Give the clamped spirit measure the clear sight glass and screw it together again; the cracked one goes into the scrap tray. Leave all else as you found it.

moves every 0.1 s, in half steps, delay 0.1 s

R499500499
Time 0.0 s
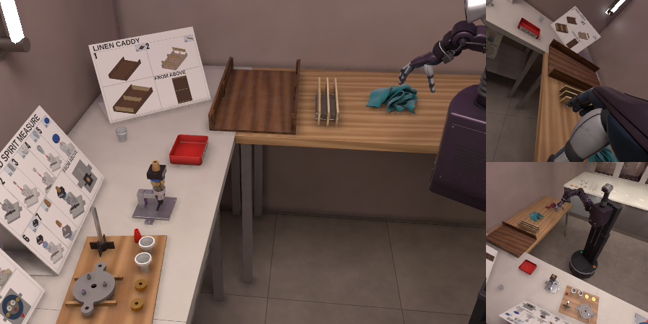C535 R631674598500600500421500562081t513490603i518589604m503590605r489590602l476588586e710638558

hold
Ri501500500r500491501l500498501
Rm501500500r500464495l502480506
Ri502500500m502500500r502446473l505455497
Rr502455456l506448474
Rl504465460
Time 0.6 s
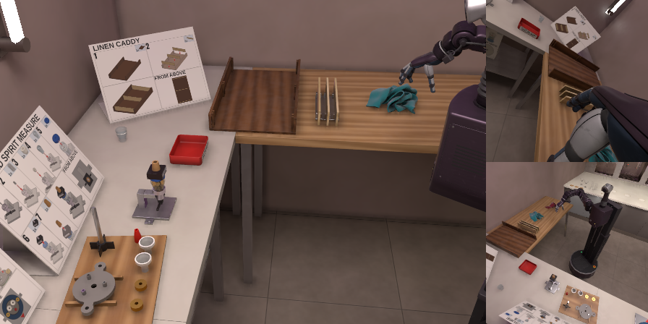C535 R631674598500600500421500562081t513490603i519589604m505590605r491537579l480545584e710638558

hold
Rl500499486
Rr500500498l501500498
R496504499r500500498l501500498
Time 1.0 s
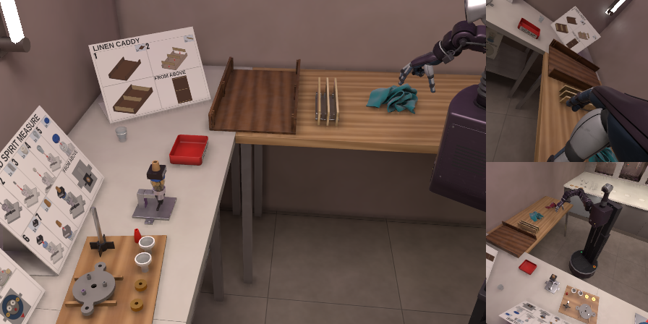C535 R631674598500600500421500562081t513489603i520589604m505590605r491533559l482532552e710638558

R496516499e500518500
R497534497r500500498e500536500
R499550499l500500499e501546499
R497550500e501540499
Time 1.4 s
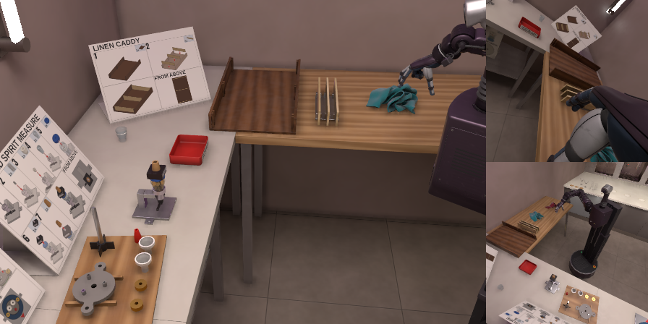C535 R631680598500600500421500562081t513489603i520589604m505590605r491533557l483532550e710643558

R497548500r500500499e501540499
R499540499e500540497
R499544499r500501499e501546499
R499544499e501546499
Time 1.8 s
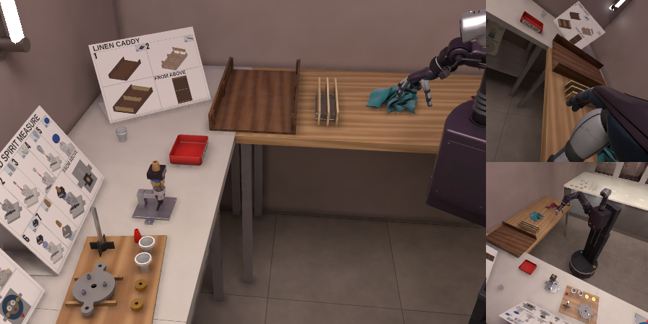C535 R631688598500600500421500562081t513489603i520589604m505590605r491533556l482532550e710651557

R496542499e500544500
R496534499e499546501
R499520499e500534500
R499506499
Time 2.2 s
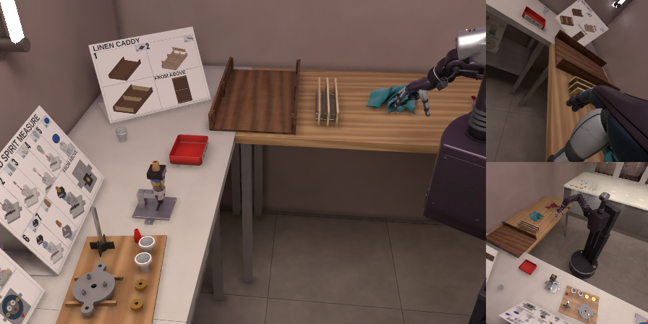C535 R630696598500600500421500562081t513489603i520589604m505590605r492534556l482532550e710660558

hold
hold
hold
hold
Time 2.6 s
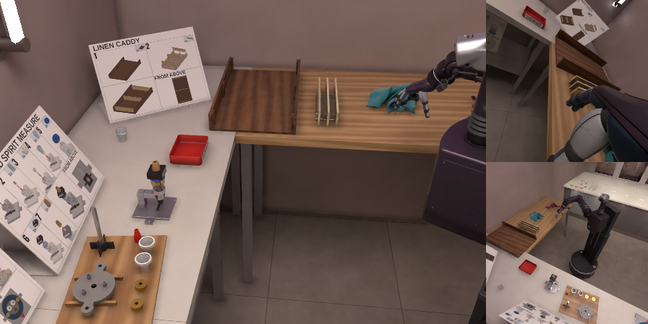C535 R631696598500600500421500562081t513489603i520589604m505590605r492534556l482532550e710660558

R482500502500498500500
R462500505500496500500t500501500i500498500
R431500511500492500500i500499501m500498500
R405500516500490500500i500498501m500499500
R386500519500488500500t500502501m500497500
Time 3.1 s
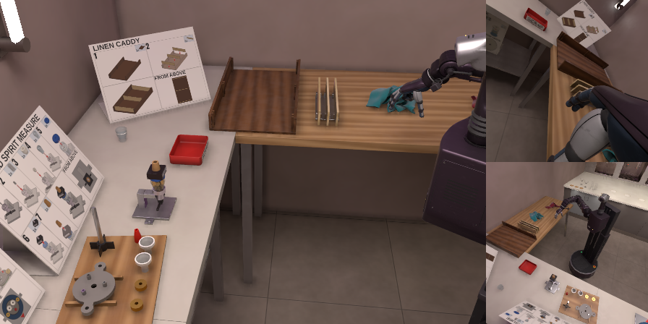C535 R622696599500600500419500559081t513491603i520588605m505589605r492534556l482532550e702662568

R377502520500488500500t500503501i500498501m500497500
R377500514501488499500
R378500504501488499500t500503501i500498500m500497500
R383498488501490501500t500508502i500498501r500500499
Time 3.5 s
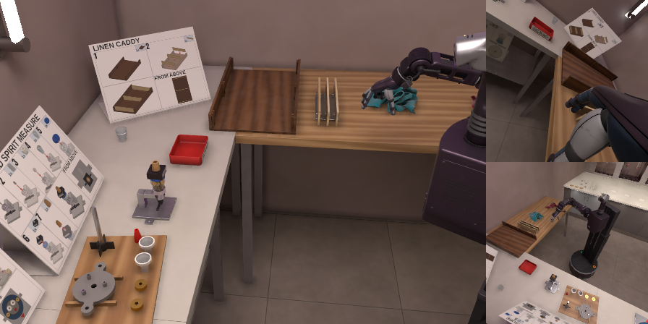C535 R599696603501600499415501552080t513493604i520586605m505586605r492534556l482532550e681668583

R382498474501490501500t500502500i500498500m500498500r500500499e394512542
R385496463501492501500t500507501i500498500m500497500e397490534
R386496456501492501500t500515501i500493501m500491500r500500498l500500498e398476526
R388496452501494501500t500503500i500499500m500497500r500500501l500501500
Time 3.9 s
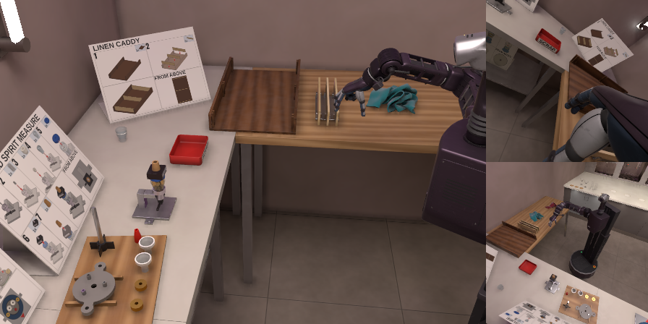C535 R577696598501600500411501547071t513499605i520583606m505583605r492534555l482532550e660668590

R391496449501494501500t500512500i500493501m500493500r500500499l500501499
R396496440t500495499i500501499m500501500r500500501l500500501
R406492430t500493499i500500499m500501500
R414490416500502500500
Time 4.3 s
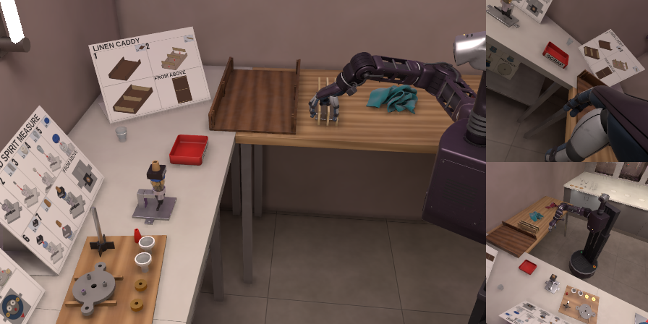C535 R556695588501600500410501544058t513507606i520578606m505577605r492534555l482533549e639667591

R421490406i500502500m500501500
R424490400500504500500t500505500i500498500m500496500e418410473
R427488400501504501500t500502499m500498500e426350455
R434486404501506501500t500510501i500494501m500494500r500500499l500500499e424360443
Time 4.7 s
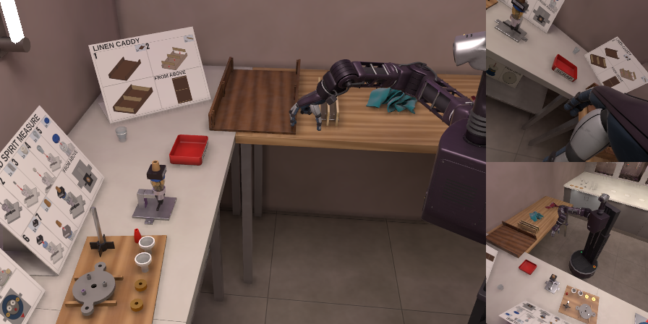C535 R540694570501600500411501545064t513502605i520579606m505577605r492534555l482532550e621653586

R441488403499506501500t500499500i500498500m500499500r500500501l501500500e422422443
R452490400499508501500t500499500m500501500e426446441
R467488403499508501500t500497499i500500499m500501500r500500501l500500501e437446438
R476488398500508500500t500505500i500499500m500496500r500500499l500501500e443438430
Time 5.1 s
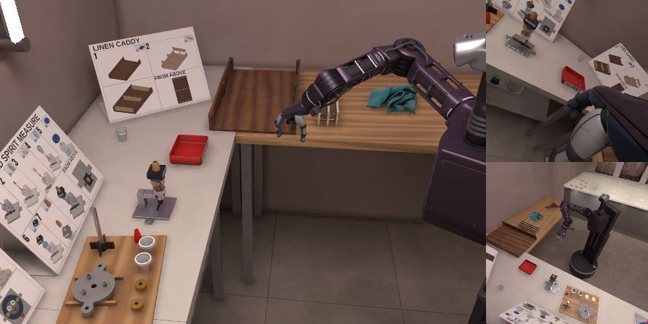C535 R530691552500600500413501549060t513503605i520576606m505576605r492534556l483532550e607638574

R481488400500510500500t500501500i500499500m500498500r500500499e446446427
R482488398501510501500t500509500i500495500m500494499l500500499e446460427
R482490401500510500500t500497500i500501500m500501500l500499500e448466424
R482490404500510500500t500506500i500497500m500497500l500500499e455468420
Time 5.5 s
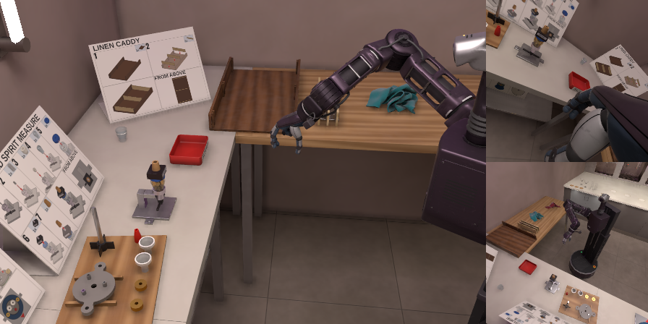C535 R526689533500600500416500555052t513508605i520573605m505572605r492534555l482533550e597630560

R484490411500510500500t500497500i500501500m500502501r500500501l500500501e462462416
R488492429t500498499m500501500e472476434
R492494451500504500500e480494461
R498498476e487508487
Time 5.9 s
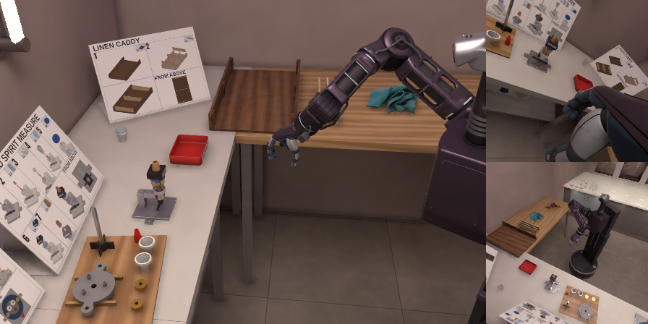C535 R523688518500600500419500559054t513506605i520573606m505573605r492533556l482533550e591625547

hold
hold
hold
hold
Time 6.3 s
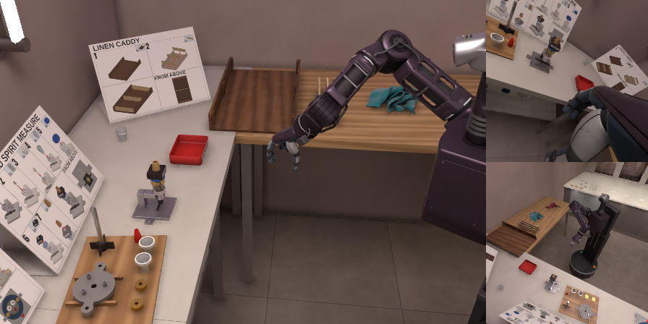C535 R523688516500600500420500560056t513505604i520574606m505573605r492534556l482533550e590626547

hold
hold
B504498503
B512496508
B521492514
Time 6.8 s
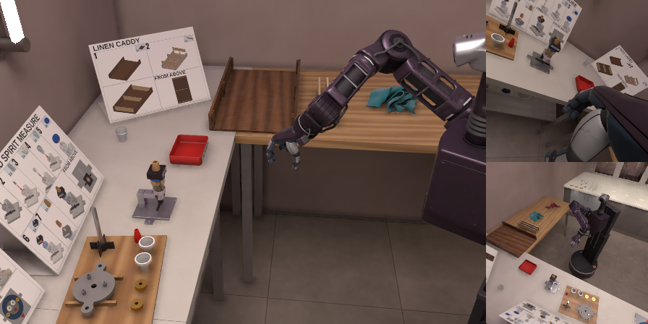C535 R522687516500600500419500559056t513505604i520574606m505573605r492534556l482533550e588626548

B530489520
B538486526
B546484531
B552482535
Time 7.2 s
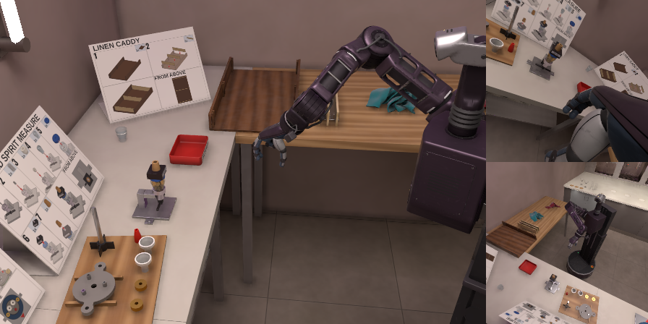C535 R508687522500600500415500552056t513505604i520574606m505573605r492534556l482533550e575626558

B558480539
B563478543
B567477546
R496502501 B568477546
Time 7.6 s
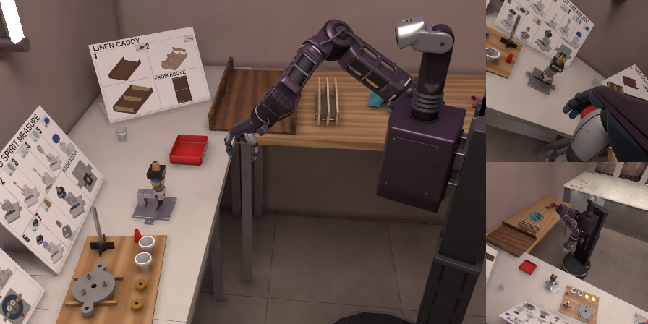C535 R490688528500600500410500543056t513505604i520574606m505573605r492534556l482533550e550626572

B570476547
B571476548
B569477547
B568477546
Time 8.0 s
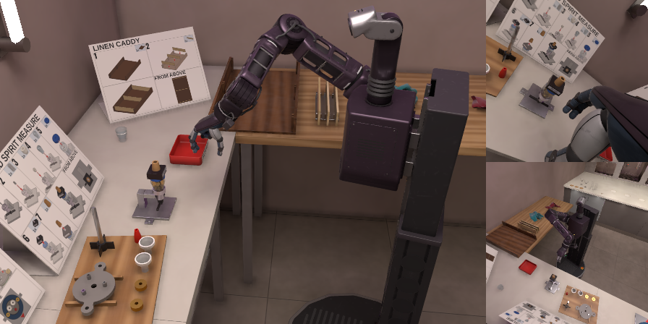C535 R466688533500600500405500530056t513505604i520574606m505573605r492534556l482533550e520626584

B563478542
B559480540
B552482536
B546484531
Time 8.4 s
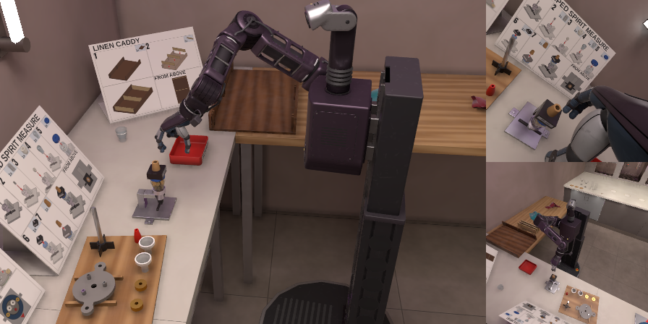C535 R445688535501600500402501519056t513505604i520574606m505573605r492534556l482533550e493626591

B539486526
B531489521
B522492516
B513495509
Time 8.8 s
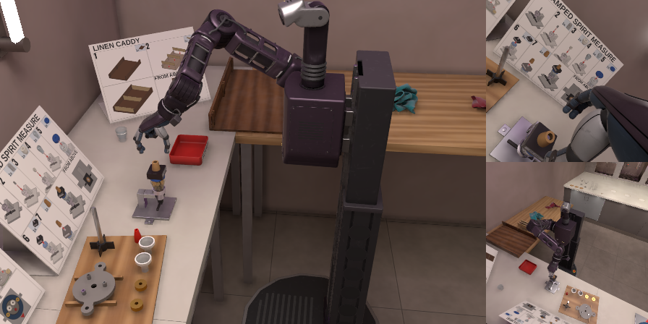C535 R433688534501600500401501512056t513505604i520574605m505573605r492534556l482533550e478626594

hold
hold
hold
hold
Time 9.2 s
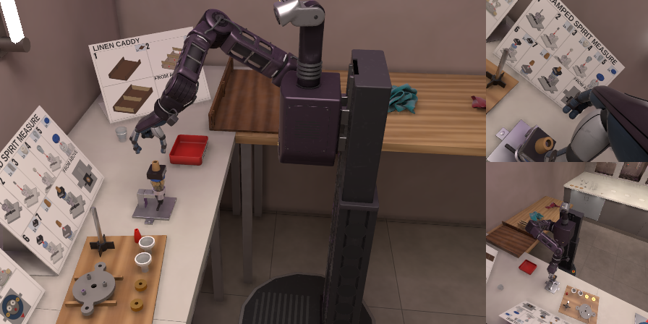C535 R434687534500600500401500512056t513505604i520574606m505573605r492534556l482533550e477626594

hold
R503508500
R507516501
R510534504500502500500
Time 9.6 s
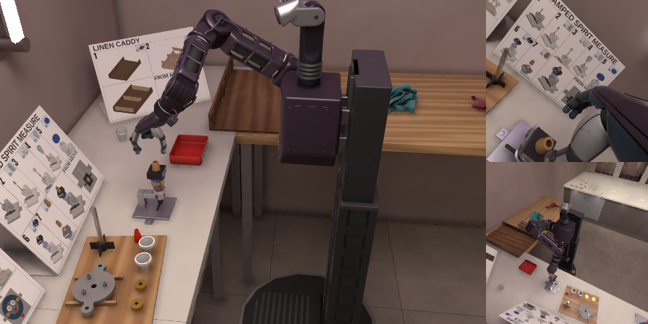C535 R434690534500600500401500512056t513505604i520574605m505573605r492534556l482533550e477626594

R509546506
R507556504500502500500e482532502
R504558501e476544504
R503554500e477544503
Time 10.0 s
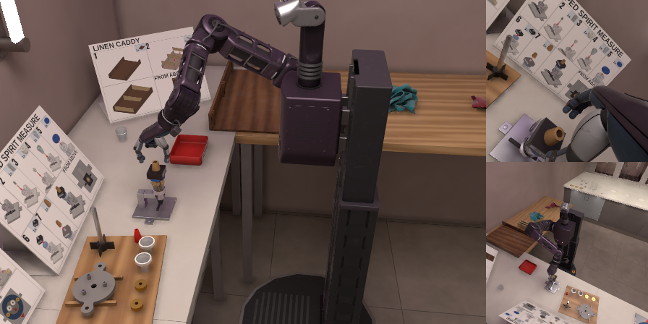C535 R435699535501600500401501513056t513505604i520574605m505573605r492534556l482533550e473632595

R501546499e480542503
R501530499e487530502
R503518497
hold
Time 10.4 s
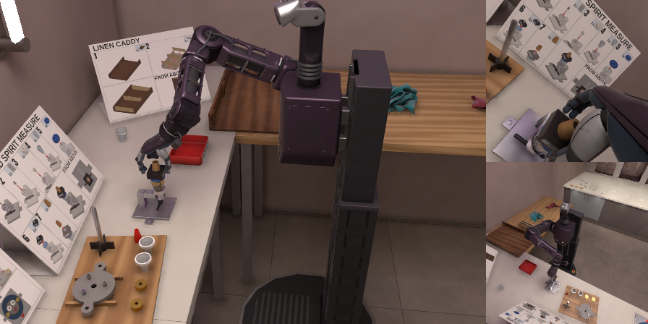C535 R435706535501600500401501513056t513505604i520574605m505573605r492534556l482533550e471638595

hold
hold
Rt500513500i500489500m500488500
hold
Rt500512500i500489500m500488500
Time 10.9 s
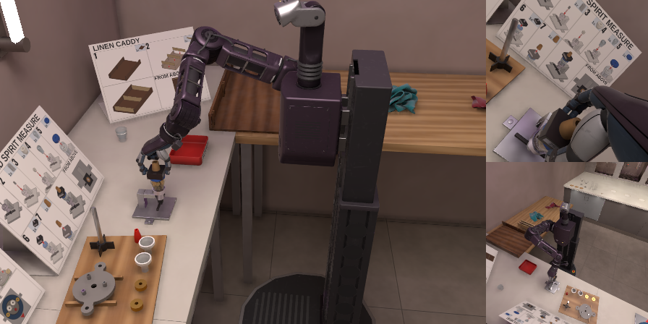C535 R435706535501600500401501513041t512512605i520565606m505565606r492534556l482533550e471638595

R500500500t501500500i500498500m500498500
Rt501515498i499494499m500493498r500500498l501500499
Rt503531491i499487497m500486495l501500498
Rt504542485i498481495m499481493r500500497
Rm499482493l501500498
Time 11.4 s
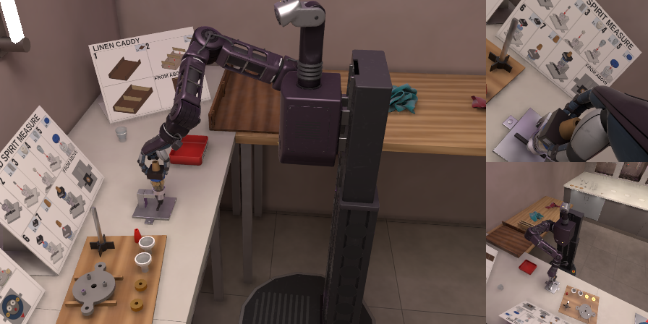C535 R435706535501600500401501513038t513513604i519564605m505564605r492533554l482533549e471638595

Rt504542483i498479494m499479492r500500498l501500498
Rr500500498
Rr500500498l500500498
hold
Rr500500498l500500498
R500500500500496500500
R500500500500474500500e504490518
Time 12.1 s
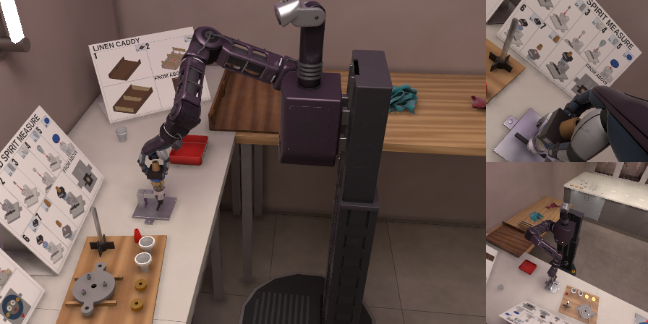C535 R435706535501600500401501513038t513514605i519564605m505564605r492533550l482533545e471638595

R500500500499448501500r500501498l500501498
R501500499499430501500
R503500497500426500500
R501500496500426500500t495541483i500478494m501482493r500501499l500501499
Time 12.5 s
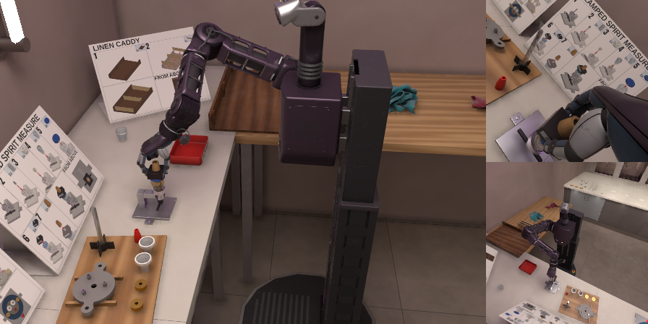C535 R435706536500600500403500474037t521514604i518565605m504561605r492534548l482534543e471638604

R503500494499430501500
R503498497499452501500t492541483
hold
Rm499479492r499501499l500501500
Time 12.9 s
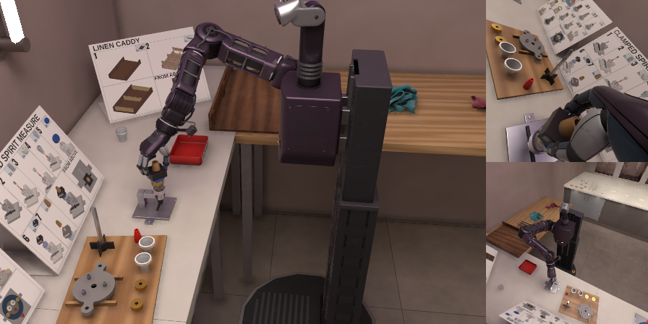C535 R435706535500600500417500444037t511514604i520564605m506564606r492535548l482535543e472641611

hold
Rt505540484i498480495
Rt502522495i499490498m499488497
Rt501500500i499500500m500499500r501499500l500499500
Rt500498500i499502500m500502500
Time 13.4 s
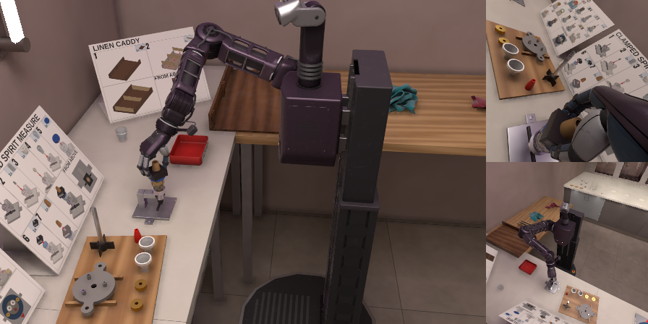C535 R435706535500600499418500443039t509513604i521564605m507565606r491535547l482535543e472641611

R499500501t500497500i500505500m500504500
Rt501491500i500510500m499509500r500500501l500500501
Rt502493500i500508500r500499503l501498502
Rt503497500i500503500m499502500r499499506l501499504
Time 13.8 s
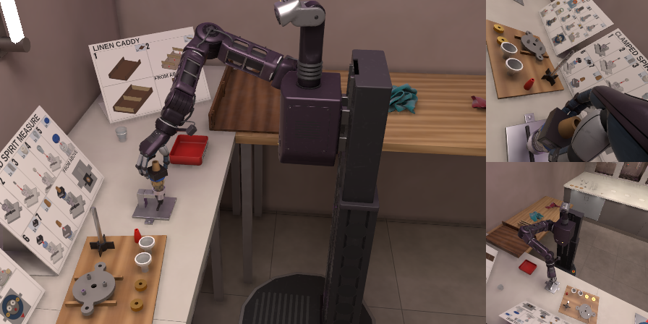C535 R435706535500600500417500444054t510505604i520572606m506573606r492535548l482534544e472641611

Rt502502500
R489498503t501500500i500501500m499500499l500500502
R462496510500504500500r500500502l500500503
R442496510500508500500t500496500i499505500m500505500r500500502
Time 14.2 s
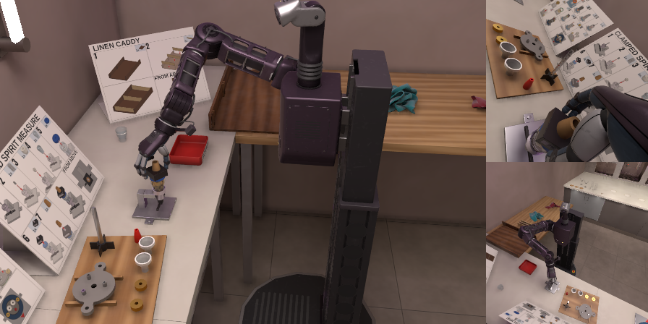C535 R431706537500600500416500445058t513502604i520573605m505573605r491534554l482533548e471641611

R436498499500510500500t500497500m500504500e491508475
R445498479500510500500r500500502l500500501
R459498459501510501500i500501500m500502500r500500501
R480498449501512501500t502503501m500501500
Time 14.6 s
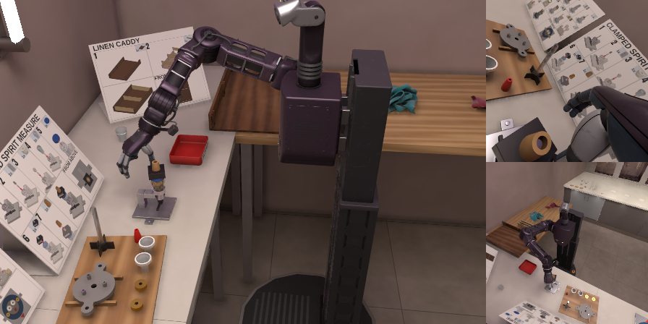C535 R421705534501600500413500450065t510499604i520577606m505577605r492534555l482533549e470643605

R502500446501510501500l500500501
R525500455500510500500t505502501
R542500466499510501500
R551500485499512501500t506497500
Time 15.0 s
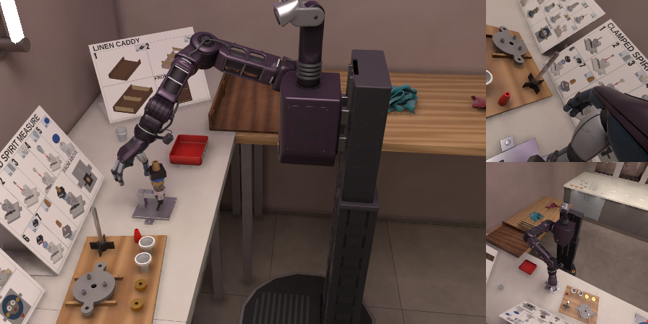C535 R424705525500600500410500457058t513506605i520577606m505577605r491534555l482533550e469642597

R555498507500512500500
R546498528500510500500t502494499
R532498545500510500500t499493499
R512500554500510500500t497494499
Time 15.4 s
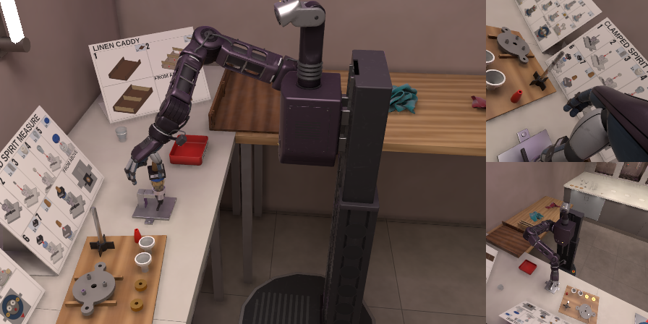C535 R432705531500600500407500464063t519502605i520577606m505577605r491534555l482533550e471638600

R493500555500510500500t494495499
R472500546501508499500t493498500
R455500532501508499500t492502500
R448498510500510500500t494504500
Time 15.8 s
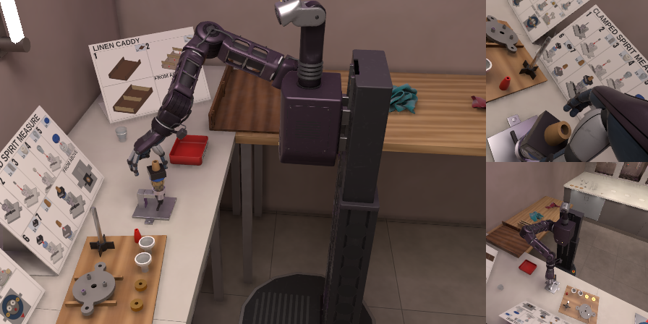C535 R428705538501600500405501469070t513495604i520577606m505577605r491534555l482533550e471639606

R449498489501510501500t496506500
R462500468501510501500t499506501
R476500454501510501500t501505501
R497500449500510500500t504504501
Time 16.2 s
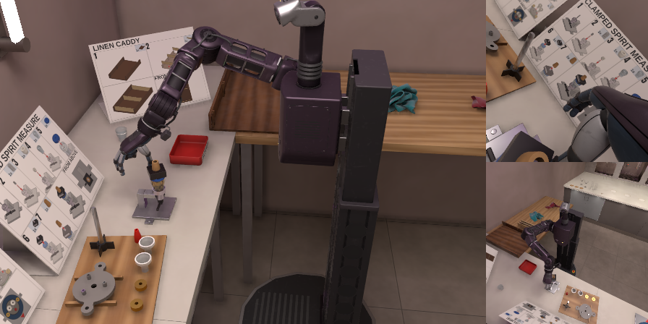C535 R420705535500600500403500475064t507501604i520577606m505577605r491534555l482533550e470641600

R518500450500510500500t506503501e495508459
R538500461499510501500t507500500e496510479
R552500478499510501500t507498500e494514497
R555500501500510500500t505495500e497508514
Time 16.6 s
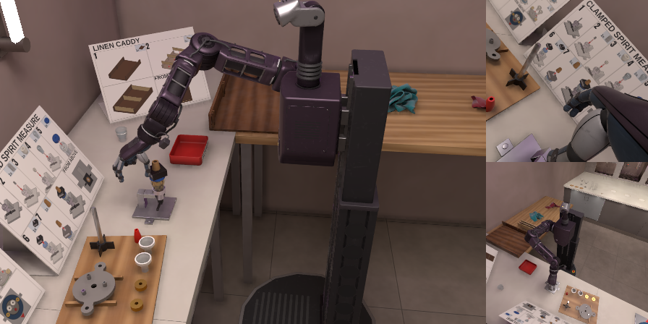C535 R424705528500600500402500481056t514508605i520577606m505577605r491534555l482533550e469643595

R551498522500510500500t501492500e502498527
R537498539500510500500t498492499
R519498552500510500500t496493499
R496500555501510501500t494495499
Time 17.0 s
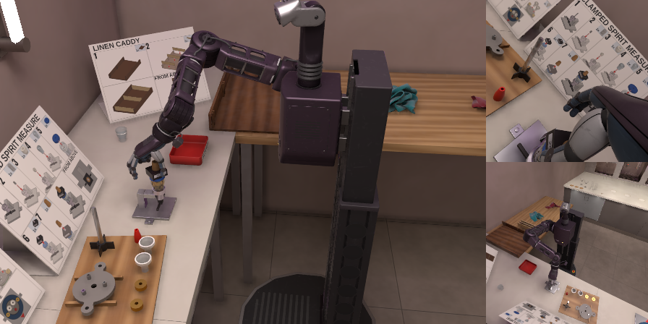C535 R432705533500600499401500488065t518500604i520577606m505577605r491534555l482533550e469642601

R476498553501510501500t493498500
R461498537500508500500t493502500
R448500519501510499500t495504500
R449500495501510499500t497506500
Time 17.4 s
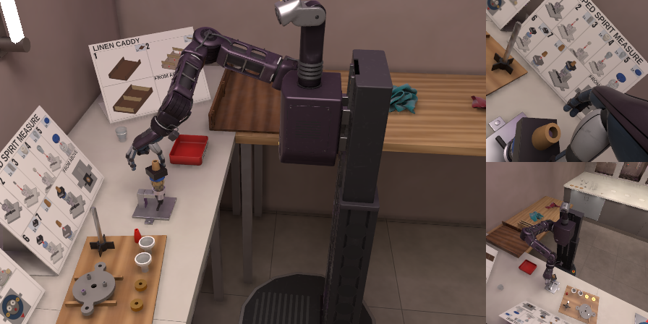C535 R424705542500600500400500496067t509497604i520577606m505577605r491534555l482533550e470643605

R456500474500510500500t500506501
R473498456500510500500t502505501
R491498449501510501500t504504501
R514500449501510501500t506502501e494516455
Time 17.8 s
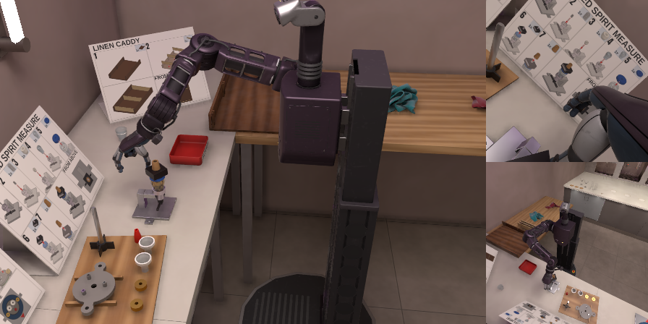C535 R419705536501600500400501501060t507504604i520577606m505577605r491534555l482533550e468645597

R534500457499510501500t507499500e493522473
R548500474499510501500t507496500e496516490
R555498495499510501500t504494499e499504504
R554500516500510500500t501492499e504486516
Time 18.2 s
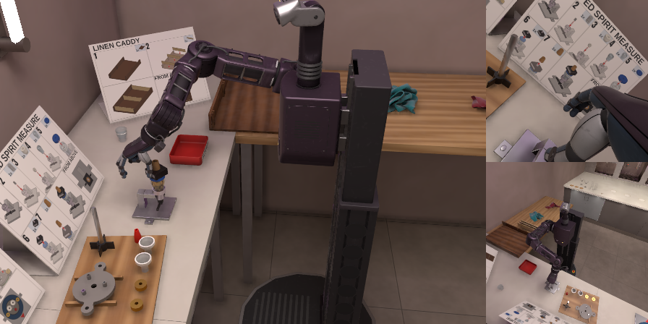C535 R427705530500600500400500509059t517506605i520577606m505577605r491534555l482533550e467648593

R543498536500510500500t498493499e509470525
R525500549501510499500t496494500e514460531
R505498555500510500500t494496500e516460532
R484500551500510500500t493499500e514466522
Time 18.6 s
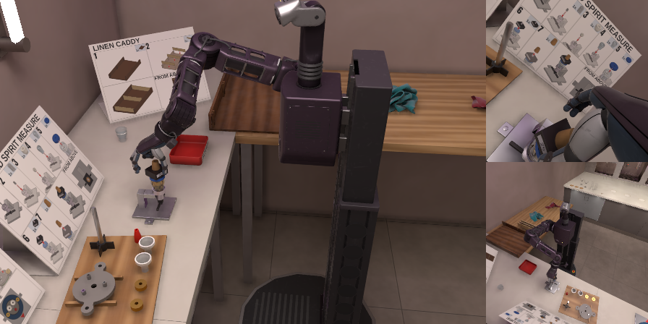C535 R431705539500600500401500516069t516495604i520577606m505577605r492534555l482533550e470641599

R465498541500510500500t493503500e509478514
R452498523501508499500t495505500e501496499
R448498502500508500500t498506501
R453500479501510501500t501506501
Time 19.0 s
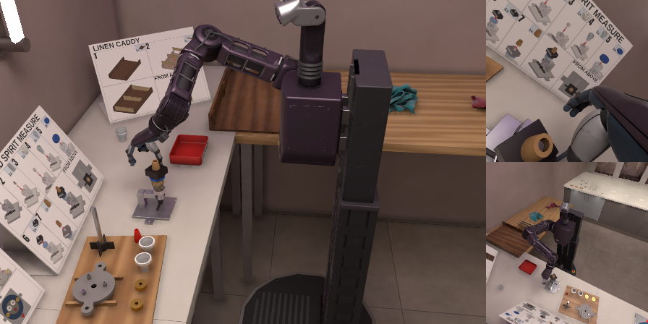C535 R424705544501600500402501521066t508498604i520577606m505577605r491534555l482533550e470639599

R467498462501510501500t503505501e487530456
R487498451500510500500t505504501e487536456
R509500448500510500500t506501500e490532459
R528500454499510501500t507498500
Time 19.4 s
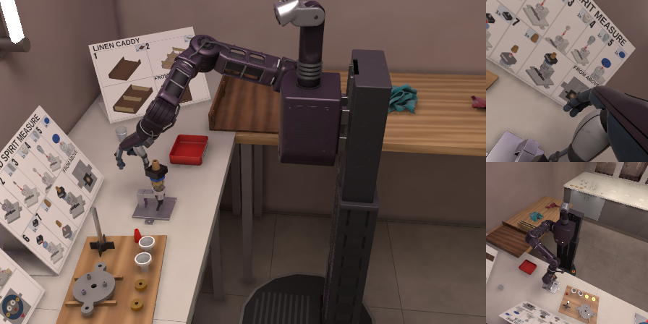C535 R420705535501600500404501528057t511508605i520577606m505577605r491534555l482533550e468645592

R546500467500510503500t506496500
R555500487501510501500t503493500e508478486
R557500511500510500500t500492500e513464501
R547498532500510500500t498493499e513462518
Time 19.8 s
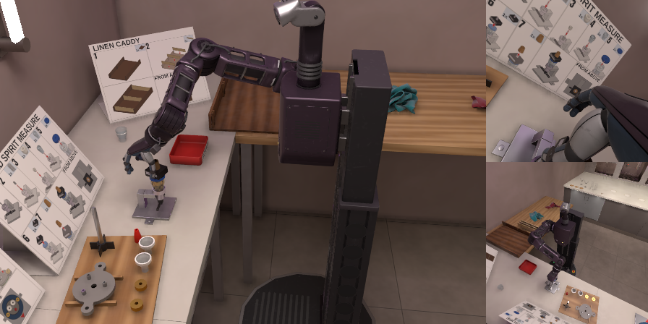C535 R430705533500600500406500534062t518502605i520577606m505577605r491534555l482533550e469642588

R532498548500510500500t496495499e509472534
R516498544501508499500t494497499
R509500523t493500500
R506500497t494502500
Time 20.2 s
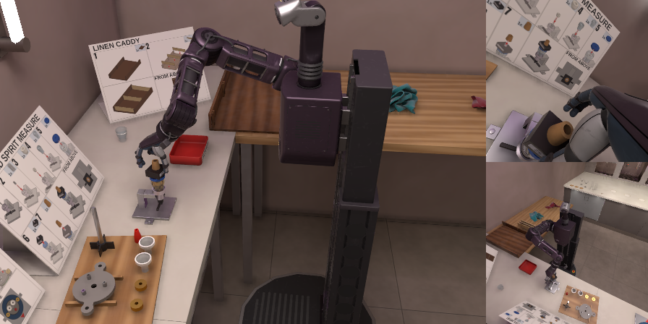C535 R433705540500600500408500539068t513497604i520577606m505577605r491534555l482533550e470638593

R510502479500500500500t496504500
R512502473t498504500e503496475
R512502476t501503501e504494476
R507500484
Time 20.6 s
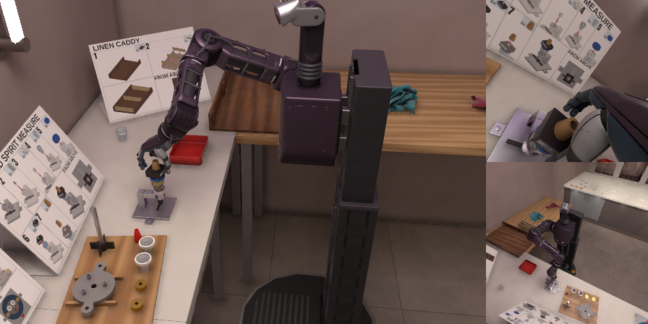C535 R435705536500600500408500539064t511501604i520577606m505577605r491534555l482533550e471638590

hold
hold
Rt501500500
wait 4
R503498500
hold
hold
hold
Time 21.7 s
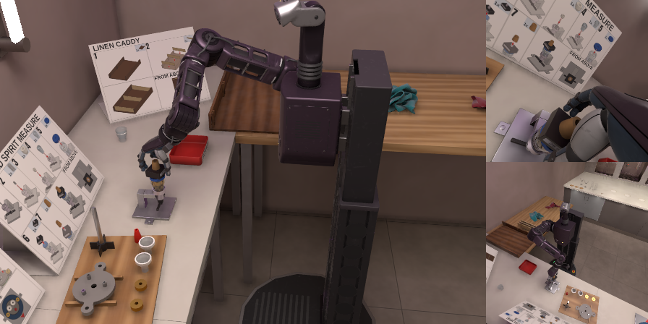C535 R435705535500600500408500539063t513501605i520577606m505577605r491534555l482533550e471637589

R503500497500498500500t500503500i500496500m500496500
R503500497500494500500t500509500i500490500m500490500
Rt500510500i500489500m500488500
Rt500510500i500489500m500488500
Rt500510500i500489500m500489500
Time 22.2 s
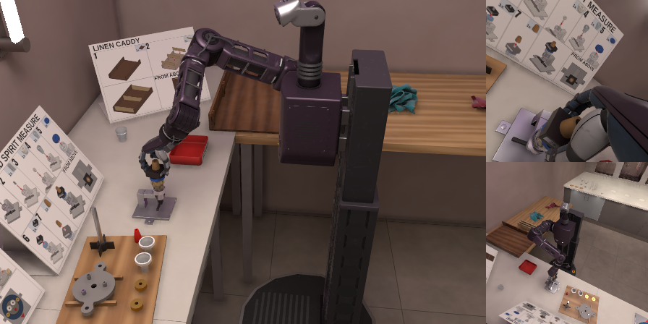C535 R435705535500600500407500536042t513511605i520566606m505566606r491534555l482533550e471637589

Rt500510500i500500499m500501500
Rt500503499i500498499m500498499
Rt501512498i499494499m500494498r500500498l501500498
Rt502519495i499488498m499487496
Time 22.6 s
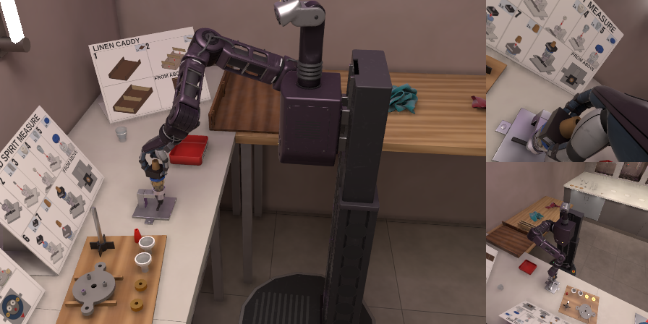C535 R435705535500600500407500536040t513513605i520566605m506566605r492534555l482533549e471637589

R501500499500494500500t502520495i499487498r500500497
R501500499500460500500t502522495i499486497m499486496l501500498e488528547
R503498500500422500500i499486498r500500498e485542584
R503498500500398500500r500500498l500500498
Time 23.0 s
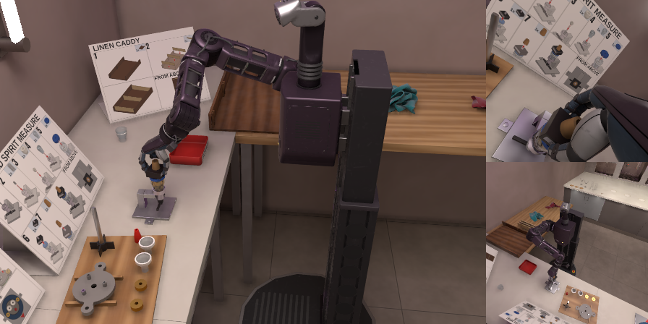C535 R435705535501600500401501513039t513513604i520564605m505564605r492533552l483533547e469641597

R503498500500392500500t501522495r500500498l500500498
R503498497500392500500
R501498499499398501500t500523495m500488497r500500498l500500498
R501496501499432501500
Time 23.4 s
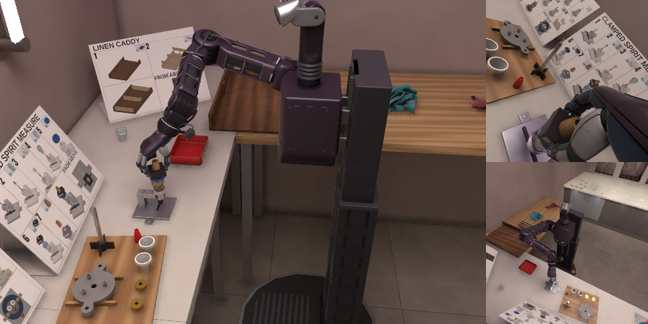C535 R435705535500600501416501446038t513513604i520564606m505564605r492533550l482533545e470646612

hold
R501494499500494500500r500501498l500501499
R501492499
hold
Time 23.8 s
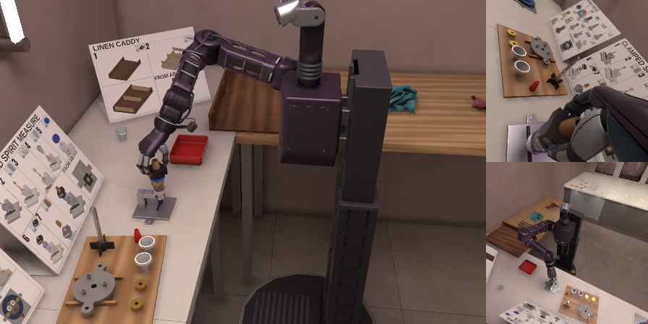C535 R435704535500600500424500435038t512513604i520564606m505564605r492534548l482534544e471647615

hold
Rr500501499l500501499
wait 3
R501490499r499501500
R501482499
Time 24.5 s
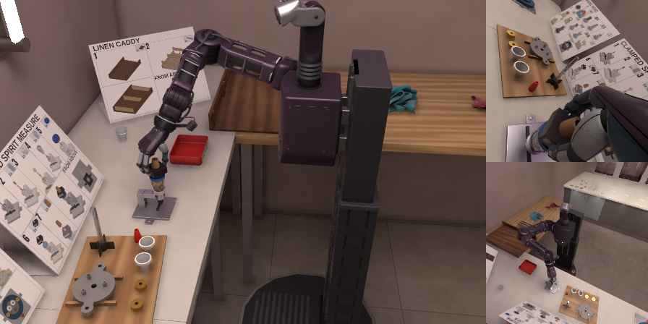C535 R435704535500600500424500435038t512513604i520564606m505564605r492535547l482535543e471646615

R493474504
R482474510500502500500
R458484526500504500500
R440500539500506500500
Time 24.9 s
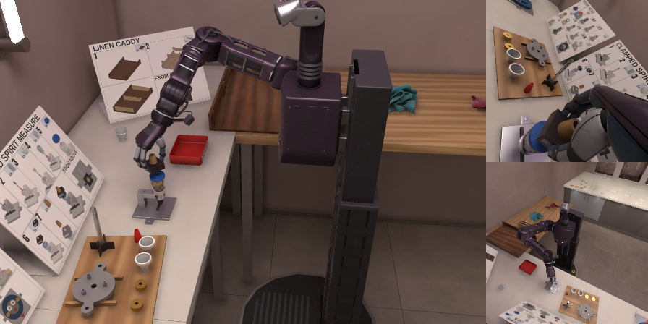C535 R430699539500600500423500437039t512513604i520564606m505564605r491536547l481535543e471645616

R430520546500506500500
R431538545500506500500
R440560539500508500500
R449578532500508500500
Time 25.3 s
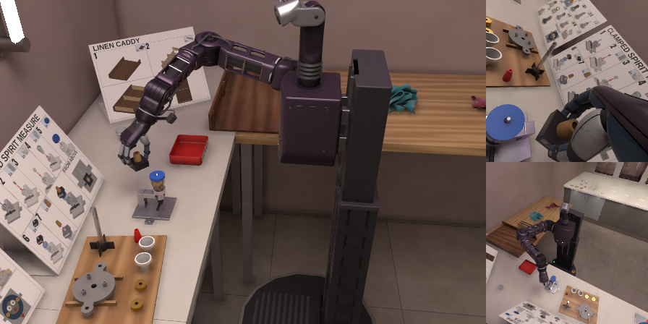C535 R418706546500600500420500440039t512513604i520564606m505564605r491536547l481535543e470652618

R456590527501508501500e490552496
R459594524501508501500e490554490
R461594523500508503500e491556489
R463590520499506501500
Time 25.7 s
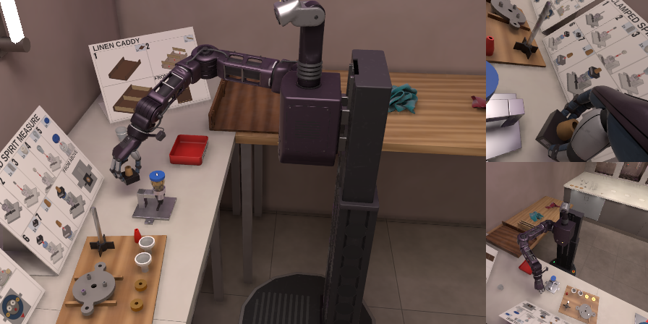C535 R409724552500600500417500444038t512513604i520564606m505564605r491536547l481535543e468663616

R472578517499506501500
R482558510
R494536503
R500518500t503523495
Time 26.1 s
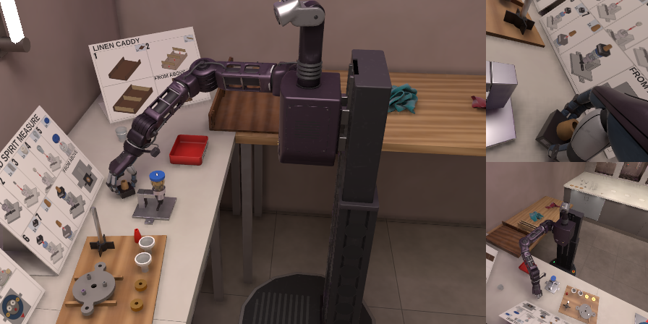C535 R405736554500600499416499446038t512512604i520563606m505563605r491536547l481535543e467671614

hold
hold
R500500497500500500500
hold
hold
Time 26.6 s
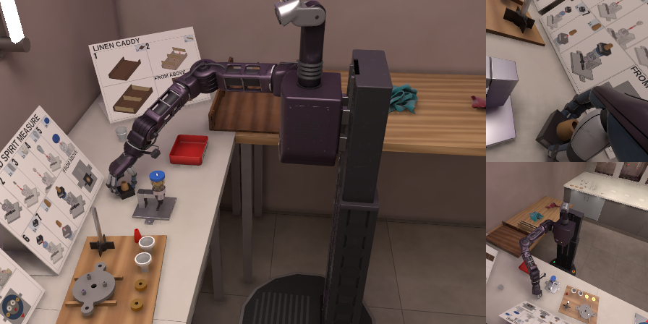C535 R405736554499600499416499446039t513512605i520563606m505563605r491536547l481535543e468671614

hold
hold
R501500499
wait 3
Rt501519496i499490498m500491498
Rt500507499i499496499m500497499
Rt500499500i500501500m500501500
Rt500497500i500503500m500503500
Rt500496500i500505500m500505500
Rt500495500i500507500m500507500r500499503l500500502
Rt500498500i500505500m500505500l501498504
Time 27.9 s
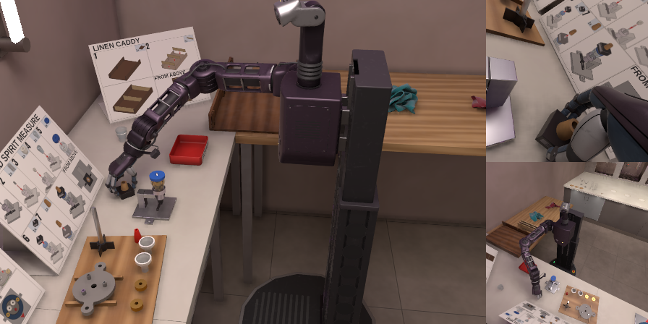C535 R405736554499600499416499446046t513508604i520567605m505567605r491536547l481535543e468671614

Rr501497504l501497504
Ri500501500m500501500r500499505l501498504
R501492499l500500503
R504482499501500499500t500499500i500502500m500502500
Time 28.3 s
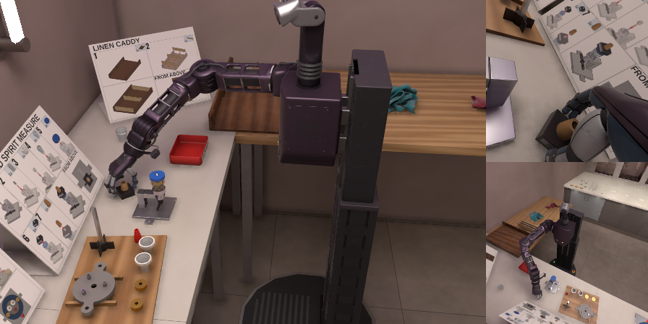C535 R405736554499600499416499446052t513507604i520571605m505571605r492533553l482533548e468671615

R506456497501502499500r500500502l500500502
R508428494501504499500
R511404491
R515394490500506500500
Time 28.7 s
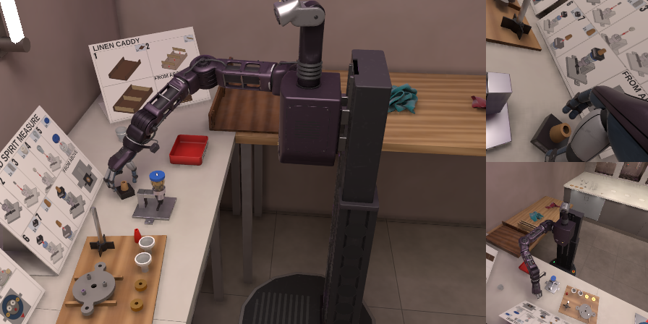C535 R406726554500600500415500447054t513506604i520573605m505573605r491533555l482533550e468663616

R515390490500506500500
R517388489500508500500
R525400483501506499500
R537420474501506499500
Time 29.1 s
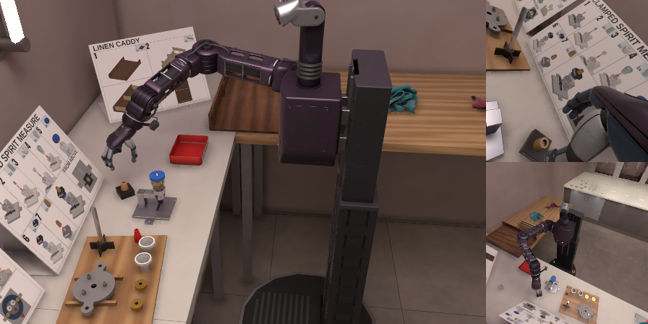C535 R409703552500600500412500452054t513506604i520573605m505573605r491533555l482533550e470651617

R556454463500506500500
R573484451500508500500
R589508444500508500500
R593516440500506500500e501474473
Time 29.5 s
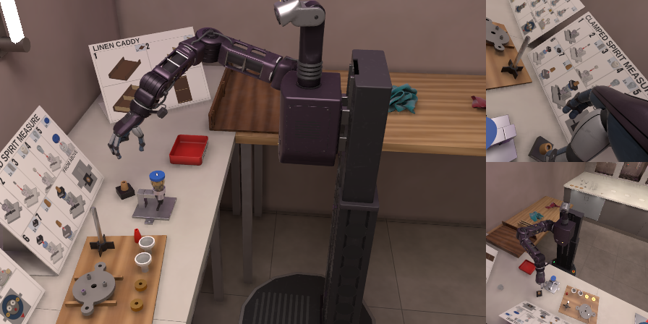C535 R422698544500600500410500456054t513506604i520573605m505573605r491533555l482533550e471644615

R580518447500506500500
R565516457
R539512474
R520508488
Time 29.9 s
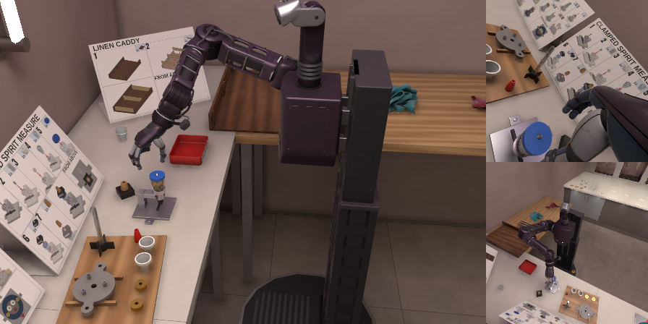C535 R435701536499600500409499459054t513506604i520573605m505573605r491533555l482533550e471642610

R507504496
hold
hold
R501508499
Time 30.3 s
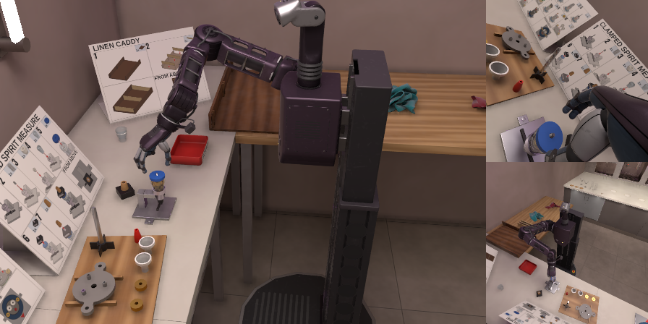C535 R435702535500600500409500459054t513506604i520573605m505573605r491533555l482533550e471642610

R501520499
R501532499501502499500
R501538499
R501532499
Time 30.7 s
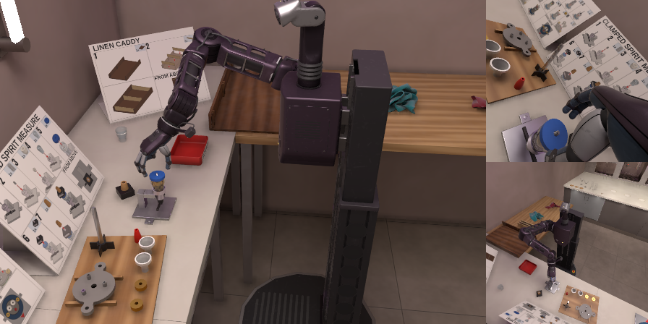C535 R435707535501600500409501459054t513506604i520573605m505573605r491533555l482533550e470645609

R501520499
hold
hold
hold
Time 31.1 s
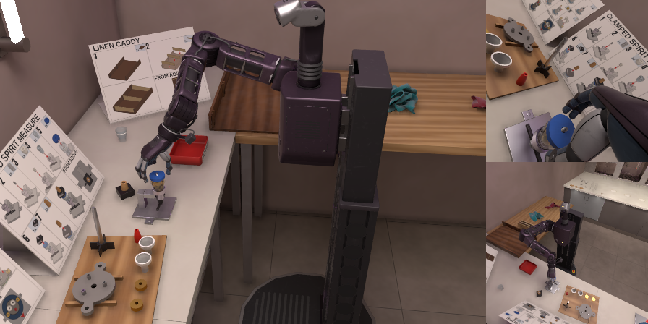C535 R435710535501600500409501459054t513506604i520573606m505573605r491533555l482533550e469646609

R501500499t500512500i500489500m500488500
hold
Rt500512500i500489500m500488500
Rt500502500i500500499m500500499
Rt500508499i499499499m500498499r500501499l500500498
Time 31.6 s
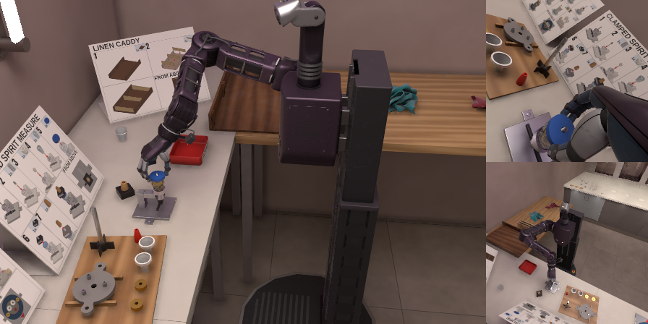C535 R435710535501600500409501459039t513513605i520564606m505564606r491533555l482533550e469646609

Rt501515497i499496499m500496498r500500497l501500498
Ri499494499m500494498
Rt501515497i500491499m500491498r500500498l501501498
Rr500500498
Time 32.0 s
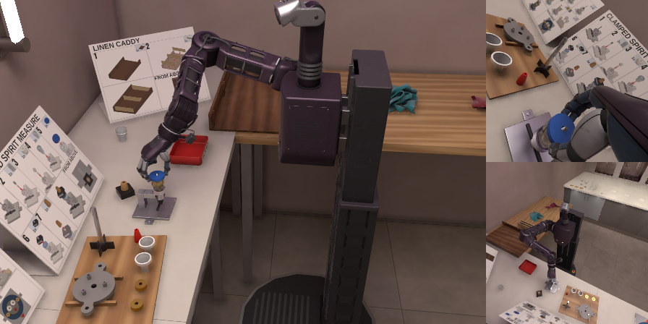C535 R435710536501600500409501459037t513515604i520565605m505565605r491534553l482533548e469646609

Rr500500498l500500498
Rt501515497i499492499r500500498l500500498
R503498497r500500498
R503490497
R501478499r500501498l500501498
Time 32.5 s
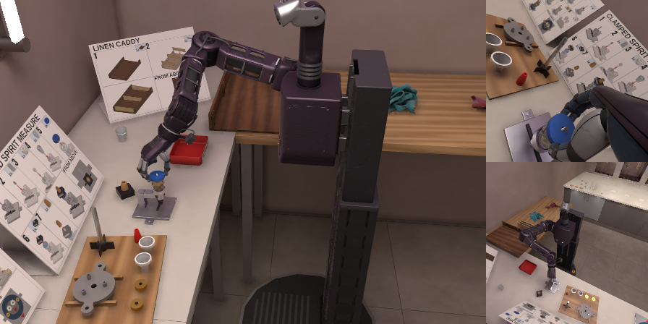C535 R435710535501600500409501459037t513515604i520564605m505564605r492534550l482533545e469646609

R501458499
R501446501
R499446516500498500500
R496460533500496500500r500501499l500501499
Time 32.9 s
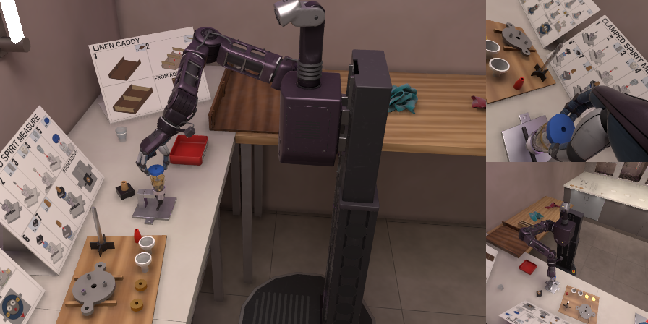C535 R435702536500600500409500459037t513514604i520564605m505564605r492535549l482534544e471641611

R491494555500494500500
R488528569500492500500
R488564572500492500500
R488584567500492500500e506550554
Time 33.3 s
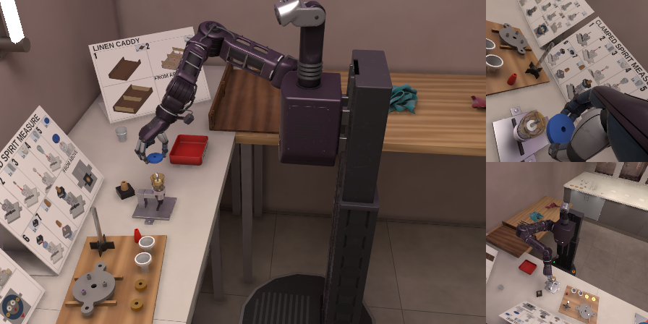C535 R433704549500600500411500455037t513514604i520564605m505564605r492535548l482535543e474645622

R491598561500490500500
R489600557500490500500
R491602555501492501500
R492598551501492501500
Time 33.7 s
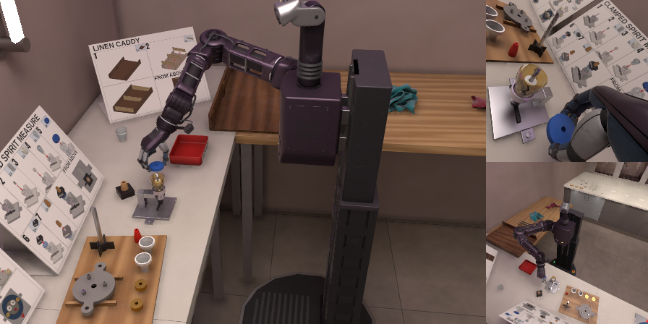C535 R431720559500600500413500450037t513514604i520564605m505564605r492535548l482535543e475657631

R495584540
R496566527500496500500
R499540513500498500500
R501522504
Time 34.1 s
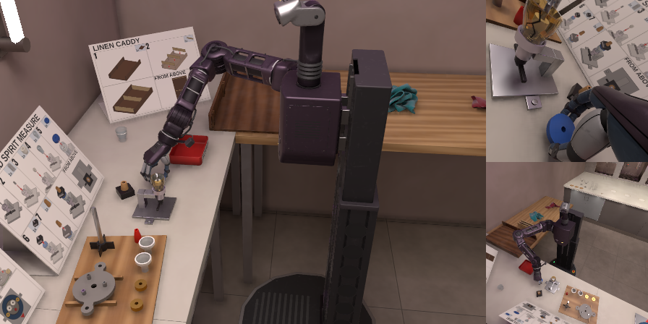C535 R429736566500600500415500447037t513514604i520564605m505564605r492535548l482535543e476666634

R501506499
hold
hold
hold
hold
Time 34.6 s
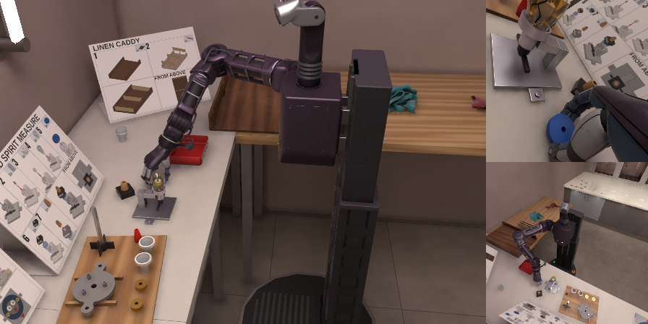C535 R429738567500600500415500447037t513514604i520564605m505564605r492535548l482535543e476666635

hold
R501498496
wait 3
Rt502512498i499494499m500494499r500501499
Rt501504500i500498500m500498500r500500499
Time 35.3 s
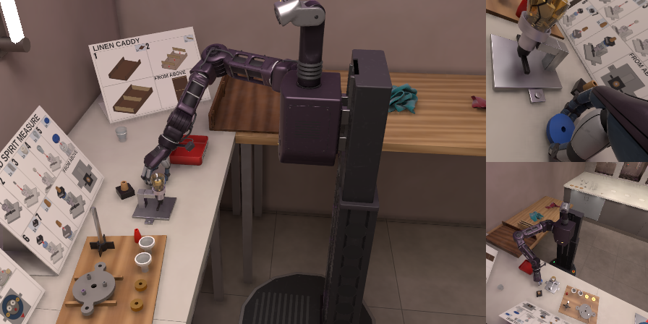C535 R429738566500600500416500447037t513514604i520564605m505564605r492536547l482535543e476666634

Rt500499500i500501500m500501500r500499500
Rt499497500i500503500m500503500r500500501
Rt499495500i500505500m500505500
Rt499494500i500506500m500506500r500500503l500499503
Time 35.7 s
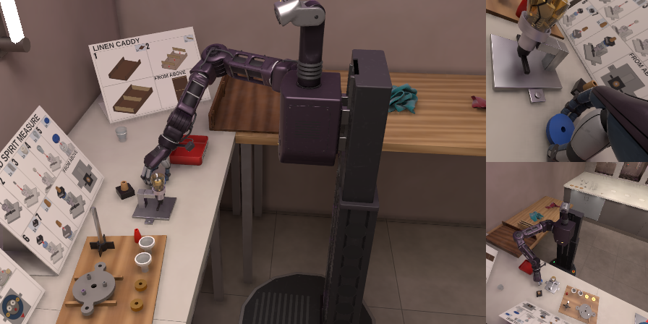C535 R429738566500600500415500447043t513511605i520567605m505567605r492536548l482535543e476666634

Rt500496500i500504500m500504500r500499503
Rr500497504l501498505
R501498499m500501500r500498503l500500503
R501486496r500498503
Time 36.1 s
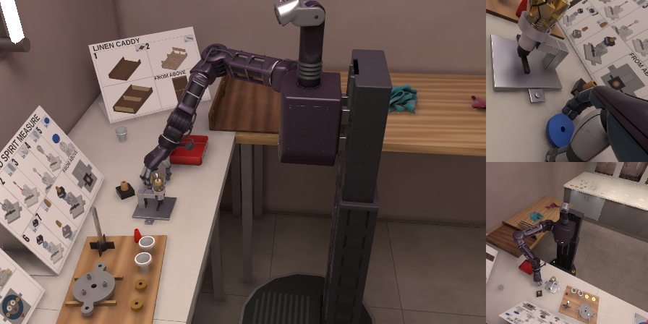C535 R429738566500600500415500447051t513508605i520571605m505571605r492533552l482533547e476666634

R501470493t500499500i500501500m500501500r500500502l500500501
R504444482500502500500r500501503l501499502
R507422467500504500500e497442486
R512404450500506500500l500500501
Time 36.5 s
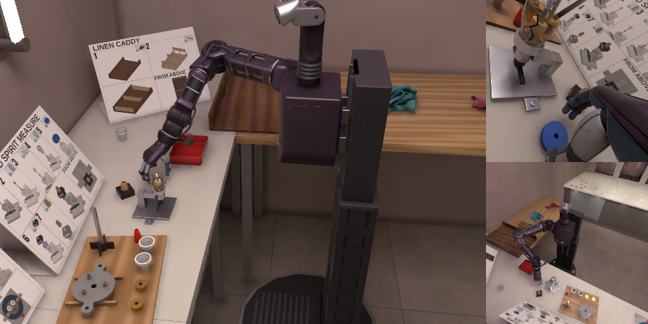C535 R430726563500600500415500448052t513507605i520572605m505572605r492534555l482533549e476660633

R514396438500508500500l500500501
R515394431500510500500
R513398426500510500500
R516416421501510499500
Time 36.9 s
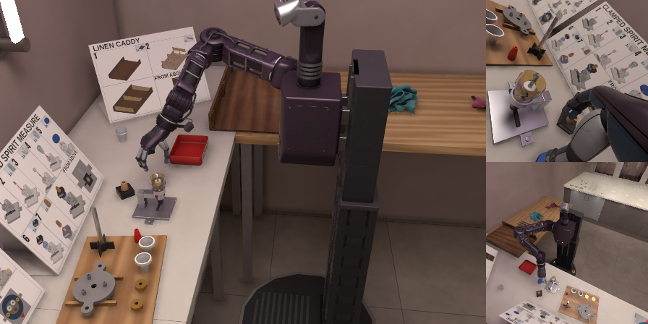C535 R432706550500600500411500454052t513507605i520572605m505572605r492534556l482533550e474647625

R518438416501510499500
R516472423500508500500
R512496436499506501500
R508510463500504500500
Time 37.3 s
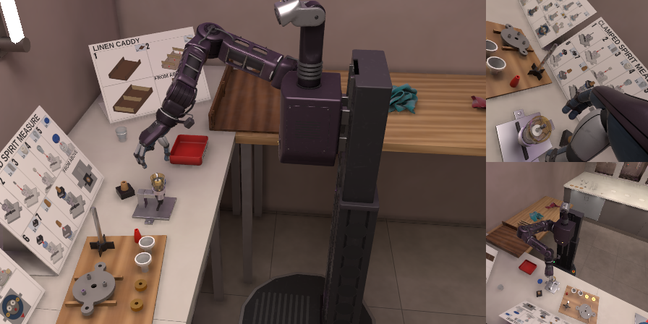C535 R435701537500600500409500458052t513507605i520572605m505572605r492534556l482533550e471642612

R503510483
hold
hold
hold
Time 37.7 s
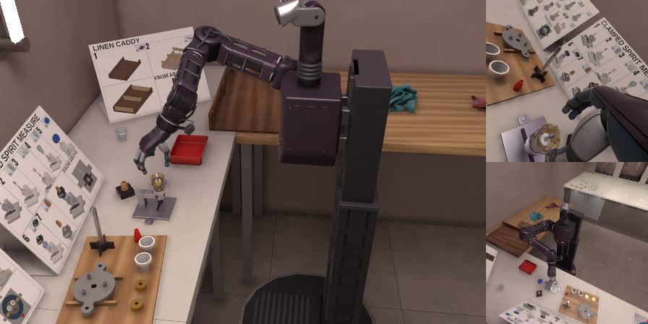C535 R435702535501600500409501459052t513507605i520572605m505572605r492534556l482533550e471643610

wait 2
R503508500
R503516500
R501530499
R501538499500500503500
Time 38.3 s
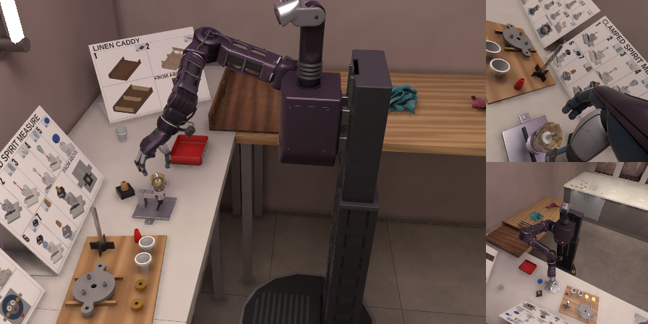C535 R435705535501600500409501459052t513507605i520572605m505572605r492534556l482533550e470644610

R503542497
R503538497e494516494
R501526499
R501514499
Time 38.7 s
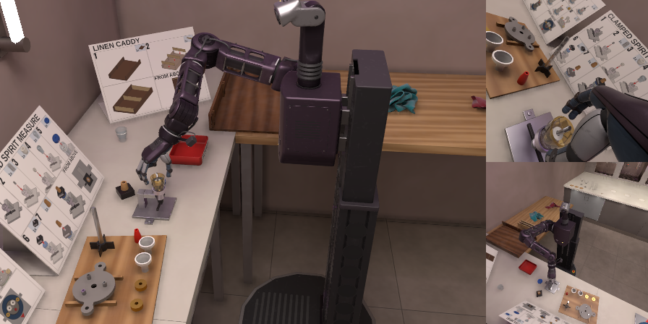C535 R435713535499600500409500459052t513507605i520572605m505572605r492534556l482533550e469648609

hold
hold
R501500499
Rt500512500i500488500m500488500
hold
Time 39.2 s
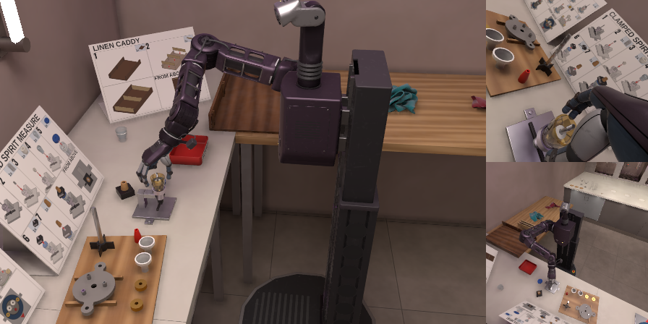C535 R435713535500600500409500459043t513511605i520567606m505566605r492534556l482533550e469648609

Rt500511500i500488500m500488500
Rt500499500i500497500m500499500
Rt500505499i499498499m500498499r500500499
Rt501512498i499496499m500496498r500500498l500500498
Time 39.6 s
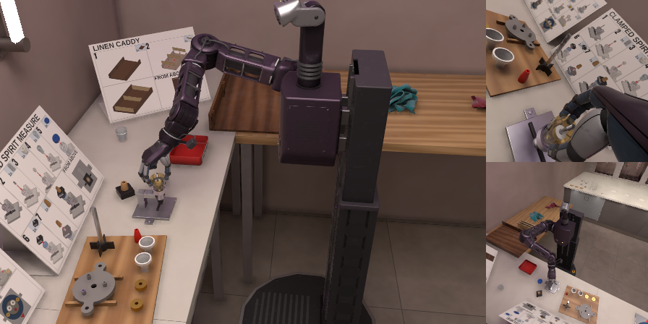C535 R435713535499600500409500459037t512513605i521562606m505562606r492534556l482533550e469648609

Rt501517497i499494499m500494498
Rr500500497l501500498
Rt501516497i499491499m500492498l501500498
Ri499491498m500491498r500500498
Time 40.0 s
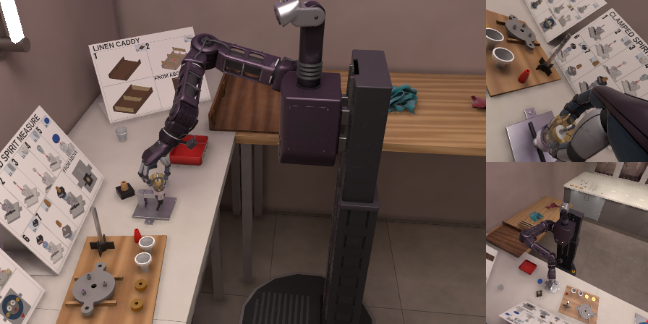C535 R435713535500600500409500459034t512515605i520562606m505562605r492534553l483533548e469648609

Rr500500498l500500498
Rr500500498l500500498
hold
R501498499r500500498l500500498
R501490499
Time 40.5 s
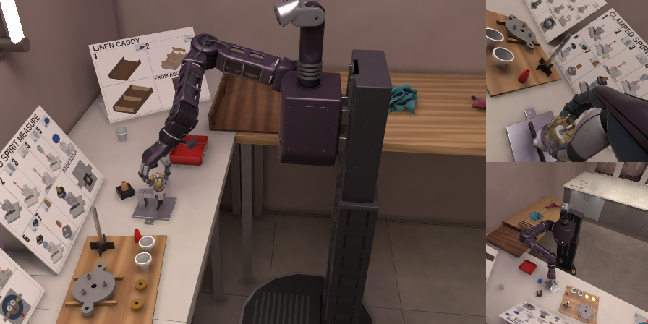C535 R435713535499600500409500459034t512515605i520562605m506562605r492534550l482533545e469648609

R501476499
R501456499r499501498l500501499
R503440500
R503430500
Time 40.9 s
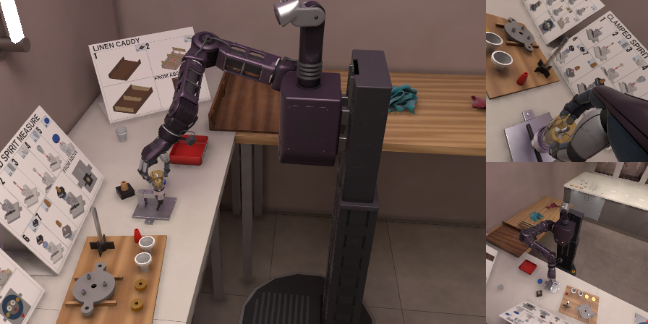C535 R435706535499600500409499459034t512515605i520562605m506562605r492534548l482534544e470644609

R503428500
R503434503
R504448513501502499500
R510474538t502516497r500501499l500501499
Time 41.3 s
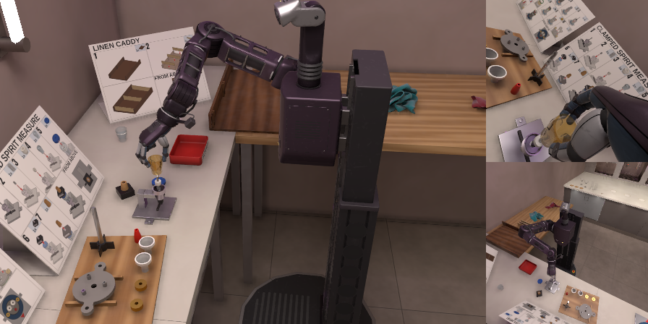C535 R435695536499600500409499459034t512515605i520561605m506562605r491534548l482534544e473637611

R515502565500502500500
R519526592500502500500
R524536607500504500500
R525540611e543522599
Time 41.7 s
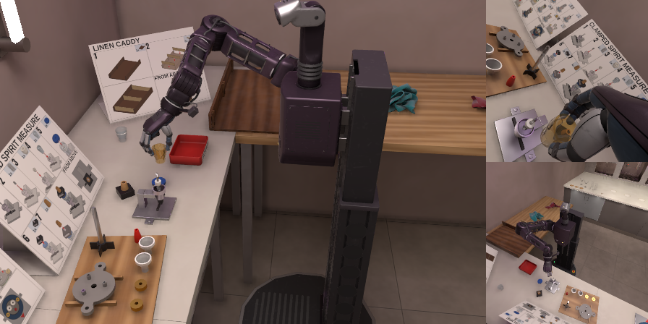C535 R438696550500600500408500460034t513515605i520562605m506561605r491535547l482535543e478639626

R527540613500504500500e552524598
R525540611501504499500
R527542613501504499500
R525542611501504499500
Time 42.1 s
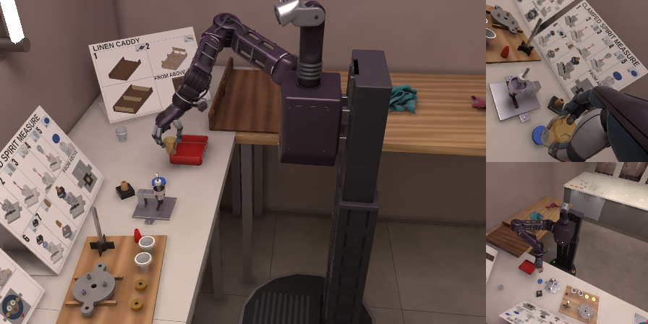C535 R443704572499600500407499463034t513515605i520562605m506561605r491535547l482535543e489645645

R524540610
R524540613501504499500e588536576
R525538609e591532564
R522538600500504500500
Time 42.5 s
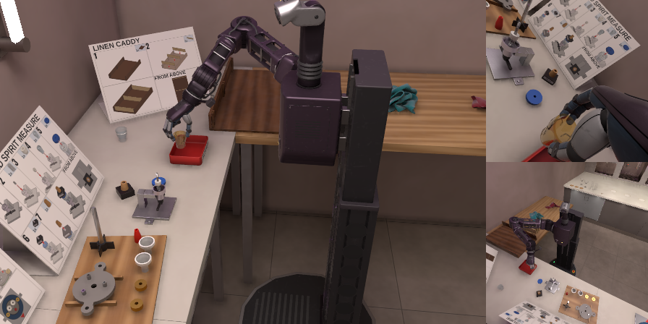C535 R448713597500600500406500465034t513515605i520562605m506561605r491535547l482535543e505653660

R519536586
R513528561
R507518532
R503510511503502500500
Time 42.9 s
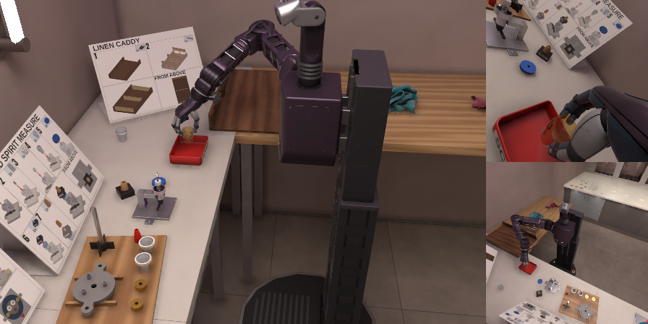C535 R451718609500600499406499466034t513515605i520562605m506561605r491535547l482535543e517658666

hold
hold
hold
R500506497
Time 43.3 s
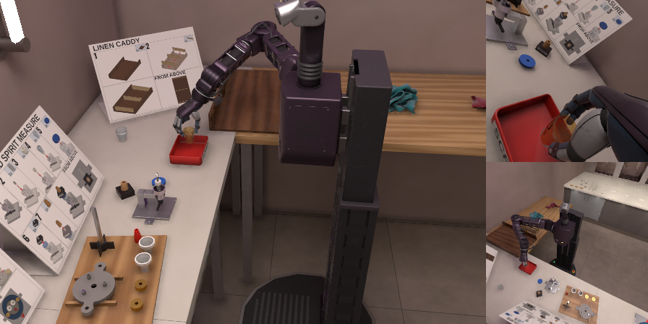C535 R451719610500600500406500467034t513515605i520562605m506561605r491535547l482535543e517658666

R500516497499500499500
R501532499
R501542499
R501544499
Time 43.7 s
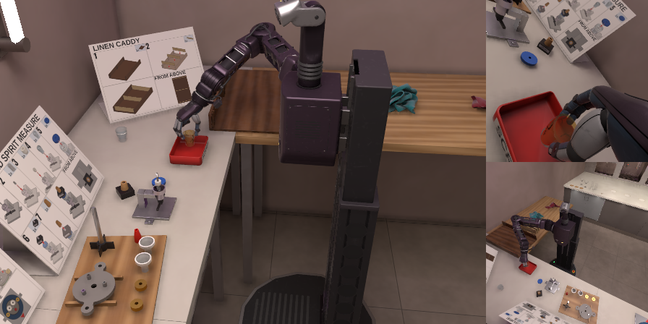C535 R451725610500600500406500467034t513515605i520562605m506561605r491535547l482535543e516661666

R501536499
R501524496
R501512496t500512498i499494499m499494498r500501500
R500504497t500504500i500498500m500498500
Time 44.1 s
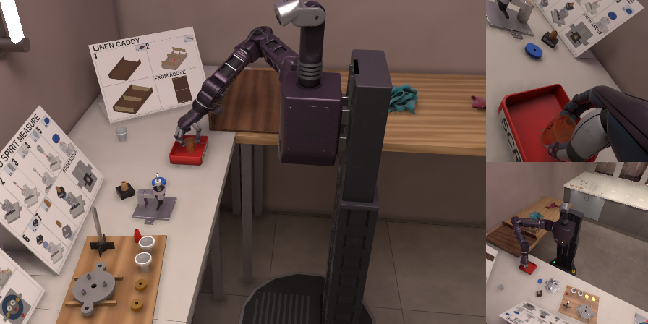C535 R451730610500600500406500467034t513515605i520562605m505561605r491535547l482535543e514663666

Rt500499500i500501500m500501500r500499500
Rt500497500i500503500m501503500r500499500
Rt500495500i500505500m500505500
Rt500494500i500507500m500509500r500499503l500499503
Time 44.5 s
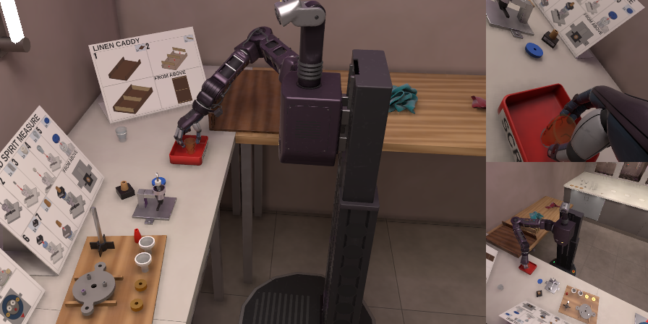C535 R451730610500600500406500467040t513512605i520564605m506564605r492535547l482535543e514663666

Rt500496500m500506500
Rt500499500r500499506l501498505
Ri499501500l500500503
hold
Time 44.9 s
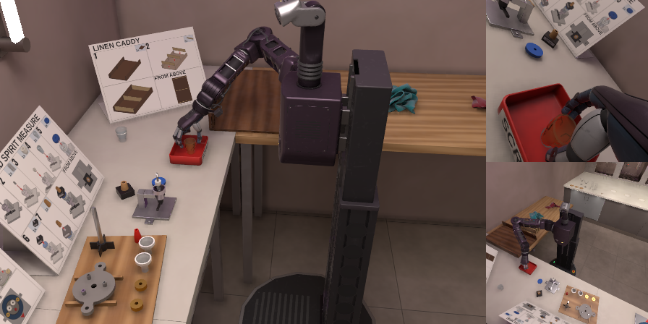C535 R451730610500600500406500467049t513508605i520570605m506570605r492534552l482533547e514663666

Rr500500502l500500501
Rr500500502l500500501
hold
Rl500500501
R501492499t500499500i500501500m500501500r500500501l501499502
R501480499
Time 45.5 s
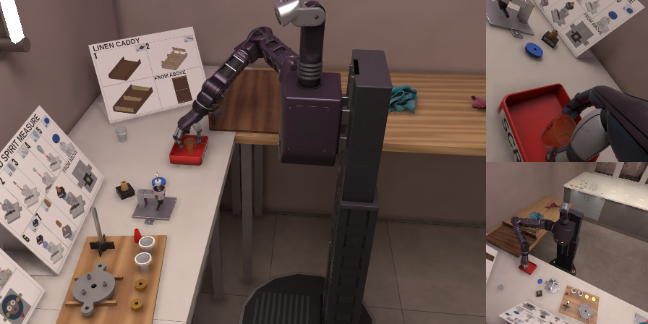C535 R451729610500600500406500467050t513508605i520570605m506571605r492533555l482533550e514663666

R494460500501506501500t500498500i500502500m500502500l500499501
R484444504501514501500e500470497
R462444513500522500500
R435458523500528500500l501500500
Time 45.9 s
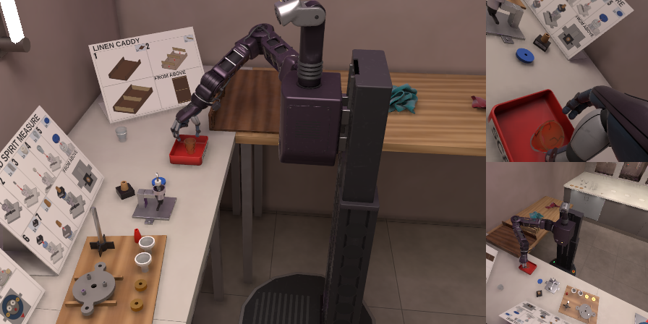C535 R448721612500600500403500474052t513507605i520572605m506572605r492533556l482533550e514658666

R408476533500534500500l501500500
R393490538500536500500
R386496542500536500500
R386500542501536501500e430496457
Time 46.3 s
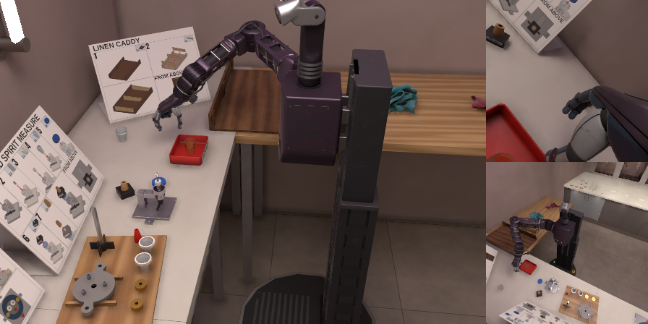C535 R426718620501600499400501500053t513507605i520572605m506572605r492533556l482533550e503656660

R386500542501536501500e429494450
R386502542501538501500
R386504542501538501500
R387508544501536501500
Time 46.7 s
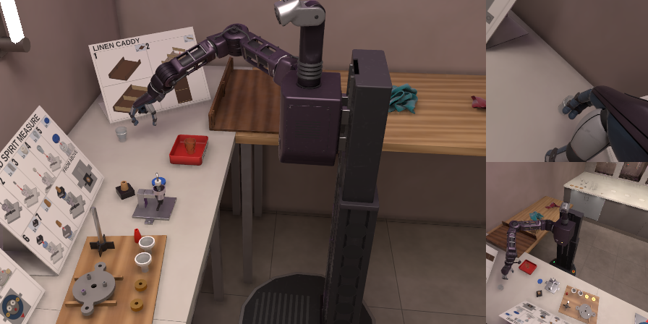C535 R406718627501600499402501521053t513507605i520572605m506572605r492533556l482533550e489657649

R399512541503532503500
R415516532503528503500
R442514522503520503500
R469510512501512501500
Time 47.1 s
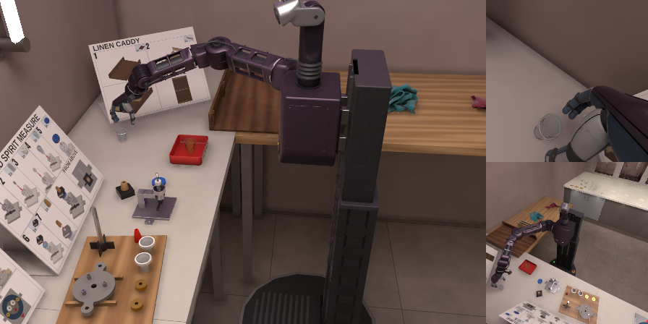C535 R388721634501600499408501540053t513507605i520572605m506572605r492533556l482533550e477663635

R490506504
hold
hold
hold
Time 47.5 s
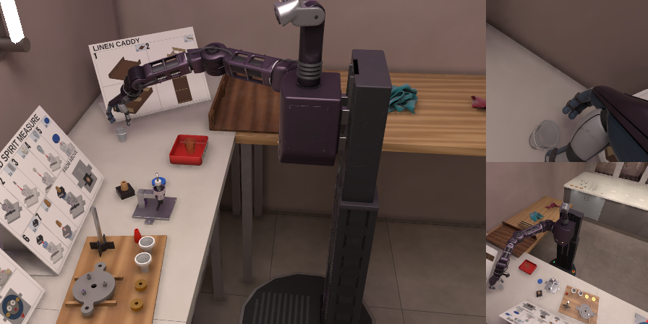C535 R388722635501600500409501541053t513507605i520572605m506572605r492533556l482533550e475665633

R500504494501500501500
R500510492
R500522489
R501530490
R501534493
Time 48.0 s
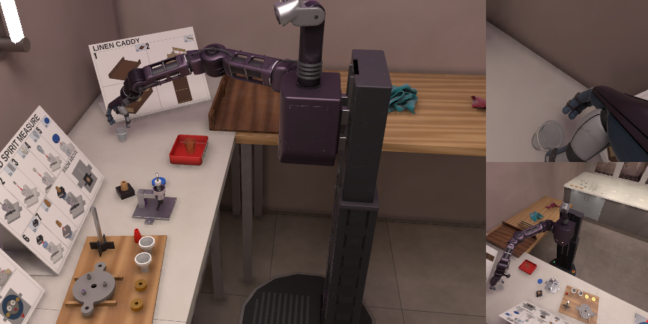C535 R387726633500600500409500541053t513507605i520572605m506572605r492533556l482533550e475667632

R503532497
R501522499
R501512499
hold
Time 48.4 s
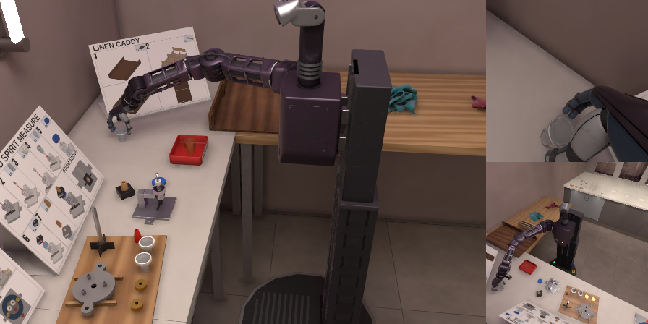C535 R387731633500600500409500541053t513507605i520572605m506572605r492533556l482533550e474670631

hold
Rt500504500i500494500m500494500
Rt500510500i500488500m500488500
Rt500510500i500488500m500488500
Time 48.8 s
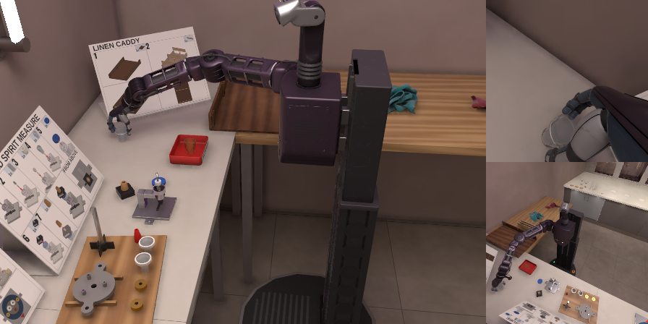C535 R387731633500600500409500541045t513510605i520567605m506567606r492533556l482533550e474670631

Rt500510500i500495500m500494500
Rt500499500m500499500
Rt500505499i500497500m500497499r500500499l500500499
Rt501511498i500494499m499493498r500500498l500500498
Rt501516496i499492498m499492497r500500497
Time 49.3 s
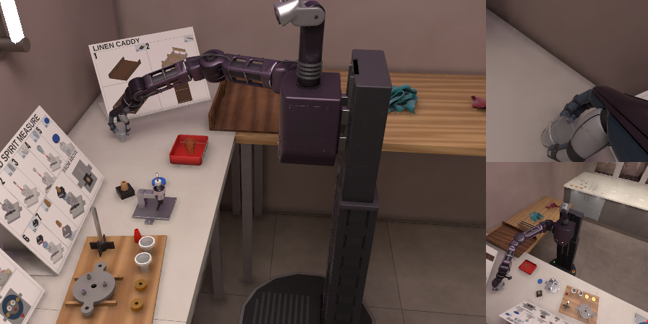C535 R387731633500600500409500541037t513513605i520562606m506562606r492533555l482533550e474670631

Rt501515497l501500498
Rt501517496i499491498m500490497r500500498l501500498
Rt501517497m500491498r500500498
Rt501512498i500494499m500493499r500500498l500500498
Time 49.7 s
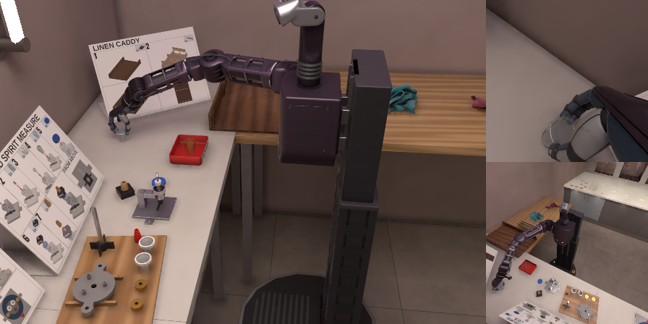C535 R387731633500600500409500541034t513514604i520560605m505561605r492533552l483533547e474670631

Rr500500498l500500498
Rr500500498
R503492497r500500498l500500498
R504484493
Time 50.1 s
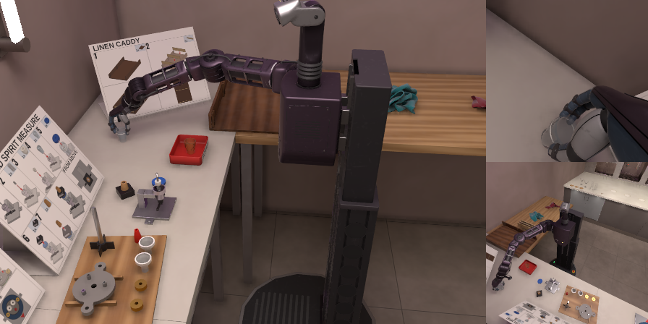C535 R387731633500600500409500541035t513514604i520560605m505561606r492533550l482533545e474669631

R511470480500496500500
R519458460500490500500t500512498i499494499r500501499l500501499
R532452439500484500500
R542452418500480500500
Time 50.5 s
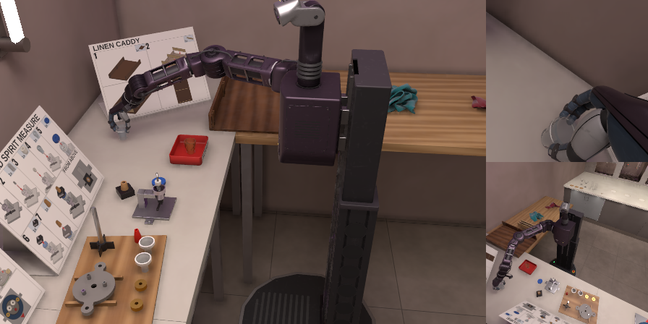C535 R390725629500600500407500537035t513514604i520560605m505561606r492534549l482533544e476663635

R547456403500478500500t501515498i499493499m500492498r500501499l500501499
R551458396500476500500t501516497i499492498m500491497
R550460398500474500500t501517497
R550460398499474499500r499501499l500501500e504462496
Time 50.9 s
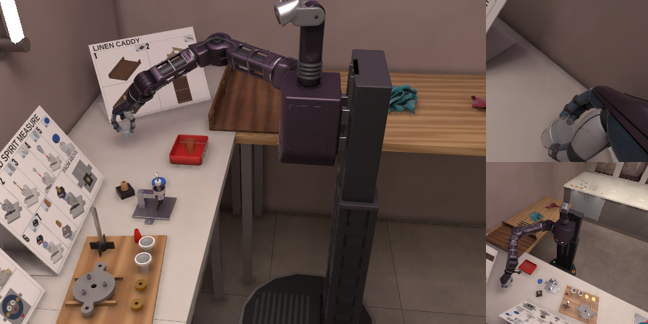C535 R398717611499600501403499523034t512514604i520560605m505561606r492535548l482535543e479655638

R550458398500474497500e501458487
R551458396500474497500
R550460398500474500500
R548460396499476499500
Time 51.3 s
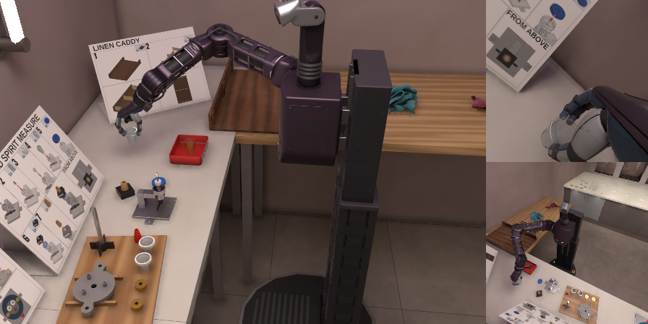C535 R408709592499600501400499506034t512514604i520560605m505561605r491535547l482535543e480648635

R549460399499476499500
R548458396499476499500t502515498i499494499m500493498r500501500
R551460396500474500500t502516498i499493499m500492498
R550458398500474500500t502515498i499494499m500493498
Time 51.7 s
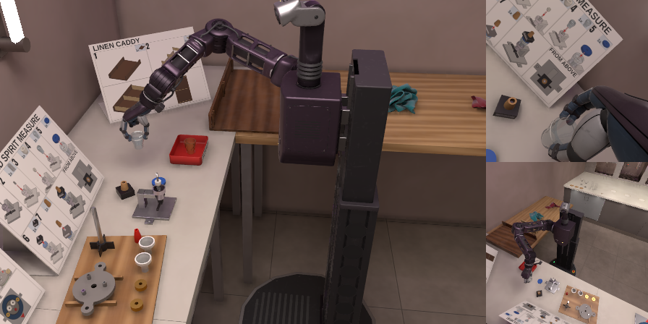C535 R418700570499600500401499488034t513514605i520560605m505561605r491536547l482535543e478642629

R550462398500474500500t501513498
R549466399500476500500i499494499m500494498
R550476398501476499500e488474444
R550488398500476500500m500493498e487480439
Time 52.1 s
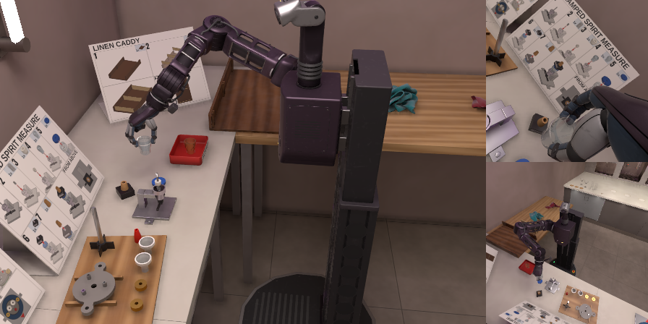C535 R427694551499600500404499472035t513514605i520560605m506561606r491536547l482535543e476638619

R546500408499478499500
R537510425499482499500
R525510449499488499500
R512508473500494500500
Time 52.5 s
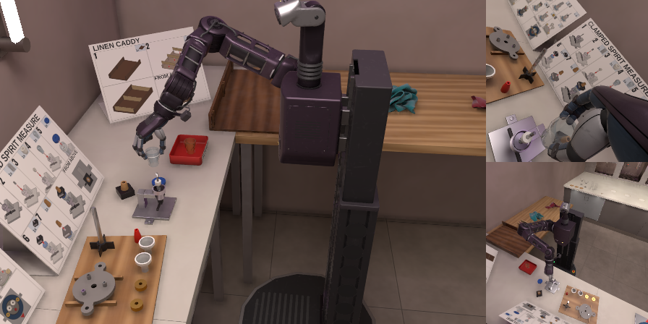C535 R434695537500600500408500461035t513514605i520560605m506561606r491536547l482535543e473637610

hold
R503502497
hold
hold
hold
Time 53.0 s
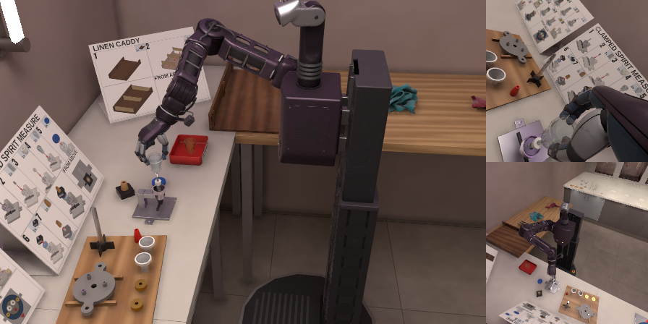C535 R435696535500600500409500459035t513514605i520560605m506561606r491536547l482535543e473637609

R501504499500498500500
R501508499
R501520499
R501528499
R501536499
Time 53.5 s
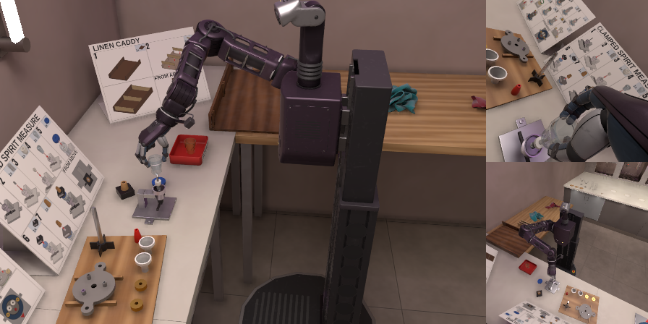C535 R435699535500600500409500458035t513514605i520560605m506561606r491536547l482535543e472639609

R501538499
R501538499
R501534499
R501530499
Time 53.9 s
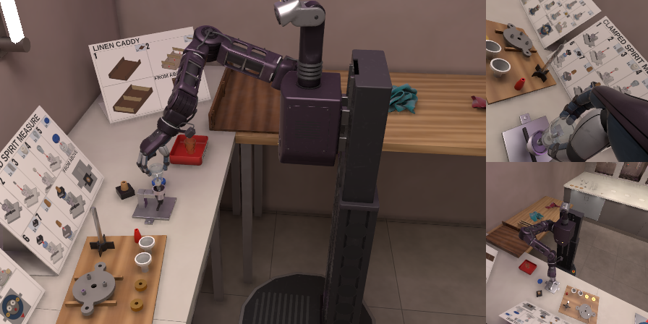C535 R435707535500600500409500459035t513514605i520560605m506561606r491536547l482535543e470643609

R501528499
R501524499
R501520499
R501518499
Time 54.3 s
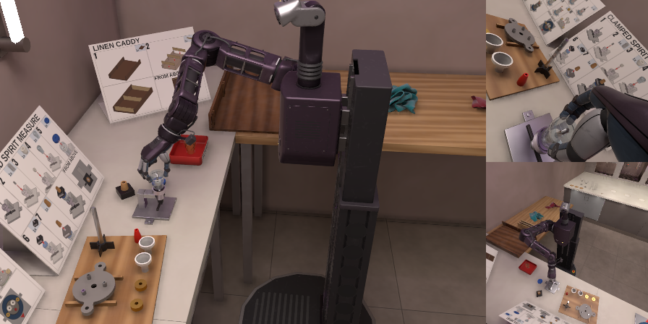C535 R435712535500600500409500459035t513514605i520560605m506561606r491536547l482535543e469646608

R501514499
R501508499
R501504499
Rt500512498
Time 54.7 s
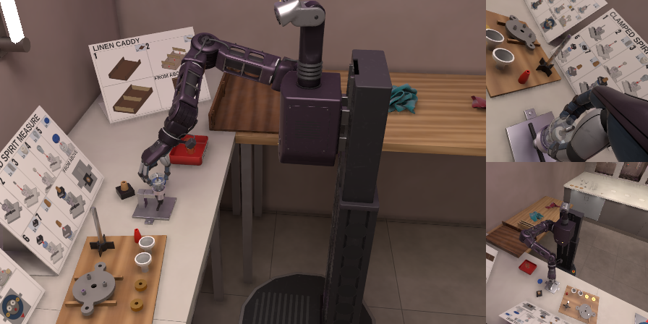C535 R435713535500600500409500459035t513514605i520560605m506561606r491536547l482535543e469648608

hold
hold
Rt500506499i500497499m500497499
Rt501500500i500501500m500500501
Rt501498500i500503500m500502500
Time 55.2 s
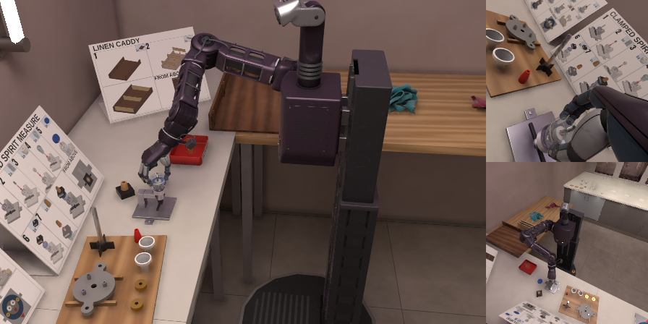C535 R435713535500600500409500459035t512513605i520560605m506561606r491536547l482535543e469648608

Rt501496500i500505500m500504500
Rt500493500i500510500m500510499r500500501l500500501
Ri500508500r500500503l501498504
Rt499498500m500505500r500498505l500499503
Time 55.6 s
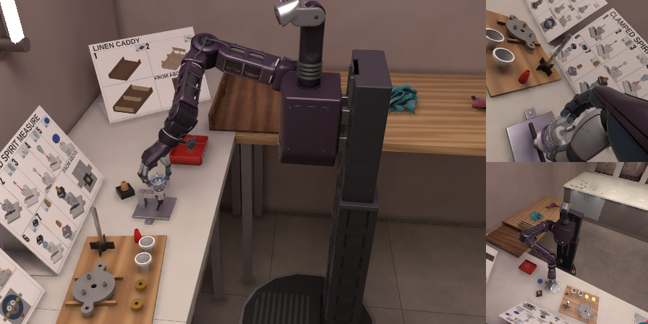C535 R435713535500600500409500459047t513508605i520568605m506568606r491536548l481535543e469648608

Rr500499503l501498504
R501494499t500501500i500501500m500501500r500498503l500500503
R501480499i500501500r500499504
R500464506500498500500t500499500i500502500m500502500r500499503l500500501
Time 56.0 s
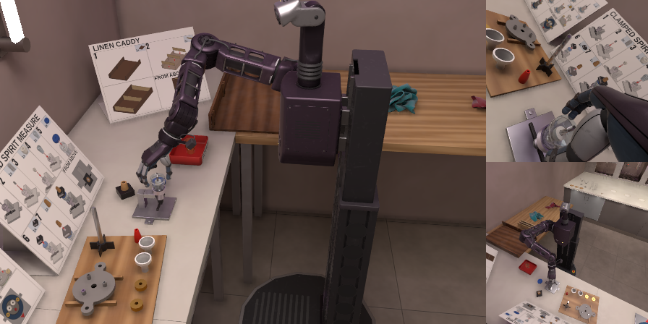C535 R435713535500600500409500459052t513507605i520571605m506571605r491534552l482533548e469647608

R499448518500496500500l500500501
R495456540500494500500r500500501
R489482565500492500500
R487522579500490500500e521512573
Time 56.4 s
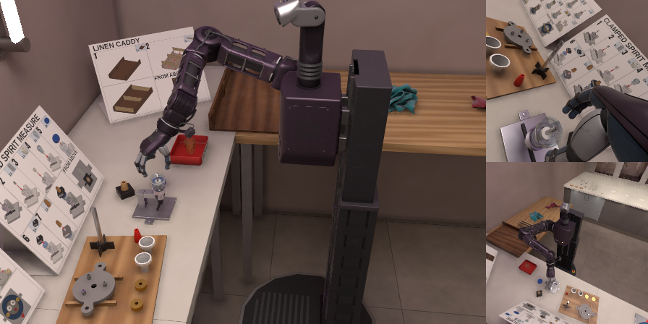C535 R434705540500600500410500456054t513506605i520572605m506573606r492534555l482534549e472643616

R485556584500490500500
R485580578500490500500
R485590575500490500500
R488586567500492500500
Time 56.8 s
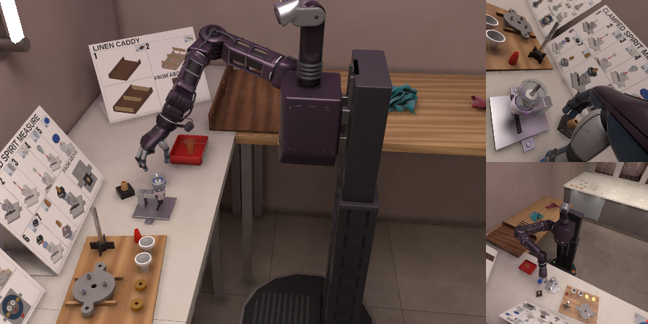C535 R431716556500600500413500450054t513506605i520573605m506573606r492534555l482534549e475652629

R492574554501492501500
R496554535
R497532517
R499514504
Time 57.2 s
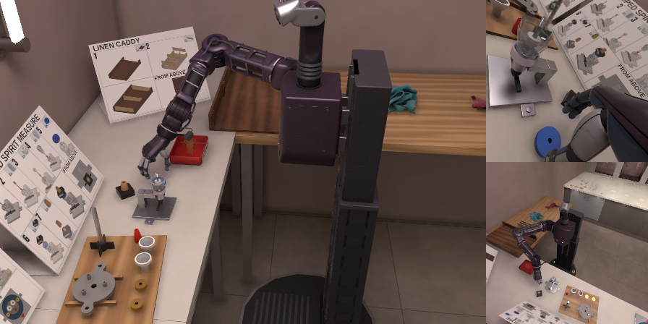C535 R429729566500600500416500446054t513506605i520573605m506573606r492534555l482534549e476659634

R500504500500500500500
hold
hold
hold
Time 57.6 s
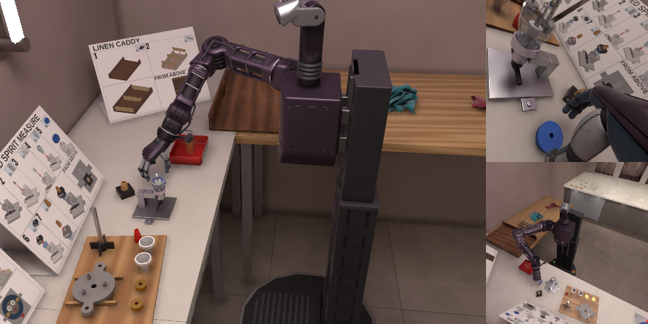C535 R429730566500600500416500446054t513506605i520573605m506573606r492534555l482534549e477660634

R503508497
R503516497
R503528497501500499500
R503532497
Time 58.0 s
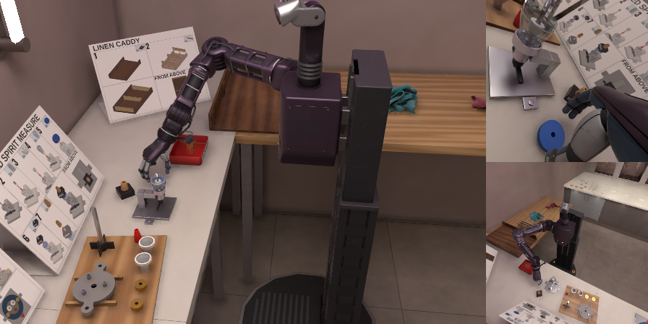C535 R429733566500600500416500446054t513506605i520573605m506573606r492534555l482534549e476662634

R503528497
R500518497
R500508497
hold
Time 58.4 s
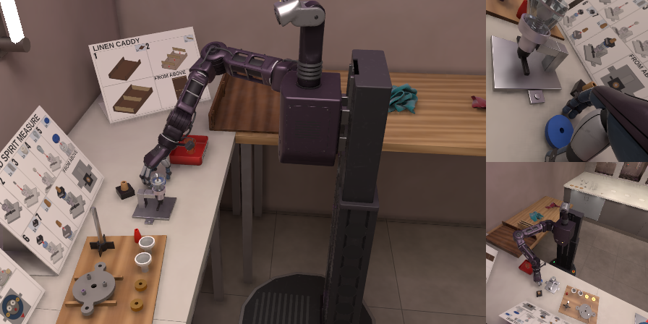C535 R429737566500600500416500446054t513506605i520573605m506573606r492534555l482534549e476665633

hold
Rt500505500i500494500m500494500l501499501
Rt500511500i500488500m500488500
Rt500511500i500488500m500488500
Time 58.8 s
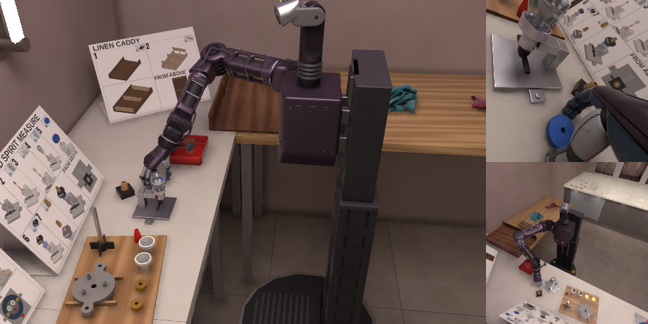C535 R429738566500600500416500446045t513510605i520567605m506568606r492534555l482533550e476665633

Rt500510500i500495500m500494500
Rt500501499m500499499
Rt501507498i499497499m499497498r500500499l500500499
Rt501513498i499493499m499493498r500500497l500500498
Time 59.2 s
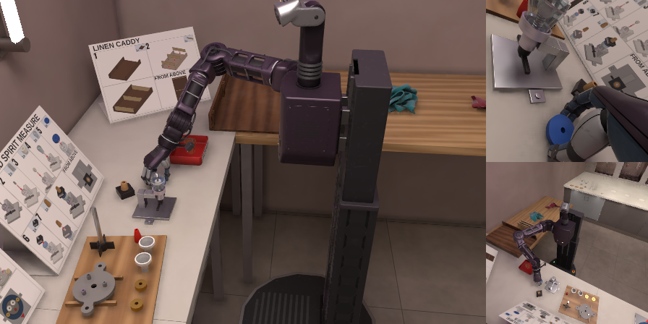C535 R429738566500600500416500446039t513512604i520564605m505564605r492533555l482533550e476665633

Rt501515498i499492499
Rt501516498i499491499m500492499l501500498
Rm500492498r500500498l501501498
Rr500500498
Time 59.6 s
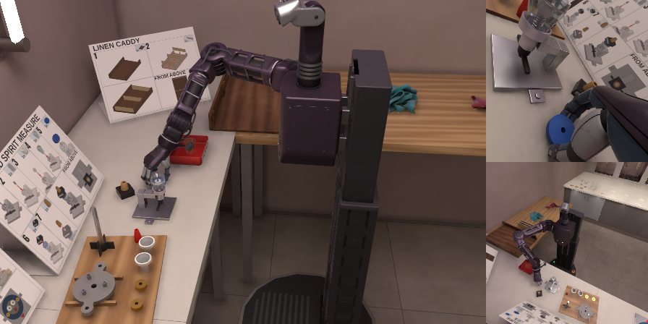C535 R429738566500600500416500446037t513513604i520563606m505563605r492533552l483533547e476665633

Rt501516497r500500498l500500498
hold
Rr500500498l500500498
R503492497
R503482497
R503462491500502500500r500501498l500501498
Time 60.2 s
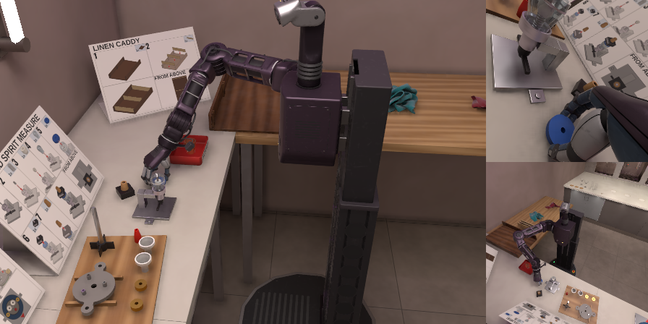C535 R429736566500600500416500446037t513513604i520563606m505563605r492533549l482534545e476664634

R504440482500504500500e498458490
R507420470500506500500e498442484
R510408459500506500500e498436479
R509404456500508500500e500436475
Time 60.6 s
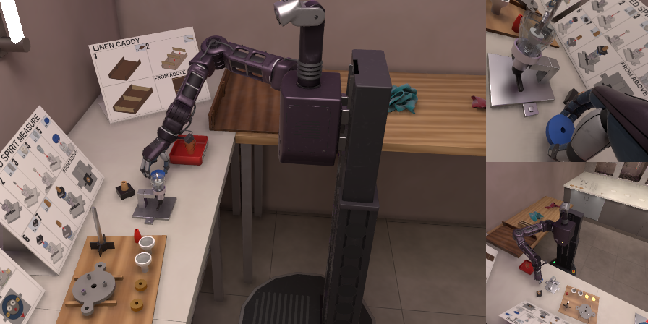C535 R430725563500600500414500448037t513513604i520563606m505563605r492534548l482534543e476654631

R509402453500508500500t500516497r500501499l500501500e500436469
R511408449500508500500e500440463
R512420442500508500500
R513442432500508500500
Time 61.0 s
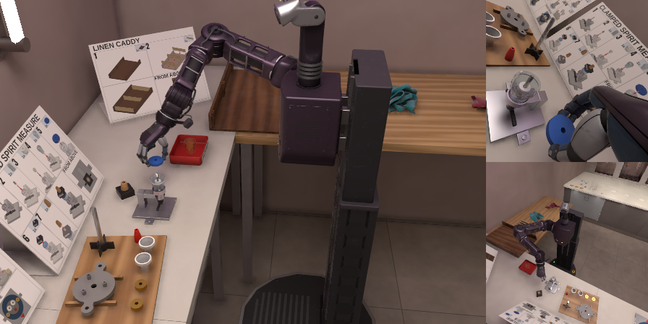C535 R432707554500600500412500453037t512513604i520563606m505563605r492535547l482535543e475643624

R516468421500508500500
R516492421501506499500
R513506432500506500500
R509508453
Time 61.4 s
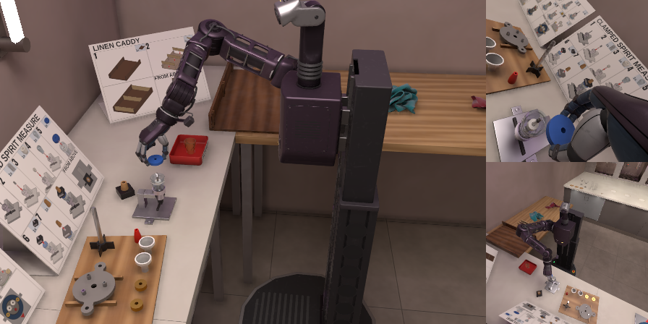C535 R435702538501600500409501458037t512513604i520563606m505563605r492535547l482535543e472640612

R505506477
R503504491
R501502499
hold
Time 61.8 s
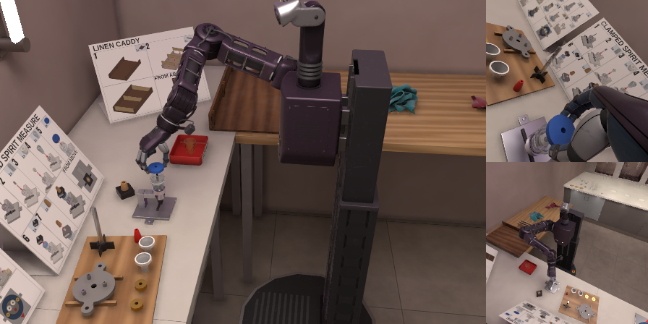C535 R435703535500600500409500458037t512513604i520563606m505563605r492535547l482535543e471641609

hold
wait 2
R501500499501502501500
R501502499
R501506499
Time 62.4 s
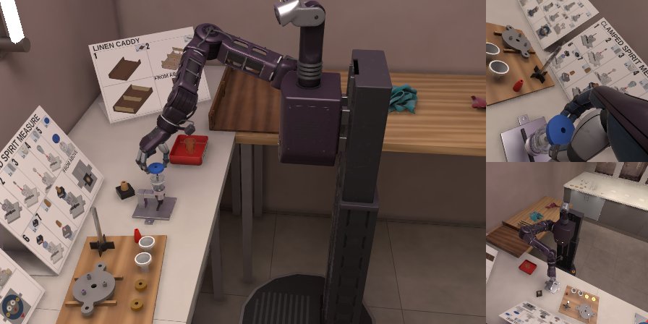C535 R435703535500600500409500459037t512513604i520563606m505563605r492535547l482535543e471641609

R501510499
R501512499
R501512499t502515497i499491498r499501500
R501510499
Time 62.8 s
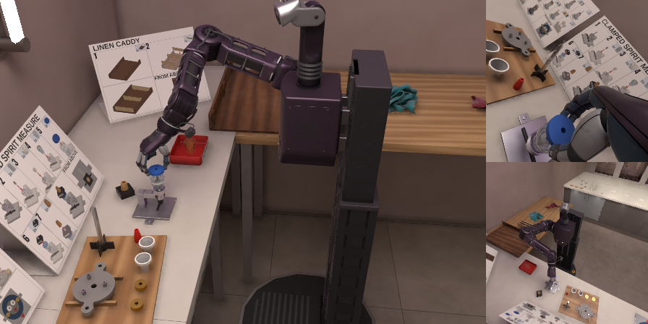C535 R435705535500600500409500459037t512513604i520563606m505563605r492535547l482535543e471642609

R501510499
R501512499
R501512499
R501512499
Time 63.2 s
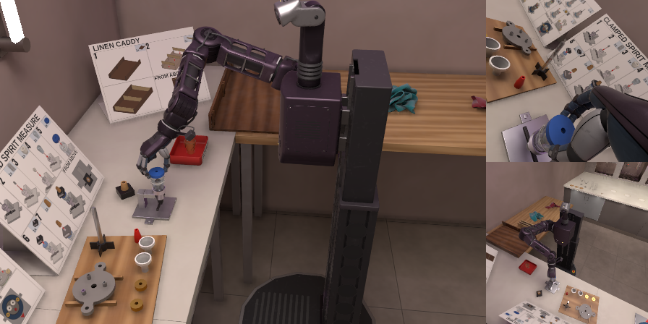C535 R435707535500600500409500459037t512513604i520562605m505562605r491536547l482535543e470643609

R503512497
R503512497
R501510499
R501506499
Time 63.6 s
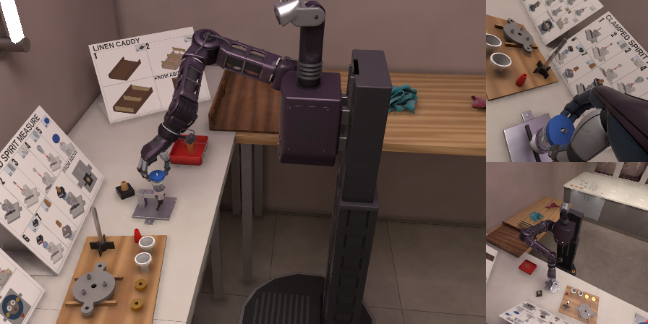C535 R435710535500600500409500459037t512513604i520562605m505562605r491536547l482535543e470645608

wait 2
Rt501508499i500496499m500497499
Rt500499500i500499500m500499500
Rt500498500i500502500m500502500
Rt500496500i500504500m500504500
Rt500495500i500508500m500508500r500500501l500500501
Rm500507500r501497503l501498504
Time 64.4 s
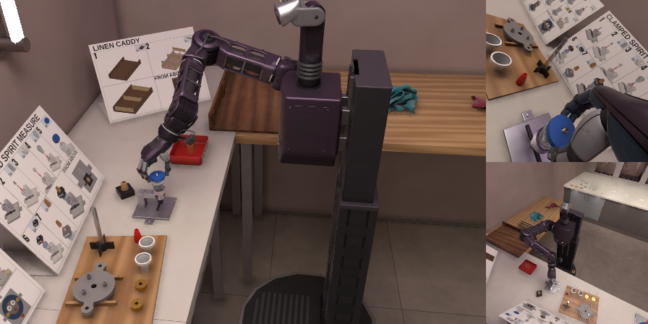C535 R435710535500600500409500459043t512510604i520565605m505565605r491536547l482535543e469645608

Rt501499500i500504500r500498505l500499503
Rr500499503l501498504
R501494499t501500500i500501500m500501500r500500502l500500503
R500484500r500500502l500500501
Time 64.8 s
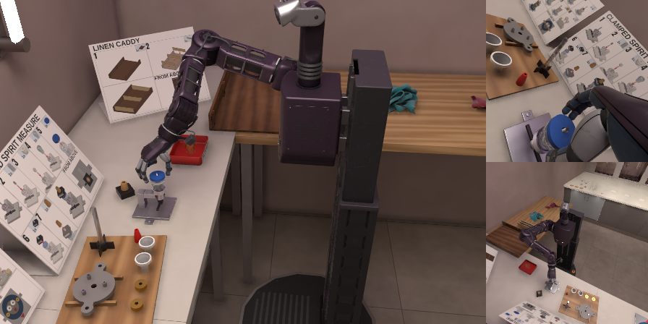C535 R435710535500600500409500459051t513507604i520571605m505571605r491534551l482534547e470645608

R489470506500498500500t500498500i500503500m500502500l500500501
R472460517500496500500i500502500r500500502l500500501
R454470530501494499500r500500502
R438492543500492500500e504506524
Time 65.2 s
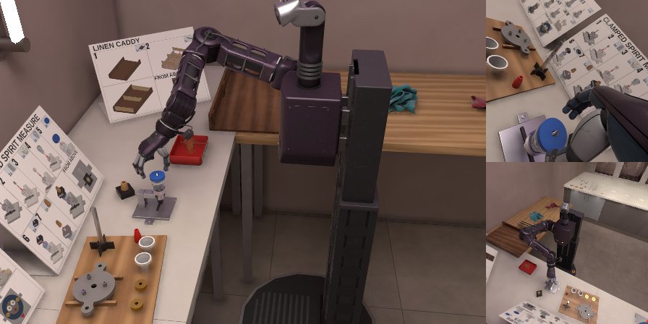C535 R432705537500600500409500458054t513506604i520573605m505573605r492534553l482534549e471643611

R428520547500490500500r500500502
R426542550500490500500
R428558547501490501500
R431564545501490501500
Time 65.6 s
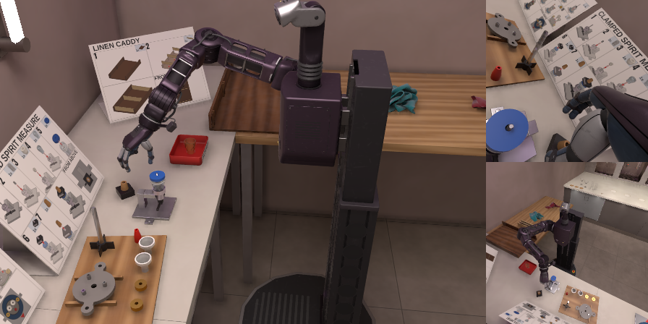C535 R418709547501600500412501452055t513505604i520573605m505573605r492534555l482534549e470650615

R440560539500490503500
R451552533499492501500
R468538522
R485522510
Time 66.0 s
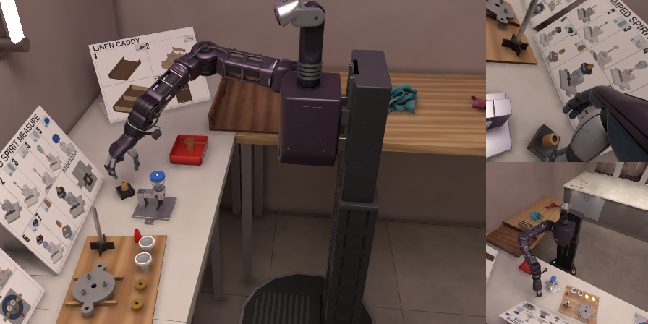C535 R406721555500600500415500447055t513505604i520573605m505573605r492534556l482534549e468659616

R496510501501500501500
hold
hold
hold
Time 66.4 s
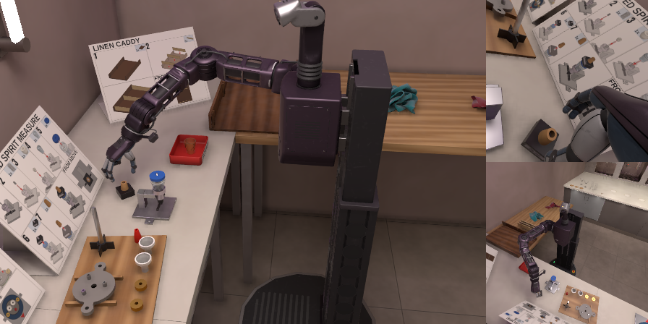C535 R405723555500600501415500447055t513505604i520573605m505573605r492534556l482534549e468661615

R503508497
R503518497
R501538496
R500550497
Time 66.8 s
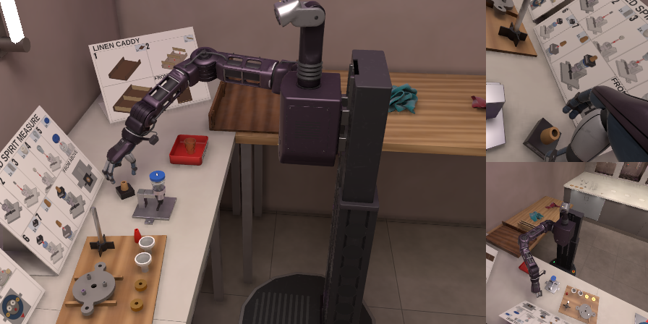C535 R405727555500600501415500447055t513505604i520573605m505573605r492534556l482534549e468663615

R500556497
R501552499
R503536497
R503522497
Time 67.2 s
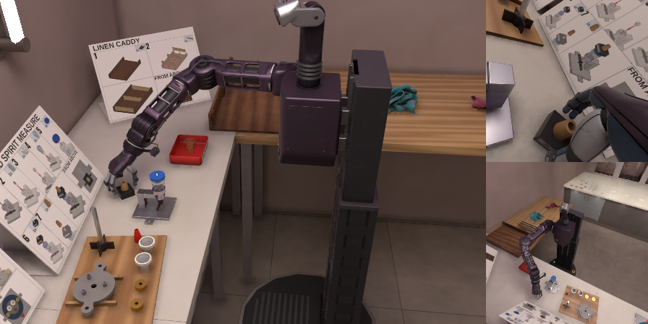C535 R405736555500600501415500447055t513505604i520573605m505573605r492534556l482534549e467669614

R501508499
hold
hold
Rt500507500i500494500m500494500l501499501
Rt500513500i500488500m500488500
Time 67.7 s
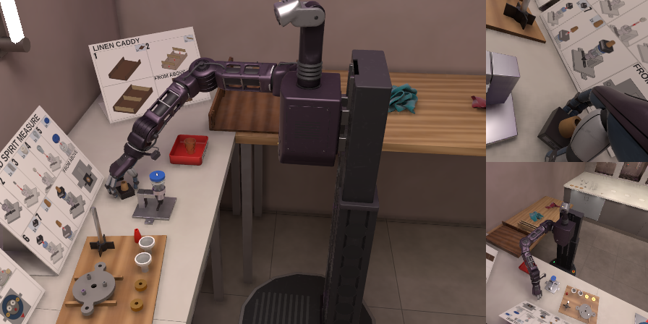C535 R405737555500600501415500447053t513506604i520572605m505572605r492534556l482533549e467669613

Rt500513500i500488500m500488500
Rt500501500i500498500m500498500
Rt501508499i500499499m500499499r500500499l500500499
Rt501518497i499495499m500495498r500500497l500500498
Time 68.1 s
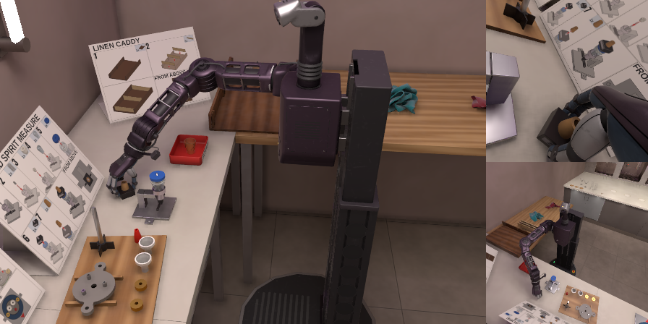C535 R405737555500600501415500447042t513512604i520566605m505566606r492533556l482533550e467669613

Rt502523495i499491498m500491497
Rm500490497l501500498
Rt501522495i499487498m500487497r500500498l501500498
Rr500500498
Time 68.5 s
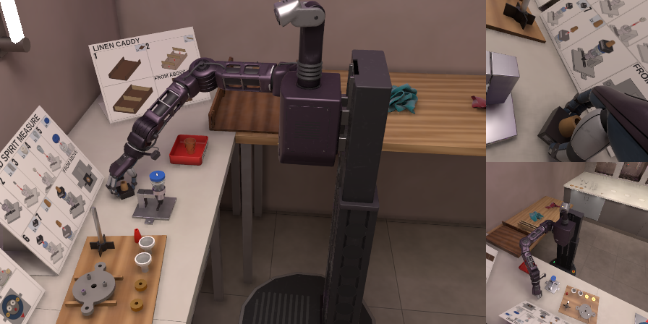C535 R405737555500600501415500447039t513515604i520566605m505566605r492533553l483533547e467669613

Rr500500498l500500498
Rr500500498l500500498
R503492497
R504482496r500500498l500501498
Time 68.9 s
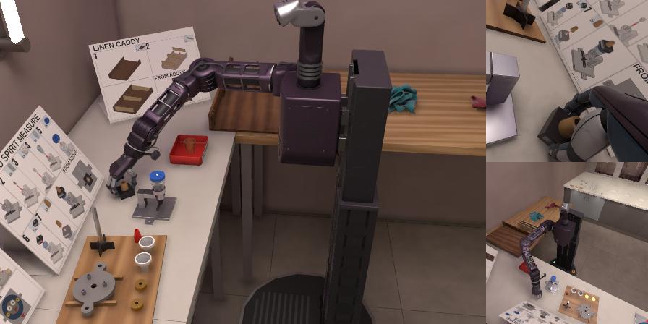C535 R405737555500600501415500447039t513514604i520565605m506565605r492533550l482533545e467669613

R510460493500496500500
R518436487500490500500
R530416481500484500500t502523494r500501499l500501499
R539404474500480500500
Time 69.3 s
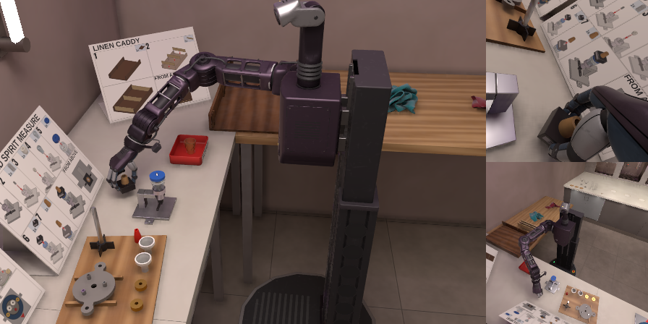C535 R408726553500600500418500442039t513514604i520565605m506565605r492533549l482534544e468663616

R545400471500476500500e511438514
R546398470499474499500
R551406466500474497500r500501499
R555418461501474499500
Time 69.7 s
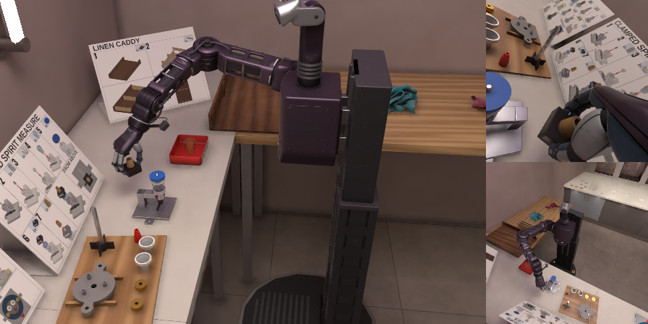C535 R416707547500600500429500430039t513514604i520565605m506565605r492534548l482535543e470652618

R565444457500476500500
R574470450500476500500
R577494450499478499500
R565506457501482499500r499501499
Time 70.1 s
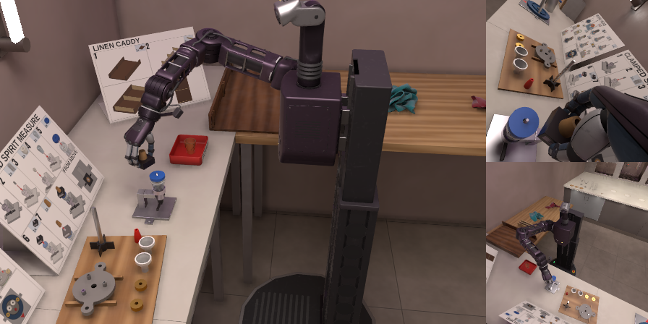C535 R431700538499600500442500418039t513514604i520565605m506565605r492535548l482535543e471647618

R544508470501488499500
R524506484
hold
hold
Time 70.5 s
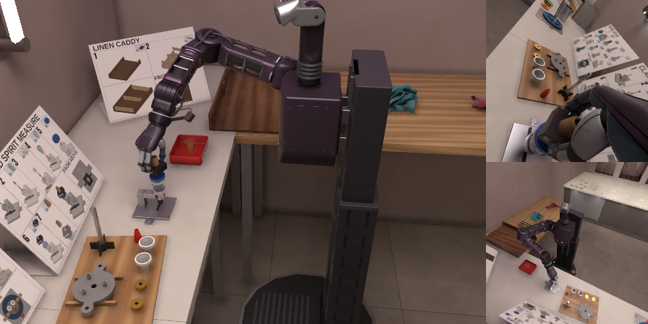C535 R435702535500600501445501416039t513514604i520565605m506565605r491536547l482535543e471647616

R501500499
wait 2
R501500499499498501500
hold
R501504499
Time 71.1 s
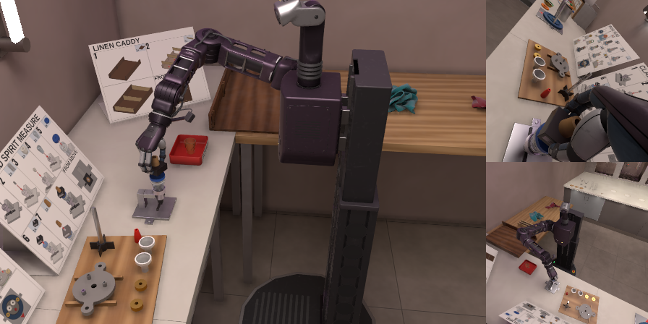C535 R435702535500600500446500416039t513514604i520565605m506565605r491536547l482535543e471647617

R501508499499500499500e501498501
R501510499
R501510499500500500500
R503510497
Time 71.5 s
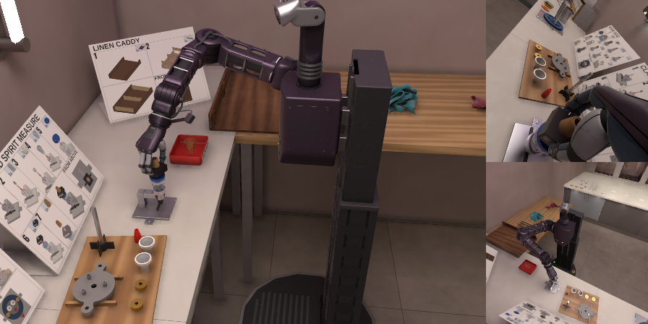C535 R435703535500600499446500416039t513514604i520565605m506565605r491536547l482535543e471647617

R503512497
R501510499
R501498499
Rt503524495m499489497
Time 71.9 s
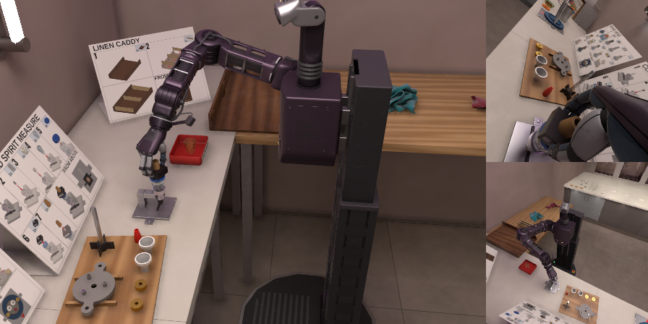C535 R435705535500600499446499416039t512514604i520565605m506565605r491536547l482535543e471648617

hold
hold
hold
hold
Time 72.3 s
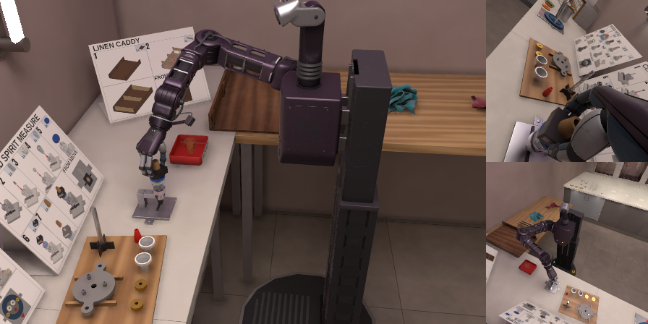C535 R435705535500600500446500416039t513514605i520565605m505565605r491536547l482535543e471648617

R503498497500532500500
R503500497500562500500
R503500497500580500500
R503498497500584500500
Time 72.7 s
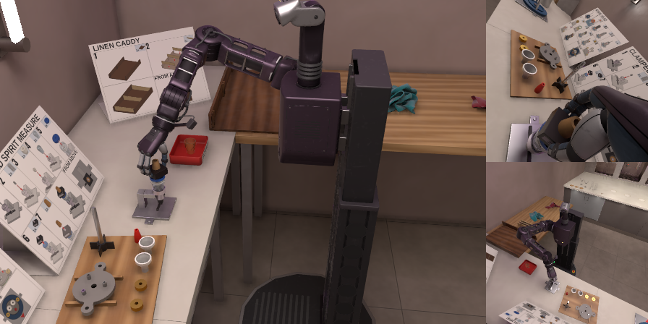C535 R435705535500600500423500437039t513514605i520565605m505565605r491536547l482535543e471642613

R501500499500586500500
R503500497500580500500
R503500497501554501500
hold
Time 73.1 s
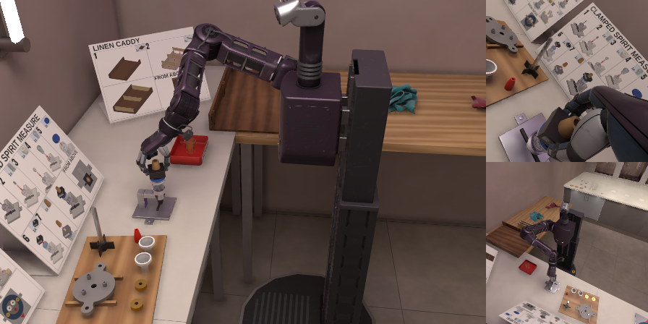C535 R435705535500600499402500482039t513514605i520565605m505565605r491536547l482535543e471639604

hold
hold
Rt501512498i500494500m500494499
Rt499500500i500499500m500499500
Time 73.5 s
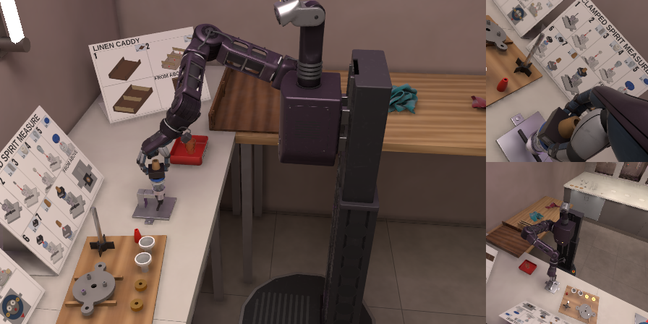C535 R435705535500600500401500484039t513514605i520565605m505565605r491536547l482535543e471639603

Rt500498500i500502500m500502500
Rt500496500i500504500m500504500
Rt501494500i500507500m500506500r500500501l500500501
Rr501497503l500499503
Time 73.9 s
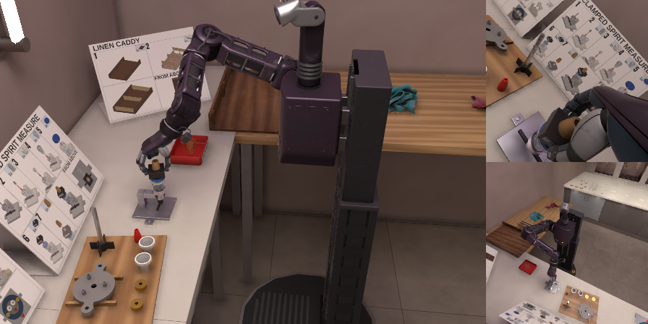C535 R435705535500600500401500484047t513509605i520569606m505569606r491536547l482535543e471639603

Rt500498500i500502500m500502500r500498505
Ri500499500r500499503l501499505
R493498487t500498500i500501500m500502500r500500502l500500503
R481496465500496500500i500502500r500501503
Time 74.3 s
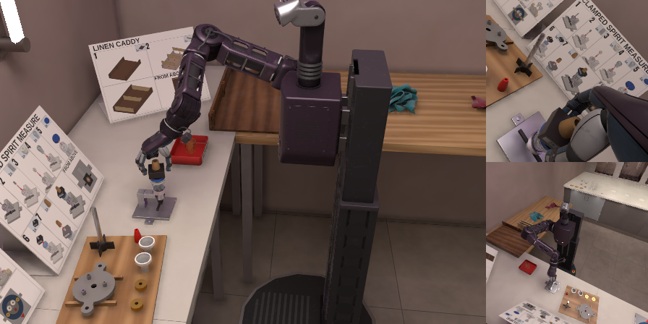C535 R435705535500600500401500484052t513507605i520571606m505571606r492534551l482534548e471639603

R467496451500494500500t500495500i500505500m500505500r500501503l500500501
R454496455500492500500
R446498475499492501500t500499500i500503500m500504500r500500502e488530480
R445500496499492501500l500500501e490530499
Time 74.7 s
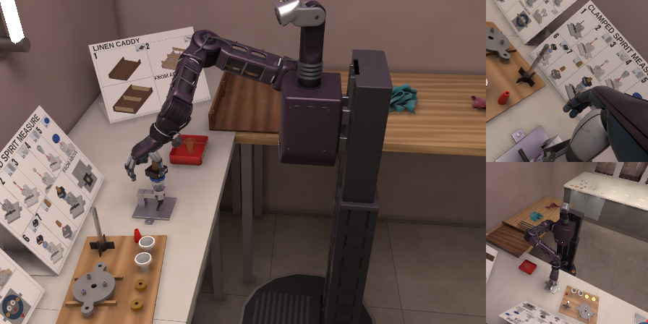C535 R427704527500600500402500479065t514499604i520576606m505576606r492534554l482534549e469643596

R454500519499492501500t498503500i500501500
R465500536500492500500
R485500550500492500500t494503500
R506500554500492500500t493500500l501499500
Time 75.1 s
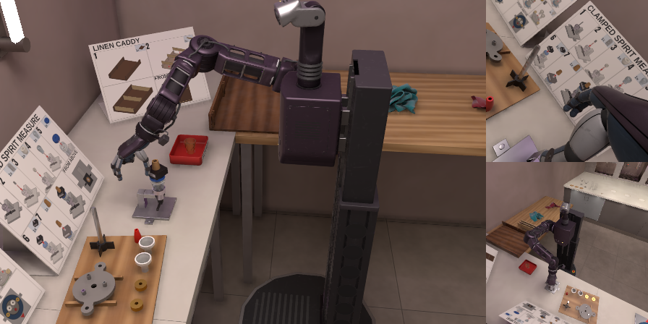C535 R420704532500600499403500474059t516505605i520577606m505577606r492534555l482534549e468646600

R529500545501492501500t493497500
R547500529501492501500t495494499
R555500507500492500500t498493499l500500501
R555500487500492500500t501493499
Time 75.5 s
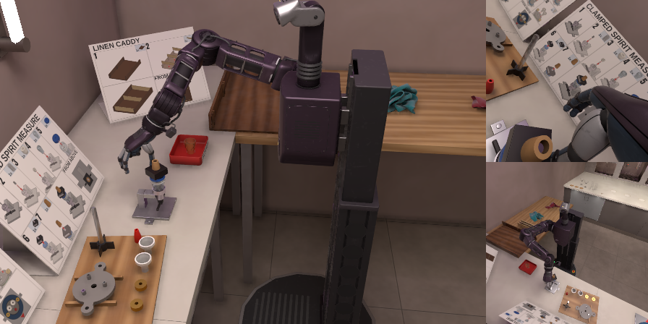C535 R426704539500600500405500469060t507505604i520577606m505577606r492534555l482533550e470644609

R545500466500492500500t503494500
R531500452500492500500t505495500
R511500443500492500500t507498500
R488500444500494500500t507501500
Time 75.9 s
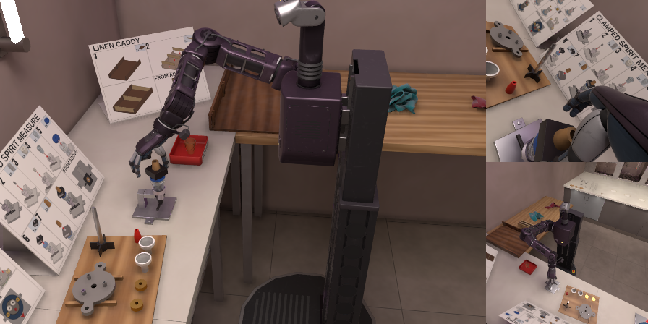C535 R433704531500600499407499464068t509496604i520577606m505577606r492534555l482533550e469643604

R468500455500494500500t506503501
R454500472500492500500t504504501
R450500496500492500500t501505501
R454500519500492500500t499507501
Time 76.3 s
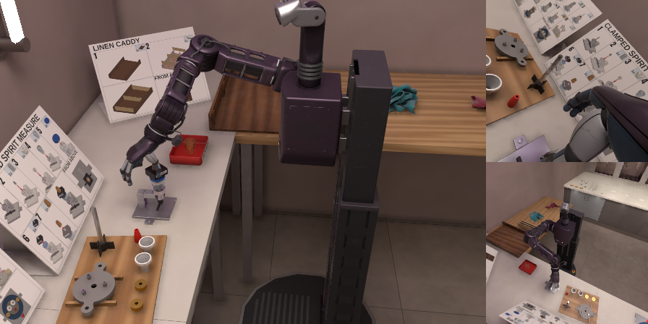C535 R425704525500600500409500459067t517497604i520577606m505577606r492534555l482533550e468646598

R466500534499492501500t497506500
R482500547499492501500t494504500
R505500552500492500500t492501500
R526500548500492500500t492497500
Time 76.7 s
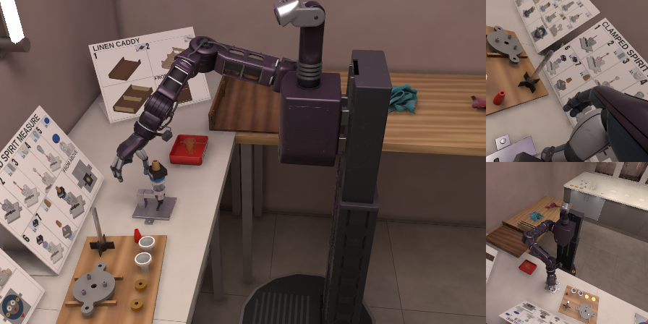C535 R420704532500600499411500455056t516508605i520577606m505577606r492534555l482533550e468648605

R546502534500492500500t494494499
R555500512500492500500t497492499
R556500488501492501500t501492499
R549498467501492501500t503493500
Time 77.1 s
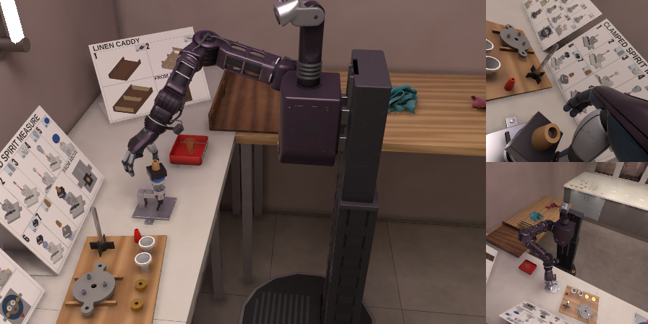C535 R429705537499600499413499450062t506503604i520577606m505577606r492534555l482533550e470646612

R533500452501492499500t505495500
R512500442501494499500t507498501
R491500444500494500500t507501501
R470500454500494500500t506503501
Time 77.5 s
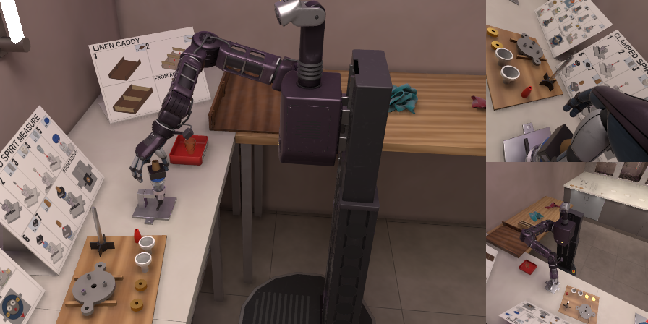C535 R432705526500600500416500446070t513495604i520577606m505577606r492534555l482533550e468646604

R457500472500492500500t503506501
R450500493500492500500t501507501
R455500515499492501500t498508501
R464500534499492501500t496506500
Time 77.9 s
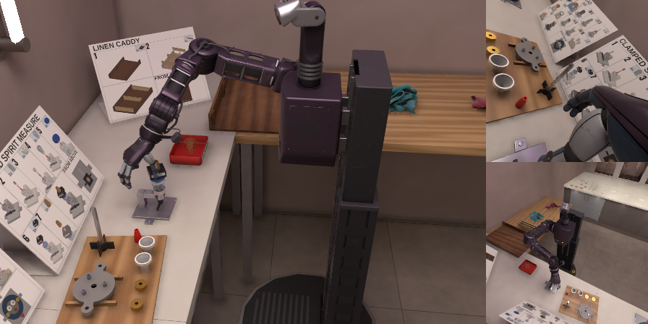C535 R424704524500600500419500442064t520501605i520577606m505577606r492534555l482533550e467649600

R481502545499492501500t493504500e505500538
R502502552500492500500t492501500e508496547
R524500546500492500500t493497500
R544500535500492500500t495494499
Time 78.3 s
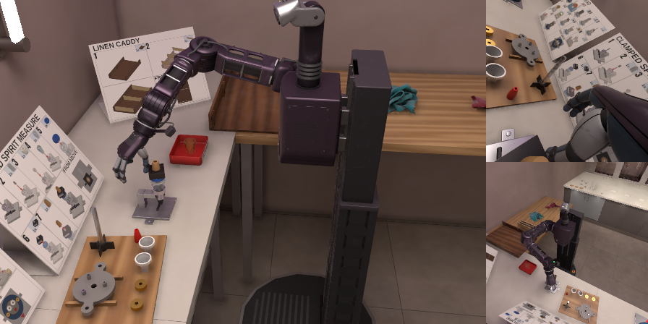C535 R423705533500600499422500438055t511510605i520577606m505577606r492534555l482533550e468649609

R555500515500492500500t499491499
R558500492500492500500t502491499
R549500470500492500500t504492500
R535500453500494500500t506496500
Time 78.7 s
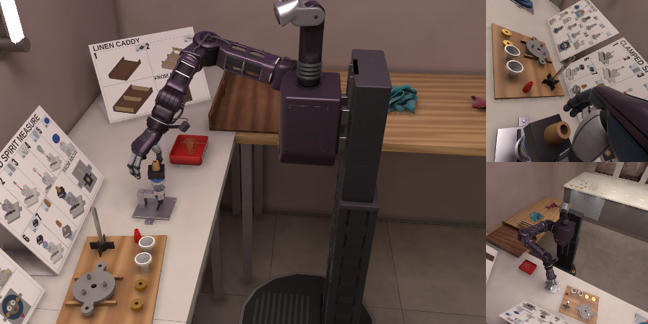C535 R433705533500600499426499433067t507498603i520577606m505577606r492534555l482533550e470647613

R514500443501494499500t507499501
R494500443501492499500t507502501
R473500454500492500500t505504501
R457500469499492501500t502506501
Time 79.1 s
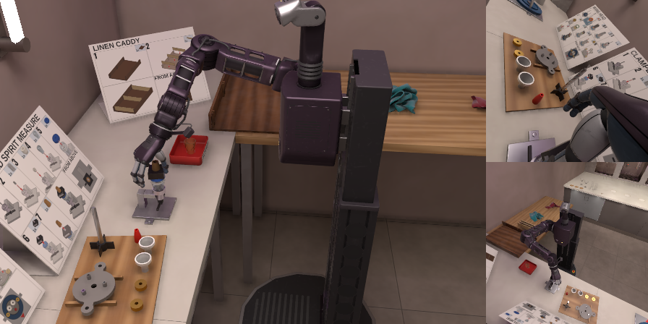C535 R433705524500600500429500430069t516495604i520577606m505577606r492534555l482533550e468649604

R450500491499494501500t500507501
R452500512501492501500t497507501
R464500531501492501500t495505500
R479500547500492500500t493502500
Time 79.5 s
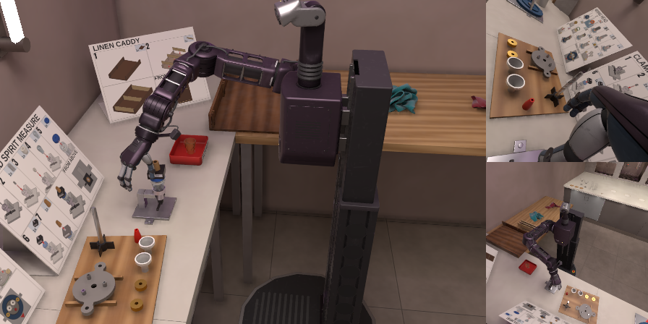C535 R424705524500600500432500427059t518505605i520577606m505577606r492534555l482533550e467652603

R502500552499492501500t493498499
R522500549500492500500t494495499
R541500538501492501500t496492499
R555500518500492500500t500491499
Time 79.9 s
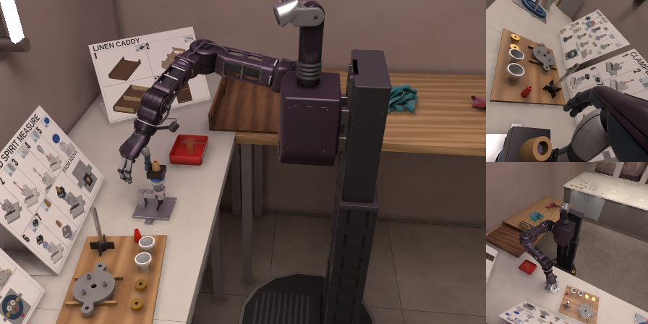C535 R426705533500600500436500423058t508507604i520577606m505577606r492534555l482533550e468652612

R558500495500492500500t502492500
R552500473500492500500t505494500e501484493
R536500469t506498501
R518500481t507500501
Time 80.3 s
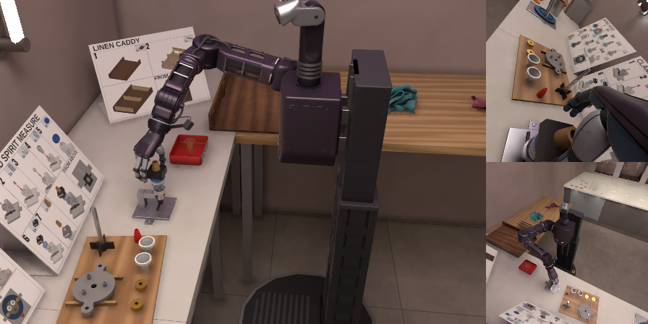C535 R435705531499600499440499420068t509497604i520577606m505577606r492534555l482533550e469649613

R506502503t506503501
R499502521
R499504527t502505500
R497502523t499503500
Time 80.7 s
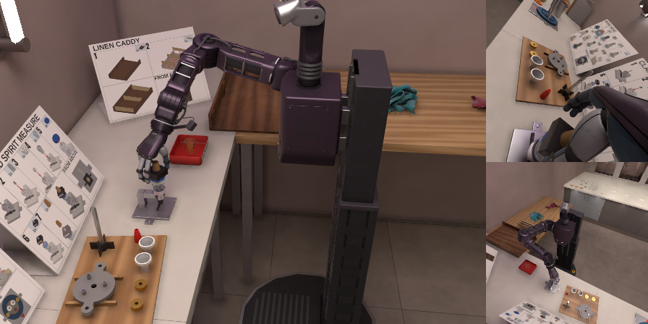C535 R435706534499600499440499420064t515500604i520577606m505577606r492534555l482533550e470650615

R502502513t498502500
R501500504
hold
hold
R500500497501496499500t500505500i500499500m500498499
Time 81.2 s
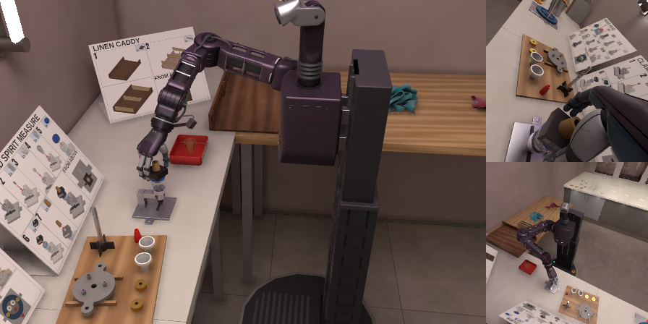C535 R435706535500600499440499420063t513502604i520577606m505577606r492534555l482533550e470650617

R500500497501492499500t500516500i500494500m500493499r500500498l500500498
Rt500510500i500491500m500490500r500499500l501500500
R501500499t500511500i500489500m500488501
Rt500498500i500489500m500488501r500500501l500500501
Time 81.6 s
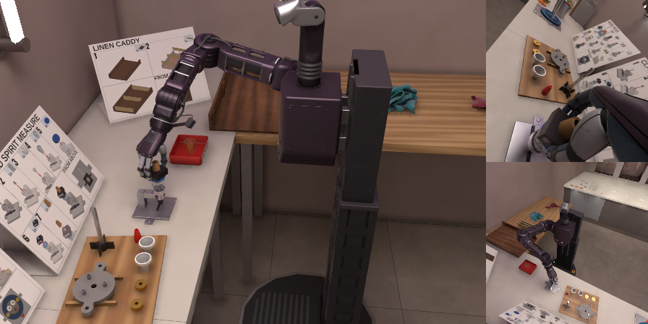C535 R435706535500600500443500418044t513511605i520569606m505568605r492533555l482533550e470651617

Ri500488500m500488500
Rt500509499i500496499m500496498l500500499
Rt502528494i499491498m500491496r500500498l500500498
Rt504542485i498486495m500485493l501500498
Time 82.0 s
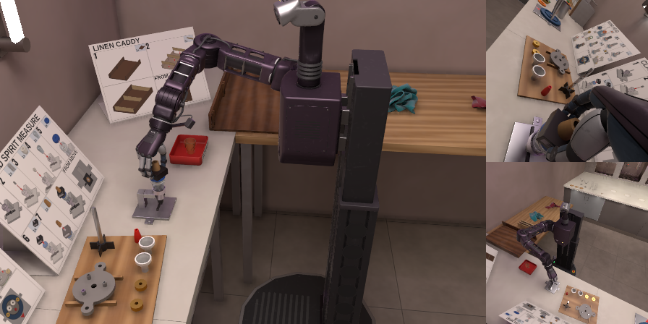C535 R435706535500600500443500418039t513513605i520564605m505564605r492534554l482533549e470651617

Rt504542484i498483495m500483493r500500497l501500498
Rt504541483i498478494m499478492l501500498
Rt504540484r500500498
Rr500500498l500500498
Rr500500498l500500498
hold
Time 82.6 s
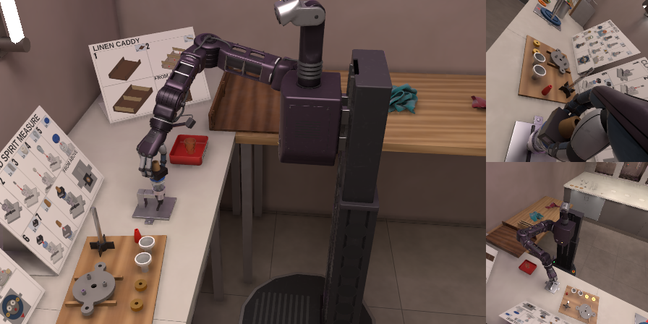C535 R435706535500600500443500418038t513514605i520564605m505564605r492533551l482533546e470651617

R501498499500518500500t504541483r500500498l500501498
R501500499500548500500
R501500499500576500500
R503498497501586501500r500501498l500501499
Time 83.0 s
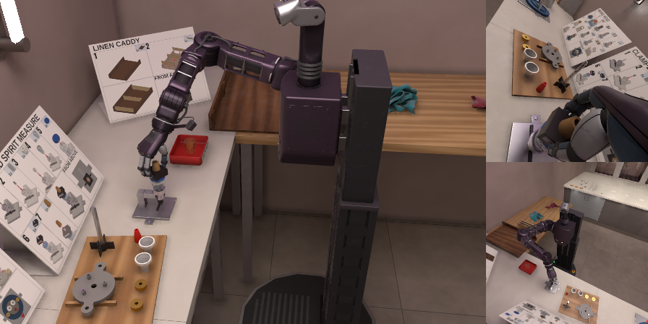C535 R435706535501600500423500436038t513514605i520564605m505564605r492533549l482534544e470647614

R501498496500580500500
R501498496500564500500
R501498499500550500500
R501500499500544500500r499501499l500501499
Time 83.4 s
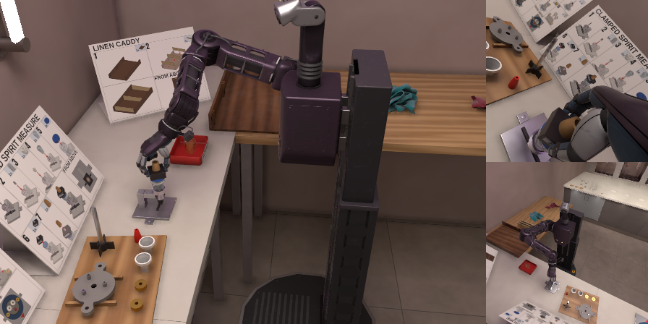C535 R435706535500600500403500476038t512514605i520564605m505564605r492534548l482535543e469644606

R503498497500542500500e505470458
R503498497500542500500e512452445
R503498497501542501500
R503498497501542501500
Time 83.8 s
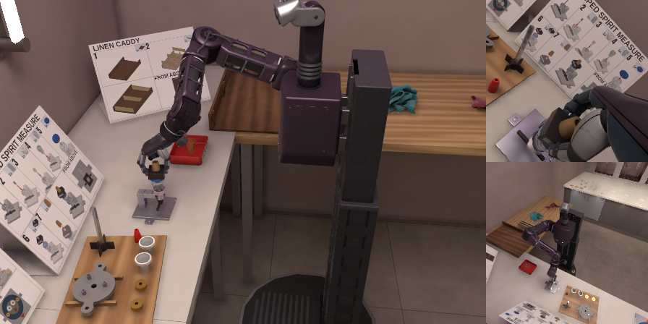C535 R435706535500600500400500504038t512514605i520564605m505564605r491535547l482536543e471638598

R501498499500542500500e491520472
R501498499500542500500
R501500499500542500500e502496460
R503498497500544500500e514472446
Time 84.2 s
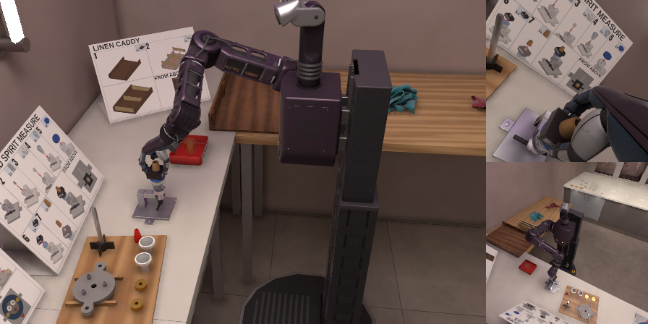C535 R435706535500600499405500532038t511514605i520564605m505564605r491535547l482536543e470640591

R503498497500544500500e518468445
R503498497500542500500t507541483r500501500e518474445
R501498499501542499500e519476446
R503498497501542499500e519480446
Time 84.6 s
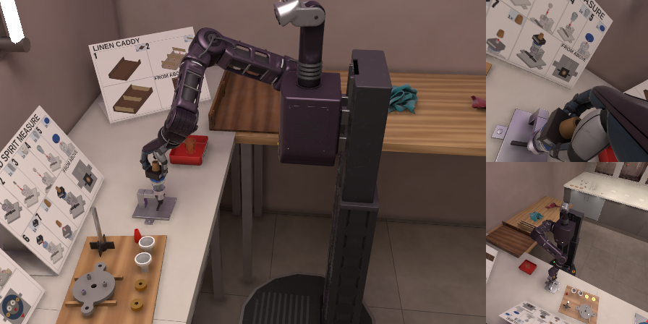C535 R435706535500600500418500557037t511514604i520564605m505565605r491536547l482536543e473634581

R503498497500534500500
Re510494476
R503498497500506500500t509541483
hold
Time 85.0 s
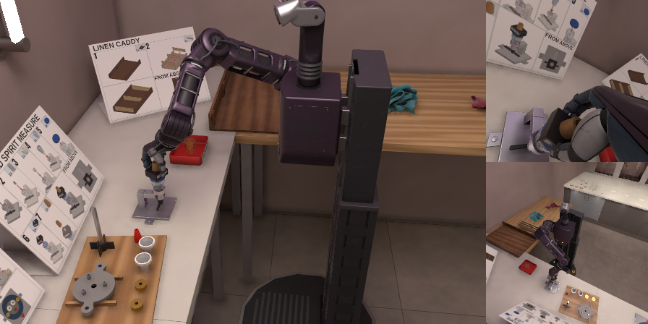C535 R435706535500600500428500569038t511514604i520564605m505565606r491536547l482536543e476632576

hold
Rt507532490i498484496m500483494
Rt502512498i499494499m500494498
Rt500499500i500501500m500501500
Rt500497500i500503500m499503500
Rt500495499i500505500m500504500
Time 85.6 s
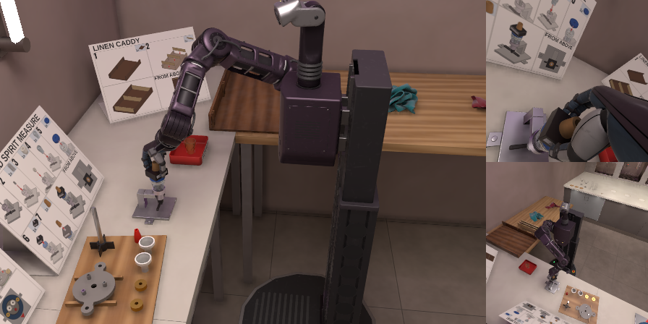C535 R435706535500600500428500569042t511512605i520566605m505567606r491536547l482536543e476632576

Rt501483499i500516500m500516500r500499504l500499503
Rt501480499i500520500m500523499r500499503l501498504
Rt501485500i500514500m500515499r500498506l500499503
Rt501494500i499504499m500504499r500500503l501499504
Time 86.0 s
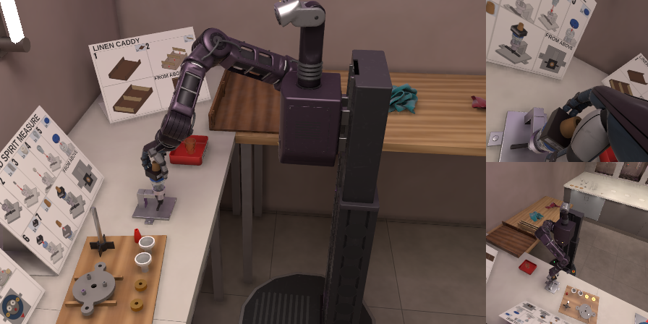C535 R435706535500600500428500569076t512496604i521584606m505585606r491535550l482534546e476633575

Rt501500501r500500503l500500502
R501500501500494500500r500500502
R501500501500464500500l500500501e486506540
R501500501500428500500t500501500r500500502e473524582
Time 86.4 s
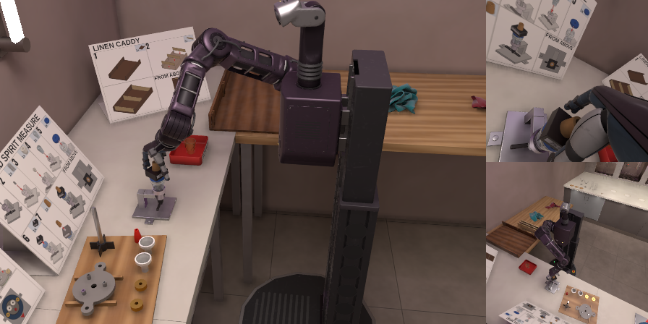C535 R435706535500600500426500567077t513493604i519581607m505585605r491534554l482534548e475633578

R501500501500406500500e464546611
R501500501499400501500r500500501l500500501
R500498500499402501500
R501498499499400501500
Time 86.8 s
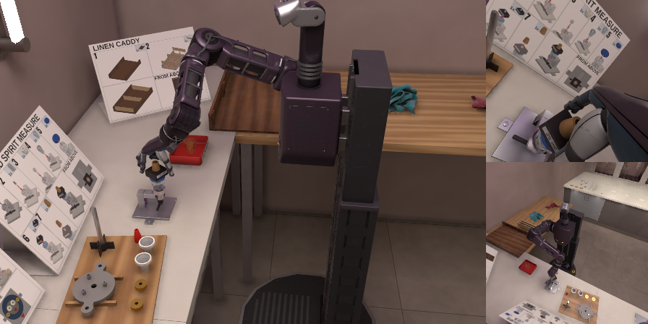C535 R435706535500600500401500513076t513494604i519581607m505585605r491534555l482534549e470639597

R503500497500402500500
R501500499499400499500l501499500
R501500499499402499500
R500498500497408500500
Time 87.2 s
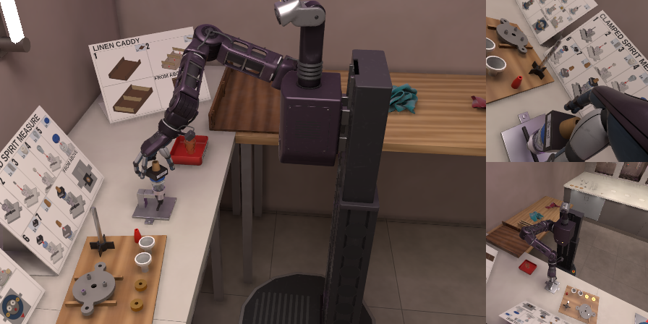C535 R435706535500600501414500449076t513494604i519581607m505585605r491534555l482533549e471642611

R500498497497438500500l500500501
hold
hold
hold
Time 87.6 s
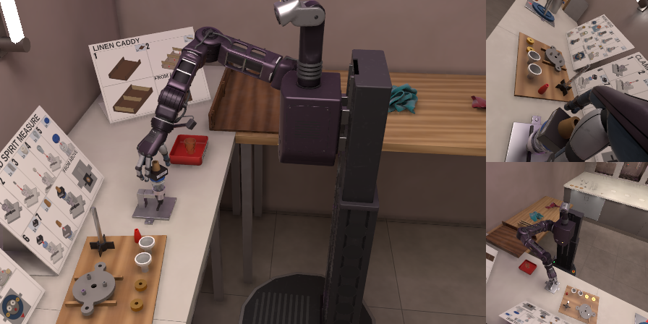C535 R435706535500600499438500422076t513494604i519581607m505585605r492534555l482533550e471645615

hold
hold
hold
R503502500
hold
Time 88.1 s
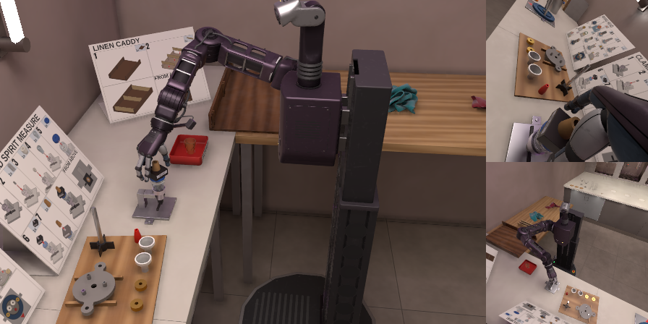C535 R435706535500600499437500422076t513494604i519581607m505585605r492534555l482533550e471645615

hold
hold
R501498499501502501500t500506500i501501499m500494500
R501498499501504501500t500513500i501495499m500488500
Rm500488500
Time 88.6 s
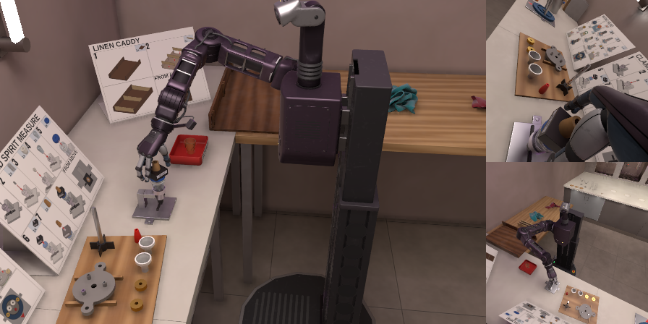C535 R435706535500600500437500423071t513497605i520580607m505582605r492534555l482533550e471645615

Rt500511500i500496498m500488500
Rt500511500i500495499m500488500
Rt500512500i500491499m500488500
Rt500511500i500489500m500488500
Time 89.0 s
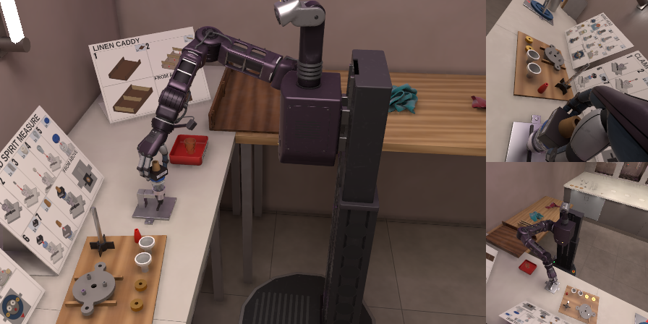C535 R435706536500600500436500423047t513511605i520573606m505567605r492534555l482533550e471645615

Rt500498500i500489500m500501500
Rt500499499i500491500m500498499
Rt501515497i499495499m500491497r500500499l500500499
Rt502533491i499489497m500483494r500500497l500500498
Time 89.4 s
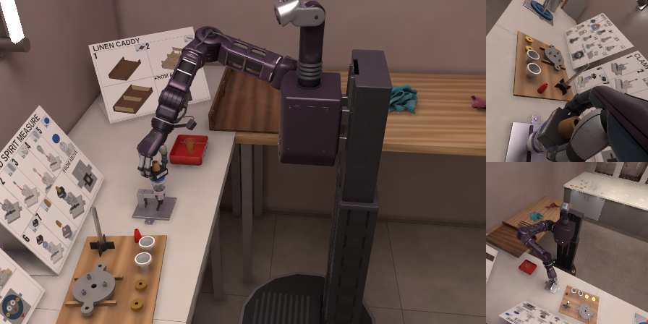C535 R435706535500600500436500423042t513510604i520565606m505565605r492534555l482533550e471645615

Rt504543484i498483495m499479492l501500498
Rt504541485i498482496l501500498
Rt504541484i498480495m499477492r500500498l501501498
Rr500500498
Rr500500498l500500498
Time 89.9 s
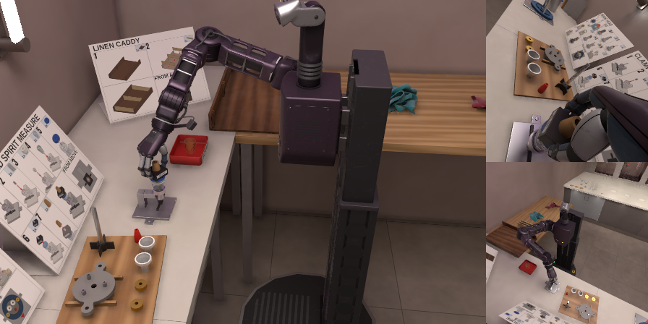C535 R435706536500600500436500423040t513513604i520565605m506565605r492534551l482534547e471645615

hold
R501500499500508500500r500500498l500500498
R501498499500522500500
R501498499500536500500
R501500499500540500500r500501498l500501498
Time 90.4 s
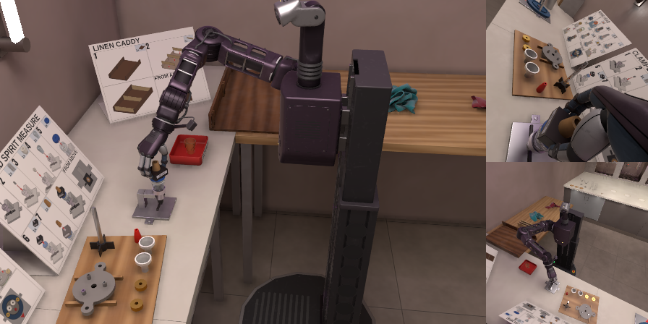C535 R435706535500600500427500431040t511513604i520565605m506566606r492534549l482534545e471643614

R501500499500542500500
R501500499501542501500
R500500500501542501500t508541484m498476491r500501499l500501499
R500498500500542500500
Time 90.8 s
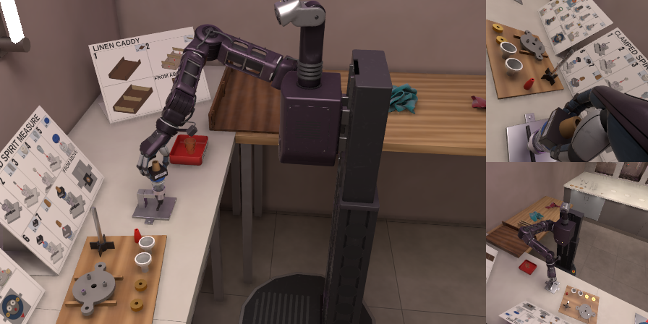C535 R435706535500600500413500451039t509513604i521565605m506566606r492535548l482535543e471641609

R500498500500542500500t510541484
R500500500500542500500
R500500500500536500500
R500500500500526500500
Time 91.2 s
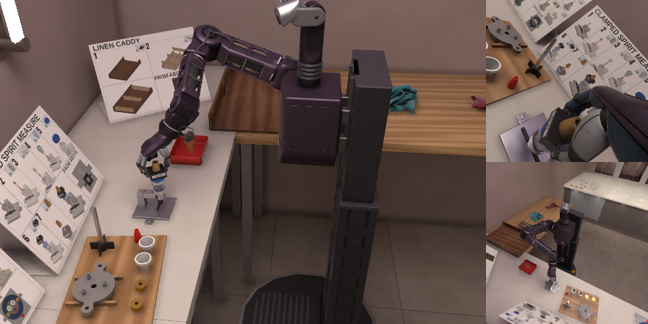C535 R435706535500600500403500476039t509513604i521564605m506566606r492536547l482535543e470640604

R500498500501520499500t512541484
R501498501501516499500
R501500501500516500500
R503500500500516500500
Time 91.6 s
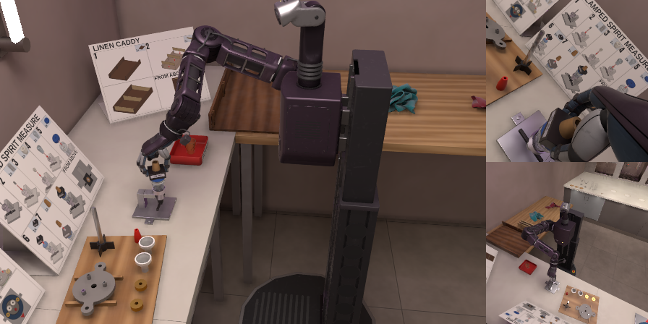C535 R435706535500600500401500488039t509513604i521564605m506566606r492536547l482535543e470640602

R503500500500498500500
Rt513541483
hold
R501500499
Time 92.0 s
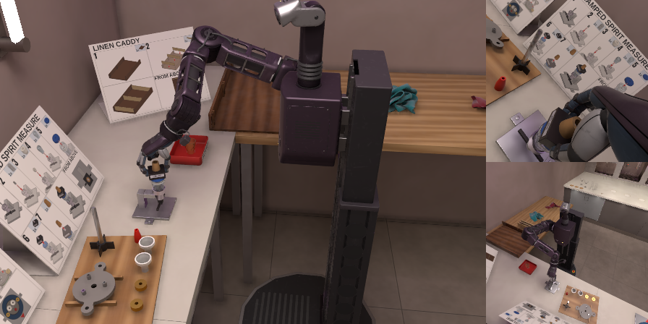C535 R435706535500600500401500487040t511513604i521564605m506566606r492536547l482535543e470640602

hold
Rt508529492i498487497m499484495
Rt502507500i499497500m500496500
Rt500499500i500502500m500501500
Rt500497500i500504500m500504500
Rt501493499i500507500m500506500r500500501l500500501
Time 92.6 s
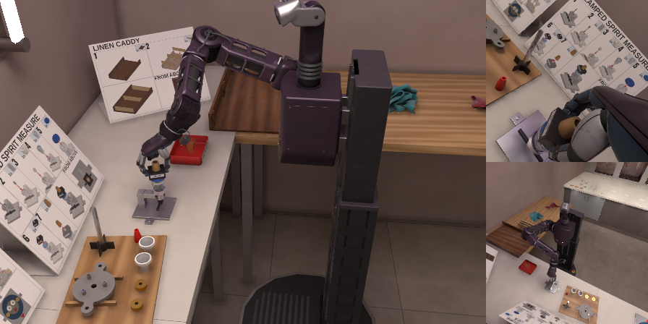C535 R435706535500600500401500487043t510511605i521566605m506567606r492536547l482535543e470640602

Rt502491499i500509500m499509499r500500503l500499503
Rt502495499i499504500m499505499r500499503l501497503
R501498499t501499500i499500500m499500499r500498506l500499503
R501496499i499500500m500499500r500499504l501498503
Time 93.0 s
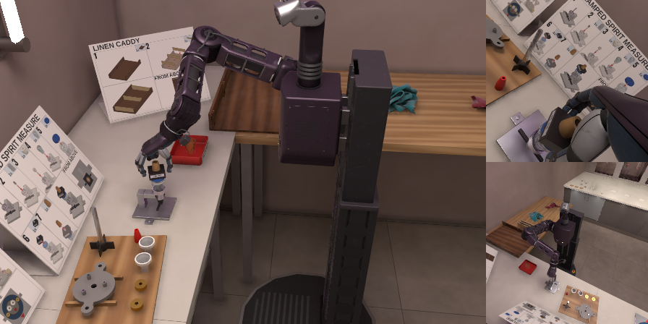C535 R435706535500600500401500487058t512504604i520574605m506575605r492535550l482534545e470640602

R501486499t500501501
R501472499t500497500i500505500m500504500r500500502l501499502
R501454499t500497500
R504438499t500494500i500507500m500507500r500500502l500500501
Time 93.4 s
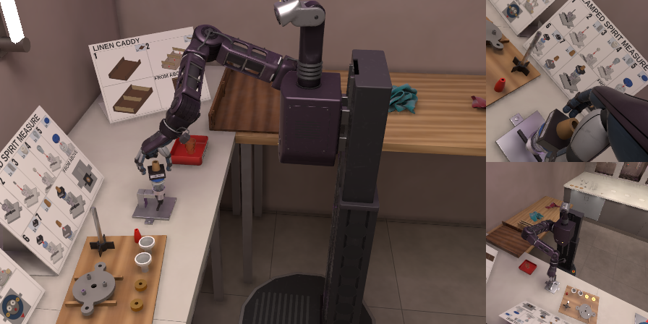C535 R435701535500600500401500488061t512503604i520576605m506576605r492534554l482532548e471638603

R513430498l500500501
R525428503t500495500i500505500m500505500l500500501e526452508
R542432505e538434507
R552440504t500497500m500502500e541436507
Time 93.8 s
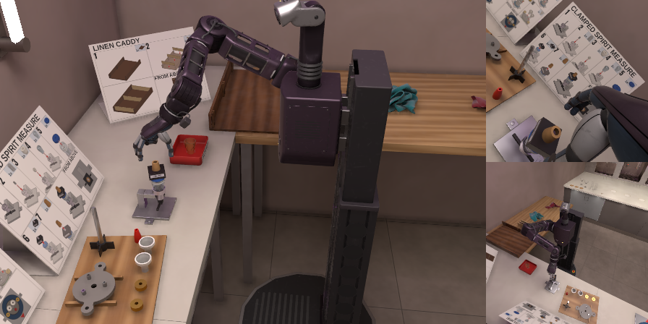C535 R439688536500600500401500488073t512497604i520583605m506582605r492534555l482532549e476628604

R550456504e533454507
R535472501
R516488501
hold
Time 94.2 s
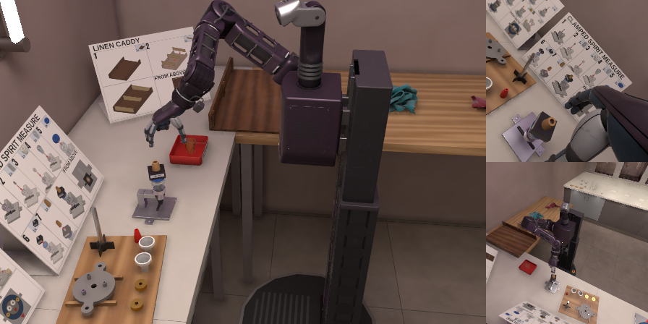C535 R446682537500600500401500488075t512495604i520583605m506583605r492534555l482532549e481622605

R501500499
hold
hold
hold
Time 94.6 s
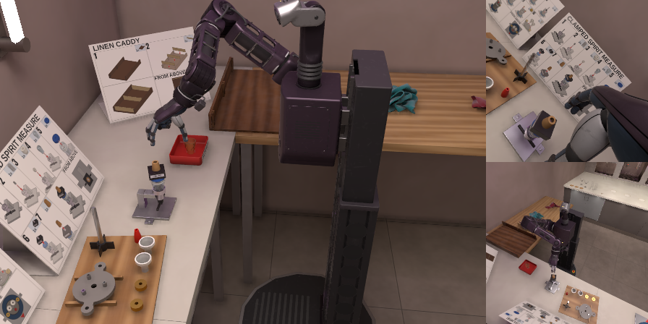C535 R446682537500600500401500488075t512495604i520583605m506583605r492534555l482532549e481622606

hold
hold
hold
hold
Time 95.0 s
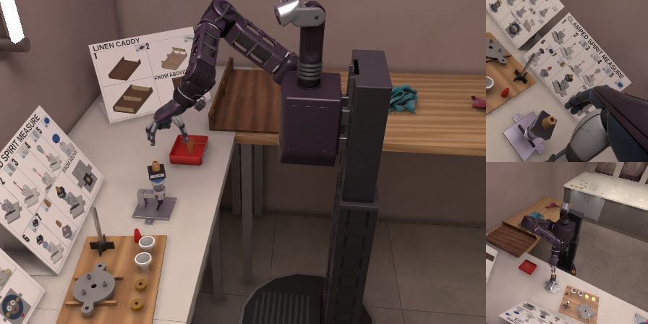C535 R446682537500600500401500488075t512495604i520583605m506583605r492534555l482532549e481622606

hold
hold
hold
hold
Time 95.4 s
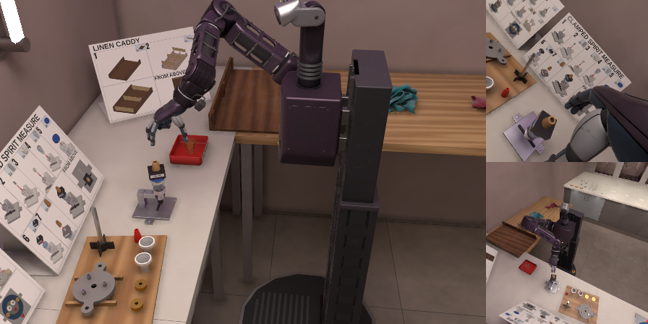C535 R446682537500600500401500488075t512495604i520583605m506583605r492534555l482532549e481622606

done
